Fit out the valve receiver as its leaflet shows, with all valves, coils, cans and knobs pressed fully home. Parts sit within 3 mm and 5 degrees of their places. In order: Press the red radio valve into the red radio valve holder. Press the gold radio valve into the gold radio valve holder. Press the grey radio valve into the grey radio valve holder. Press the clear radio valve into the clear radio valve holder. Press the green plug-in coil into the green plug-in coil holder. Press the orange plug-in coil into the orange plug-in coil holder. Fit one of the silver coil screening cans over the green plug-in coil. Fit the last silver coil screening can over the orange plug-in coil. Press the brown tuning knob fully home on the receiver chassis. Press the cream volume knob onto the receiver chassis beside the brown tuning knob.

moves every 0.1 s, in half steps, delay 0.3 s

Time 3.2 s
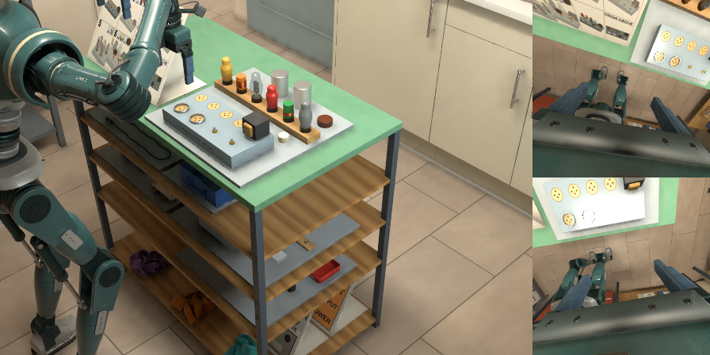C538 R434716627500600500570500429110e418689559 L386703694500600500570500429110e333670742

hold
R500494500 L500494500
R500480500e500480500 L500480500e500482500
R500466500e500468500 L500466500e500464500
R500462500e502462499 L500462500e501458502
R500470500e502468499 L500470500e501466502
R500482500e500482500 L500482500
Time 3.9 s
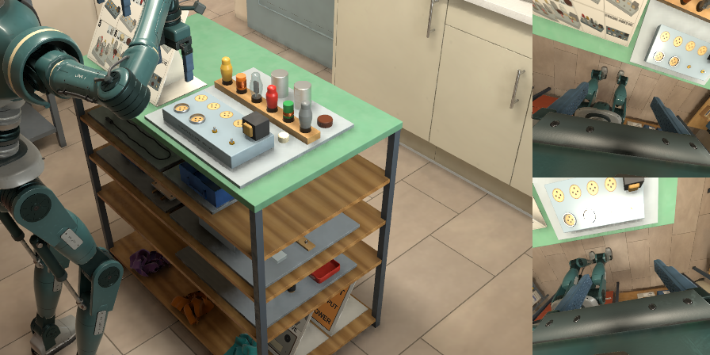C538 R434713627500600500570500429110e418687559 L386700694500600500570500429110e333669742

Re500496500
hold
hold
hold
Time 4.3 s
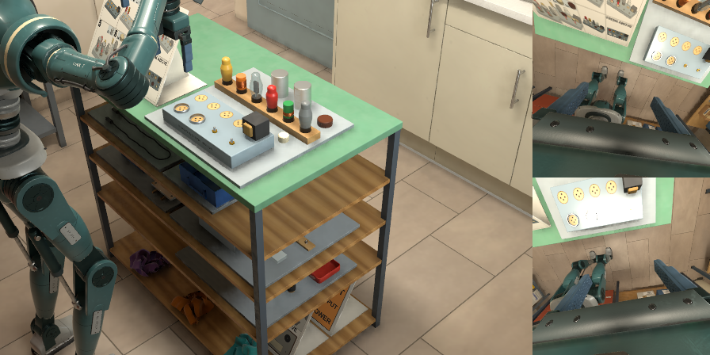C538 R434708627500600500570500429110e418680559 L386695694500600500570500429110e333662742

hold
B500497499
B500492496
B501486494
B501482492
B501478491
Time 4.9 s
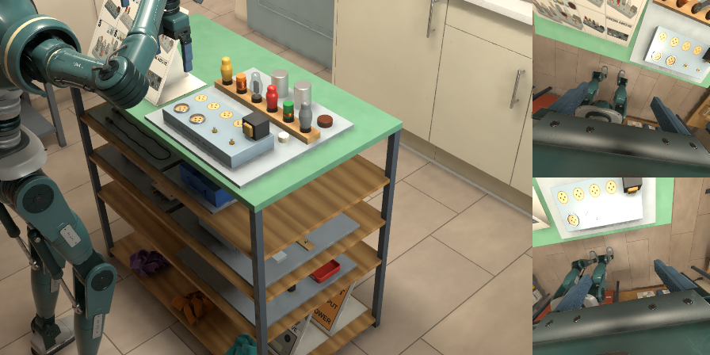C538 R434707627500600500570500429110e419680558 L386695693500600499570500429110e334662741

B501474489
B501470487
B501468485
B501465484
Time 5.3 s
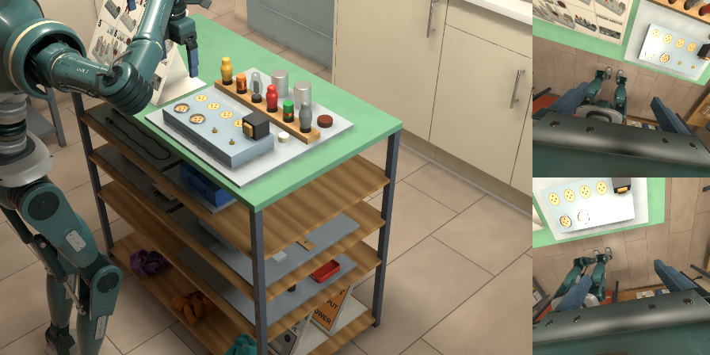C538 R439707619500600500569500427110e422680552 L393695687500600500568500427110e341662737

B501463484
B501462484
B501462483
B501462483
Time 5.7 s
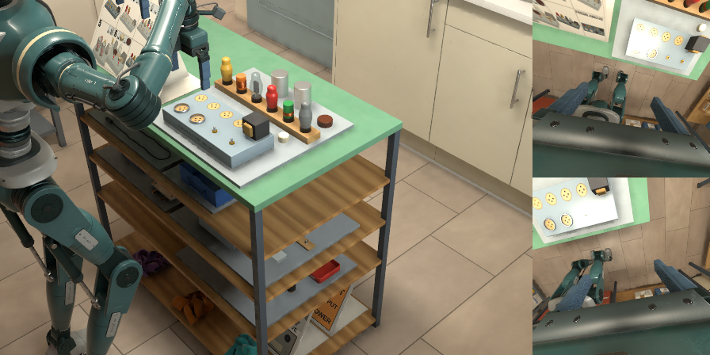C538 R447707605500600500566500424110e427680538 L404695675500600500565500424110e354662726

B501462483
B501463484
B501465484
B501467485
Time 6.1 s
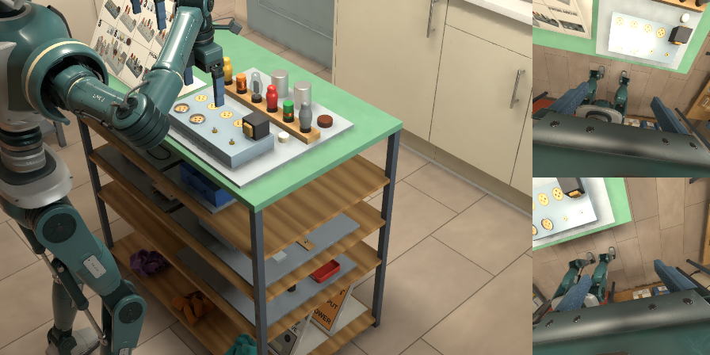C538 R457707587500600500562500421110e434680522 L417695659500600500562500421110e370662713

B501470487
B501473489
B501477490
B501482491
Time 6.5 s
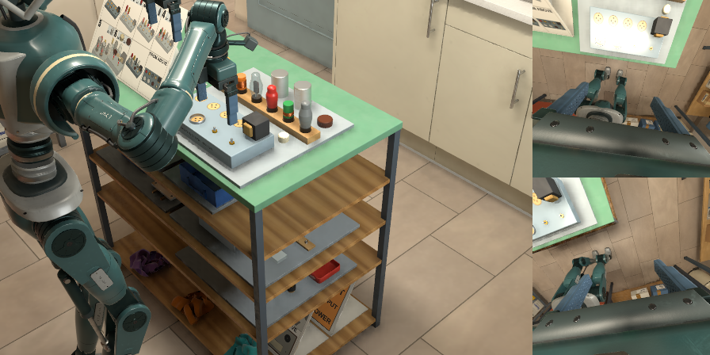C538 R466707568500600500558500418110e440680503 L430695642500600500557500418110e387662697

B501487494
B501491496
hold
B501496498
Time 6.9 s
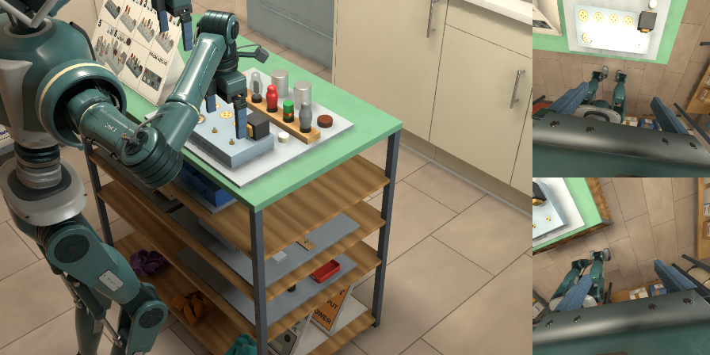C538 R470708558500600500555500417110e442680494 L436695633500600500555500417110e394662690

B502492496
B505484493
B507477490
B509471488
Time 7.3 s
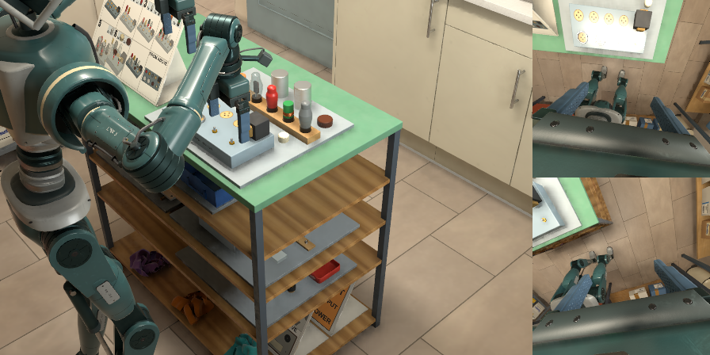C538 R471707556500600500555500416110e443680492 L438695631500600500555500416110e396662688

B510468486
R500500500 B511466485
B511465484
B511466485
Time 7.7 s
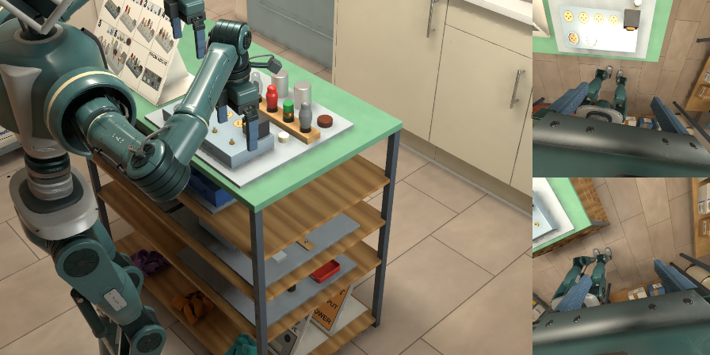C538 R478707546500600500552500415110e449680482 L447695621500600500552500415110e408662679

B510469486
B509473488
B507478490
B505485494
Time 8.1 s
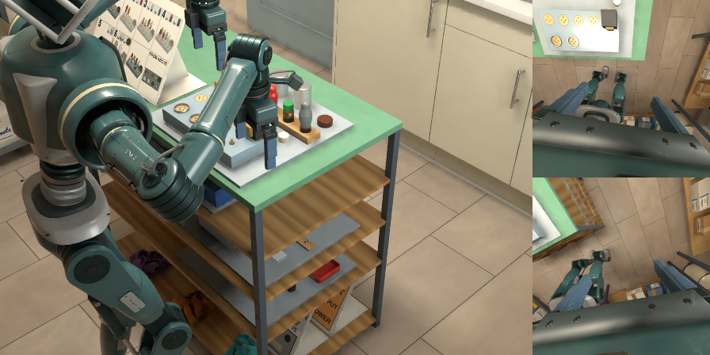C538 R488708531500600500548500412110e455680468 L460695608500600500548500412110e424662667

B503492497
hold
hold
B500499499
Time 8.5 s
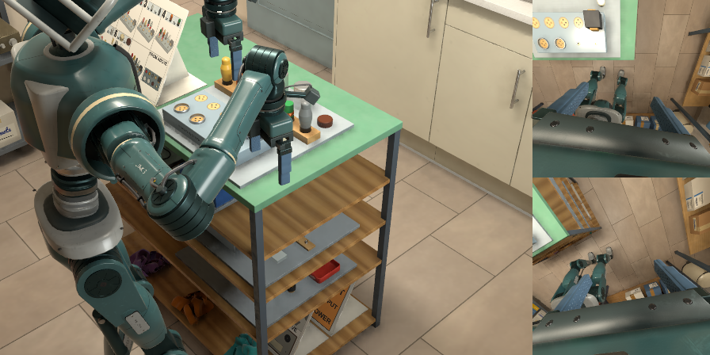C538 R493708522500600500546500411110e458680462 L467695599500600500546500411110e431662661

B501497498
B501495498
B502494498
B502494497
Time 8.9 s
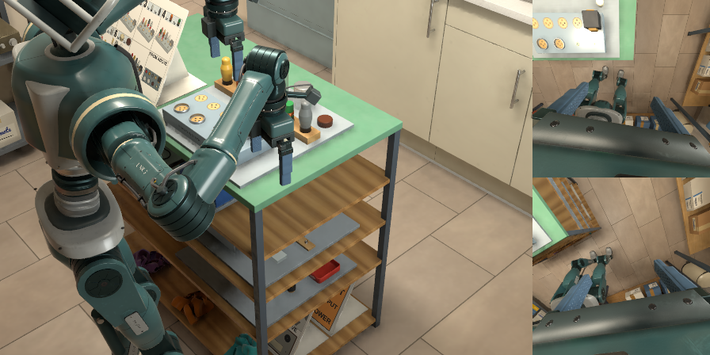C538 R493707522500600500546500411110e458680462 L467695600500600500546500411110e431662661

B502493497
B502493497
B503492497
B503491496
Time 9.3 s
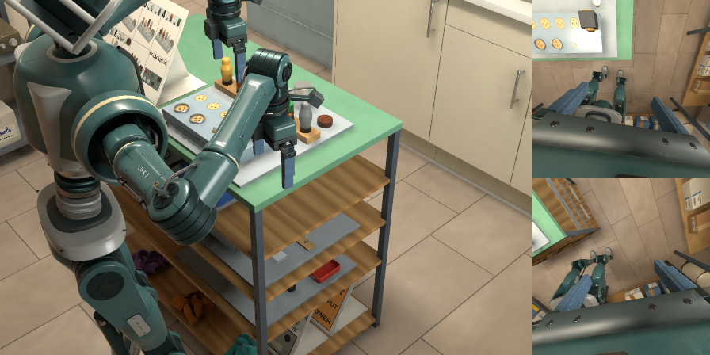C538 R494707519500600500545500411110e459680459 L469695597500600500545500411110e434662659

B503490495
B503490495
B504490496
B504490496
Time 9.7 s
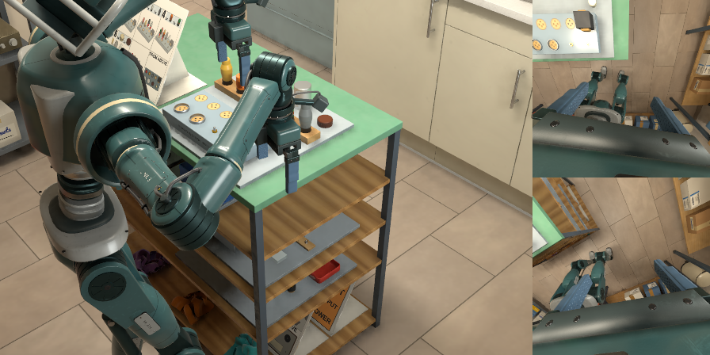C538 R496707515500600500544500410110e461680455 L472695594500600500544500410110e438662655

B503490495
B503490495
B503489495
B504489496
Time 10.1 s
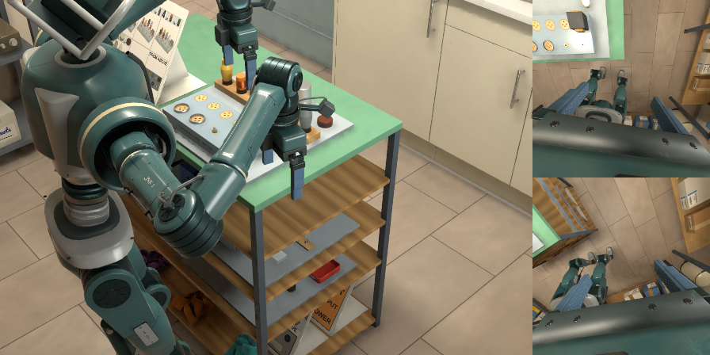C538 R499707511500600500543500410110e462680451 L476695589500600500543500410110e442662652

B504490496
B503491496
B503491496
B503491496
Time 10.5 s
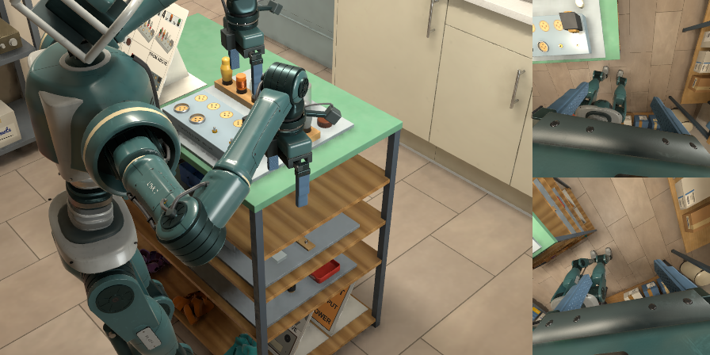C538 R501707506500600500542500409110e464680448 L479695585500600500542500409110e445662648

B503492496
B502492496
B502493497
B502494498
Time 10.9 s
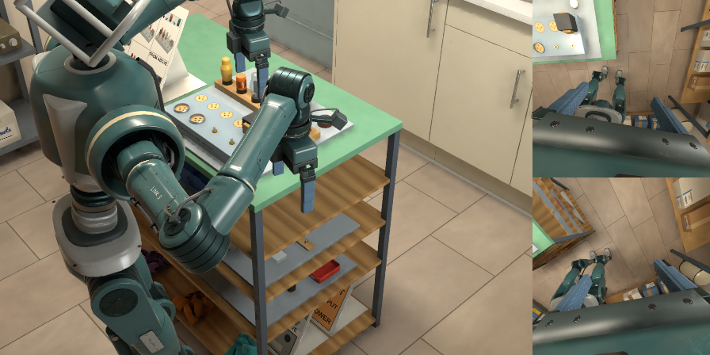C538 R503707502500600500541500409110e465680443 L482695581500600500541500409110e450662644

B502496498
B501496498
hold
B500498499
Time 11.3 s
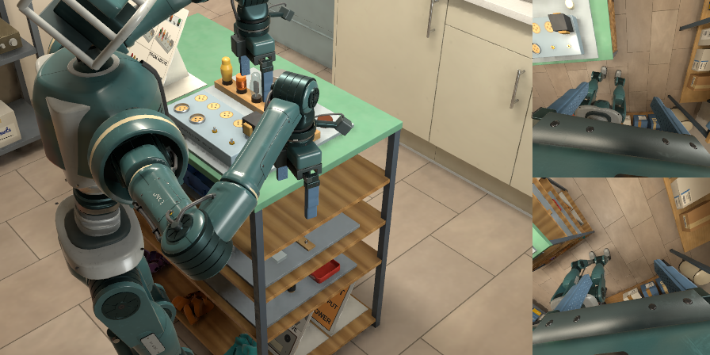C538 R505707498500600500540500408110e466680441 L484695578500600500540500408110e453662642

hold
hold
B501499500
B501498499
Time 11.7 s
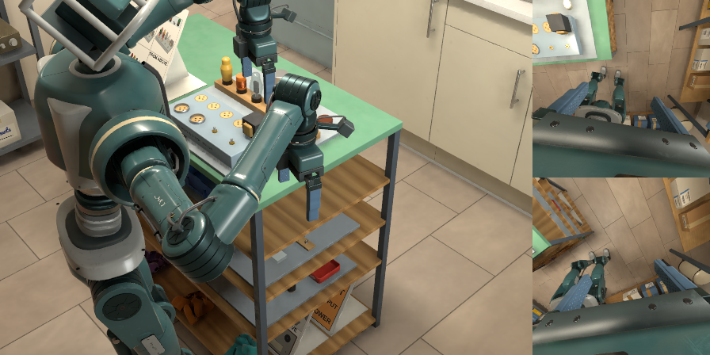C538 R505707497500600500540500408110e466680440 L485695577500600500540500408110e453662641

B501497499
B501496499
B501496498
B502496498
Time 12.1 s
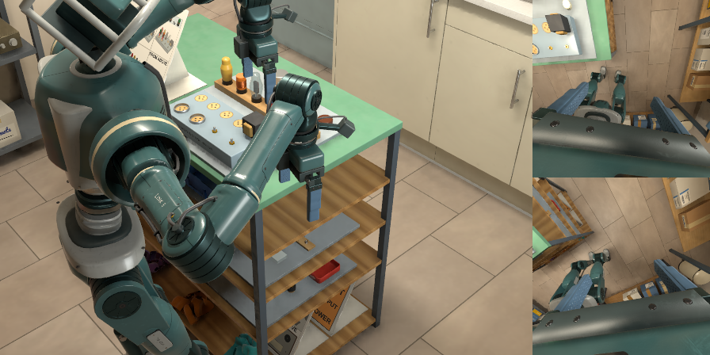C538 R506707497500600500539500408110e467680439 L486695576500600500539500408110e454662640

B502495498
B502495498
B501495497
B501495498
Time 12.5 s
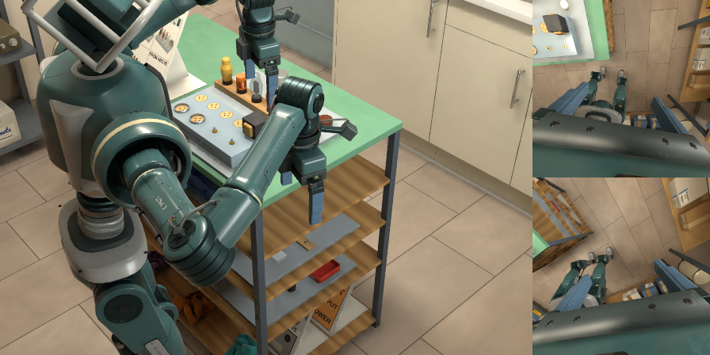C538 R507707495500600500539500408110e467680438 L487695574500600500539500408110e455662639

B501495498
B502496498
B501497498
B501498499
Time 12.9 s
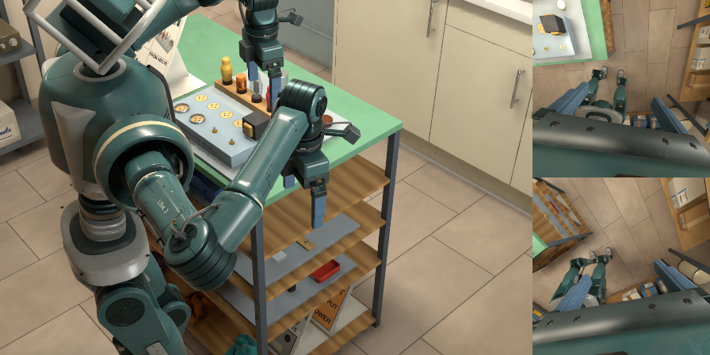C538 R508707492500600500538500408110e468680435 L488695572500600500538500408110e458662636

hold
hold
hold
L501512525500498500460e484490524
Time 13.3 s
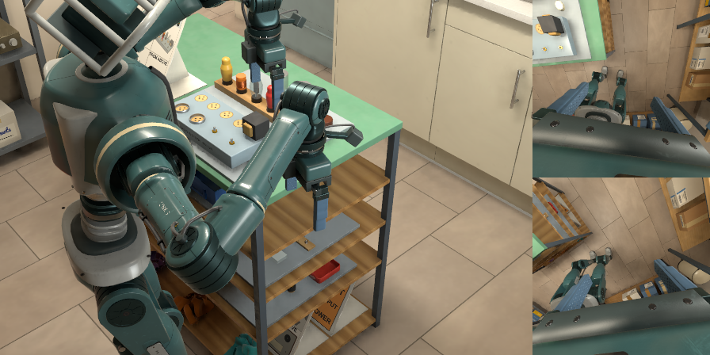C538 R508707491500600500538500408110e468680434 L489695571500600500538500407110e459662636

L501526552501496497460e475492548
L502536579501494496460e469510570
L502544594501492496460
L502548600501492497460
L502550600503492497500
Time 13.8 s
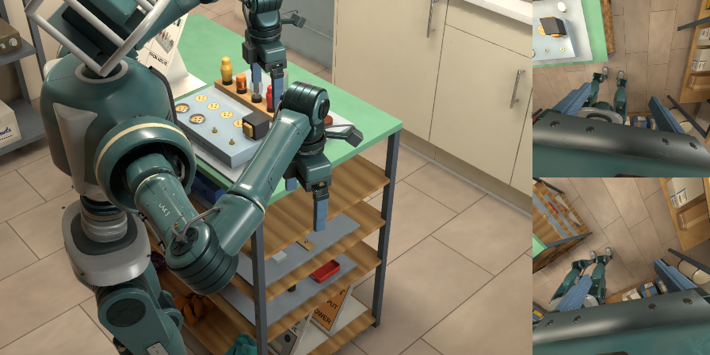C538 R508707491500600500538500408110e468680434 L490698576500600500539500408098e456661640

L502550600503492497500
L502548600503492497500
L502548602503492497500
L500550601503492497500
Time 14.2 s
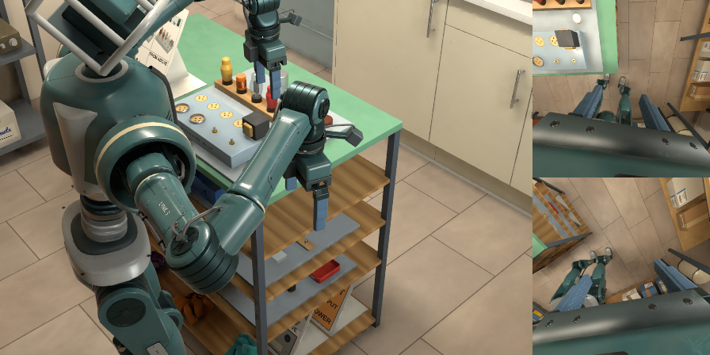C538 R508707491500600500538500408110e468680434 L490708596503600501544500410062e449668657

L500550601503492497500e443532551
L502548600503492495500e441528546
L502548602503492495500e443526539
L502550600503492497500
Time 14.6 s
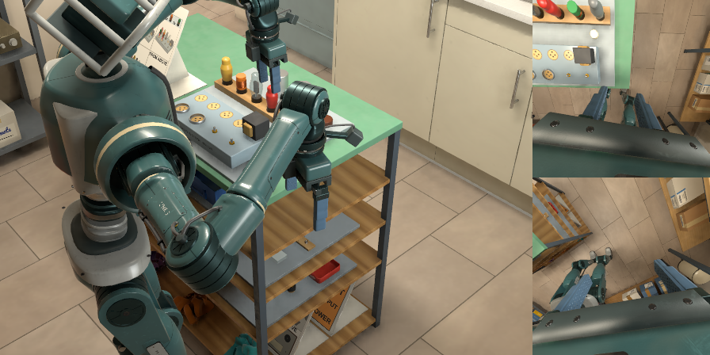C538 R508707491500600500538500408110e468680434 L490719620506600503550500413049e435678673

L502550600503492497500
L502550600503492497500
L502548602503492497500
L502548602503492497500
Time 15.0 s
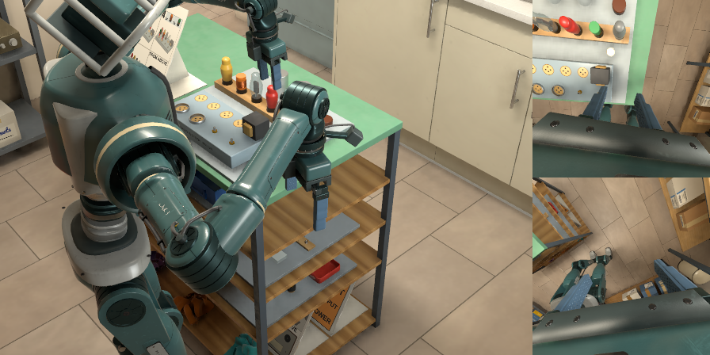C538 R508707491500600500538500408110e468680434 L491728638508600505555500416049e426682679

L502548600503492495500
L500550601505492494500
L502548600505492496500
L502548596503492497500
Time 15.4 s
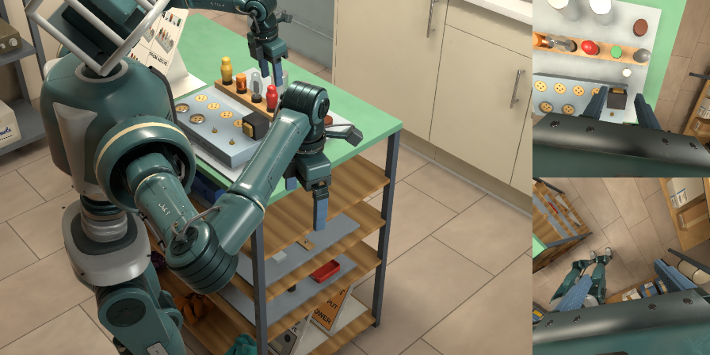C538 R508707491500600500538500408110e468680434 L492740662510599508560500420049e415689684

L502548573503494497500
L498544547
L500530521
L500514506
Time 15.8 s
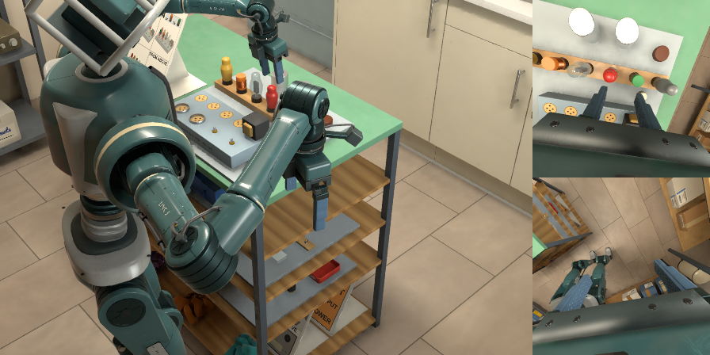C538 R508707491500600500538500408110e468680434 L492750682512599510564500424049e411694685

L502504499
hold
hold
hold
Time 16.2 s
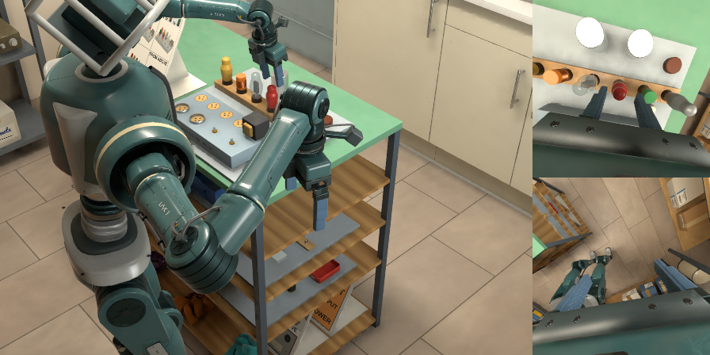C538 R508707491500600500538500408110e468680434 L492756687513599511565500424049e410695685

L497520499
L497540499
L496556499
L498556501
L498554501
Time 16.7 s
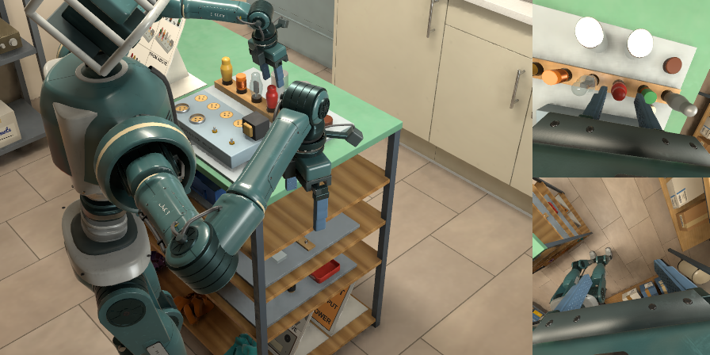C538 R508707491500600500538500408110e468680434 L492759686513598511565500424049e410697685

L500544500
L500526500
hold
L500500500
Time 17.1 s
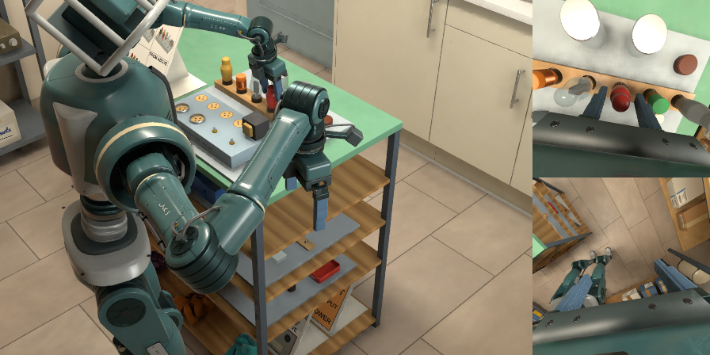C538 R508707491500600500538500408110e468680434 L491770686513599511565500424049e411701685

L500500500500500500480
hold
hold
hold
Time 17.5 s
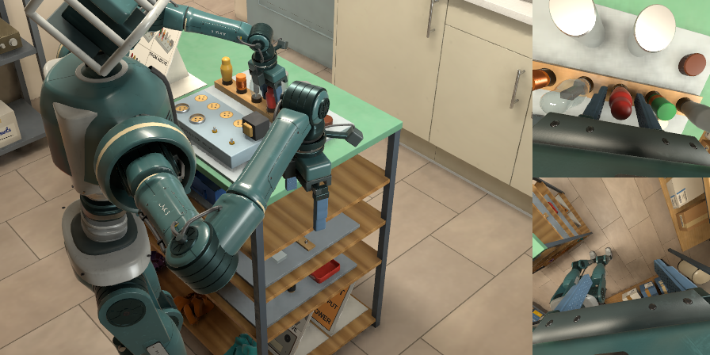C538 R508707491500600500538500408110e468680434 L491772686513598511565500424049e411701685

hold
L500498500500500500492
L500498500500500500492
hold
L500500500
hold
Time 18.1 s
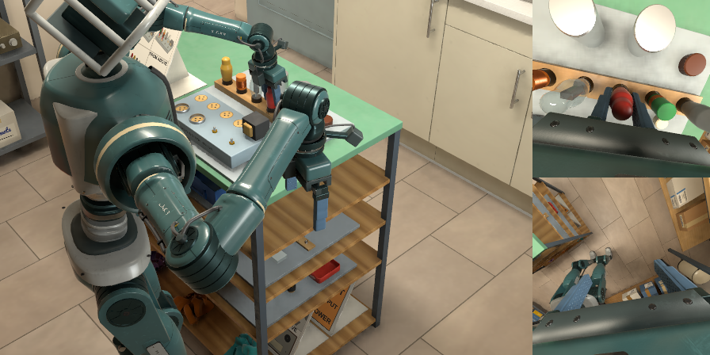C538 R508707491500600500538500408110e468680434 L491772686513599511565500424033e411701685

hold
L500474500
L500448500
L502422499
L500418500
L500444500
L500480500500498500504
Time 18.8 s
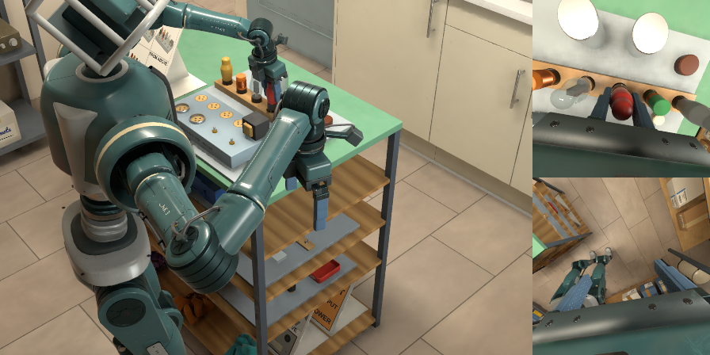C538 R508707491500600500538500408110e468680434 L491765686513598511565500424035e410698685

L500498500500498500492
hold
L500500500
hold
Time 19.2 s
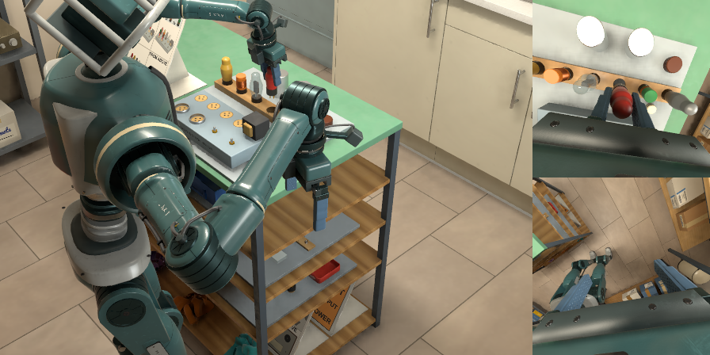C538 R508707491500600500538500408110e468680434 L491756686513598511565500424034e410696685

hold
L482490503
L462480506
L432482511
L410496513
L398502517
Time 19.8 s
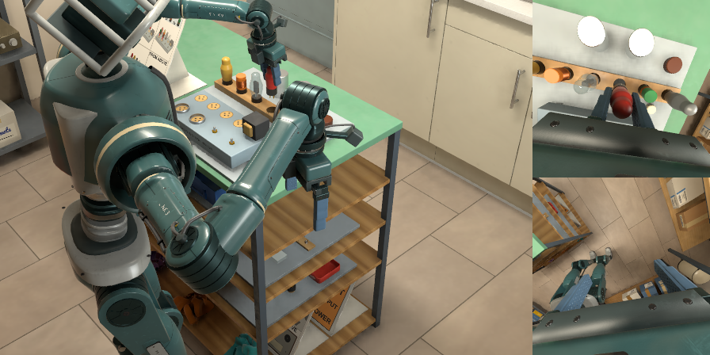C538 R508707491500600500538500408110e468680434 L490755687513598512565500424033e409696686

L397504517
L397504517
L397502517
L397502517
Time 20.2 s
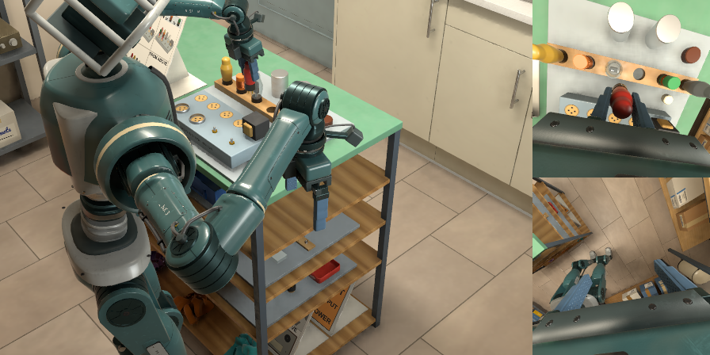C538 R508707491500600500538500408110e468680434 L471753690514598512565500424033e386695687

L402504516
L426514510
L452522507
L478520503
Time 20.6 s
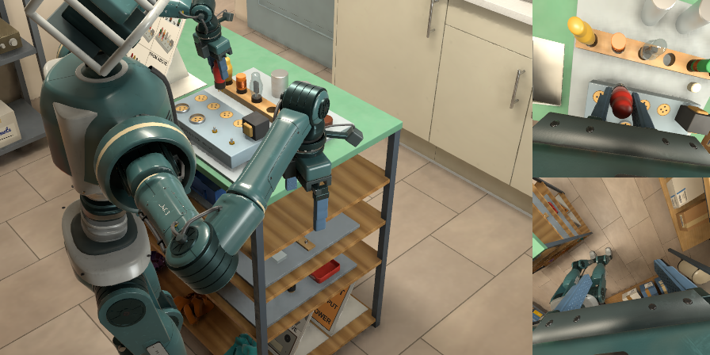C538 R508707491500600500538500408110e468680434 L451754693514598512565500424033e369695684

L492512502
hold
L500502500
hold
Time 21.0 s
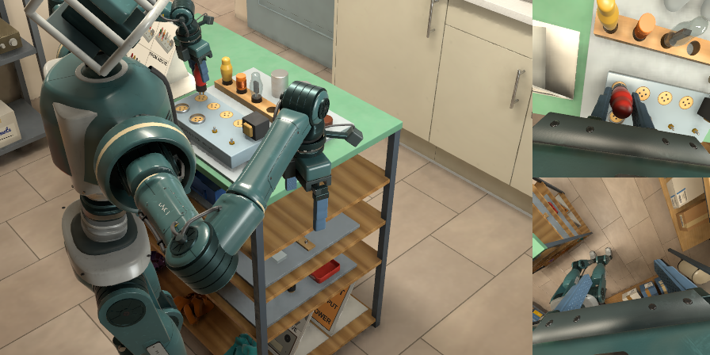C538 R508707491500600500538500408110e468680434 L440757695513598512565500424033e359694679

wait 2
L499508498
L501516496
L501522496
L499520498
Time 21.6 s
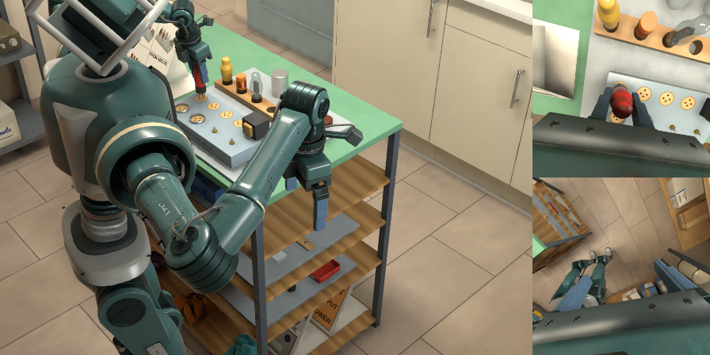C538 R508707491500600500538500408110e468680434 L440758695513598512565500424033e359694679

L497526499
L497534499
L497542499
L496548499
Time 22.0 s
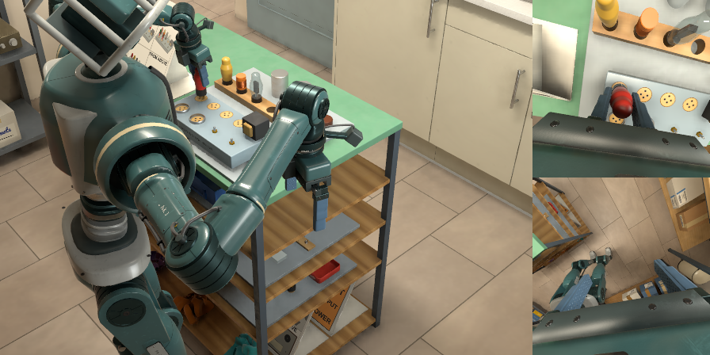C538 R508707491500600500538500408110e468680434 L440760694514598513565501424033e359694680

L496546499
hold
hold
hold
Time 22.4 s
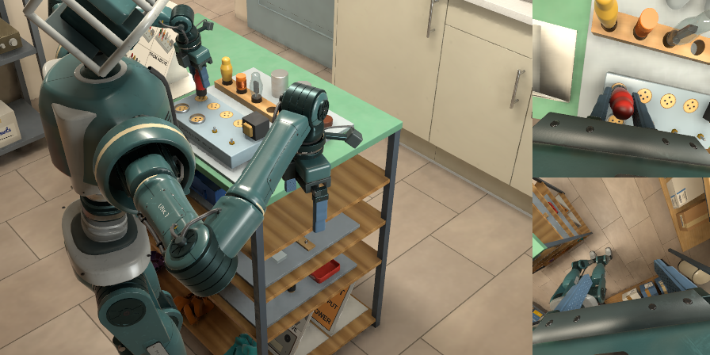C538 R508708490500600500538500408110e468680434 L440761694515598514565500424034e359694680

L493538498
L495542497
hold
hold
hold
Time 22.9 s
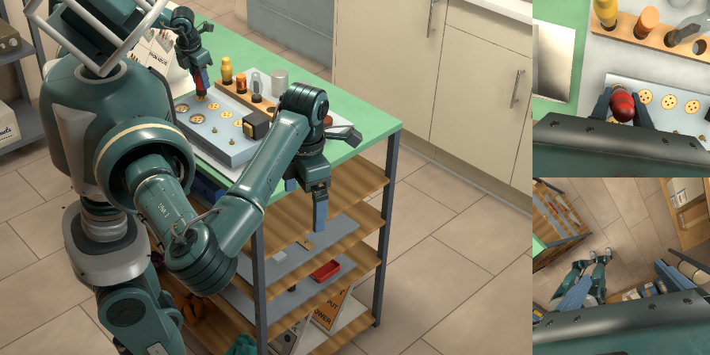C538 R508708490500600500538500408110e468680434 L440762694515598514565500424034e360694680

L493538498
L493534498
L493518498
L496500499
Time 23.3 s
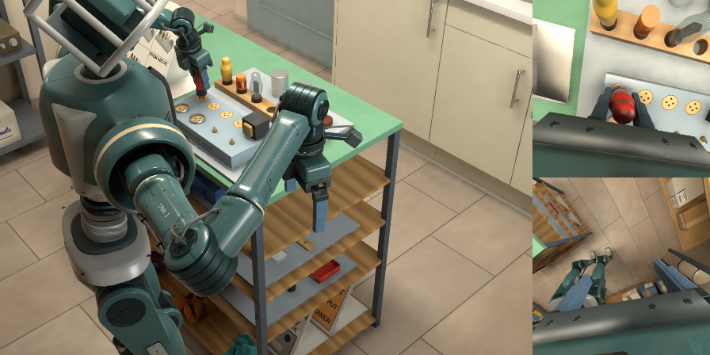C538 R508708490500600500538500408110e468680434 L441763694515598514565500424034e360694680

L498482501
L500466500
L499470498
L500486500
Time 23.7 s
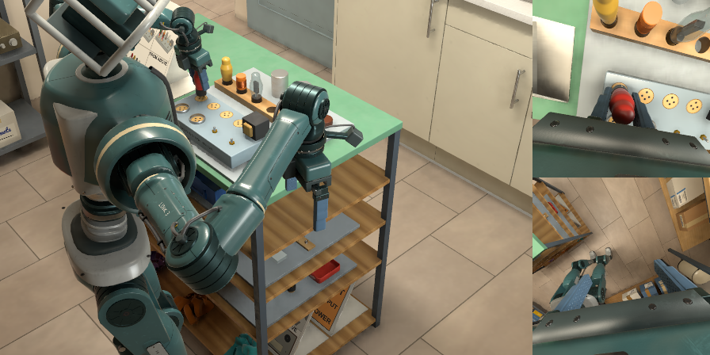C538 R508707491500600500538500408110e468680434 L440762694513598512565500424034e359694680

L501496502
hold
L500498500
hold
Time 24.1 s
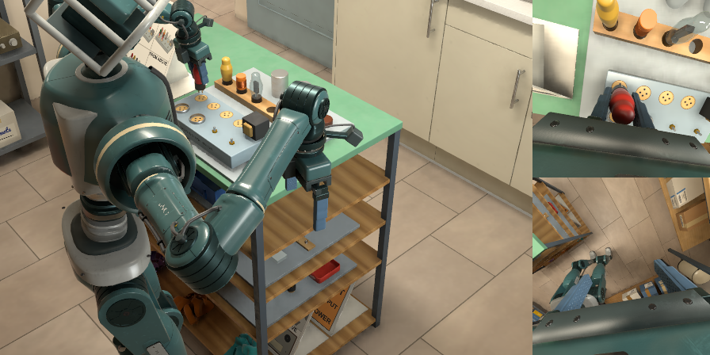C538 R508707491500600500538500408110e468680434 L440758694513598512565500424034e359694679

hold
hold
L499510498
L499518496e501506502
L499522496e501506502
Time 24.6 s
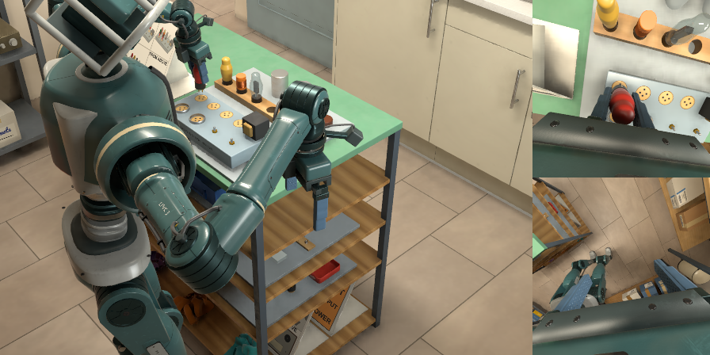C538 R508707491500600500538500408110e468680434 L440758694513598512565500424034e359694679

L499520498e501504502
L497520499e503500503
L497518499e503500503
L500512500e503500503
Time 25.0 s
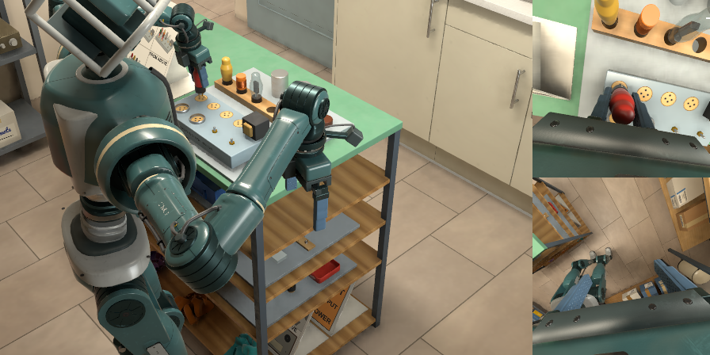C538 R508707491500600500538500408110e468680434 L440761694513598512565500424034e359694680

Le501500502
hold
hold
L499510498
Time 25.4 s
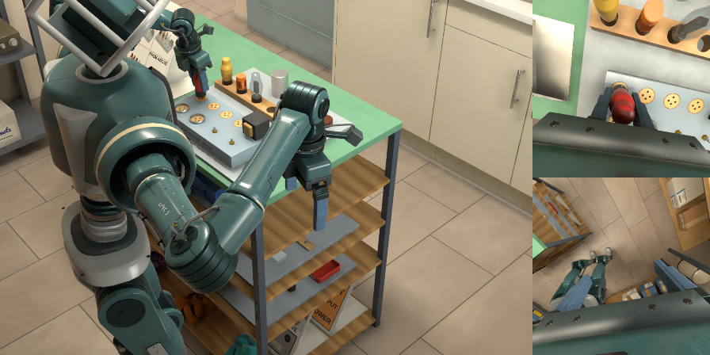C538 R508707491500600500538500408110e468680434 L440764694513598512565501424034e360694680

L499520498
L499526498
L499528498
L499528498
hold
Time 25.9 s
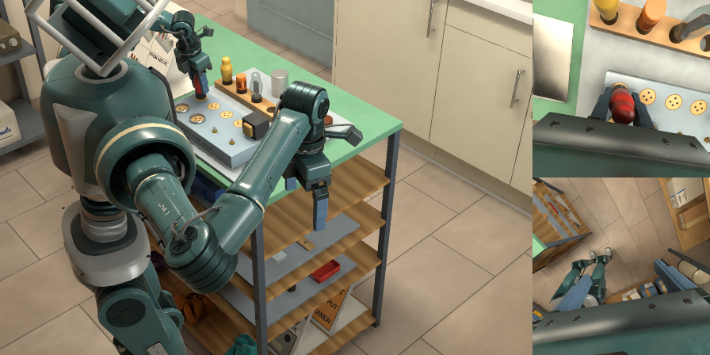C538 R508707491500600500538500408110e468680434 L440766694513598513566501424034e360694680

hold
L499508498
L499500498
L499498498
L499496498
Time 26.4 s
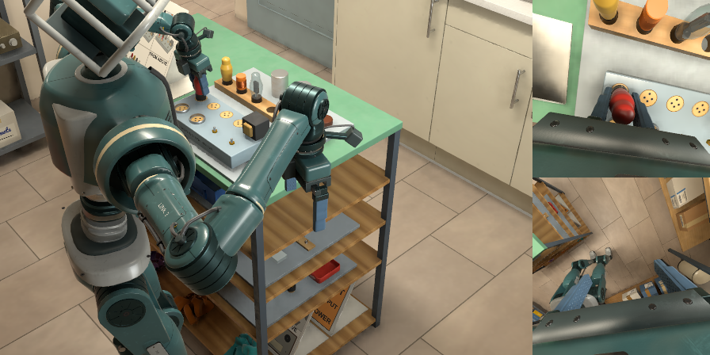C538 R508708491500600500538500408110e468680434 L440767694514598513566501424034e360694680

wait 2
L499496498498502501514
L499496498498502501507
L500498500500500500500
hold
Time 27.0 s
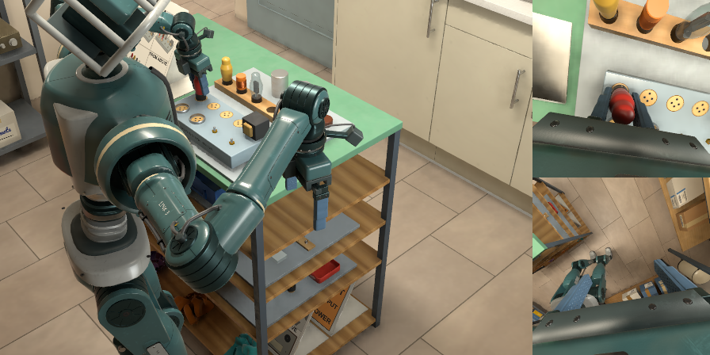C538 R508707491500600500538500408110e468680434 L440767694513598512565500424034e360694680

hold
hold
L499498498
hold
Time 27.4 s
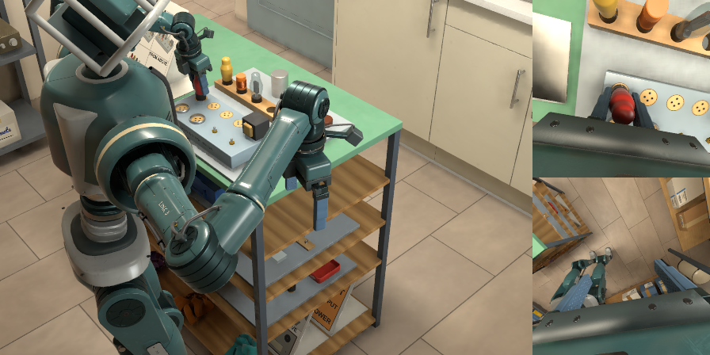C538 R508707491500600500538500408110e468680434 L440767694513598511565500424034e360694680

L500500500
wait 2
L500474500
L501444502
L504416507500498500500
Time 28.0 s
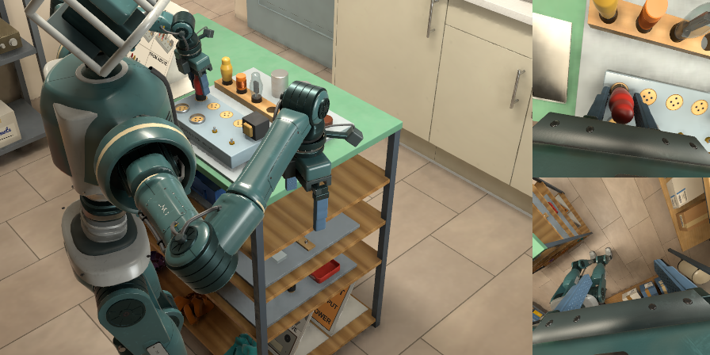C538 R508707491500600500538500408110e468680434 L440766694513598511565500424041e360694680

L509406516500496500511
L524420545500490500500
L540442574501482502500
L549456590501480502500
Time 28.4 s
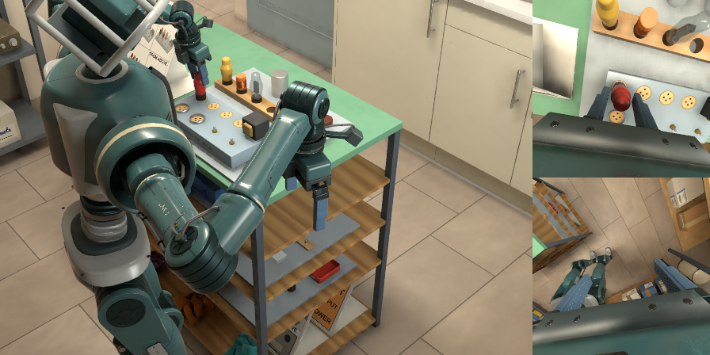C538 R508707491500600500538500408110e468680434 L440753695513598512566500425041e359694679

L549462591500478500500e572496524
Re503502501 L547478590500478500500e574490521
L544502587502480499500
L533538565502486499500
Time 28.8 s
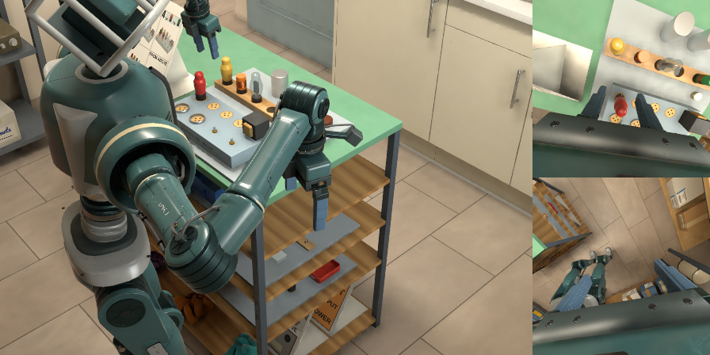C538 R508707491500600500538500408110e468680434 L448741710511599513574500433052e372694684

L518570536503492501500
L507576517
L502564506502498499500
L500540500
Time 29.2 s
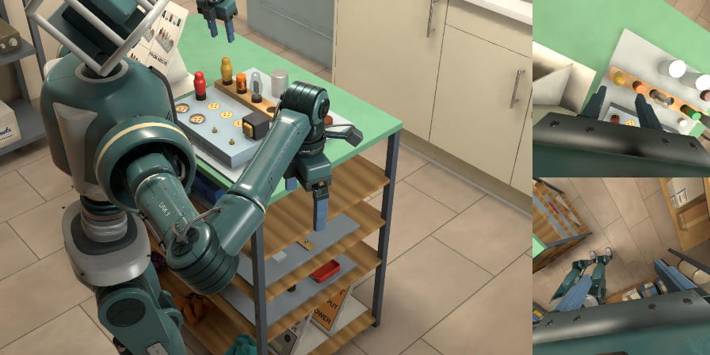C538 R508707491500600500538500408110e469681434 L456742724510599513582499442052e382693687

L500520500
L500506500
hold
hold
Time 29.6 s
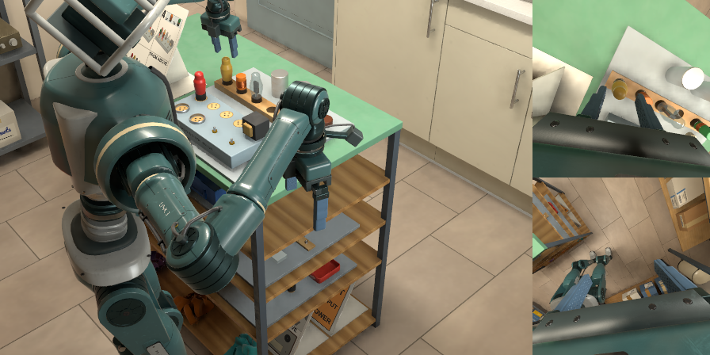C538 R508707491500600500538500408110e469681434 L457755726509599514583500444052e384696687

L498522501
L498544501
L498558501
L498560501
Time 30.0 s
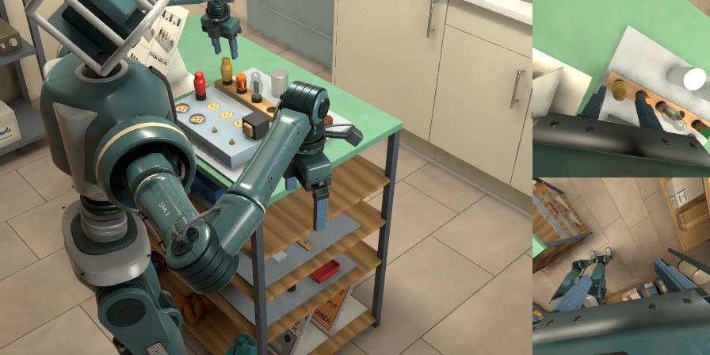C538 R508707491500600500538500408110e469681434 L457756726510599514583500444052e384696687

L498556501
L500546500
L500528500
hold
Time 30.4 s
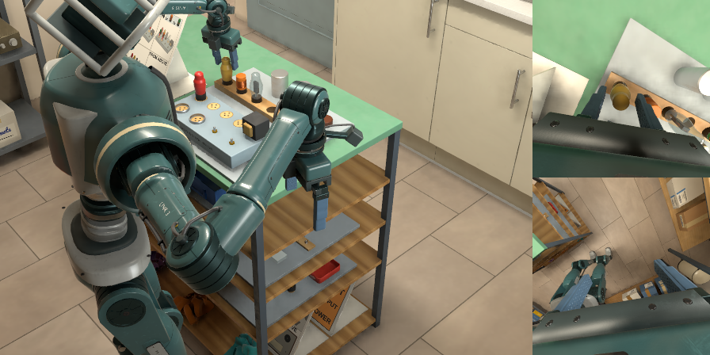C538 R508707491500600500538500408110e469680434 L456768726509599514583500444052e385698687

hold
L500500500500500500479
hold
hold
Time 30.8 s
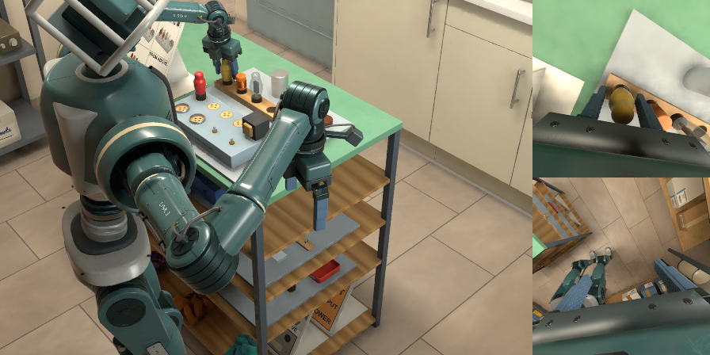C538 R508707491500600500538500408110e469680434 L456773726510598514583500444052e386699687

hold
hold
L500500500500500500492
hold
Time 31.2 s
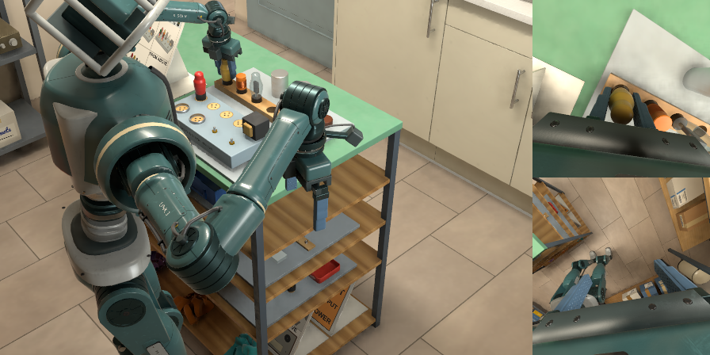C538 R508707491500600500538500408110e469681434 L456773726510598514583500444035e386699687

hold
L500474500
L500446500
L500422500
L500418500
L500444500
hold
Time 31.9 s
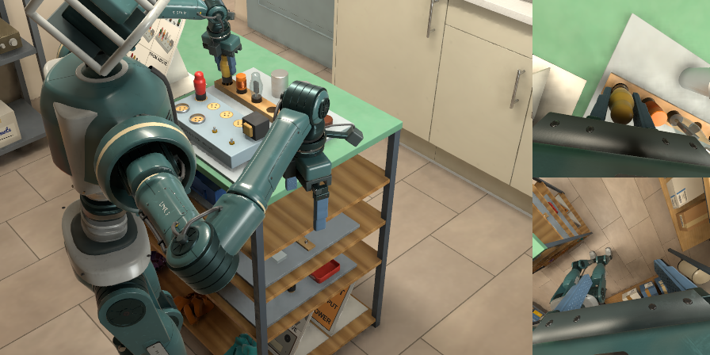C538 R508707491500600500538500408110e469680434 L456768726510598514583500444035e385698687

L500498500
hold
L501498496
L497492478
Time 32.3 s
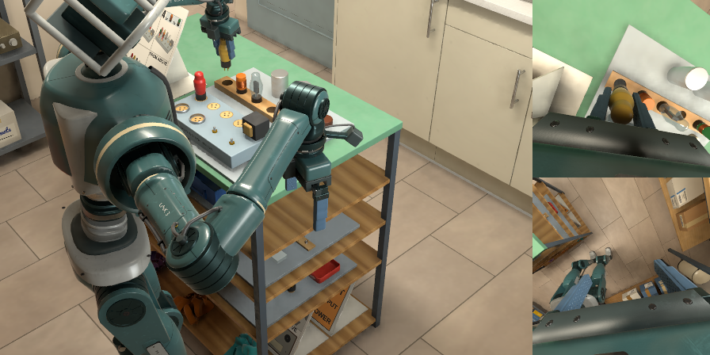C538 R508707491500600500538500408110e469680434 L456756726510598514583500444035e383696687

L494482454
L488472428
L485468410
L482466403
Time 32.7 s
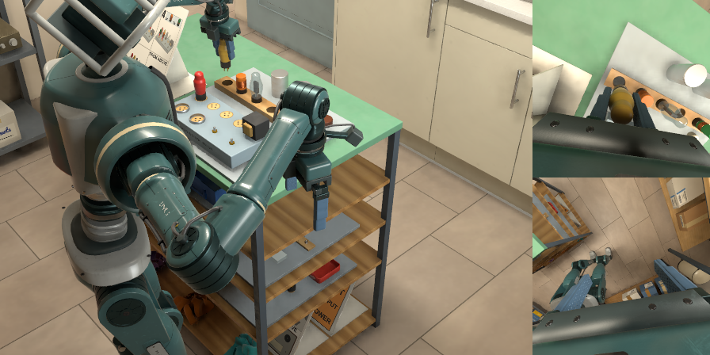C538 R508707491500600500538500408110e469680434 L456754722510598515583500444035e381696686

L484466400
L483470398
L484482402
L487514418
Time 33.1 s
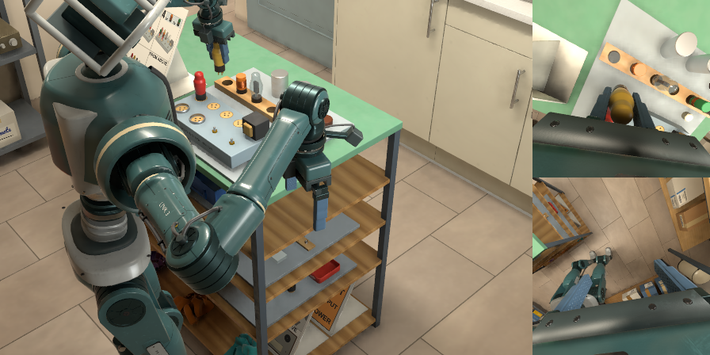C538 R508707491500600500538500408110e469680434 L452747702510598515583501444035e373694685

L491546438
L495562464
L498556486
L499536496
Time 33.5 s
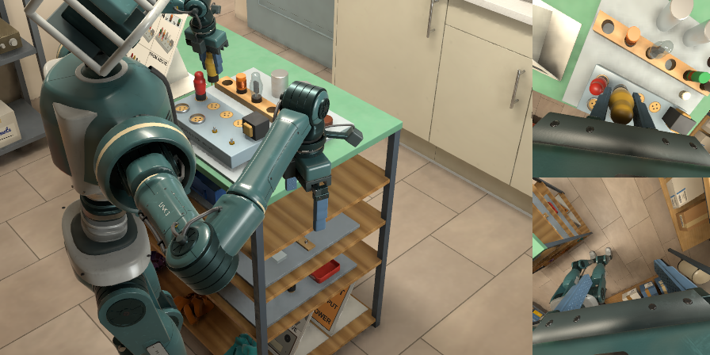C538 R508707491500600500538500408110e468680434 L449749685509598515583501444035e370694684

L500516500
L500504500
hold
L500500500
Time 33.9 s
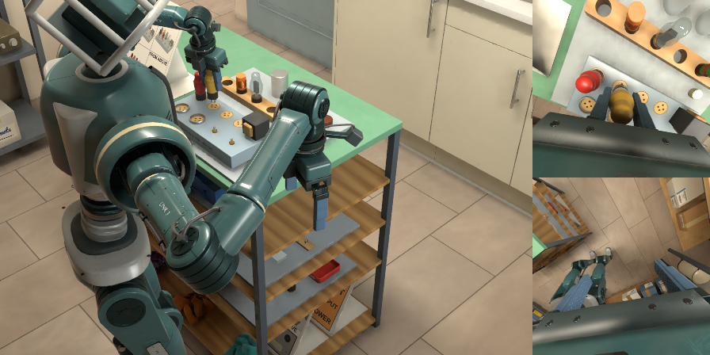C538 R508707491500600500538500408110e469680434 L449758683509598515583501444035e370695684

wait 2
L500510500
L500520500
L499524498
L498522501
L500520500
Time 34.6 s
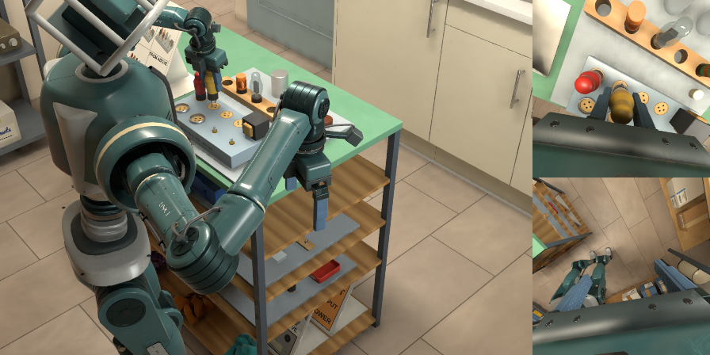C538 R508707491500600500538500408110e469681434 L449758683509598515583501444035e370695684

L499522498
L499524498
L500524500
L500522500
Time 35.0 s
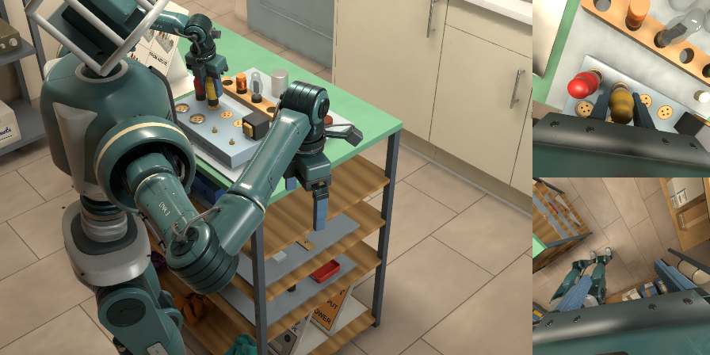C538 R508707491500600500538500408110e469680434 L449763683509598515583501444035e371696684

hold
hold
L499506498
L500498500
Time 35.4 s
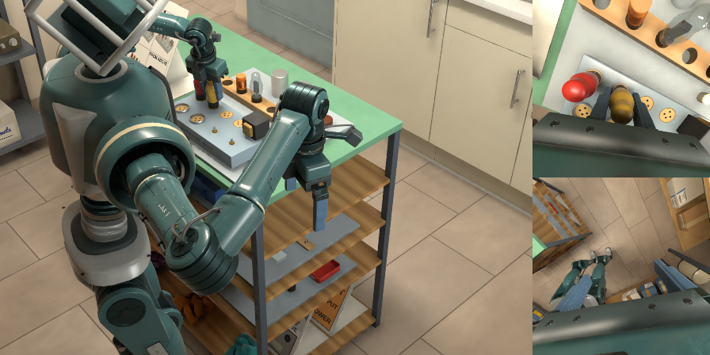C538 R508707491500600500538500408110e469681434 L449765684509598516583501444035e371696684

L500496500
hold
hold
hold
L500496500499500498514
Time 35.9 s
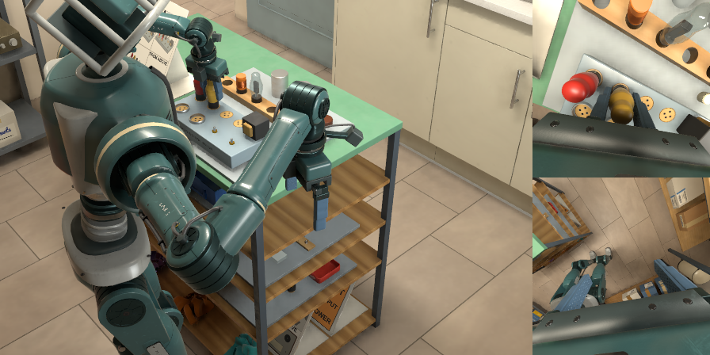C538 R508707491500600500538500408110e468680434 L449765684509598515583501444035e371696684

L500496500499500498507
hold
hold
hold
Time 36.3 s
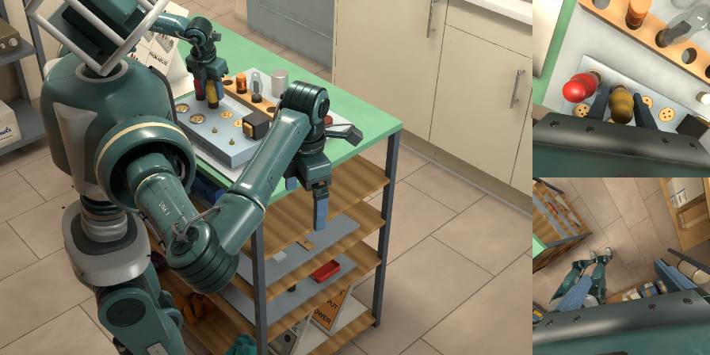C538 R508707491500600500538500408110e468680434 L449765684510598515583500444045e371696684

hold
L500476500
L500446500
L502418499
L508408498500502500510
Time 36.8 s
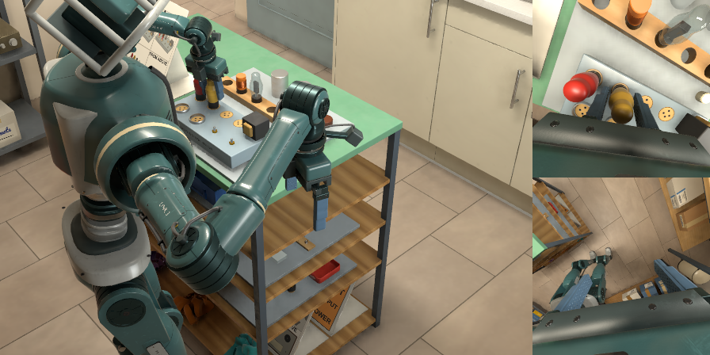C538 R508707491500600500538500408110e469681434 L449764683510598514583500444042e370696684

L536426487501504502500
L566454475501508502500
L590484468500510500500
L598504465500512500500e603504514
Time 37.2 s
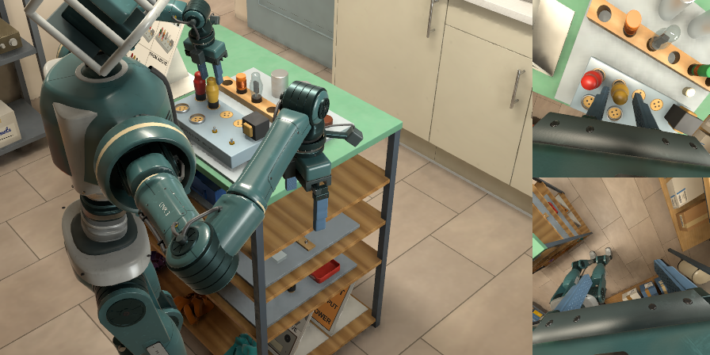C538 R508707491500600500538500408110e469680434 L450747683510598515582500443049e372695684

L600512465500512500500e607504507
L602512464500512500500e604504499
L602514464500512500500
L600512465500512500500
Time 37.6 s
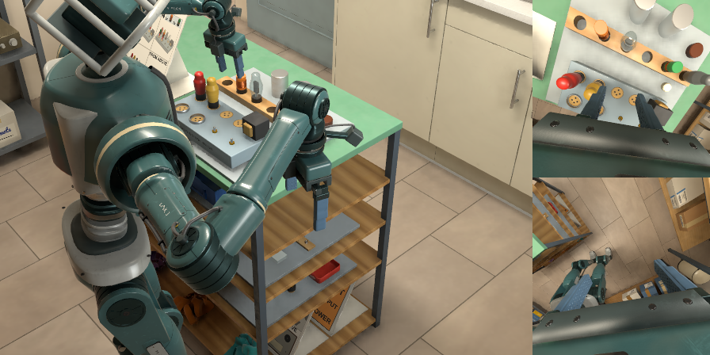C538 R508707491500600500538500408110e469680434 L469745676510599514578500437052e393696687

L600512465499512498500
L600512465501510497500
L600514465501512497500
L594514467500512500500
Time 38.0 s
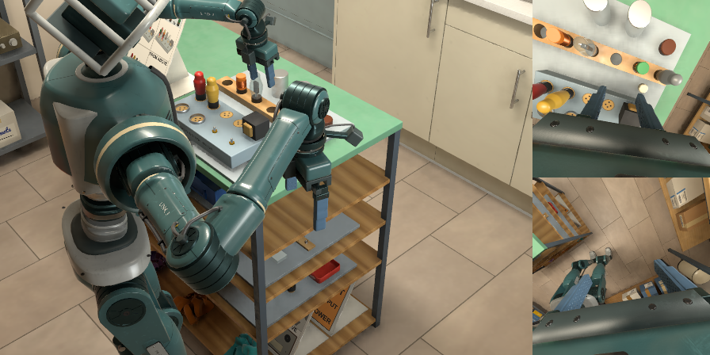C538 R508707491500600500538500408110e469680434 L487747670511599513573501431052e410697685

L571522474500508500500
L547528483501506497500
L521524493
L506512500
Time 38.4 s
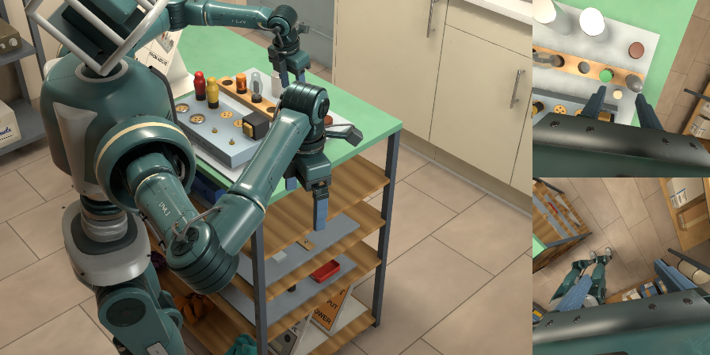C538 R508707491500600500538500408110e469680434 L510750662512599511566501425052e433699676

L500504500
L500502500
hold
hold
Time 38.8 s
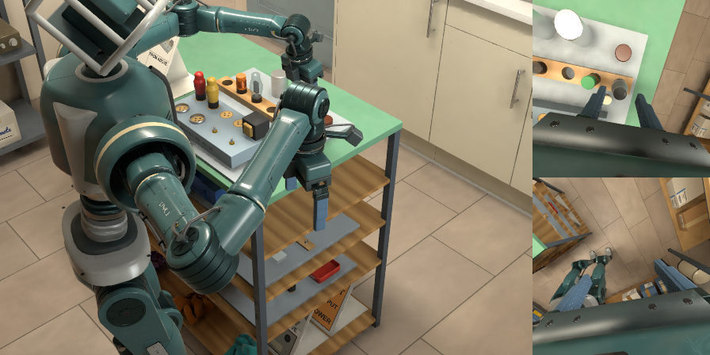C538 R508707491500600500538500408110e469680434 L514754660513598512565500424052e435700675

L499522503
L499546503
L499562503
L502562499
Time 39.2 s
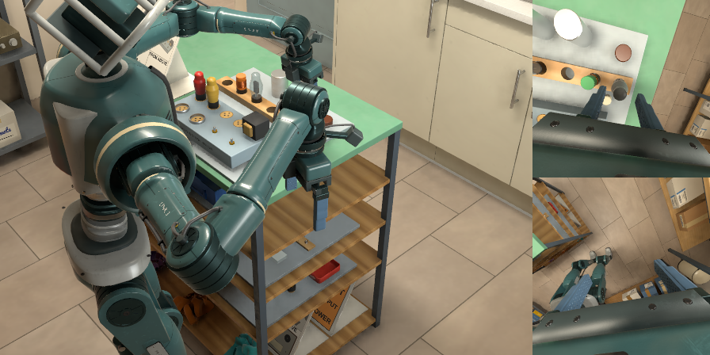C538 R508707491500600500538500408110e469681434 L514755660514598512565500424052e435701675

L499560498
L500550500
L501530502
L500510500
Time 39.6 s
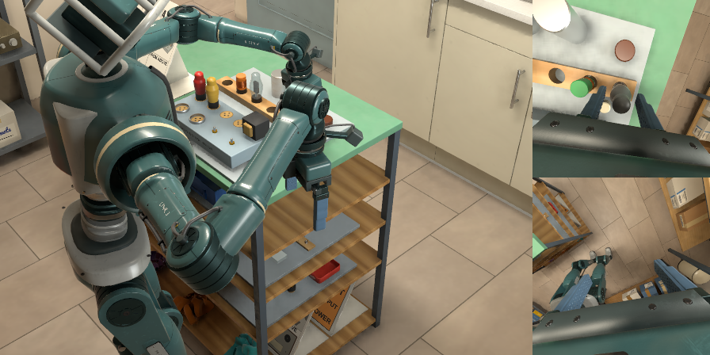C538 R508707491500600500538500408110e469681434 L514767660513598512565500424052e435705674

hold
L500498500500500500479
hold
L500500500
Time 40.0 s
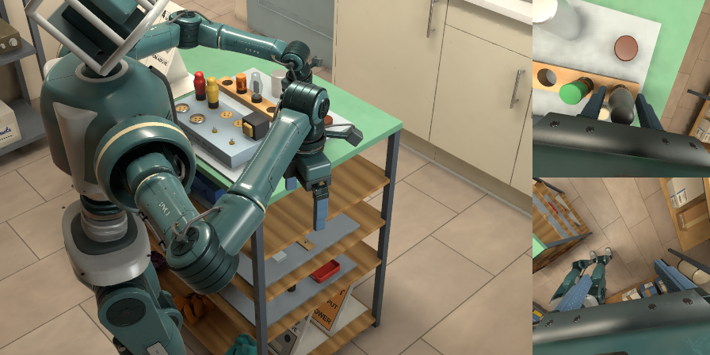C538 R508707491500600500538500408110e469681434 L514772660513598512565500424052e435708673

hold
hold
hold
L500474500498500501492
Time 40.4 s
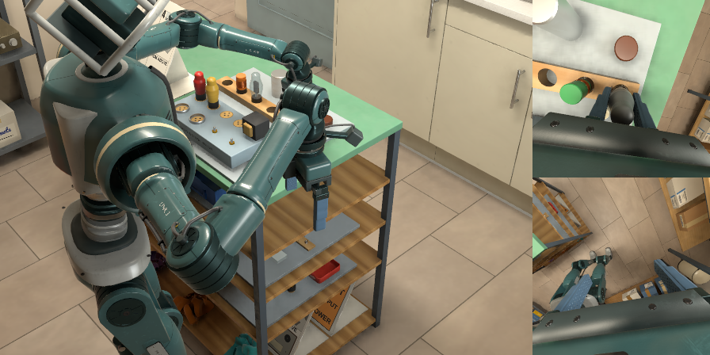C538 R508707491500600500538500408110e469681434 L514772660513598512565500424037e435708673

L500448500
L500422500500500500500
L500418500
L500442500
hold
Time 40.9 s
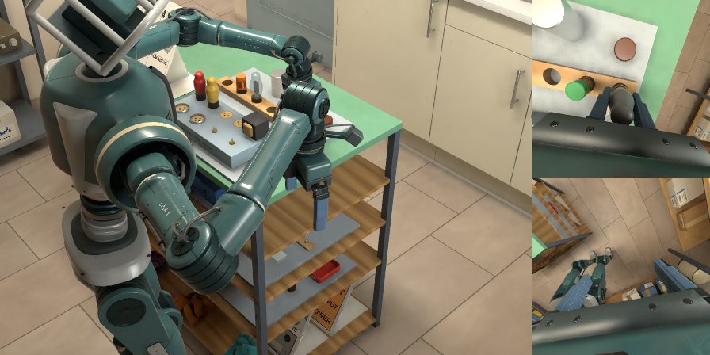C538 R508707491500600500538500408110e469681434 L514767660513599511565500424036e435706674

hold
hold
hold
L476500503
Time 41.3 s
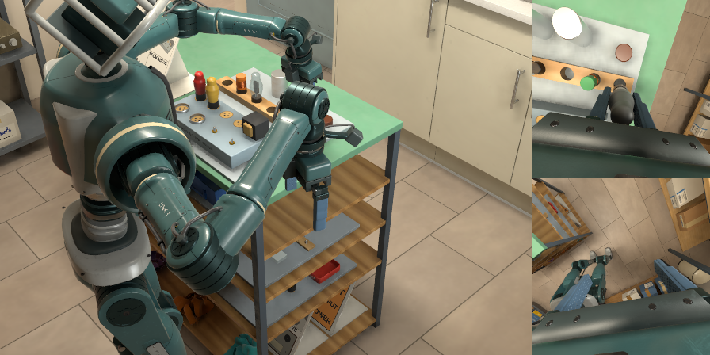C538 R508707491500600500538500408110e469681434 L514755660513598511565500424036e435701675

L447498510
L418498519
L402496522
L396496522
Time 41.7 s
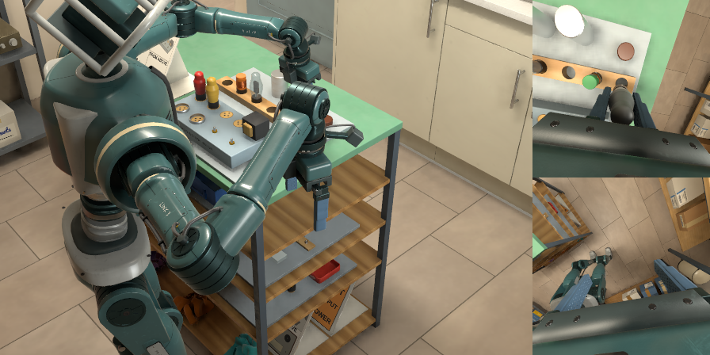C538 R508707491500600500538500408110e469681434 L509756661513598512565500424036e430701677

L394496522
L394498522
L394498522
L393496521
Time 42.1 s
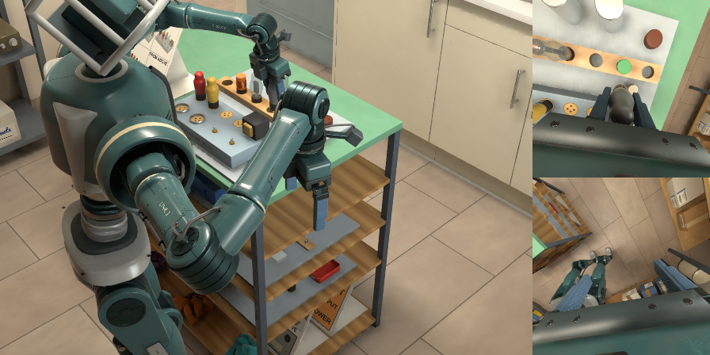C538 R508707491500600500538500408110e469681434 L491755665514598512565500424036e416701684

L398498521
L421510516
L449520512
L475518506
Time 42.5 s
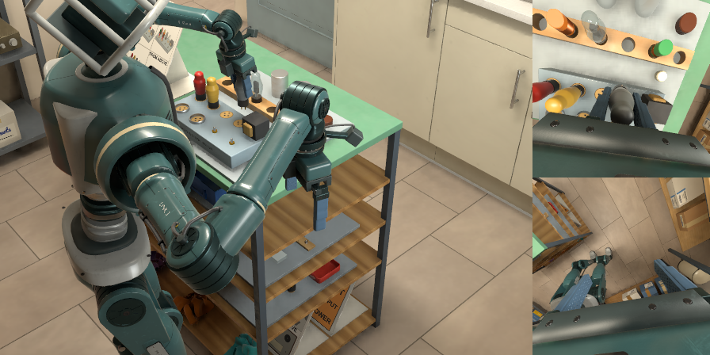C538 R508707491500600500538500408110e469681434 L469754670514598512565500424036e393699687

L492510502
L500504500
L500502500
hold
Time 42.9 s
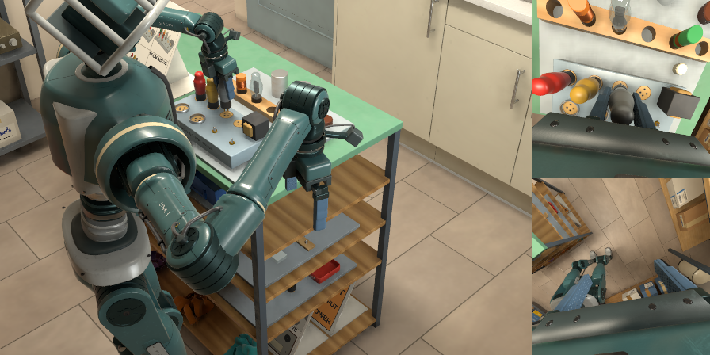C538 R508707491500600500538500408110e469681434 L459757672513598512565500424036e380698686

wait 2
L500508500
L500518500
L500522500
L500522500
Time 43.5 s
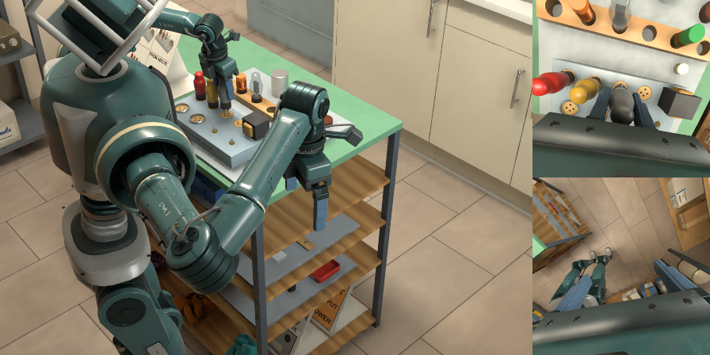C538 R508707491500600500538500408110e469681434 L459758672513598512565500424036e380698686

L500520500
L500520500
L500522500
L500524500
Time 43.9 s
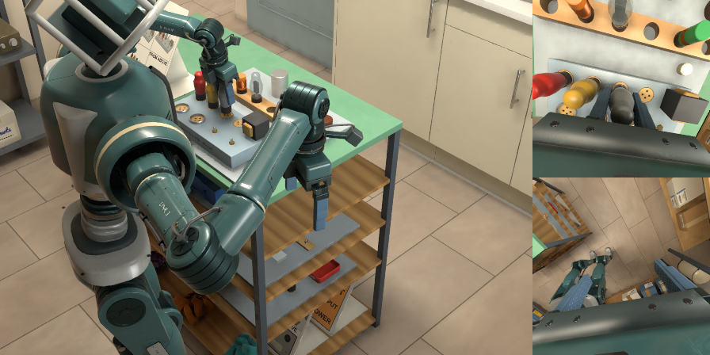C538 R508707491500600500538500408110e469681434 L459762672513598512565500424036e381698686

L498524501
hold
hold
hold
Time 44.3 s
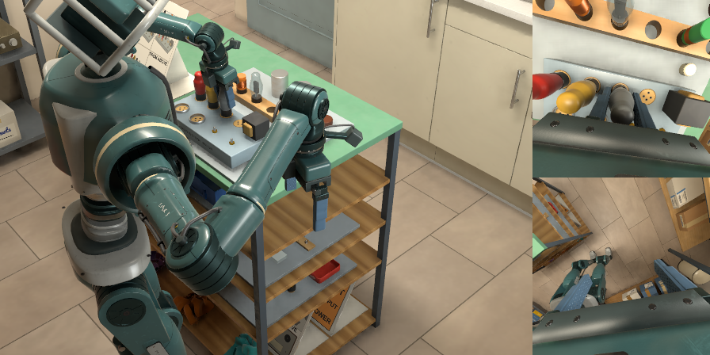C538 R508707491500600500538500408110e469681434 L459764672514598512565500424037e381699686

L500506500
L500498500
L500496500
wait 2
L500496500500500500515
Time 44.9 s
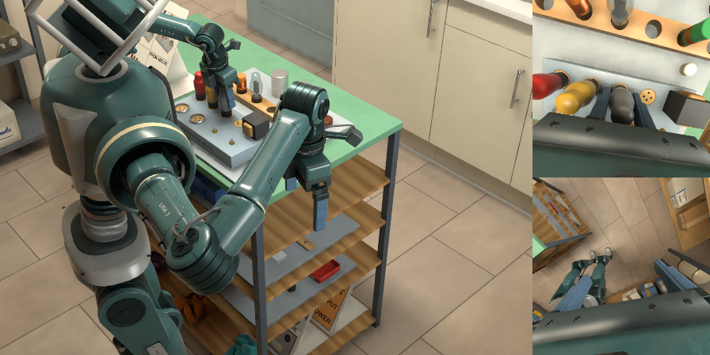C538 R508707491500600500538500408110e469681434 L459764672513598512565500424036e381699686

L500496500500500500507
hold
hold
hold
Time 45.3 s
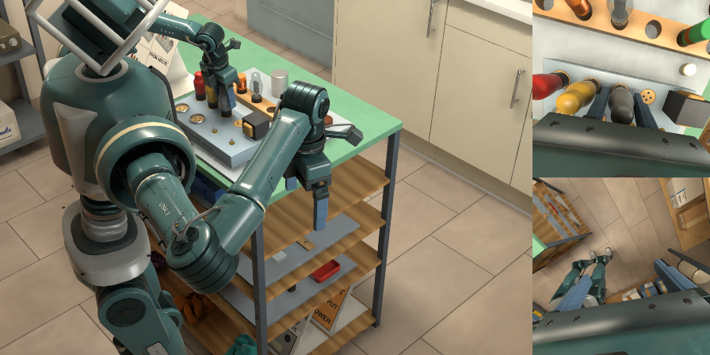C538 R508707491500600500538500408110e469680434 L459764672513598512565500424049e381699686

hold
L500478500
L500452500
L503426501
L507418508500500500510
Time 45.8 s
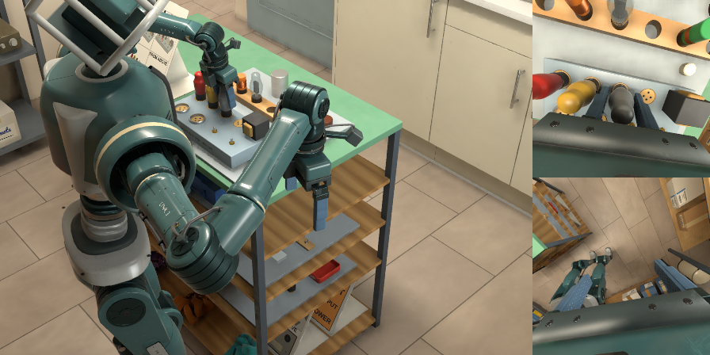C538 R508707491500600500538500408110e469680434 L459764672513598512565500424043e381699686

L526444536
L545480564e533494506
L555506577e545500505
L558510580e547504504
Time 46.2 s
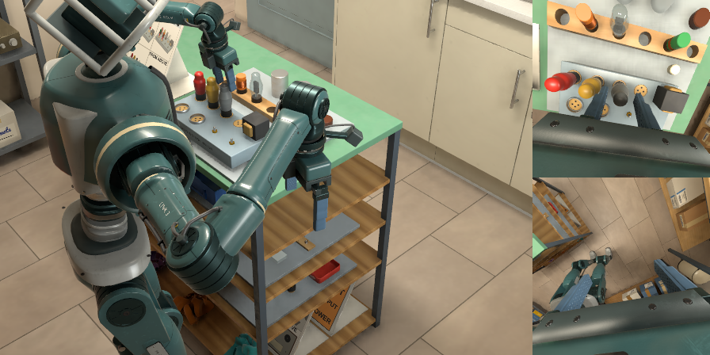C538 R508707491500600500538500408110e469680434 L460749673514598512565500424051e380697686

L558514578e551506503
L555514575
L541522558
L526528536
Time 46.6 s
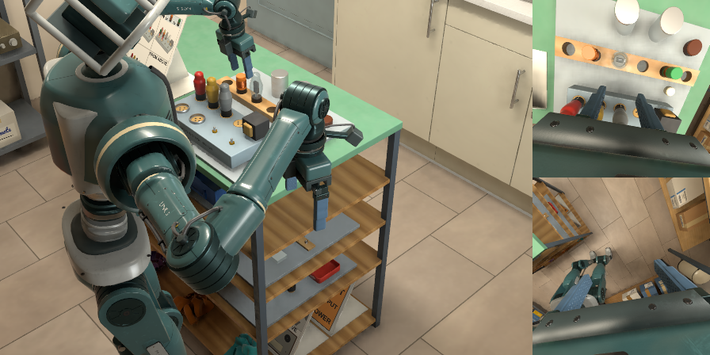C538 R508707491500600500538500408110e469681434 L473749691513599511565500424053e391697687

L512524517
L504512505
hold
L500502500
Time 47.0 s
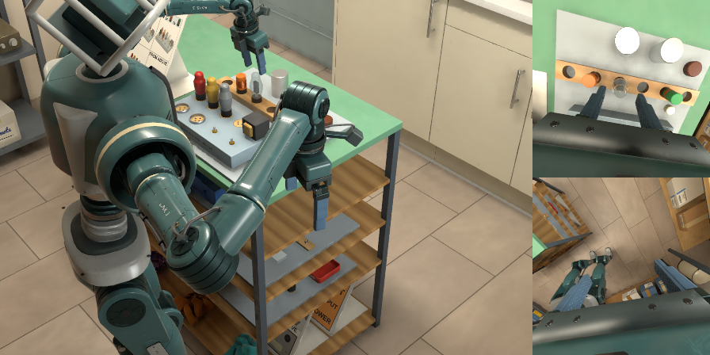C538 R508707491500600500538500408110e468680434 L480754700513599511565500424053e398698687

hold
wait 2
L500522500
L500546500
L500562500
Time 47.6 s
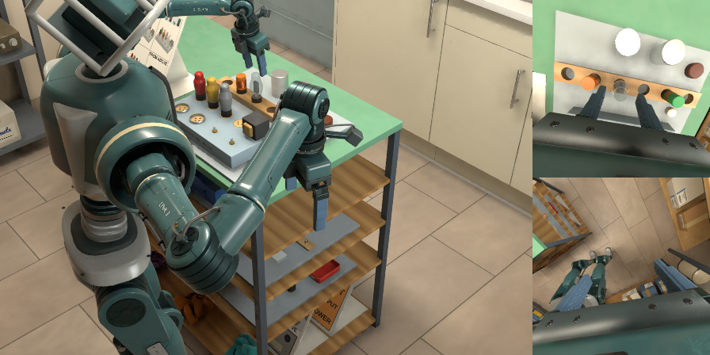C538 R508707491500600500538500408110e468680434 L480754700513598511565500424053e398699687

L502562499
L499558498
L500550500
L500530500
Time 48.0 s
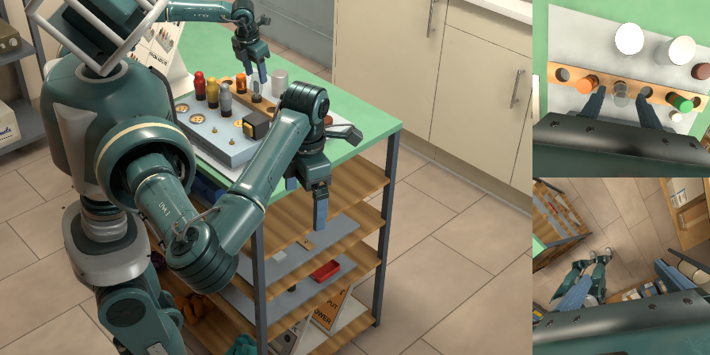C538 R508707491500600500538500408110e468680434 L480764700513598511565500424053e399702687

L500510500
hold
L500500500500500500479
L500500500
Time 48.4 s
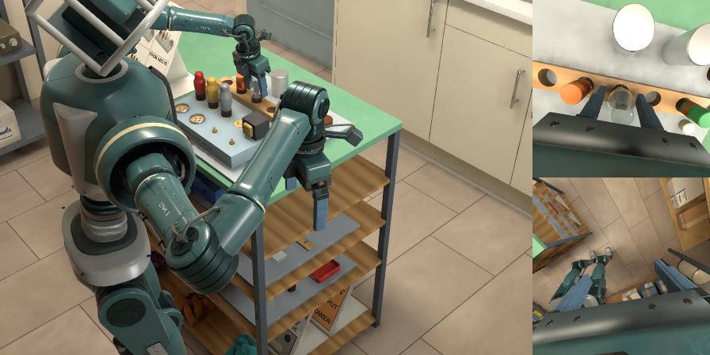C538 R508707491500600500538500408110e468680434 L480772700513598511565500424053e399704686

hold
hold
hold
hold
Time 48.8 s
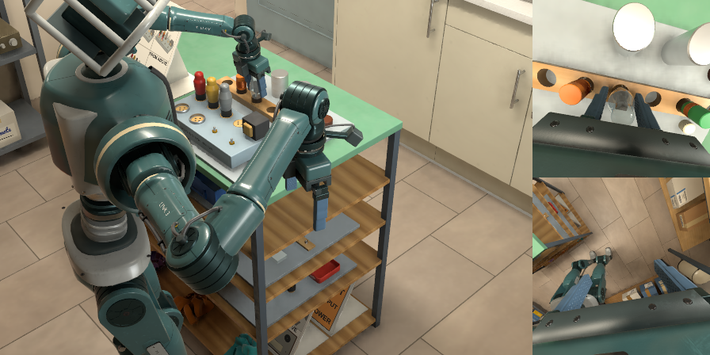C538 R508707491500600500538500408110e468680434 L480772700513598511565500424039e399704686

L500500500500500500492
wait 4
L500474500
L500448500
L500422500
L500416500
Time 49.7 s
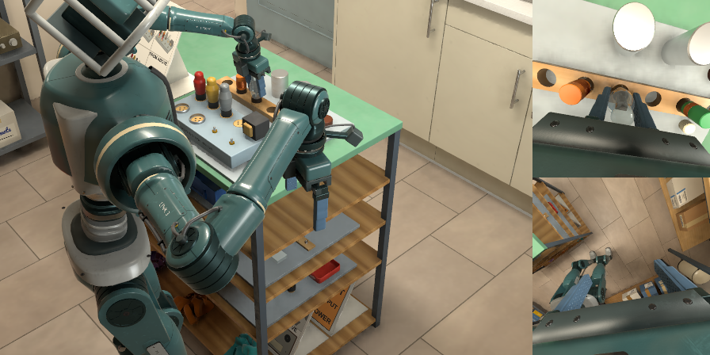C538 R508707491500600500538500408110e468680434 L480771700513598511565500424037e399703687

L500442500
hold
L500500500
hold
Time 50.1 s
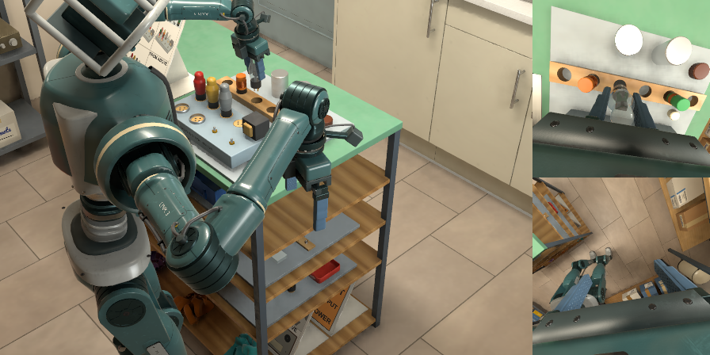C538 R508707491500600500538500408110e468680434 L480756700514598511565500424037e398700687

L499498496
L495490478
L489480457
L483470432
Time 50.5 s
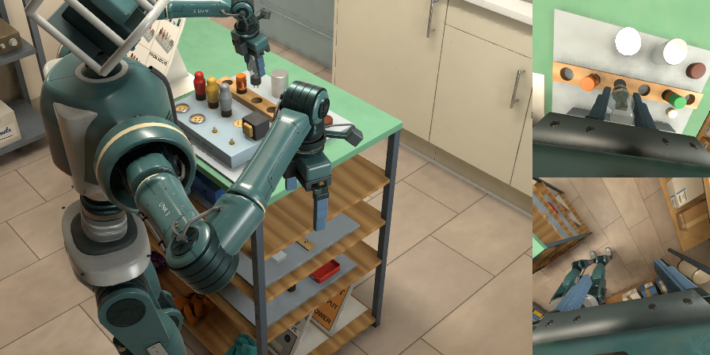C538 R508707491500600500538500408110e468680434 L480756700513598511565500424037e398699687

L478462415
L475460407e490482501
L475462407
L475472405
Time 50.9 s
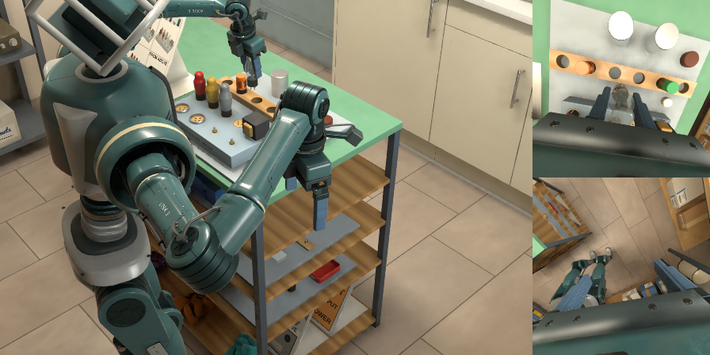C538 R508707491500600500538500408110e468680434 L476750687514598512565500424037e394698687

L476488409
L482520428
L487552452
L492566475
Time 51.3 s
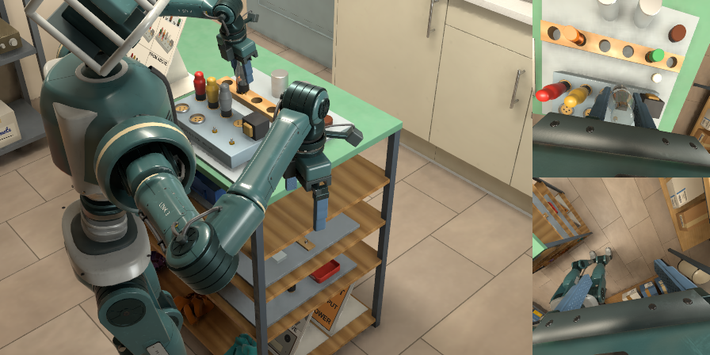C538 R508707491500600500538500408110e469680434 L471744668514598512565500424037e394696687

L497558490
L499534498
L500514500
L501504502
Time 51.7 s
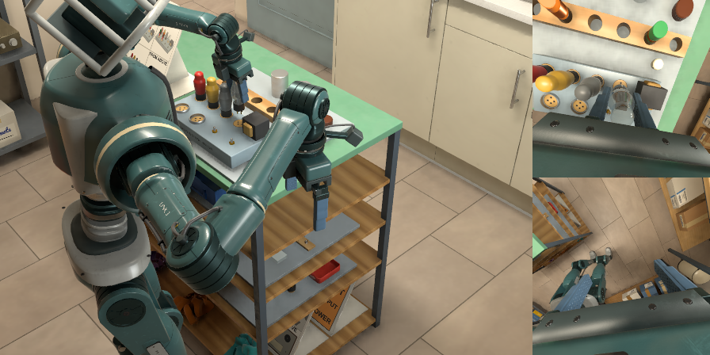C538 R508707491500600500538500408110e469680434 L469756661513598512565500424037e395699687

hold
hold
hold
L499510498
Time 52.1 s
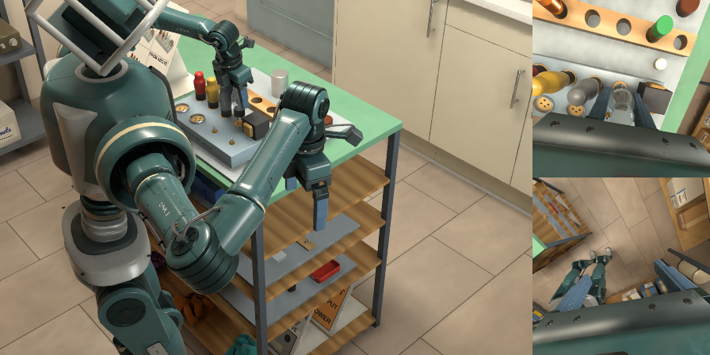C538 R508707491500600500538500408110e469680434 L469758661513598512565500424037e395700687

L499520498
L500524500
L500522500
L498520501
L498520501
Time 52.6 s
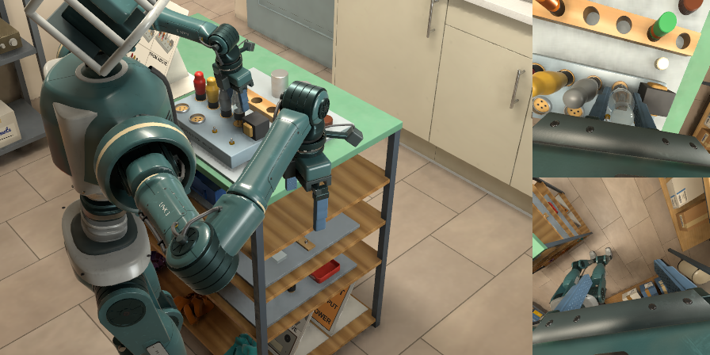C538 R508707491500600500538500408110e469681434 L469761661513598512565500424037e395701687

L500524500
L500526500
L498524501
hold
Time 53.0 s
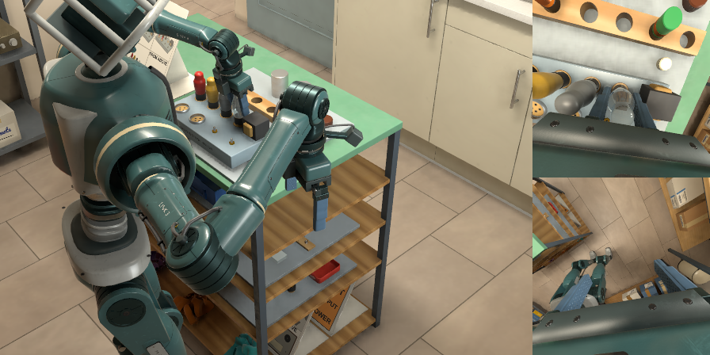C538 R508707491500600500538500408110e469680434 L469764661514598512565500424037e395702687

hold
L500506500
L499498498
L499496498
hold
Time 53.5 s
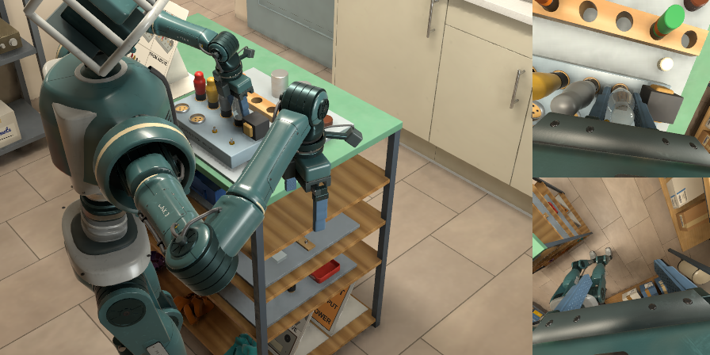C538 R508708491500600500538500408110e469681434 L469765661514598512565500424037e395702687

hold
L500496500500500500514
L500496500500500500507
hold
hold
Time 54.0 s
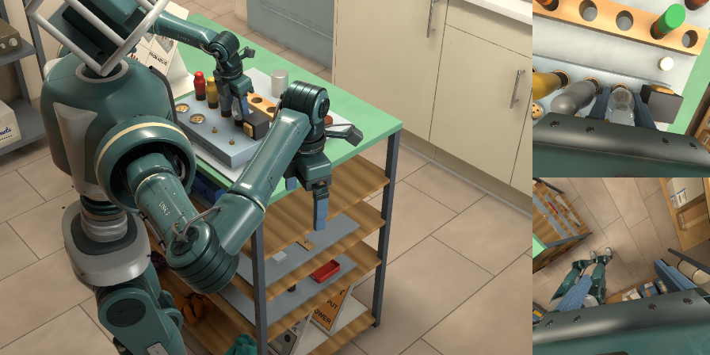C538 R508707491500600500538500408110e468680434 L469765661513598512565500424037e395702687

hold
hold
L500476500
L500450500
L502424499
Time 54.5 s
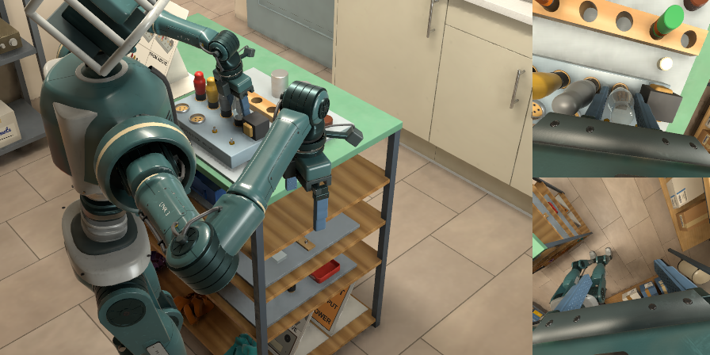C538 R508707491500600500538500408110e468680434 L469764661513598512565500424044e395702687

L504412501e505468503
L521418508e519472500
L543442518
L565490526
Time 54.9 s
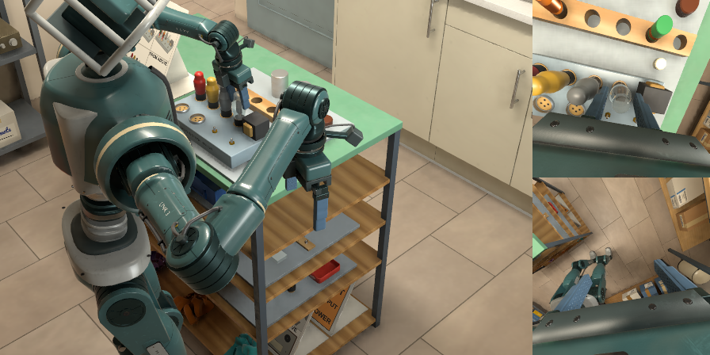C538 R508707491500600500538500408110e469680434 L469755661513598512565500424044e395699687

L578532530
L581554531
L581556531
L581556531
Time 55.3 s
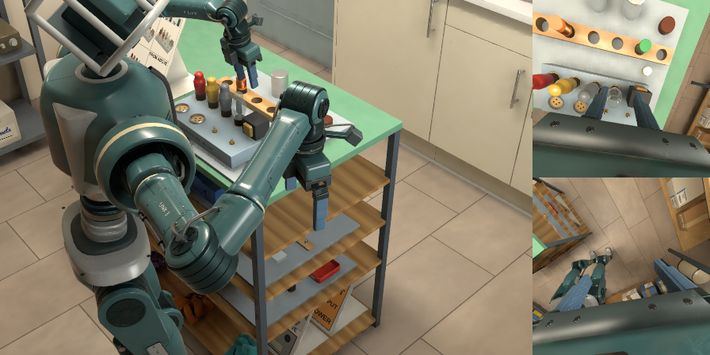C538 R508707491500600500538500408110e468680434 L479744665513598511565500424044e405697686

L577554531
L557552522
L533546513
L514532506
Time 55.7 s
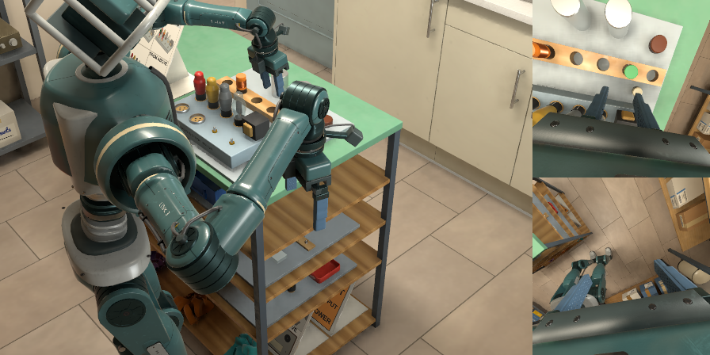C538 R508707491500600500538500408110e468680434 L496756671513599511565500424044e418701683

L505516503
hold
hold
hold
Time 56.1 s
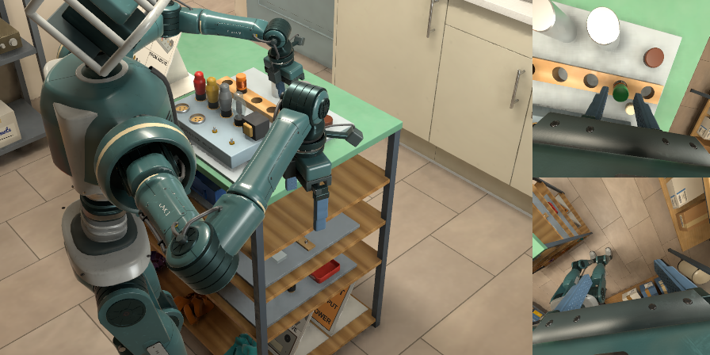C538 R508707491500600500538500408110e468680434 L503764674513599511565500424044e422704681

L500522500
L500542500
L500552500
L501544502
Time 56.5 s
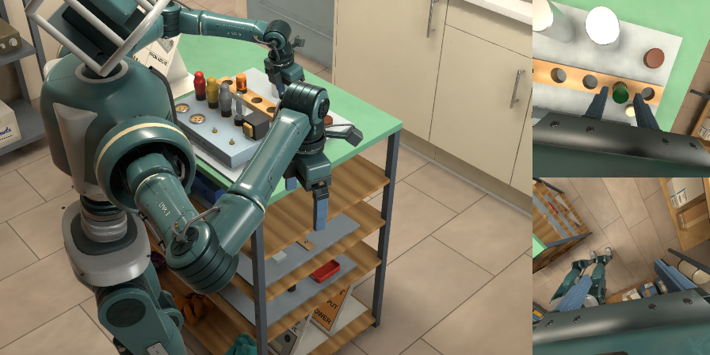C538 R508707491500600500538500408110e468680434 L503764674513598511565500424044e422705681

L500528500
hold
hold
L500498500500500500479
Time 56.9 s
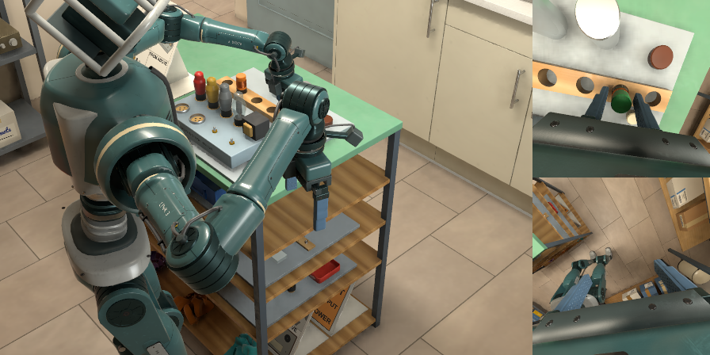C538 R508707491500600500538500408110e468680434 L503773674513598511565500424044e423708680

hold
hold
hold
hold
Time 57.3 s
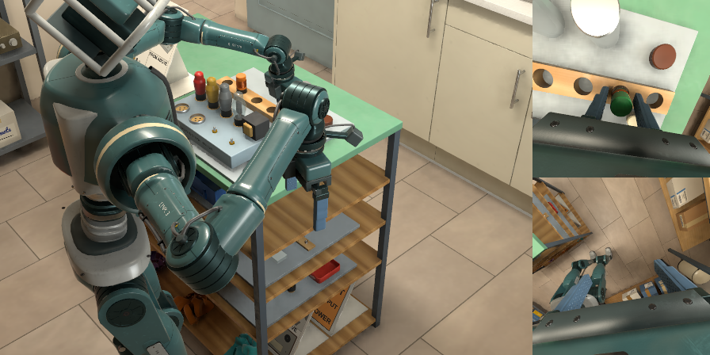C538 R508707491500600500538500408110e468680434 L503774674513598511565500424040e423708680

hold
L500476500
L500448500500500500490
L500422500
L500418500
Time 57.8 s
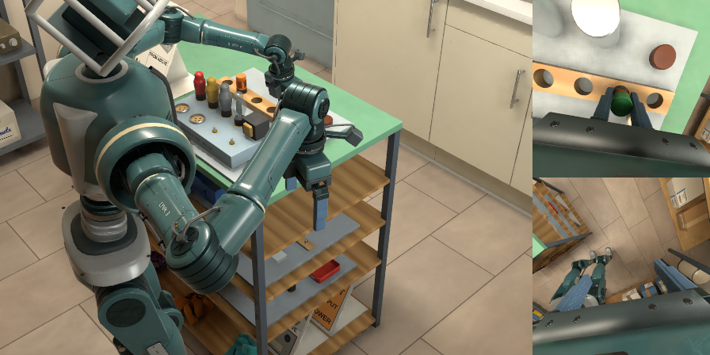C538 R508707491500600500538500408110e468680434 L503774674513598511565500424029e423708680

L500444500
hold
hold
hold
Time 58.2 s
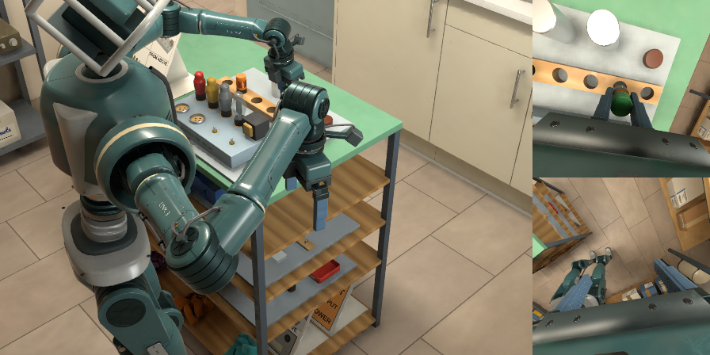C538 R508707491500600500538500408110e468680434 L503759674514598511565500424029e422702681

L500500500
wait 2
L500472500
L500442500e499472503
L494414500e493462504
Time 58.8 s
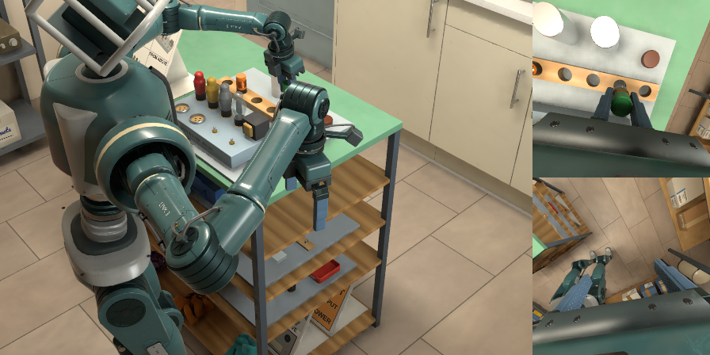C538 R508707491500600500538500408110e468680434 L503758674513598511565500424029e422702681

L480406502e488460508
L451420505
L419446508
L398468509
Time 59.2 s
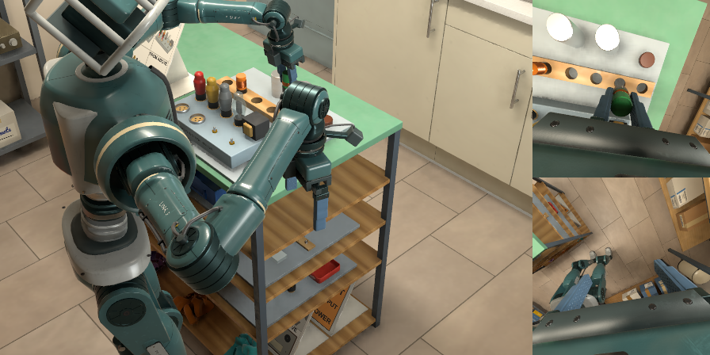C538 R508707491500600500538500408110e469681434 L502748674513598511565500424029e422698682

L392486509
L390496509
L388500510
L388498510
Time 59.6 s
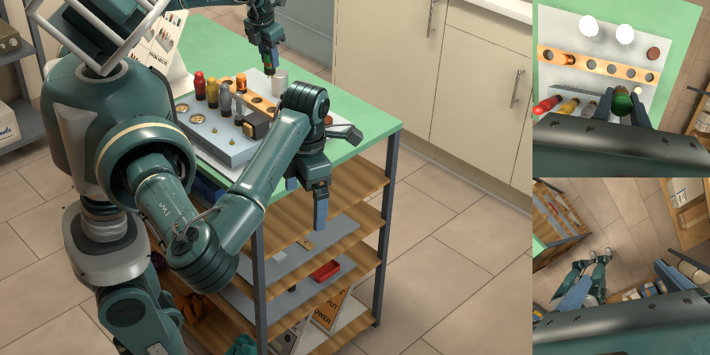C538 R508707491500600500538500408110e468680434 L488735675514598512565500424029e408693686

L388498510
L388496510
L388498510
L390504509
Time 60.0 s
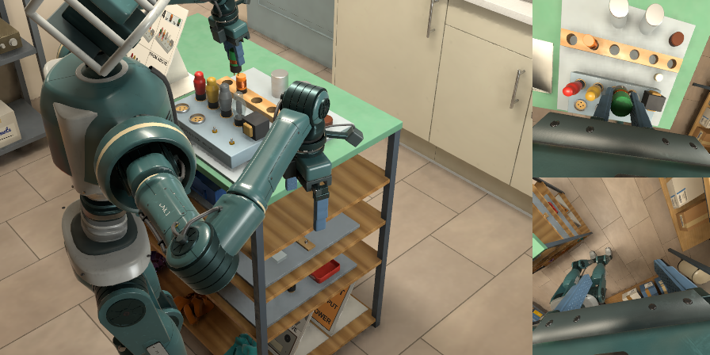C538 R508707491500600500538500408110e468680434 L462734677514598512565500424029e379693686

L394516510
L414540508e407502449
L437562505e432504456
L465578502e462500472
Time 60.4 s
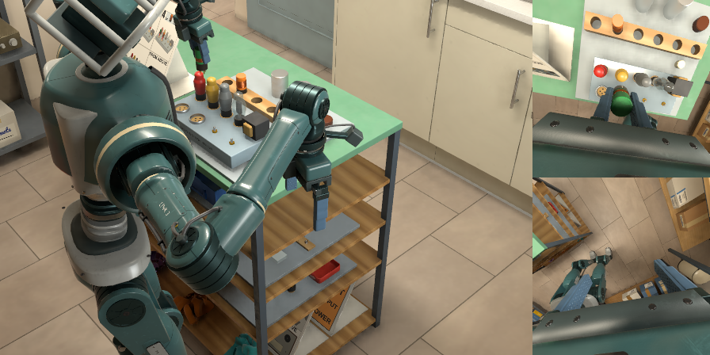C538 R508707491500600500538500408110e468680434 L439734679514598512565500424029e355693677

L484584501e484496488
L496578499
L498562501
L500538500
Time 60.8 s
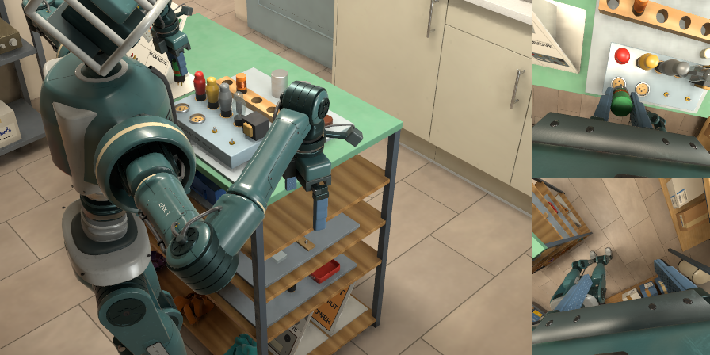C538 R508707491500600500538500408110e468680434 L427748680513598512565500424029e345693671

L500516500
hold
hold
L500500500
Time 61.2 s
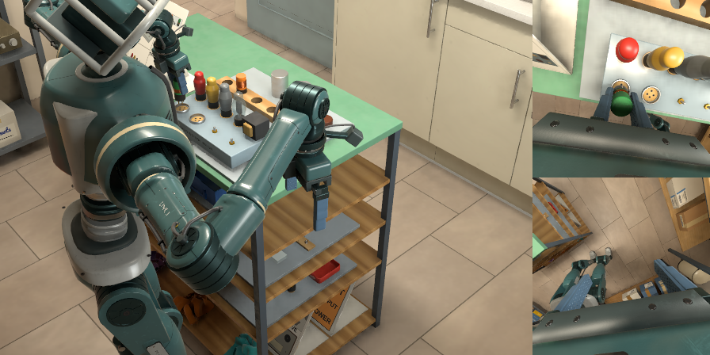C538 R508707491500600500538500408110e469681434 L427759680513598512565500424029e346692671

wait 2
L500510500
L501520497
L501524497
L500522500
L500520500
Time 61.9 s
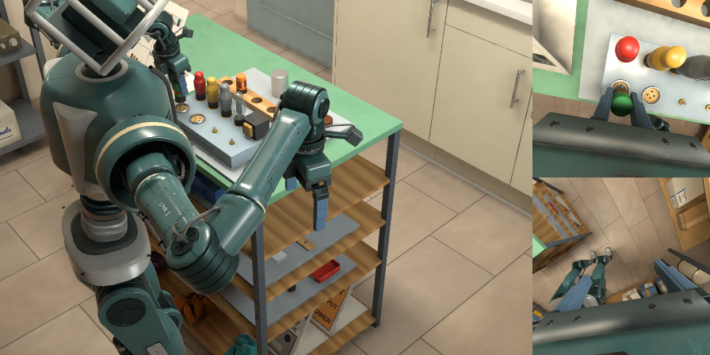C538 R508707491500600500538500408110e469681434 L427760680513598512565500424029e346692672

L500522500
L500522500
L500518500
L500514500
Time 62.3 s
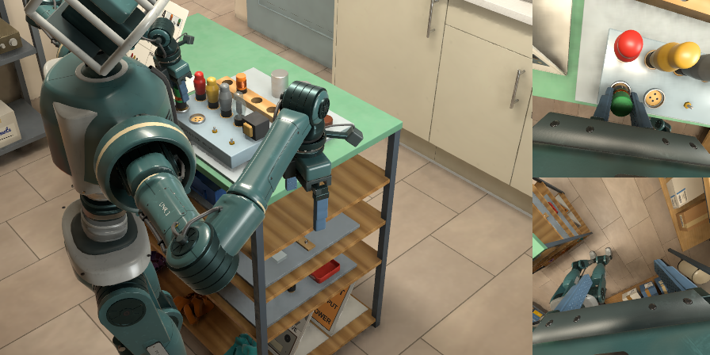C538 R508707491500600500538500408110e469680434 L427765680513598512565500424029e348692673

hold
hold
L500506500
L500500500
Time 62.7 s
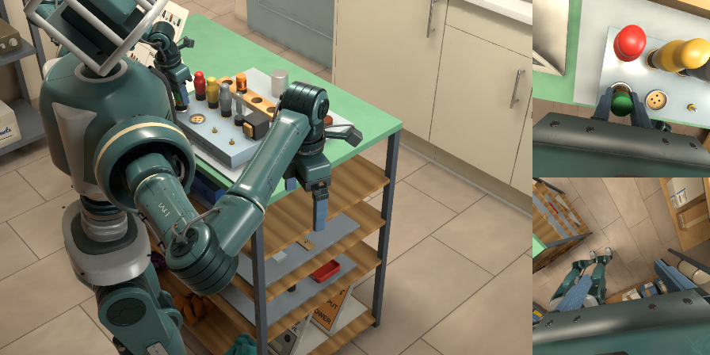C538 R508707491500600500538500408110e469681434 L427767680513598512565500424029e348692673

L500498500
hold
hold
L500498500498500501514
L500498500498500501507
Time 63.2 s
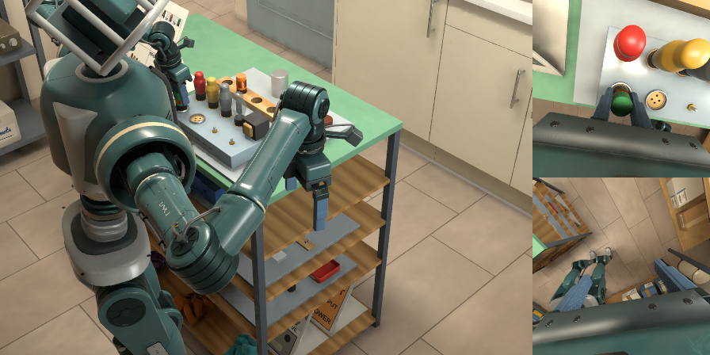C538 R508707491500600500538500408110e469681434 L427767680513598512565500424029e348692673

hold
hold
hold
hold
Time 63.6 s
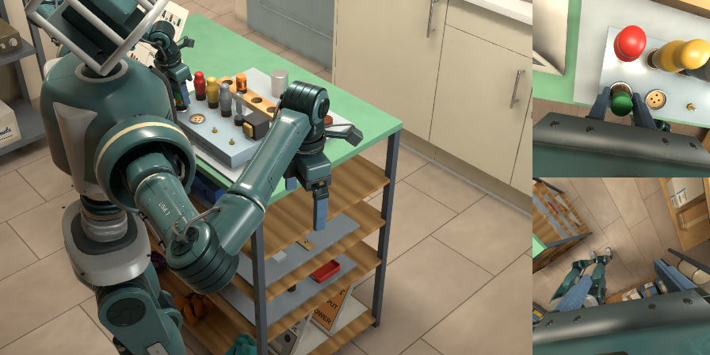C538 R508707491500600500538500408110e469680434 L427766680513599511565500424036e348692673

L500472500
L500440500e486506490
L500412500e486510488
L503400503
L519402515
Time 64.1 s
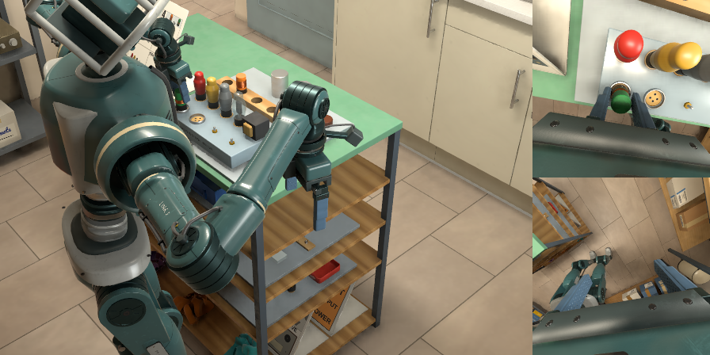C538 R508707491500600500538500408110e469680434 L427760680513599511565500424036e346692672

L539422530500498500508
L561470548
L575516560501500502500
L583542566
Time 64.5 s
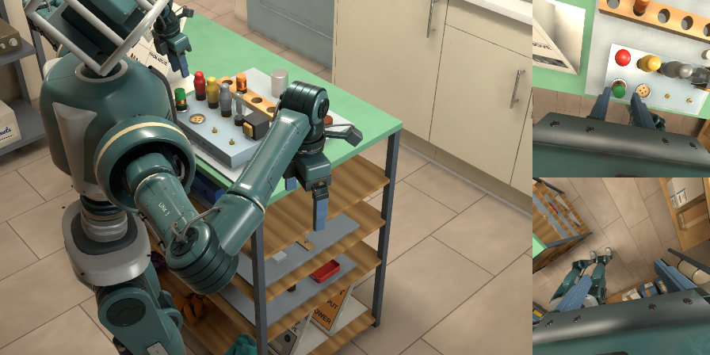C538 R508707491500600500538500408110e469680434 L429743682513598511565500424037e346693672

L583546566
L581548565
L581550565
L581550567
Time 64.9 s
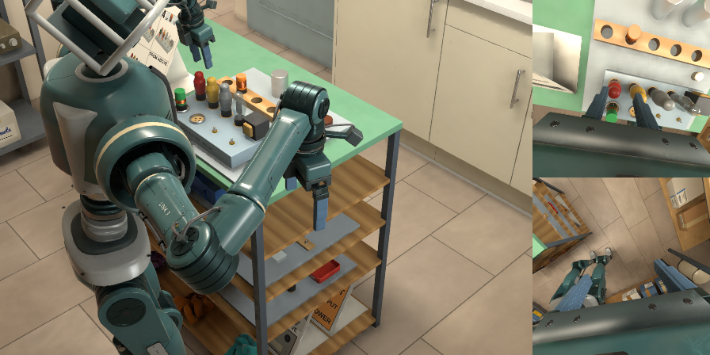C538 R508707491500600500538500408110e469681434 L447746696512599511565500424044e366694682

L578550562
L556552545
L532552528e541506504
L512538513e515502500
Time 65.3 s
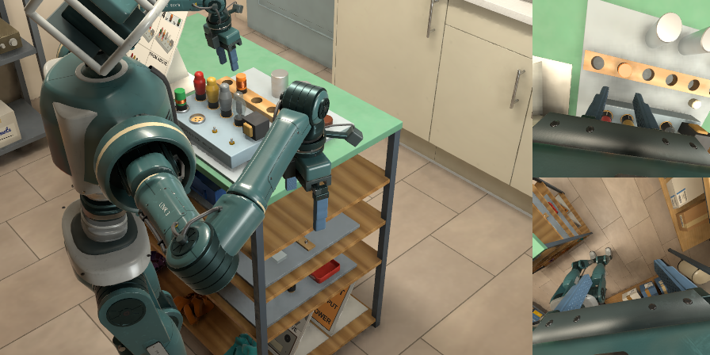C538 R508707491500600500538500408110e469681434 L462755708513599511565500424044e380696686

L506516505
hold
L500502500
hold
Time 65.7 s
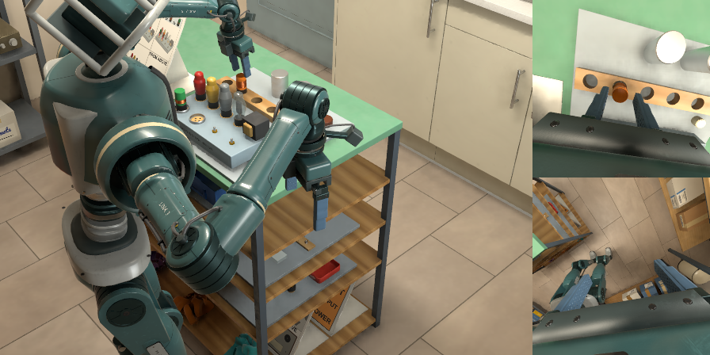C538 R508707491500600500538500408110e469680434 L468764713513599511565500424044e390698687

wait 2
L498520501
L498540501
L498550501
L500544500
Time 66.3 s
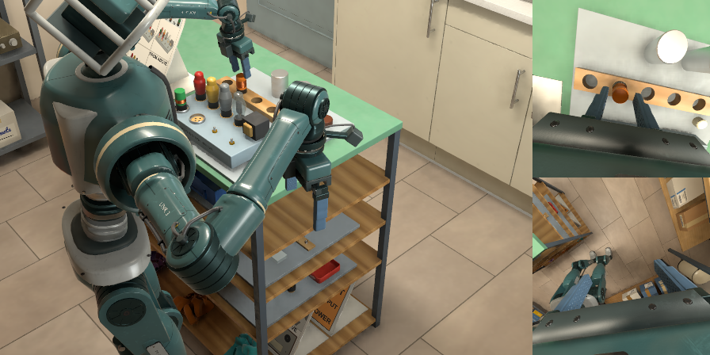C538 R508707491500600500538500408110e469681434 L468764713513599511565500424044e390699687

L500528500
L500510500
hold
L500500500500500500479
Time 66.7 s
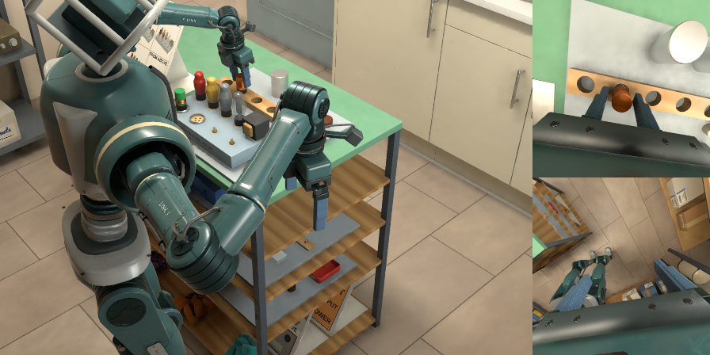C538 R508707491500600500538500408110e469681434 L468773713513599511565500424044e391701687

hold
hold
hold
hold
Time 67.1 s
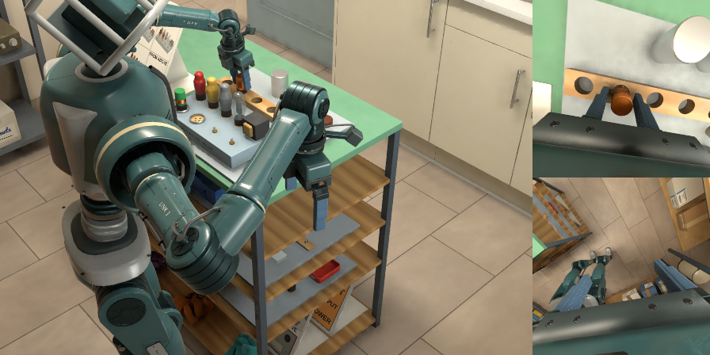C538 R508707491500600500538500408110e469680434 L468774713513599511565500424034e391701687

hold
L500474500500500500490
L500446500
L500422500
L502418499
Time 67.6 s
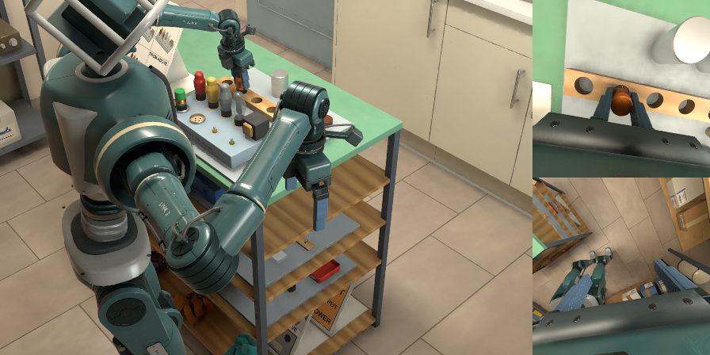C538 R508707491500600500538500408110e469680434 L468774713513599511565500424029e391701687

L500444500
hold
L500500500
hold
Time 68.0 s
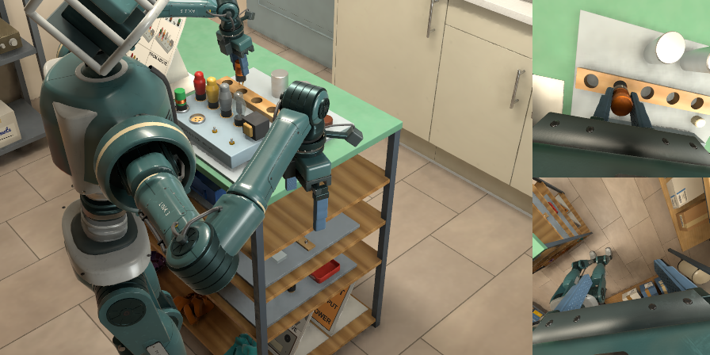C538 R508707491500600500538500408110e469680434 L468758713513598511565500424029e389698687

hold
hold
L500474500
L499444498
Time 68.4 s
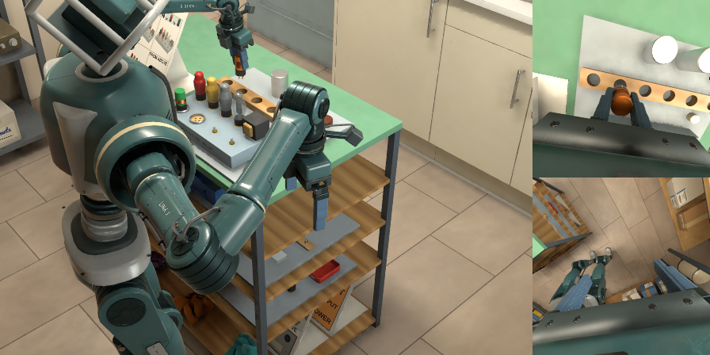C538 R508707491500600500538500408110e469680434 L468758713513599511565500424029e389698687

L495416491
L487408477
L471424453
L457450430
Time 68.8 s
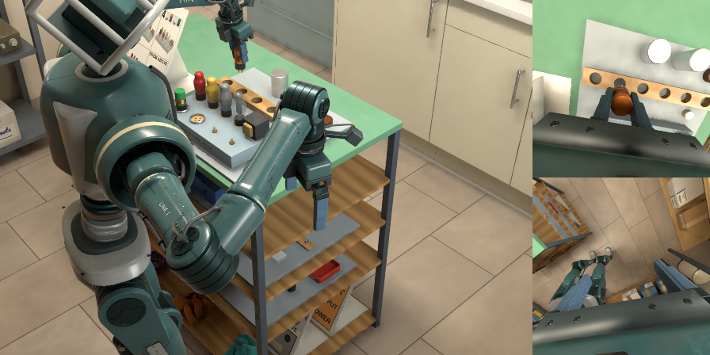C538 R508707491500600500538500408110e469680434 L468748712513599511565500424029e388696687

L448474414
L444488406
L441496405
L441498405
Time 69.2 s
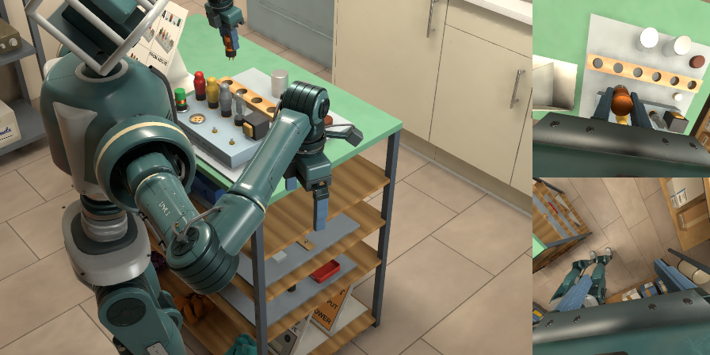C538 R508707491500600500538500408110e469680434 L461736702513598512565500424029e382694687

L444500406
L446508408
L452532421
L462556438e467506487
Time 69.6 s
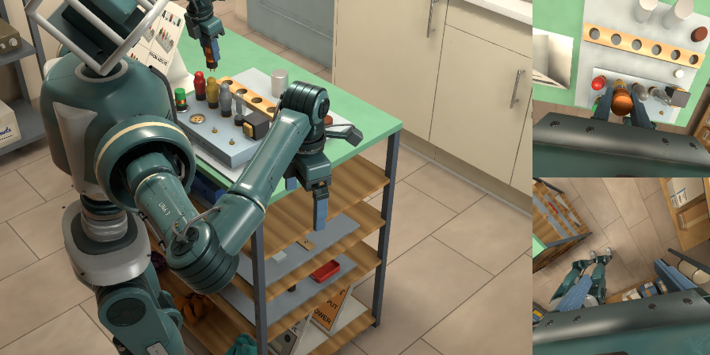C538 R508707491500600500538500408110e469680434 L448735680513598512565501424029e367693683

L476576463e477506493
L490584482e489504497
L498576492e498500501
L499562498e501502502
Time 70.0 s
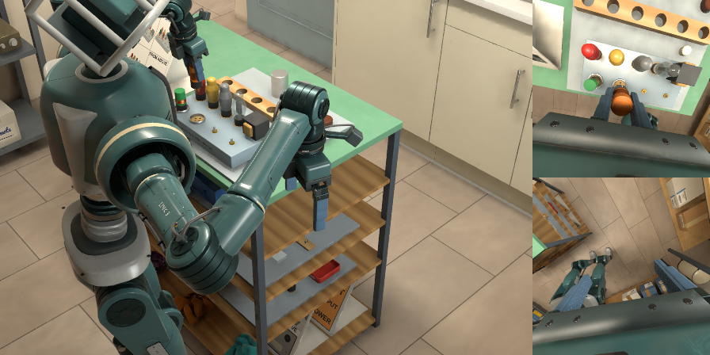C538 R508707491500600500538500408110e468680434 L440745667513598512565501424029e361694680

L500538500e501502502
L500518500e501500502
L500504500e498500501
hold
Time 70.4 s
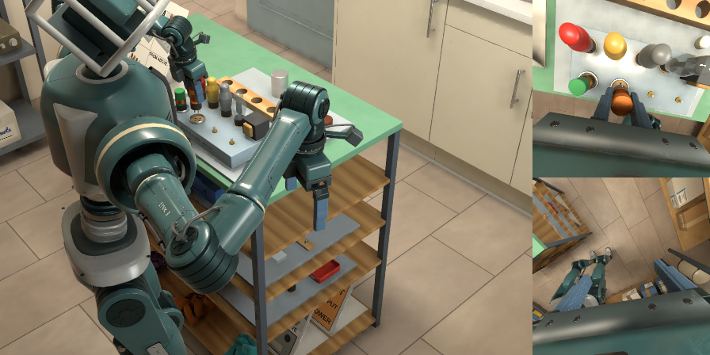C538 R508707491500600500538500408110e468680434 L439757666512599511565501424029e361694680

hold
hold
hold
L499512498
L499522498
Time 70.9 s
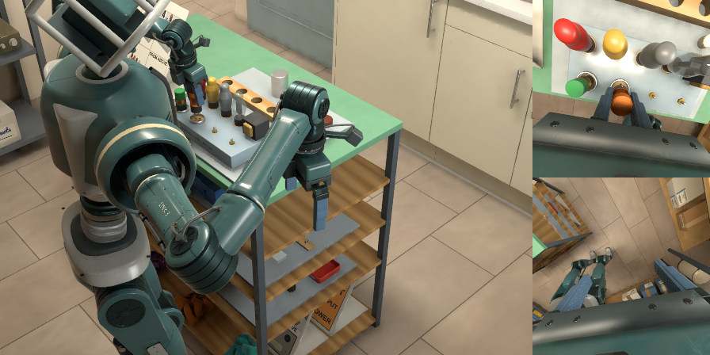C538 R508707491500600500538500408110e468680434 L439759666513599512565500424029e361694680

L499524498
L500522500
L500522500
L500522500
L499520498
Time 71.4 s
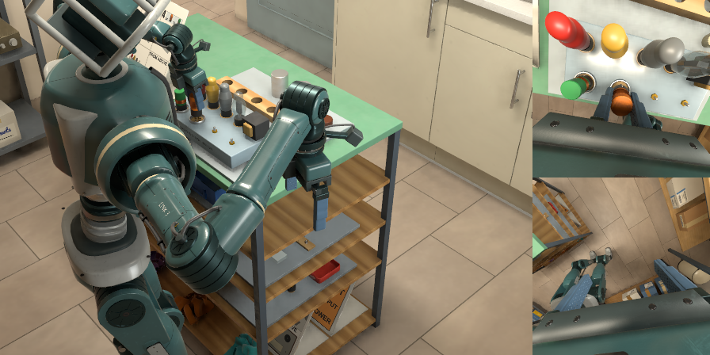C538 R508707491500600500538500408110e468680434 L439763666513599511565500424029e362694681

L499520498
hold
L499514498
hold
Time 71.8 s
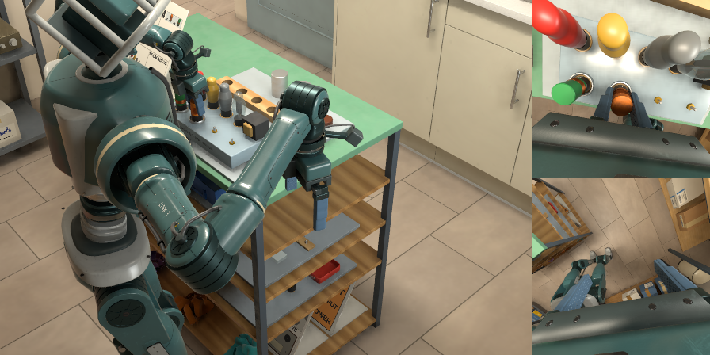C538 R508707491500600500538500408110e468680434 L439766666513598512565501424029e363695681

hold
L499506498
L499500498
L499498498
hold
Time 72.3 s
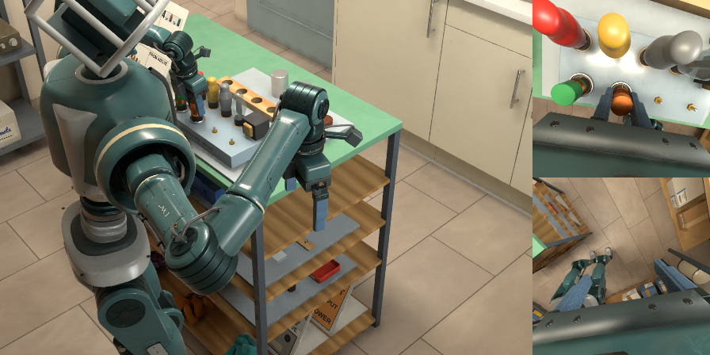C538 R508707491500600500538500408110e468680434 L439766666513598512565501424029e363695681

hold
L499498498500500500514
L499498498500500500507
L500498500
hold
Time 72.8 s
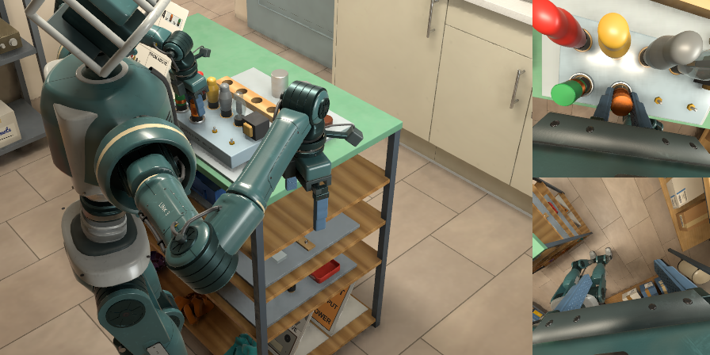C538 R508707491500600500538500408110e468680434 L439766666513598512565500424029e362695681

hold
hold
L500474500
L501446502
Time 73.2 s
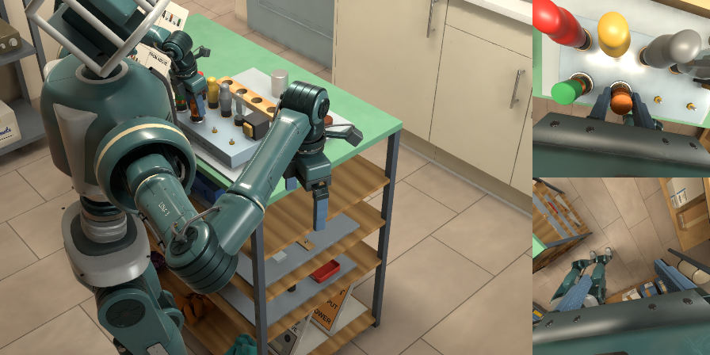C538 R508707491500600500538500408110e468680434 L439766666513598512565500424036e362695681

L501418502
L505404503
L522410518500498500500
L541430538500494500530
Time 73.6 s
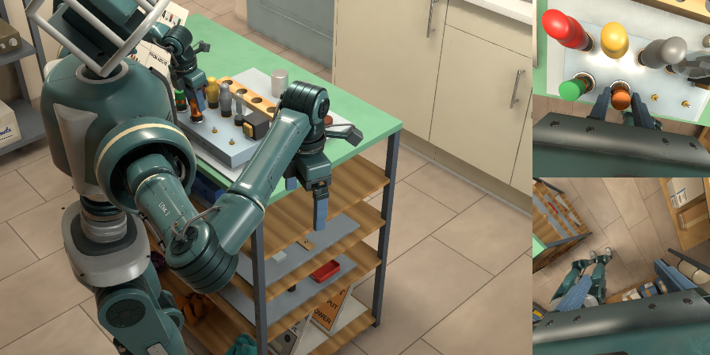C538 R508707491500600500538500408110e468680434 L439759666513598512565500424036e360694680

L561468554498492501500
L575504565498490501500
L578524570501490502500
L578530570503490501500
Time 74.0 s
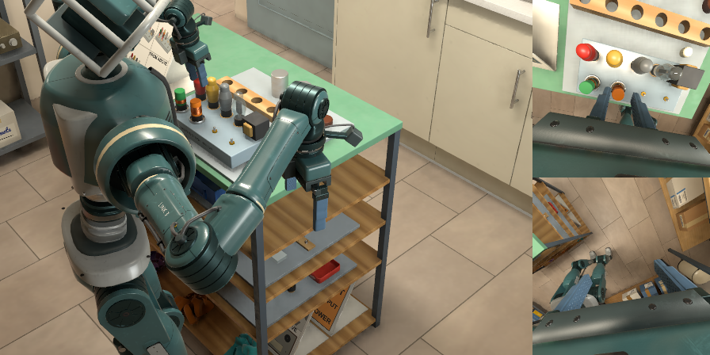C538 R508707491500600500538500408110e468680434 L445742671513598512567500426040e367694683

L578530570502490499500
L578532570501490497500e576508510
L578532570502490499500
L579530572504490499500
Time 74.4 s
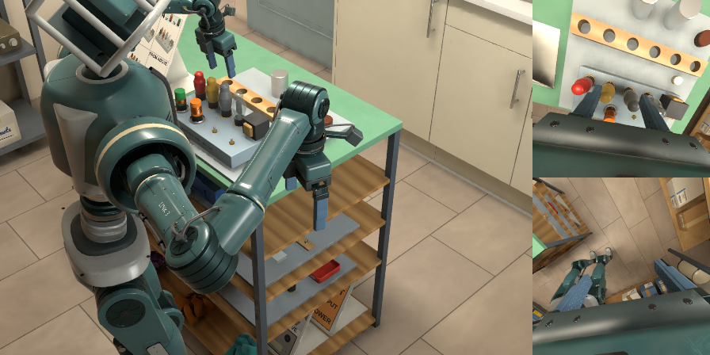C538 R508707491500600500538500408110e468680434 L461746685511599512572500431066e383697687

L579532572502490499500
L579532572502490499500
L578530570502490499500
L573530567502490499500
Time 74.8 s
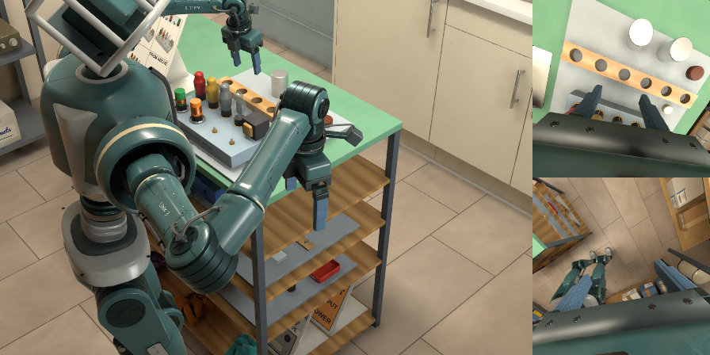C538 R508707491500600500538500408110e468680434 L476751698511599513577500436066e395699687

L556534552504492499500
L536536535504494499500
L516528518
L504514507
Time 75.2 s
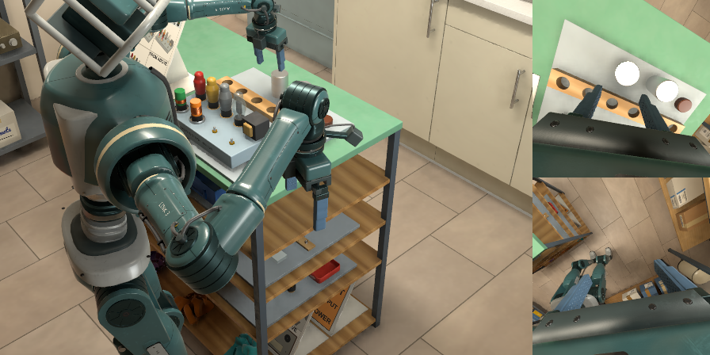C538 R508707491500600500538500408110e468680434 L493758714509599513582500442066e419703683

L501506502
hold
L500502500
hold
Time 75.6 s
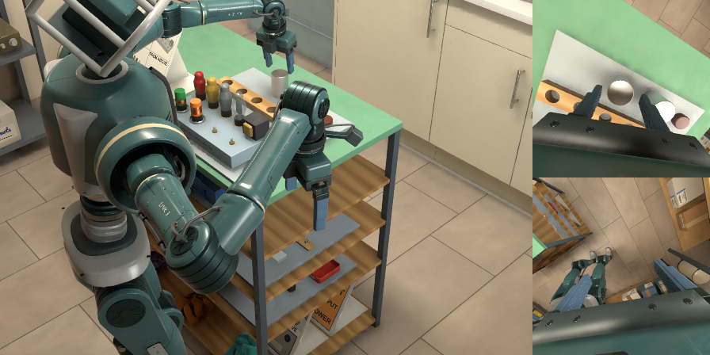C538 R508707491500600500538500408110e468680434 L497763717510599514583500444066e422704681

hold
L501522502
L501546504
L501556502
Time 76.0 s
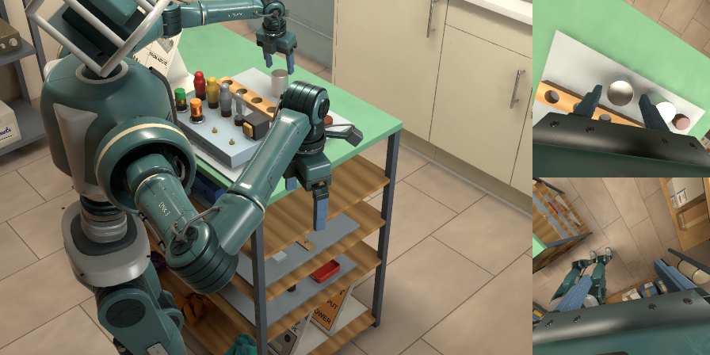C538 R508707491500600500538500408110e468680434 L497763717510598515583500444066e422704681

L500550500
L500530500
L500512500
hold
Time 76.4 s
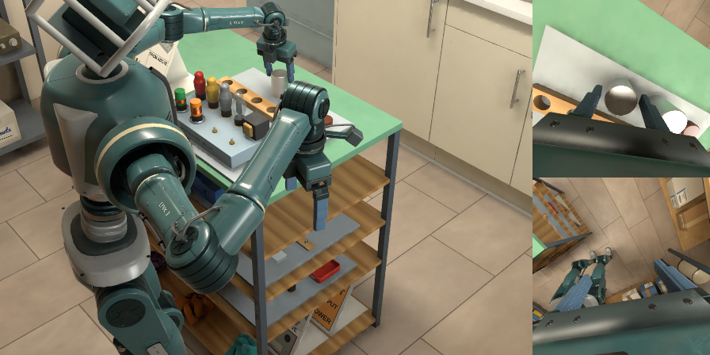C538 R508707491500600500538500408110e468680434 L497773717509598515583500444066e423708680

L500500500500500500479
hold
hold
hold
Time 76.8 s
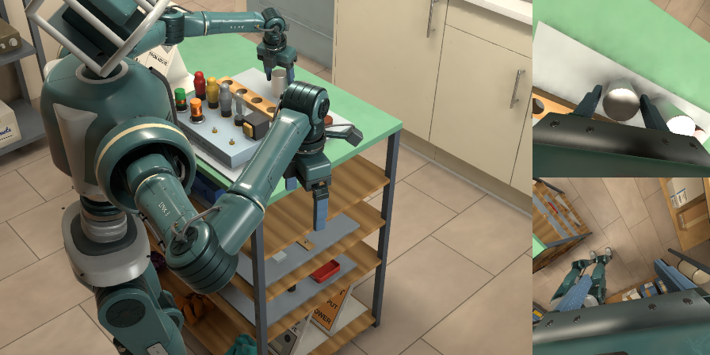C538 R508707491500600500538500408110e468680434 L497775717510598515583500444066e424709680

hold
hold
L500474500
L500446500500500500492
L500420500
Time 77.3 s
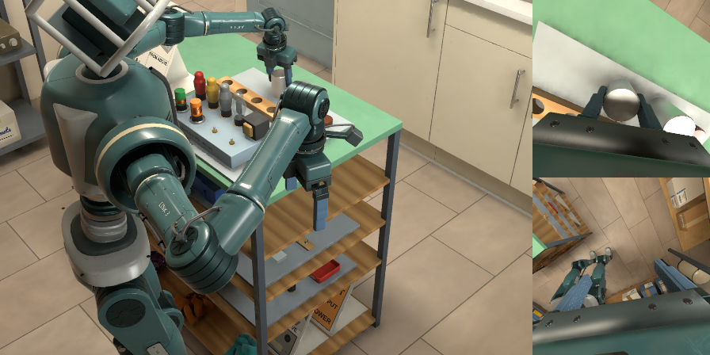C538 R508707491500600500538500408110e468680434 L497775717510598515583500444051e424709680

L500418500
L500444500
L500480500
hold
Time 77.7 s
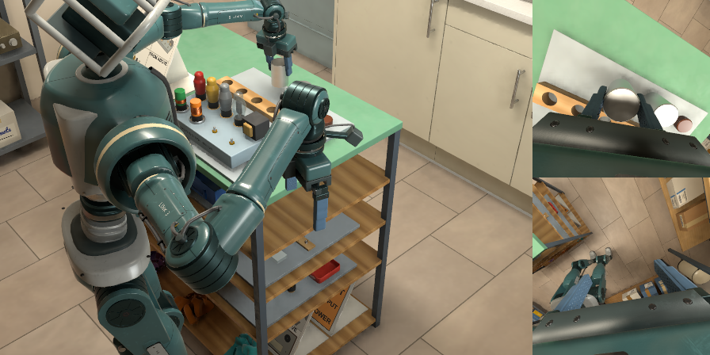C538 R508707491500600500538500408110e468680434 L497763717510598515583500444051e422705681

hold
hold
hold
L482482491500502500500
L462464480500504500500
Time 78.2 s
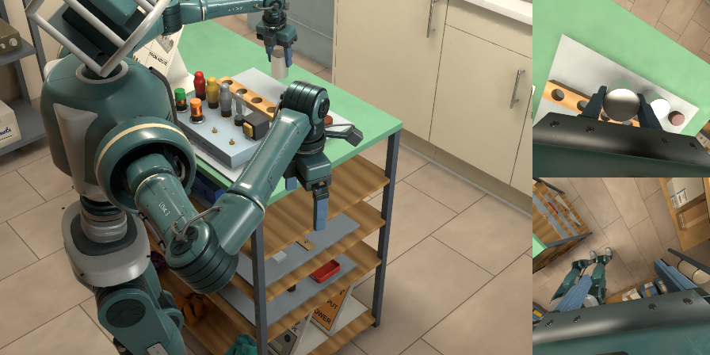C538 R508707491500600500538500408110e468680434 L497758717510598515583500444051e422702681

L436454468499506498500
L415456457498508501500
L405458450498510501500
L404458448498512501500
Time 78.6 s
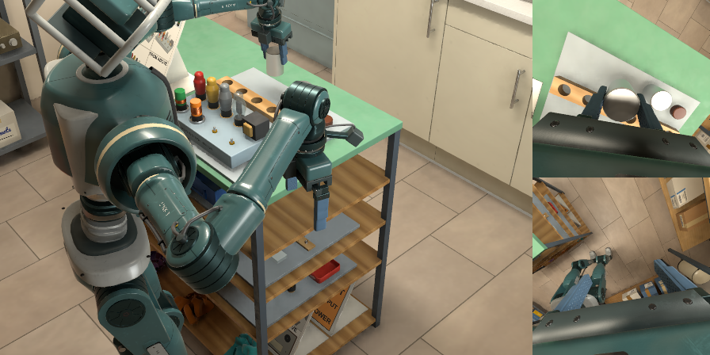C538 R508707491500600500538500408110e468680434 L490752713510598515581500441051e412700685

L402458449498510501500
L402458449498510501500
L402460449498510501500
L402458449498510501500
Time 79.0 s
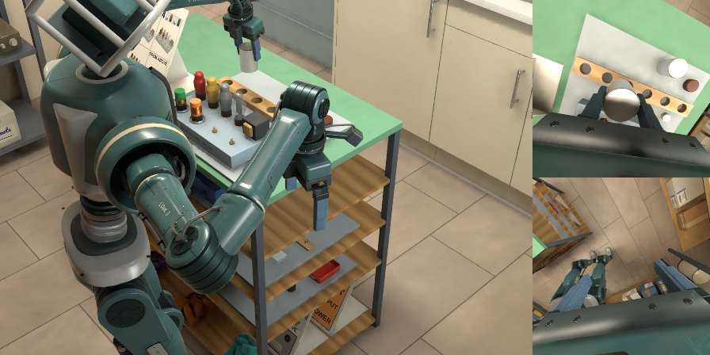C538 R508707491500600500538500408110e468680434 L470743703512598514576500436051e389697687

L402458449499510503500
L402460449499510503500
L402466449498512501500e409494463
L405478450498512501500e409502455
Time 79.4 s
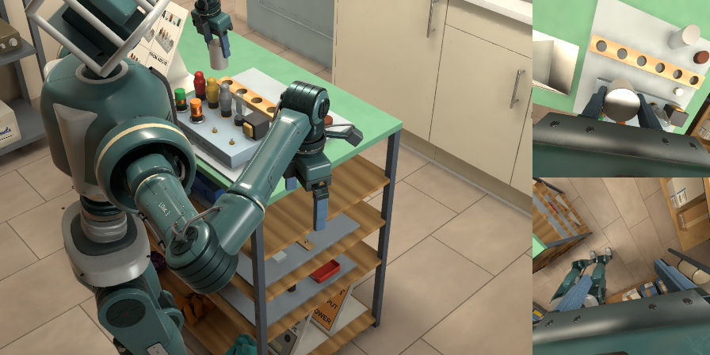C538 R508707491500600500538500408110e468680434 L452736694513598513572500431051e374695685

L422516457498508501500
L444554469498506501500
L470582484
L488588495
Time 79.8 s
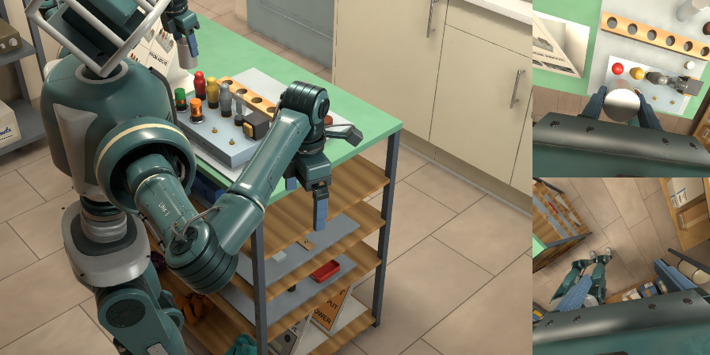C538 R508707491500600500538500408110e468680434 L432730683513598512567500425051e354693677

L497582499
L500566500
L500540500
L500518500e503506501
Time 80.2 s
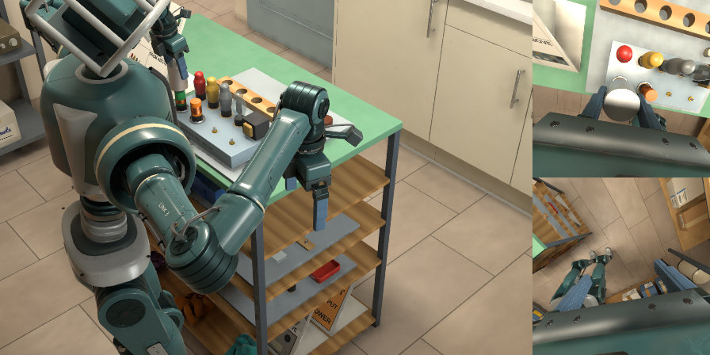C538 R508707491500600500538500408110e468680434 L427749680513598511565500424051e345692670

hold
hold
hold
L500500500
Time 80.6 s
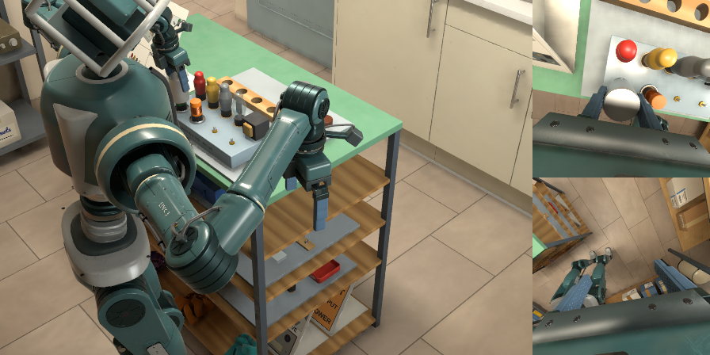C538 R508707491500600500538500408110e468680434 L427755680513598511565500424051e345692671

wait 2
L500512500
L500522500
L499528498
L499526498
L500524500
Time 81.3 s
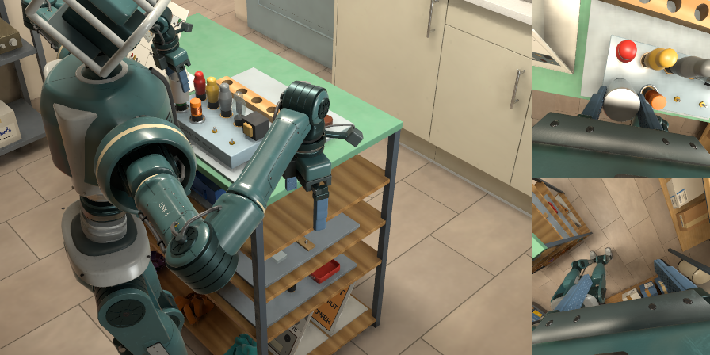C538 R508707491500600500538500408110e468680434 L427756680513598511565500424051e345692671

L502522499
L502522499
L500520500
L498514501
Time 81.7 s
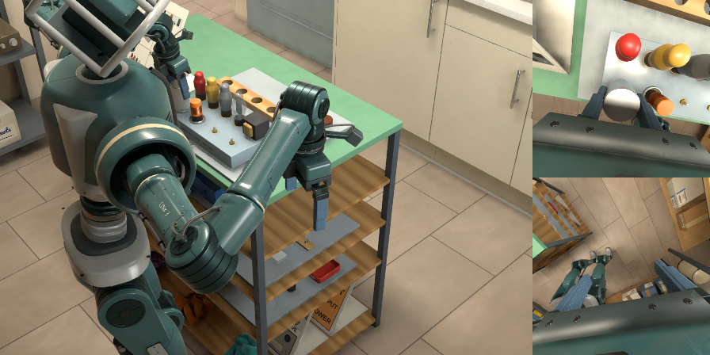C538 R508707491500600500538500408110e468680434 L427762680513598511565500424051e346692672

hold
hold
hold
L498506501
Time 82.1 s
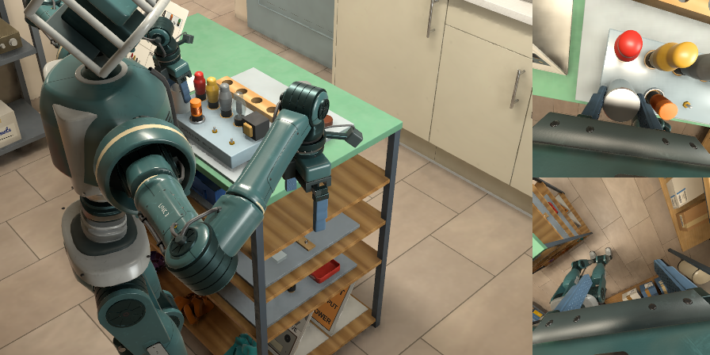C538 R508708491500600500538500408110e468680434 L427763680514598512565500424051e347692672

L500500500
L500498500
hold
hold
L498498501498500501514
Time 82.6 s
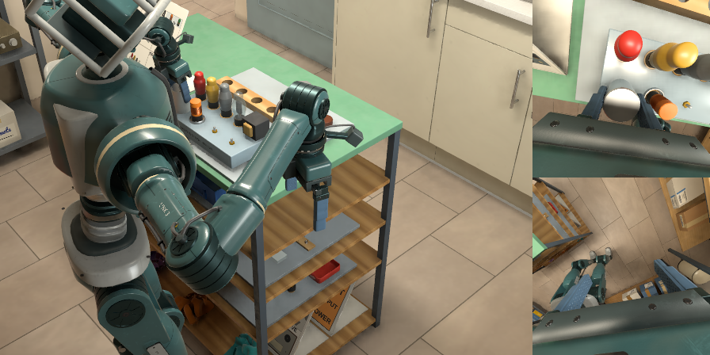C538 R508707491500600500538500408110e468680434 L427763680513598512565500424051e347692672

L498498501498500501507
L500500500
hold
hold
hold
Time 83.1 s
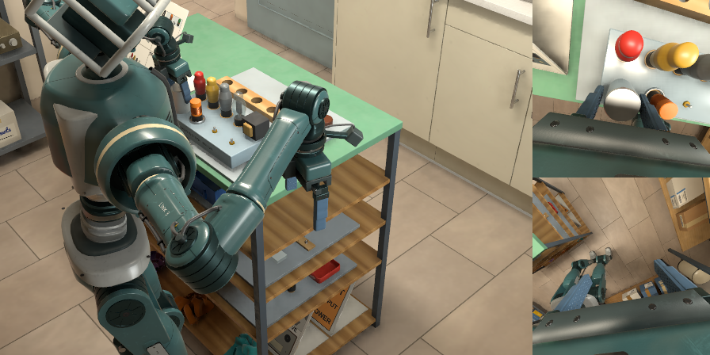C538 R508707491500600500538500408110e468680434 L427763680513598511565500424059e347692672

L500470500
L502438499
L507412502e497508497
L518404505500500500508e516516510
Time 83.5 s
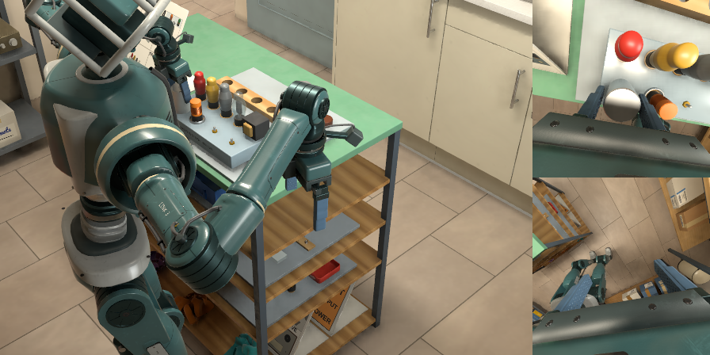C538 R508707491500600500538500408110e468680434 L427763680513599511565500424058e346692672

L552426513
L586462519
L608498523501500502500
L612518524
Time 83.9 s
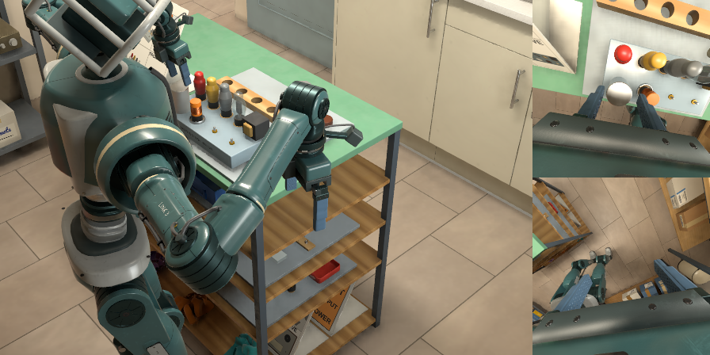C538 R508707491500600500538500408110e468680434 L428747680513598511565500424060e346693672

L610526524
L611528526
L611528526
L613528526
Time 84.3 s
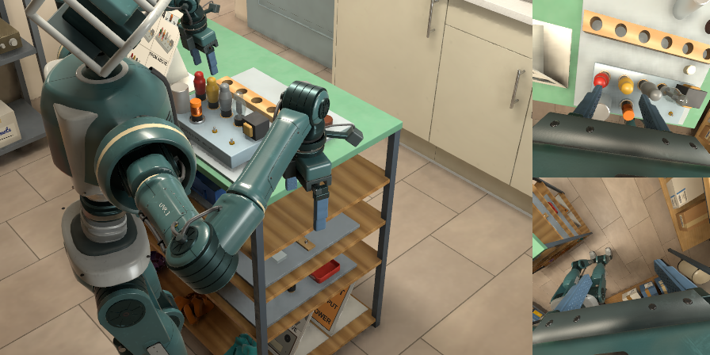C538 R508707491500600500538500408110e468680434 L451744686512599511565500424066e373695685

L613528526e610508504
L610528524
L611526526
L611528526
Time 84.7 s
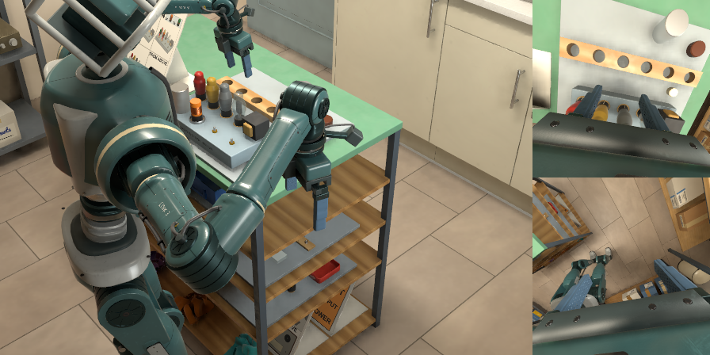C538 R508707491500600500538500408110e468680434 L475750691512599510565500424066e396698687

L611528526
L606528526
L582532521504500499500
L553534515
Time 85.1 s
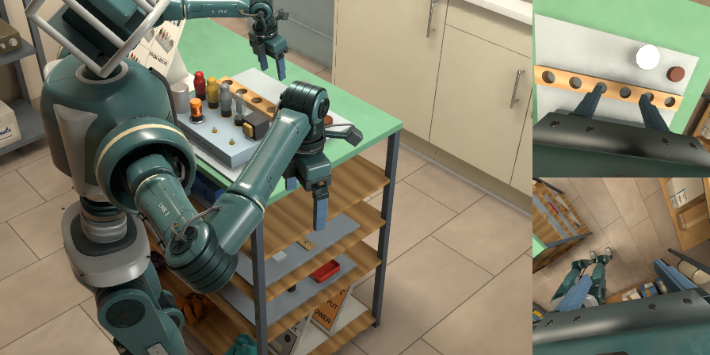C538 R508707491500600500538500408110e468680434 L495755695512599510565500424066e413700684

L526526511
L508514506
L501506504
hold
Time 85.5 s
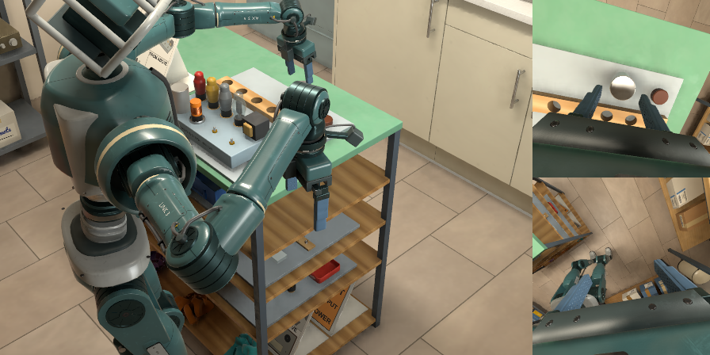C538 R508707491500600500538500408110e468680434 L512761699512599511565500424066e432703676

hold
hold
L500522500
L498546501
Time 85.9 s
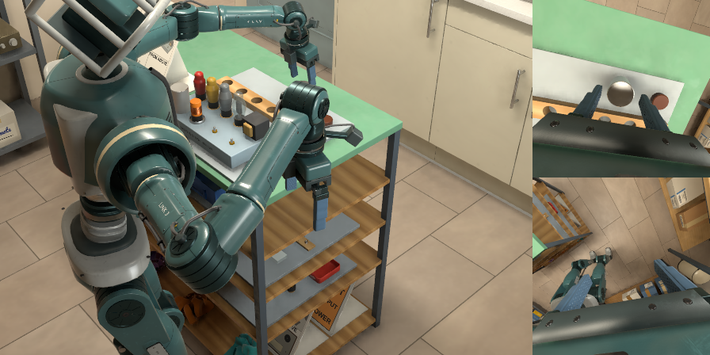C538 R508707491500600500538500408110e468680434 L514763699513598512565500424066e434703675

L498558501
L501550502
L502530499
hold
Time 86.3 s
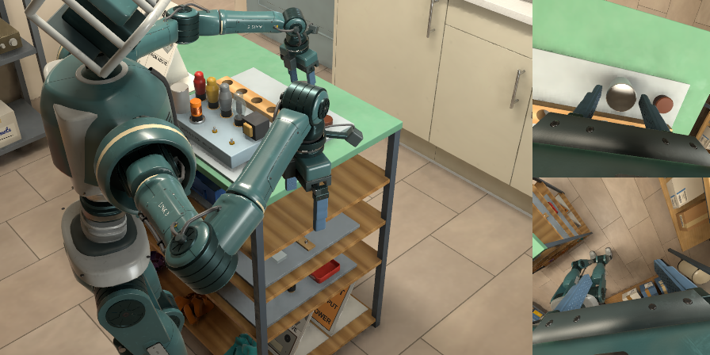C538 R508707491500600500538500408110e468680434 L513769700513599512565500424066e434706675

L500502500
L498500501500500500480
hold
hold
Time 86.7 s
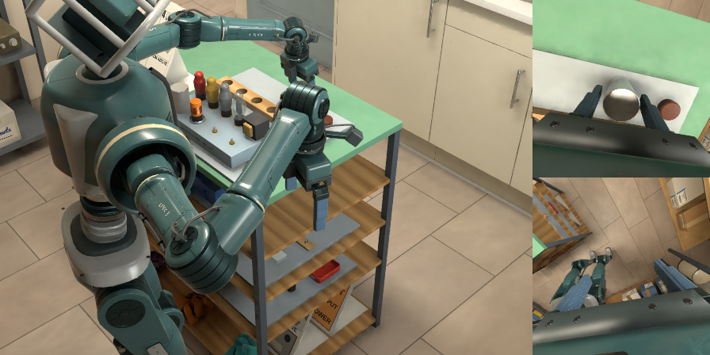C538 R508707491500600500538500408110e468680434 L514775700513598512565500424066e435709673

hold
hold
hold
L500476500
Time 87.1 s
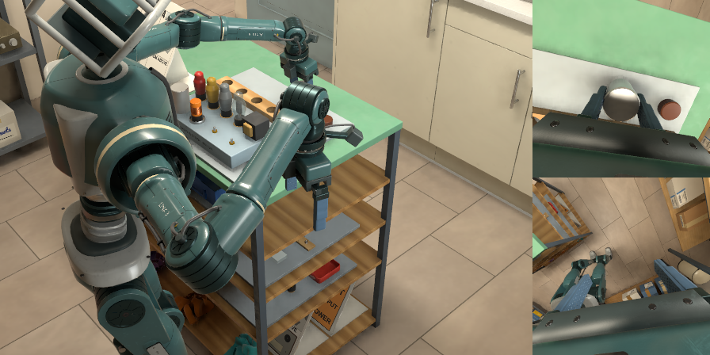C538 R508707491500600500538500408110e468680434 L513775700513599512565500424051e435709674

L502448499500500500490
L502422499
L500416500
L500444500
L500480500
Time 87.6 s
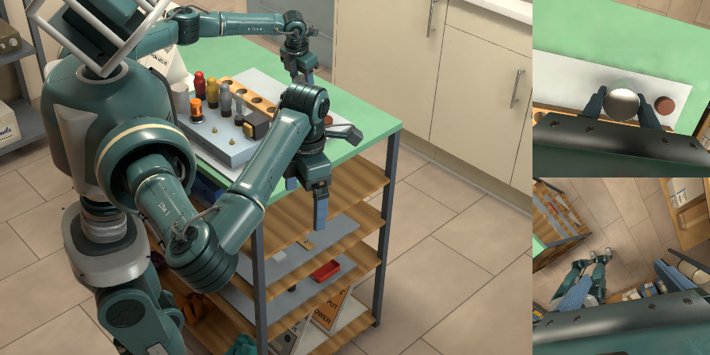C538 R508707491500600500538500408110e468680434 L513765700513598512565500424051e434704675

L500500500
hold
hold
hold
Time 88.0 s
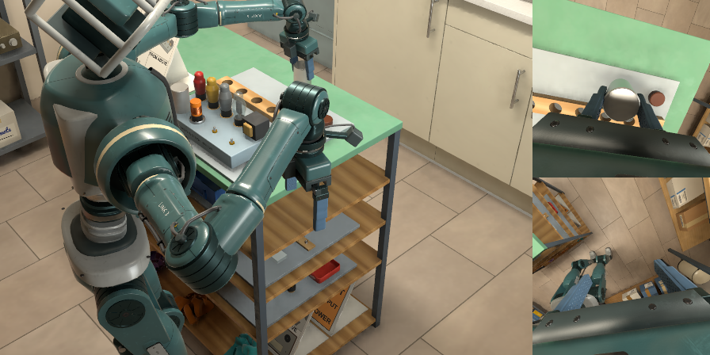C538 R508707491500600500538500408110e468680434 L513758700513599511565500424051e434701676

L495476497
L482452491
L454442479
L425452467
L410460461
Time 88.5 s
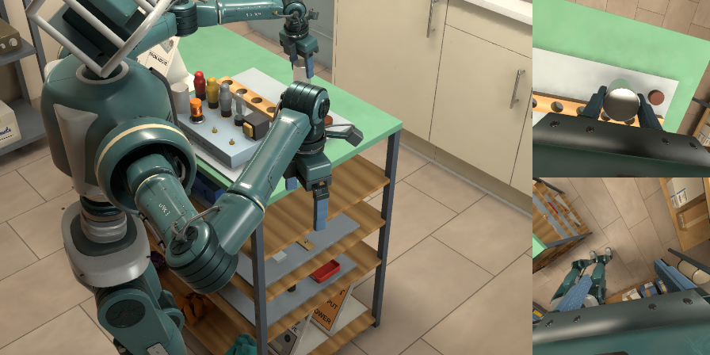C538 R508707491500600500538500408110e468680434 L513755699513598512565500424051e433701676

L405466456498500501500
L405466456
L405466456
L405468456
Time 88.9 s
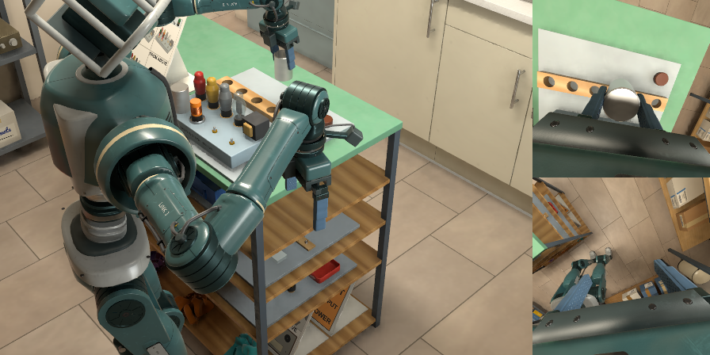C538 R508707491500600500538500408110e468680434 L497745692513598512565501424051e418697683

L404468454
L405468456
L403468457
L403468457
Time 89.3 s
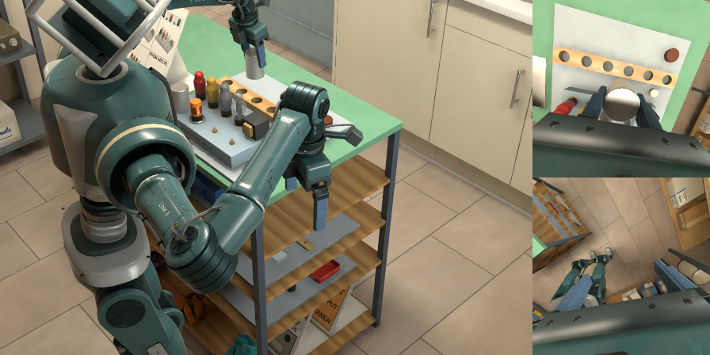C538 R508707491500600500538500408110e468680434 L475737682514598512565500424051e394695687

L405468456498500501500
L405482456
L410500459
L431534467
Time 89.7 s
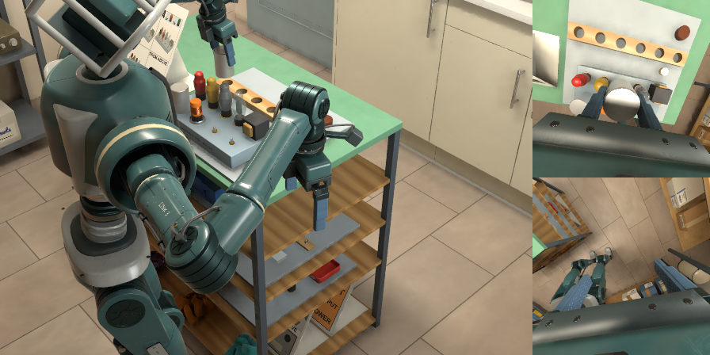C538 R508707491500600500538500408110e468680434 L457731674514598512565501424051e381694686

L456564480
L480582489
L492584496
L497576499
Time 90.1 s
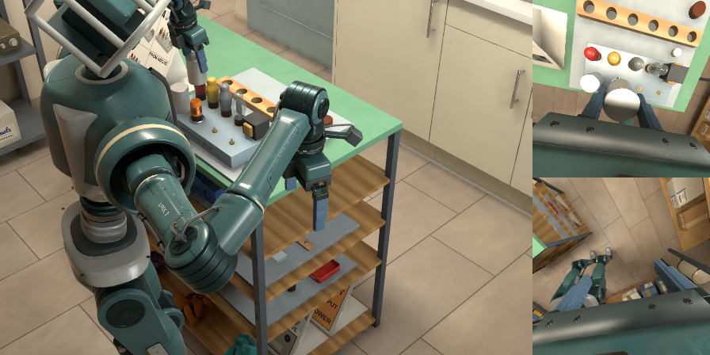C538 R508707491500600500538500408110e468680434 L440737666513598512565500424051e362694681

L498562501
L500538500
L500516500
hold
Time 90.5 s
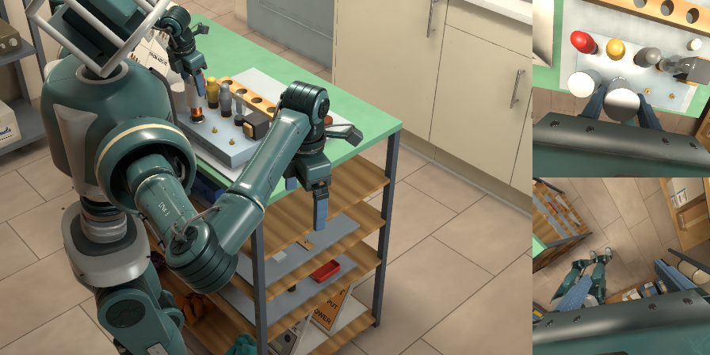C538 R508707491500600500538500408110e468680434 L439753666513598512565500424051e360694680

L500502500
hold
hold
hold
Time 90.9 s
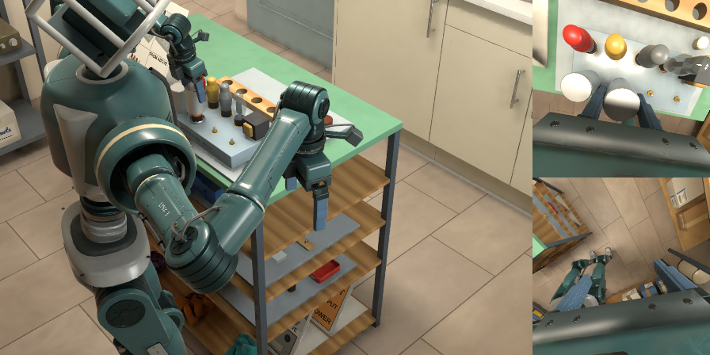C538 R508707491500600500538500408110e468680434 L439755666513598512565500424051e360694680

L500510500
L500520500
L500526500
L500526500
L500524500
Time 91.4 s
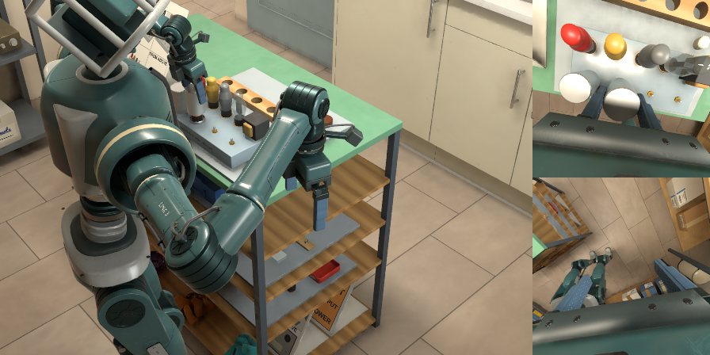C538 R508707491500600500538500408110e468680434 L439756666513598512565500424051e360694680

L500522500
L500520500
L499518498
L500514500
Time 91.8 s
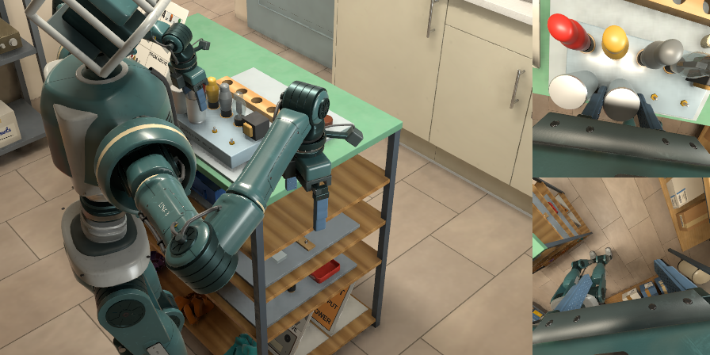C538 R508707491500600500538500408110e468680434 L439762666513598512565500424051e361694681

hold
hold
L500506500
L501498502
hold
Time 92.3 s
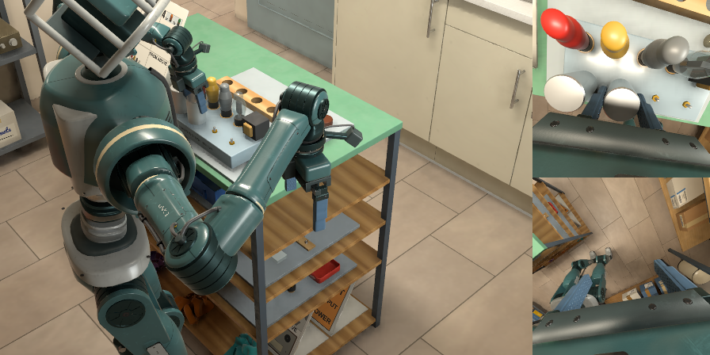C538 R508707491500600500538500408110e468680434 L439763666513598512565500424051e362694681

L500496500
hold
hold
L500496500498500501515
L500496500498500501507
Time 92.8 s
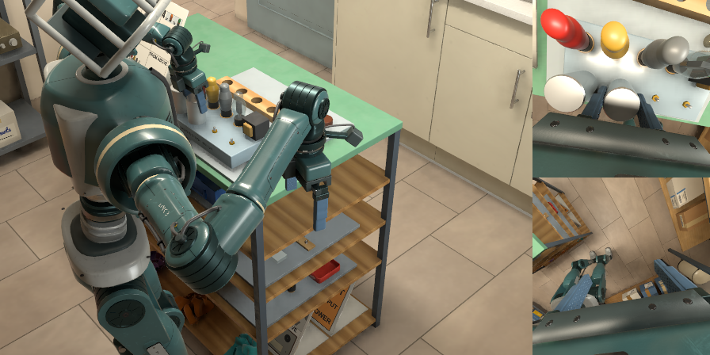C538 R508707491500600500538500408110e468680434 L439763666513598512565500424051e362694681

L500498500
hold
hold
hold
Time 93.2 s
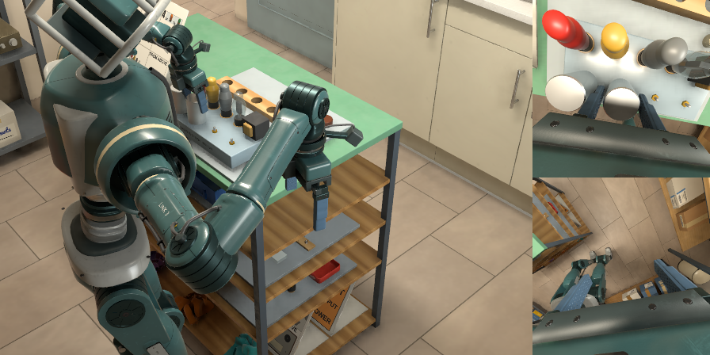C538 R508707491500600500538500408110e468680434 L439763666513599511565500424058e361694681

L500474500
L500446500
L500418500
L503402501
L513396502
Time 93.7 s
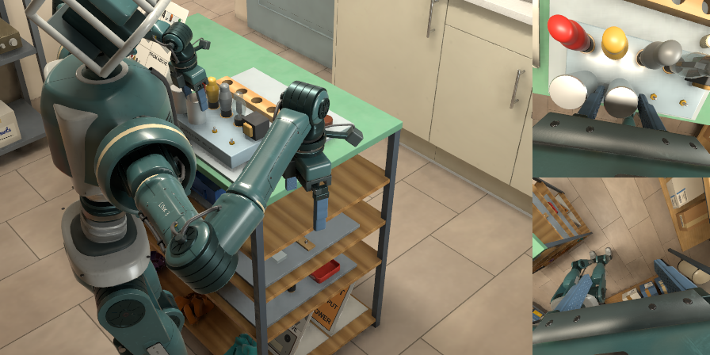C538 R508707491500600500538500408110e468680434 L439757666513599511565500424058e360694680

L528406504
L558450505
Re500502500 L586498509e596500531
L602532510
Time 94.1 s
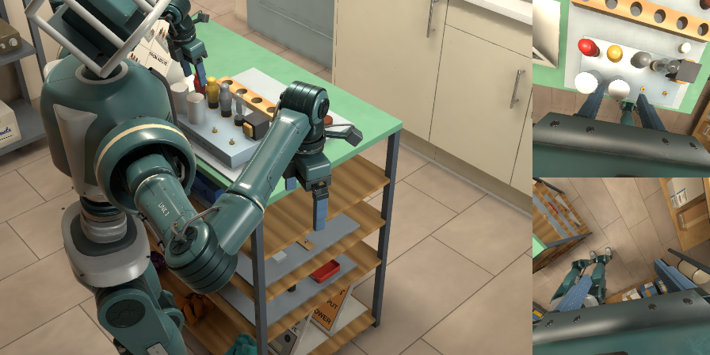C538 R508707491500600500538500408110e468680434 L441739666513598511565500424058e361693680

L602542512502500499500
L597550510
L598550512
L600550511
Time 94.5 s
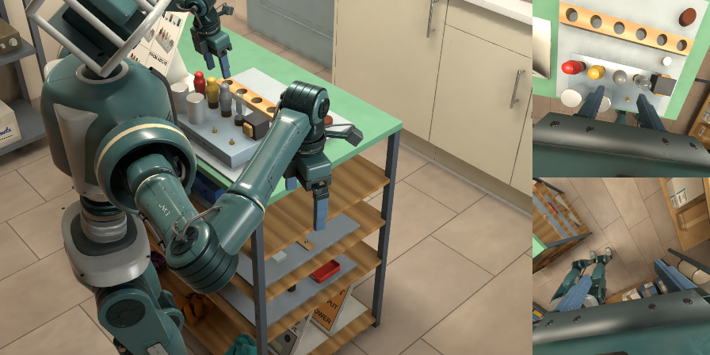C538 R508707491500600500538500408110e468680434 L461740668513599511565500424058e384694687

L600550511
L599550509
L600550511
L598550512
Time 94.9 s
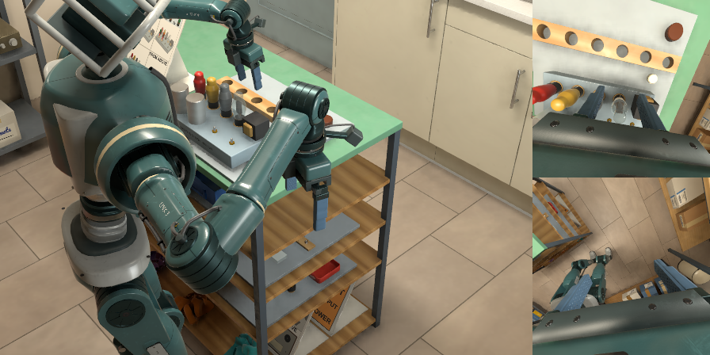C538 R508707491500600500538500408110e468680434 L482750670512599511565500424058e403698687

L598550512
L599550509
L600550511
L598550512
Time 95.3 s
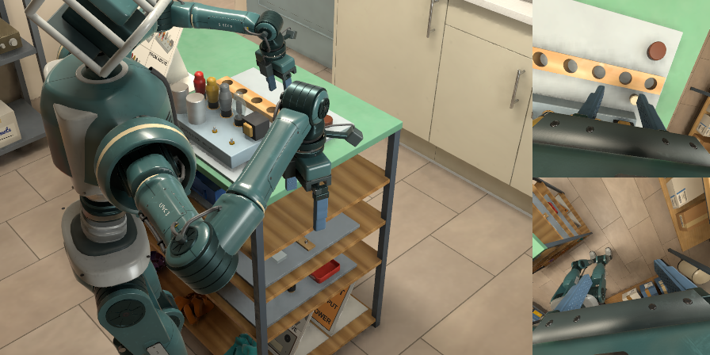C538 R508707491500600500538500408110e468680434 L500758672512599511565500424058e417701683

L593550511
L571548507504500499500
L545546505
L520532504
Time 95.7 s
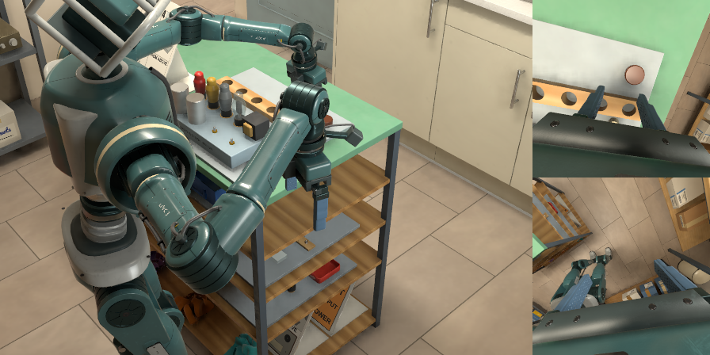C538 R508707491500600500538500408110e468680434 L522770675512599510565500424058e441707669

L505518503
hold
hold
L501502502
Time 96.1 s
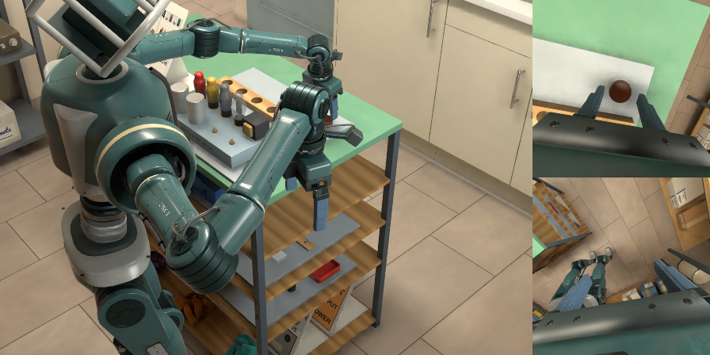C538 R508707491500600500538500408110e468680434 L529776675513599512565501424058e448710663

hold
hold
hold
L500514500
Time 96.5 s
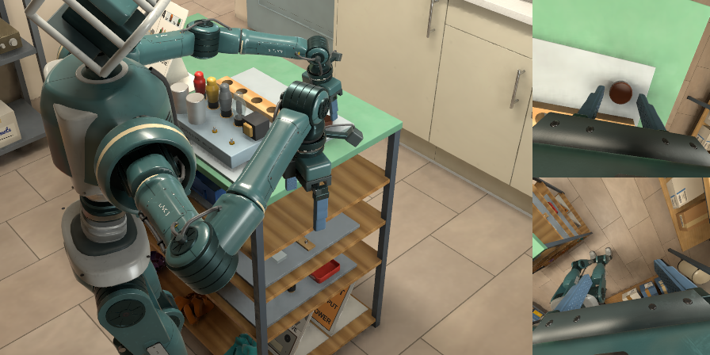C538 R508707491500600500538500408110e468680434 L528777675513598512565501424058e448710663

L500528500
L500534500
L500528500
L499518498
hold
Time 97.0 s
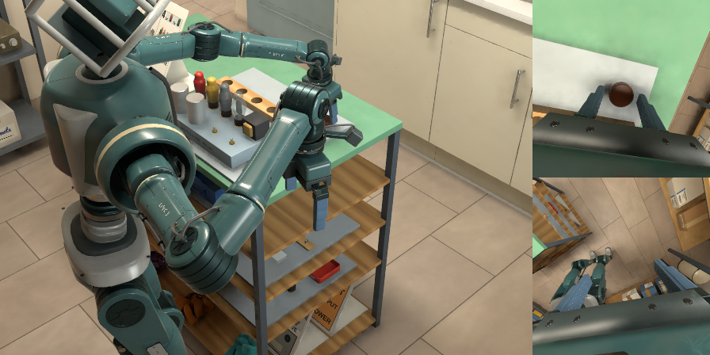C538 R508707491500600500538500408110e468680434 L528781675513598512565501424058e448712661

hold
L500500500500500500479
hold
hold
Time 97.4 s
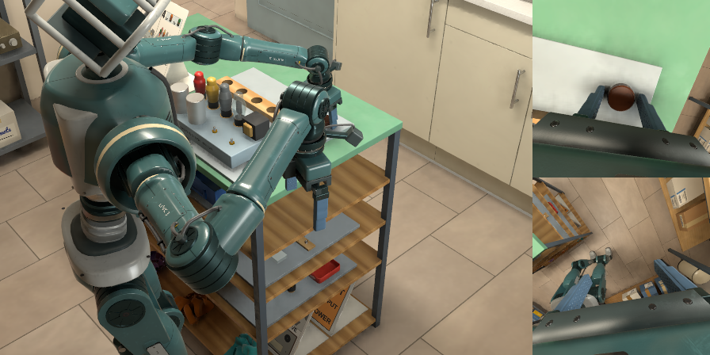C538 R508707491500600500538500408110e468680434 L528784675513598512565501424058e449713661

hold
hold
hold
hold
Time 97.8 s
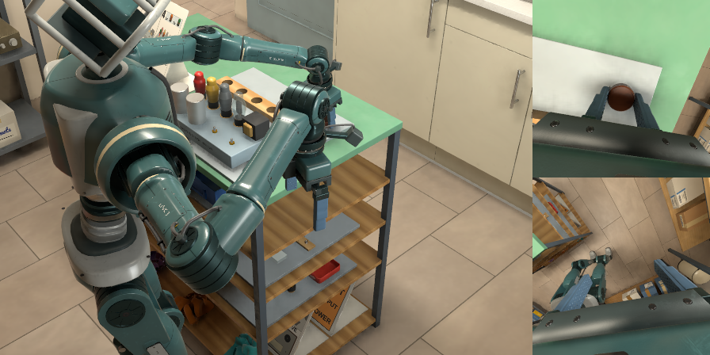C538 R508707491500600500538500408110e468680434 L528784675513598512565501424043e449713661

L500500500500500500490
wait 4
L500474500
L501448502
L501422502
L499418498
L500444500
L500480500
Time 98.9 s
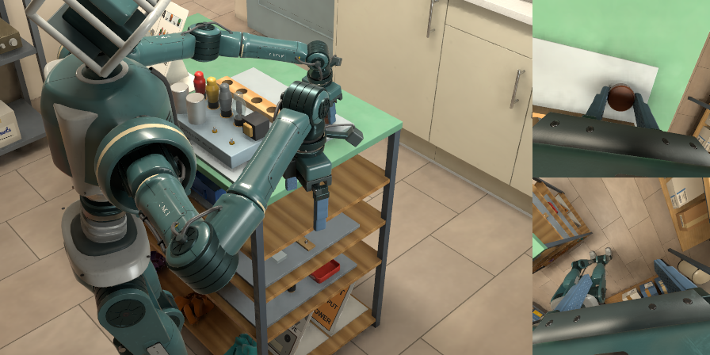C538 R508707491500600500538500408110e468680434 L529778675513598512565501424043e448711662

hold
hold
L489476497
L472452492
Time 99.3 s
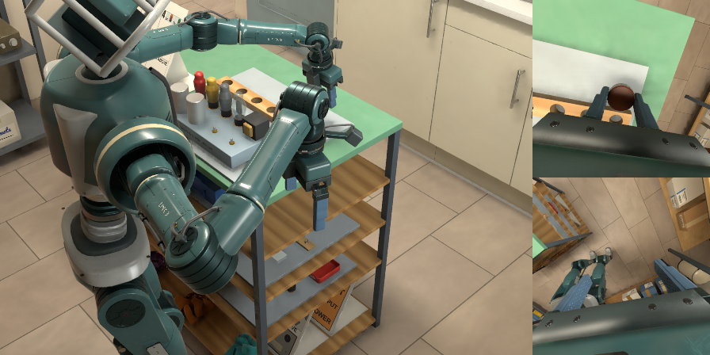C538 R508707491500600500538500408110e468680434 L528767675513598512565500424043e447705664

L442446482
L413456470498500501500
L395462466
L393464466e411476551
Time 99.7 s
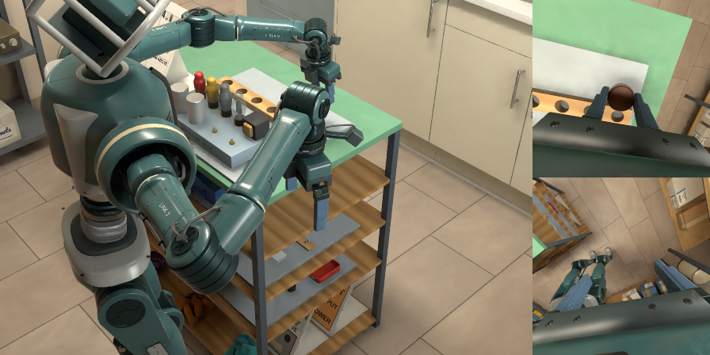C538 R508707491500600500538500408110e468680434 L525761674513598512565501424043e441702671

L395464466e412476542
L393466464
L393466464
L393466466
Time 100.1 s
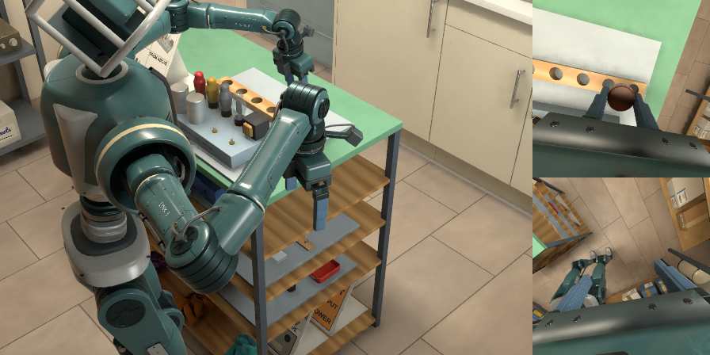C538 R508707491500600500538500408110e468680434 L504752667514598512565500424043e422698682

L395464466
L394464464498500501500
L393468464
L395480466
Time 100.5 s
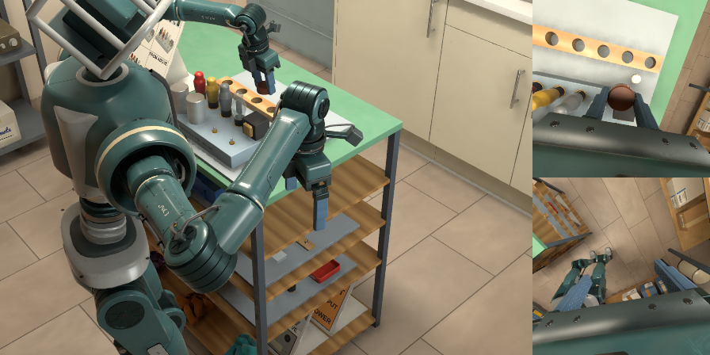C538 R508707491500600500538500408110e468680435 L481745660514598512565500424043e405696686

L411512471e429496499
L430548478
L460576487
L484588495
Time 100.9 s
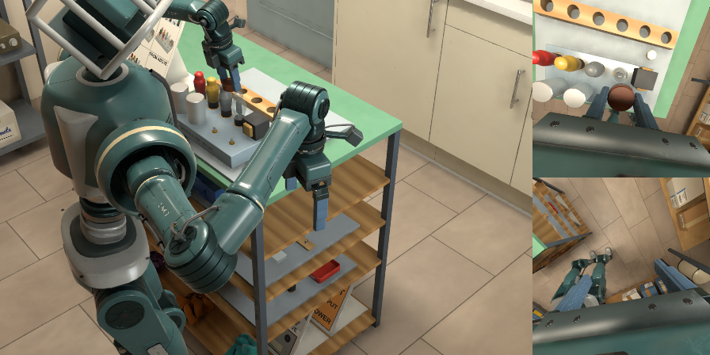C538 R508707491500600500538500408110e468680434 L459740653514598512565500424043e388695687

L496582499
L499566498
L500540500
L500518500
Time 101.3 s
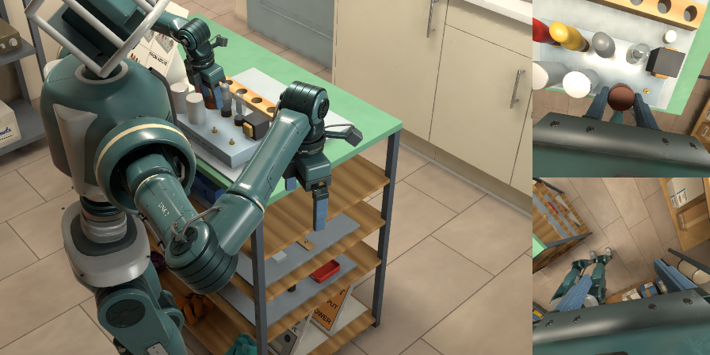C538 R508707491500600500538500408110e468680434 L452756651513598512565500424043e383698687

hold
hold
L500500500
hold
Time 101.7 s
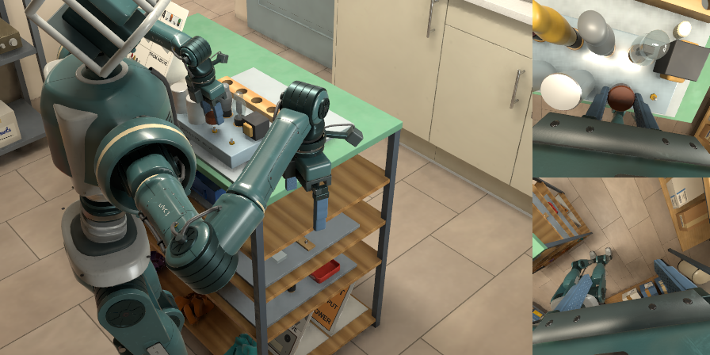C538 R508707491500600500538500408110e468680434 L452763651513598512565500424043e384699687

hold
L500510500
L499522498
L499526498
L500522500
L500520500
L500520500
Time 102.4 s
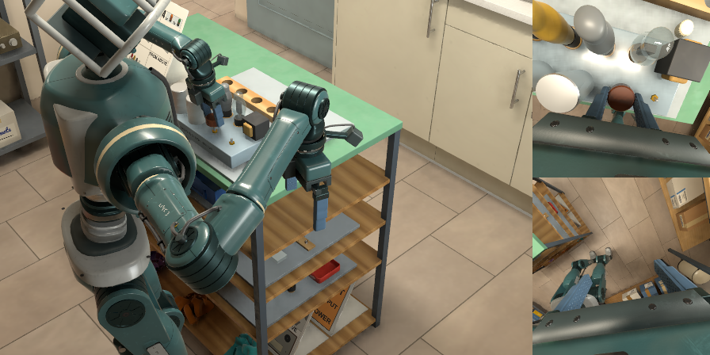C538 R508707491500600500538500408110e468680434 L452765651513598512565500424043e384700687

L500522500
L500520500
L500514500
hold
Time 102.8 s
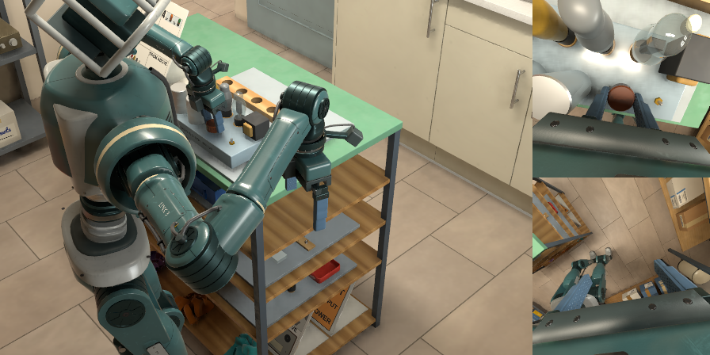C538 R508707491500600500538500408110e468680434 L452770651513598512565500424043e385701687

hold
L500506500
L500500500
L500498500
hold
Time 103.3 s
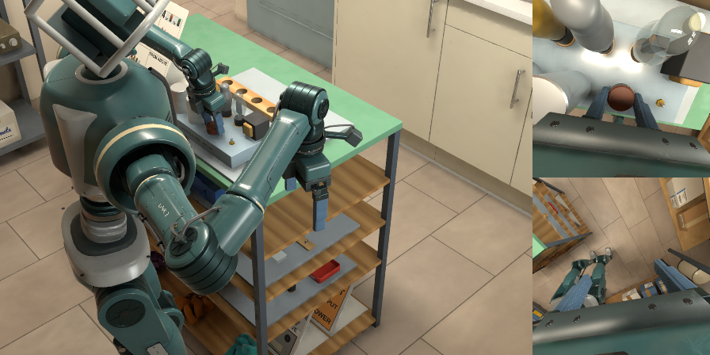C538 R508707491500600500538500408110e468680434 L452771651513598512565501424043e385702687

hold
L500498500498500501514
L500498500498500501507
hold
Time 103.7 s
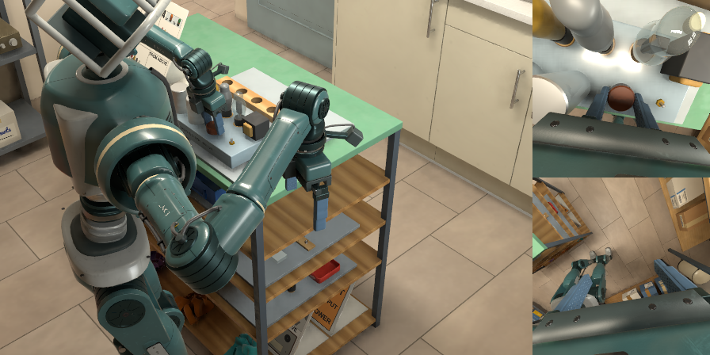C538 R508707491500600500538500408110e468680434 L452771651513598512565501424043e385702687

hold
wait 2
L500472500
L500442500
L502414499
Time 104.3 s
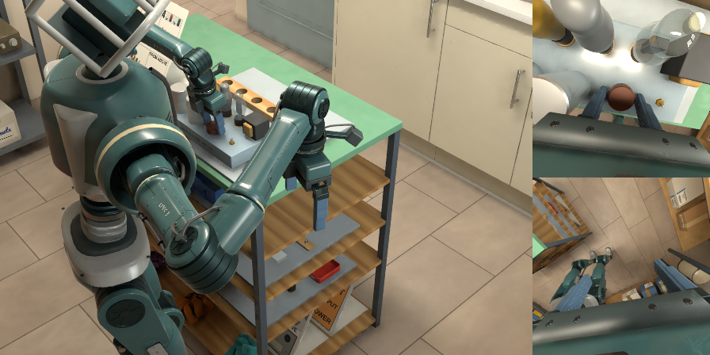C538 R508707491500600500538500408110e468680434 L452771651513599511565500424050e385702687

L500400500
L500390500
Re500500500 L500388500e504468501
L502388499
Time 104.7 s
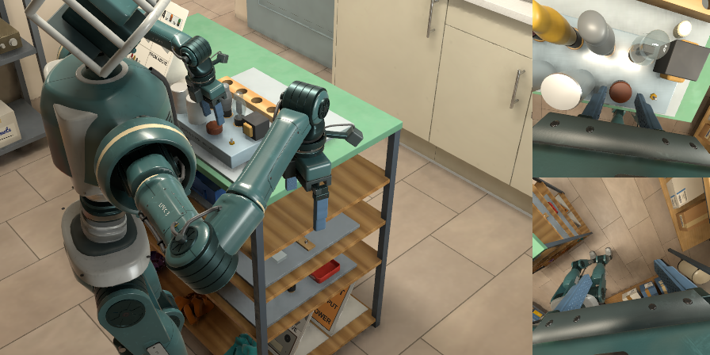C538 R508707491500600500538500408110e468680434 L452760651513599511565500424050e383699687

L509396501500500500494
L535430504499500503500
L563474506
L578524509497500505500
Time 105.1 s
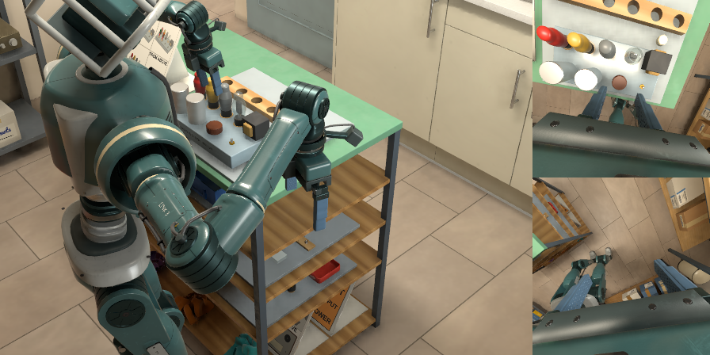C538 R508707491500600500538500408110e468680434 L452734651513598511565500424050e385692687

L580560509
L580576509499500503500
L580578509499500503500
L583580510497500503500
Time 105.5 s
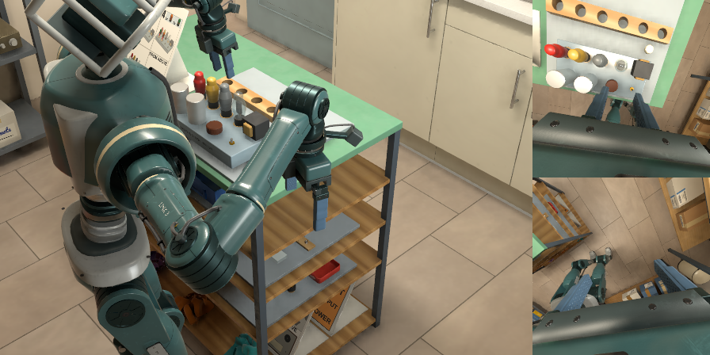C538 R508707491500600500538500408110e468680434 L465731652511599510565500424044e399692687

L583580510e566524484
L580580509498500501500e562522483
L574582508498500501500
L561586506498500501500
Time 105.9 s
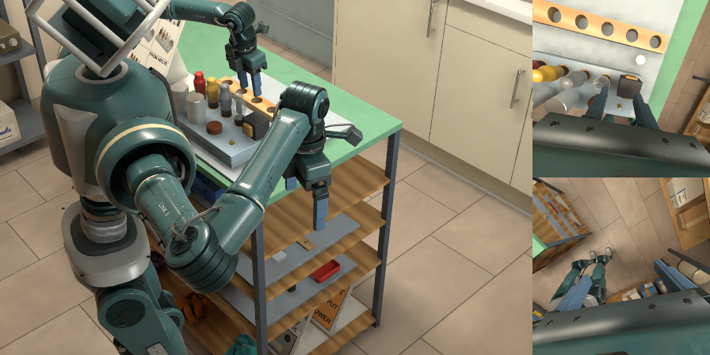C538 R508707491500600500538500408110e468680434 L482748654508599507565501424044e413698685

L545586505
L526580504500500500500
L511566503
L504542501
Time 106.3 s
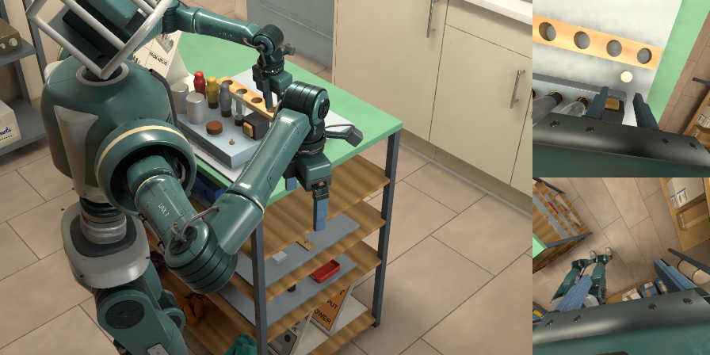C538 R508707491500600500538500408110e468680434 L495762655506600506565500424044e423702681

L502518499
L501506502
hold
hold
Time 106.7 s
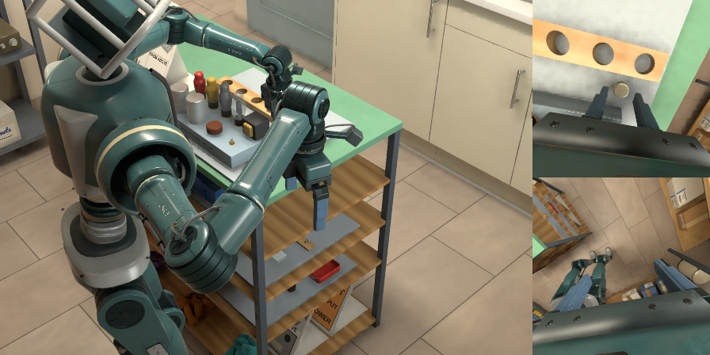C538 R508707491500600500538500408110e468680434 L499776656506600506565500424044e426708679

hold
L500512500
L498526501
L498534501
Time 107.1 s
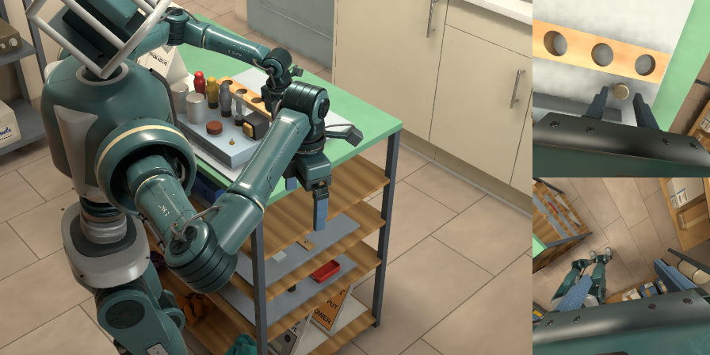C538 R508707491500600500538500408110e468680434 L499777656506600506565500424044e426708679

L500528500
L500518500
L500506500
hold
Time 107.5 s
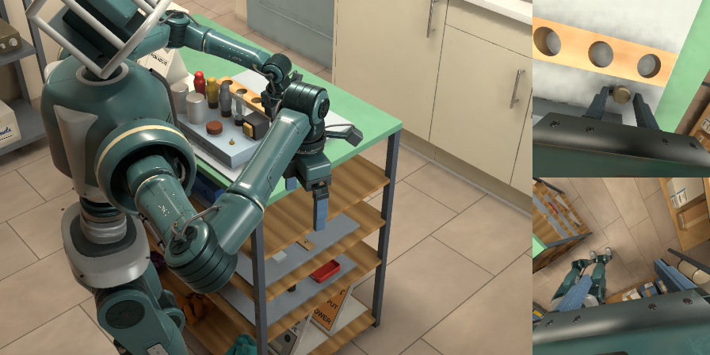C538 R508707491500600500538500408110e468680434 L498782656506600506565500424044e427711678

L500498500500500500479
hold
L500500500
hold
hold
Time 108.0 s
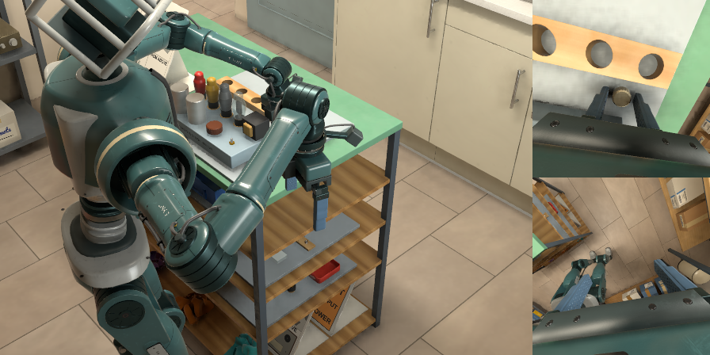C538 R508707491500600500538500408110e468680434 L498783656506600506565500424039e427711678

hold
L500502500500500500491
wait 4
L500476500
L500448500
L502422499
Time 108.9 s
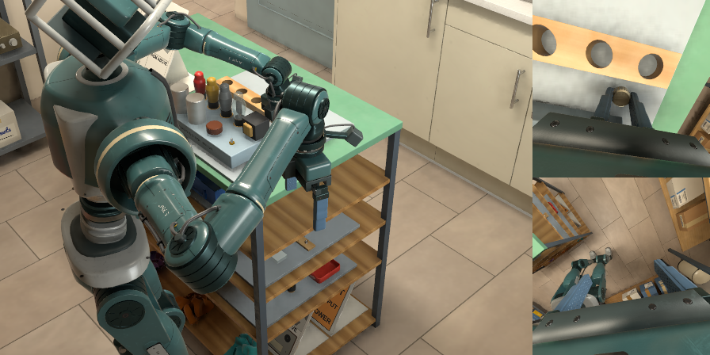C538 R508707491500600500538500408110e468680434 L498783656506600506565500424029e427711678

L500418500
L500444500
L500480500
hold
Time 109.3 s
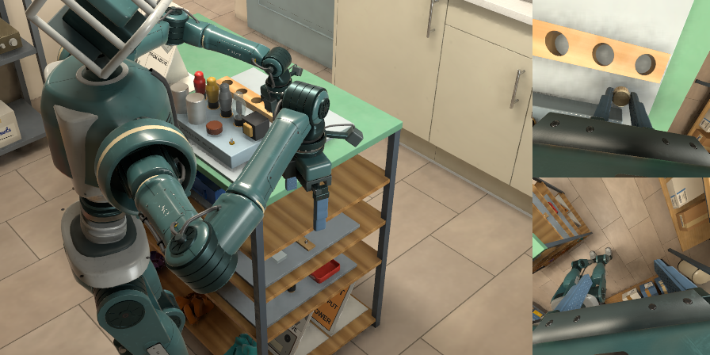C538 R508707491500600500538500408110e468680434 L498774656507600506565500424029e426707679

hold
L500476500
L495450497
L479430488
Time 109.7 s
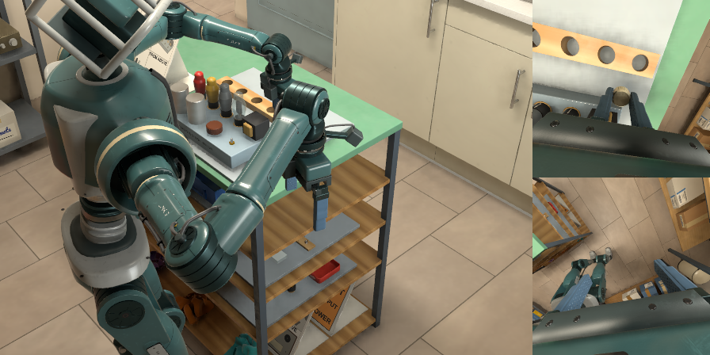C538 R508707491500600500538500408110e468680434 L498767656506600506565500424029e426705680

L457432476
L434458462
L416492453
L409512449e452498515
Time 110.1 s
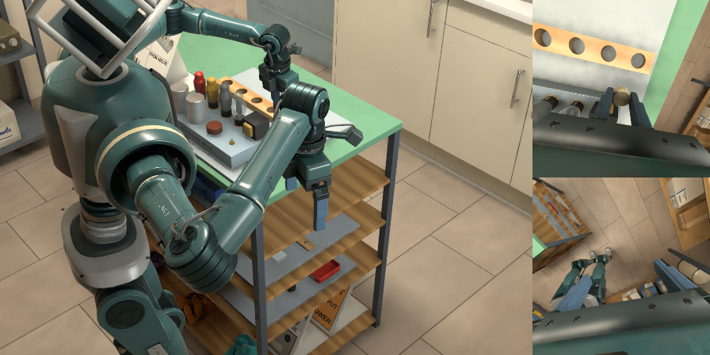C538 R508707491500600500538500408110e468680434 L496756654507600506565500424029e422700681

L409520449
L413526449
L423530455
L449536470498500501500
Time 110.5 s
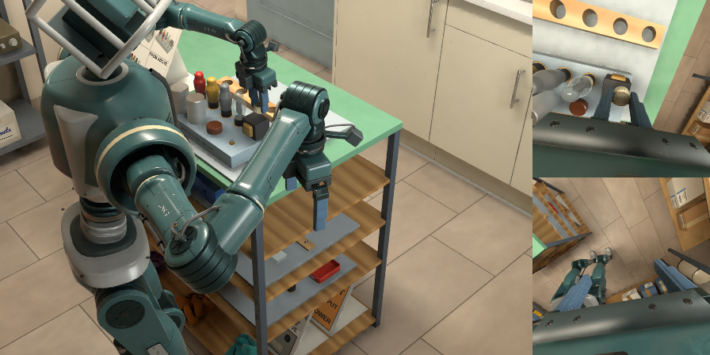C538 R508707491500600500538500408110e468680434 L478754645507600507565500424029e413699685

L472542486
L490532495
L497514499
L500504500
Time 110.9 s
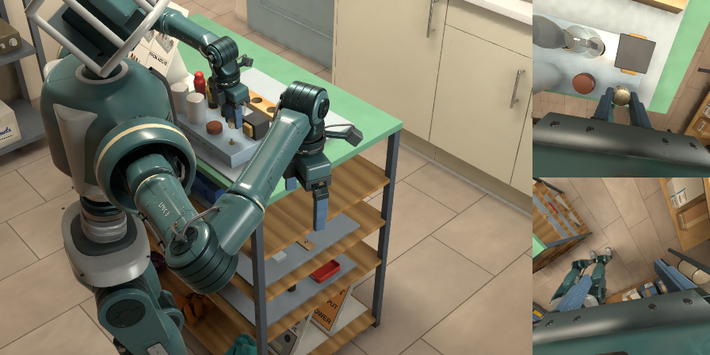C538 R508707491500600500538500408110e468680434 L465759637507600506565500424029e408701686

L500502500
hold
hold
hold
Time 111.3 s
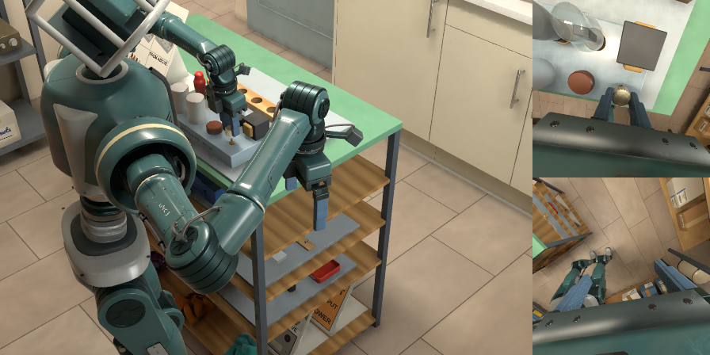C538 R508707491500600500538500408110e468680434 L464764636507600506565500424029e407703686

L501512502
L501524502
L500530500
L502528499
L500526500
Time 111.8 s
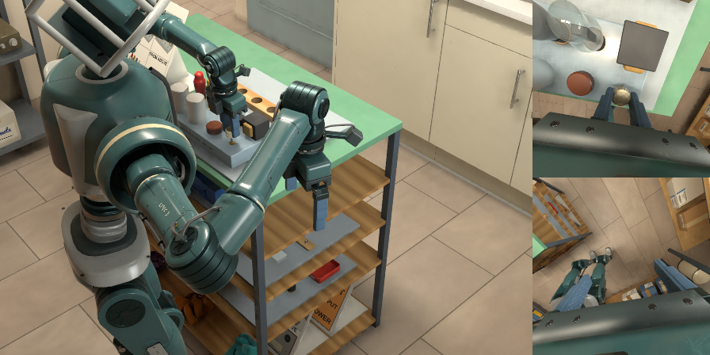C538 R508707491500600500538500408110e468680434 L464765637506600506565500424029e407704686

L500524500
L500516500
hold
hold
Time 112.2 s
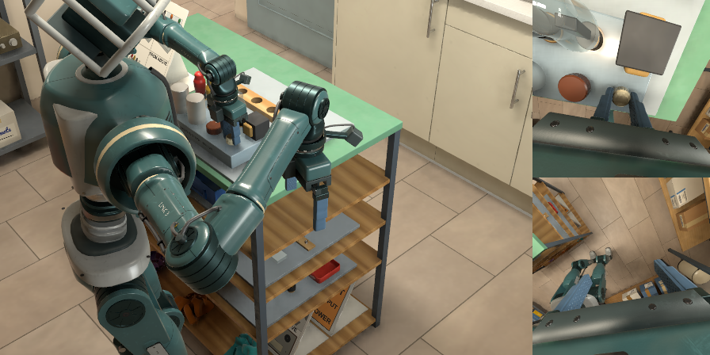C538 R508707491500600500538500408110e468680434 L464770637507600506565500424029e407706685

hold
L500506500
L500500500
L500498500
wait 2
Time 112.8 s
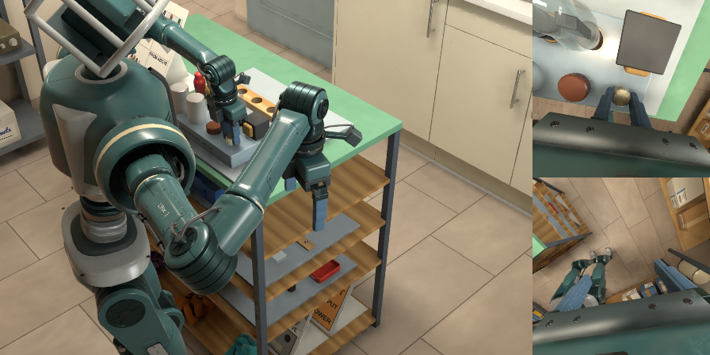C538 R508707491500600500538500408110e468680434 L464770637507600506565500424029e407706685

L500498500500500500514
L500498500500500500507
hold
hold
hold
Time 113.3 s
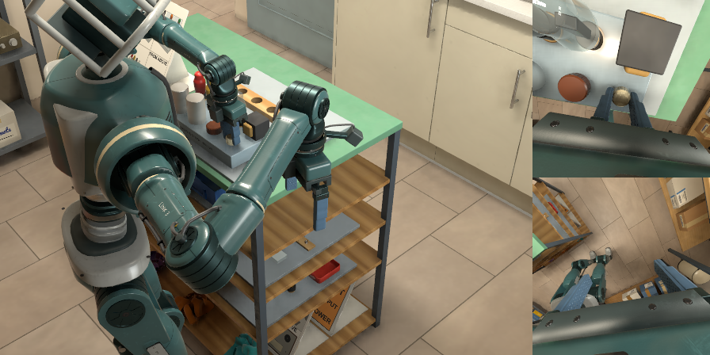C538 R508707491500600500538500408110e468680434 L464770637507600506565500424029e407706685

hold
L502474499
L503444497502500499534
L507418489508500491500
L511404482514500485500e527460498
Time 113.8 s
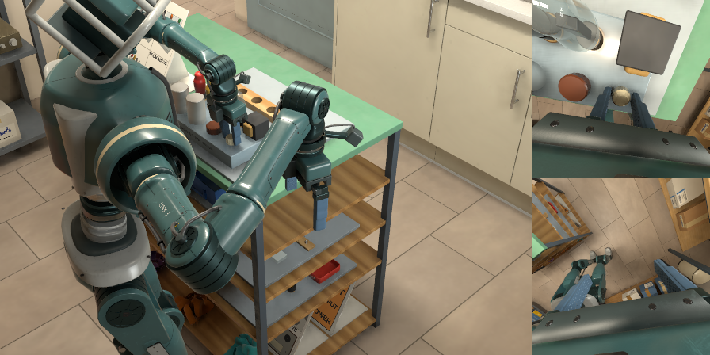C538 R508707491500600500538500408110e468680434 L464768637507600506565500424036e407705685

L514396479517500480500e536456493
L516398478517500480500e541454491
L515414481516500483500
L510436486513500488500
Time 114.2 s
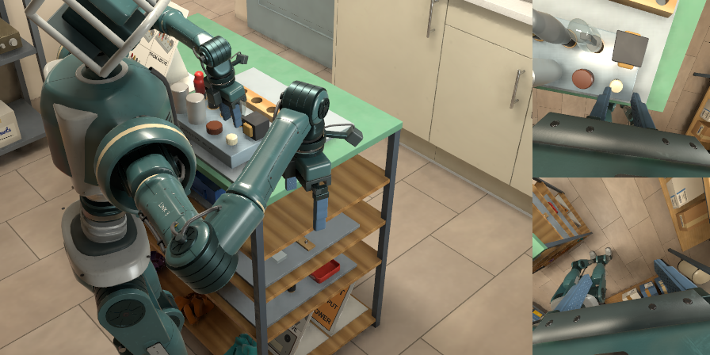C538 R508707491500600500538500408110e468680434 L466749634516598514565500424044e412698685

L506466494506500494500
L502488499
hold
L500500500
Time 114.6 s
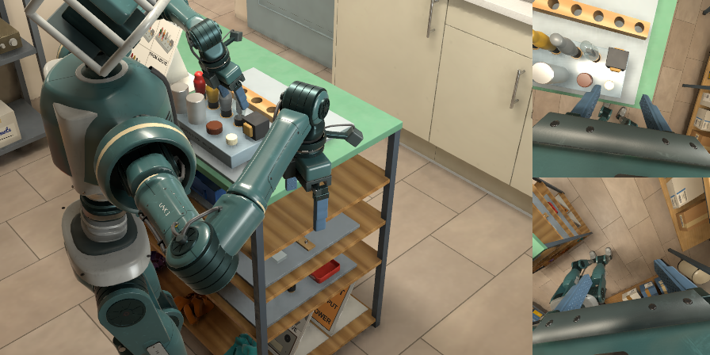C538 R508707491500600500538500408110e468680434 L469735630526594523565501424070e418691683

hold
hold
hold
hold
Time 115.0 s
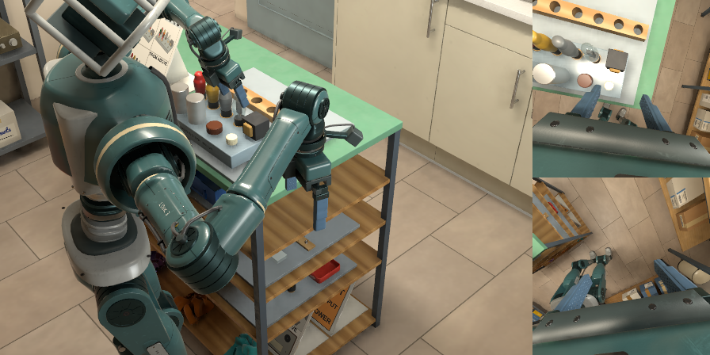C538 R508707491500600500538500408110e468680434 L469735631526594523565500424070e418691683

hold
hold
hold
hold
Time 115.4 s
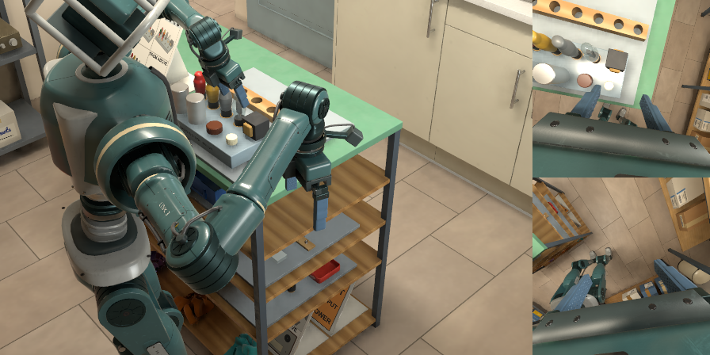C538 R508707491500600500538500408110e468680434 L469735631526594523565500424070e418691683

done
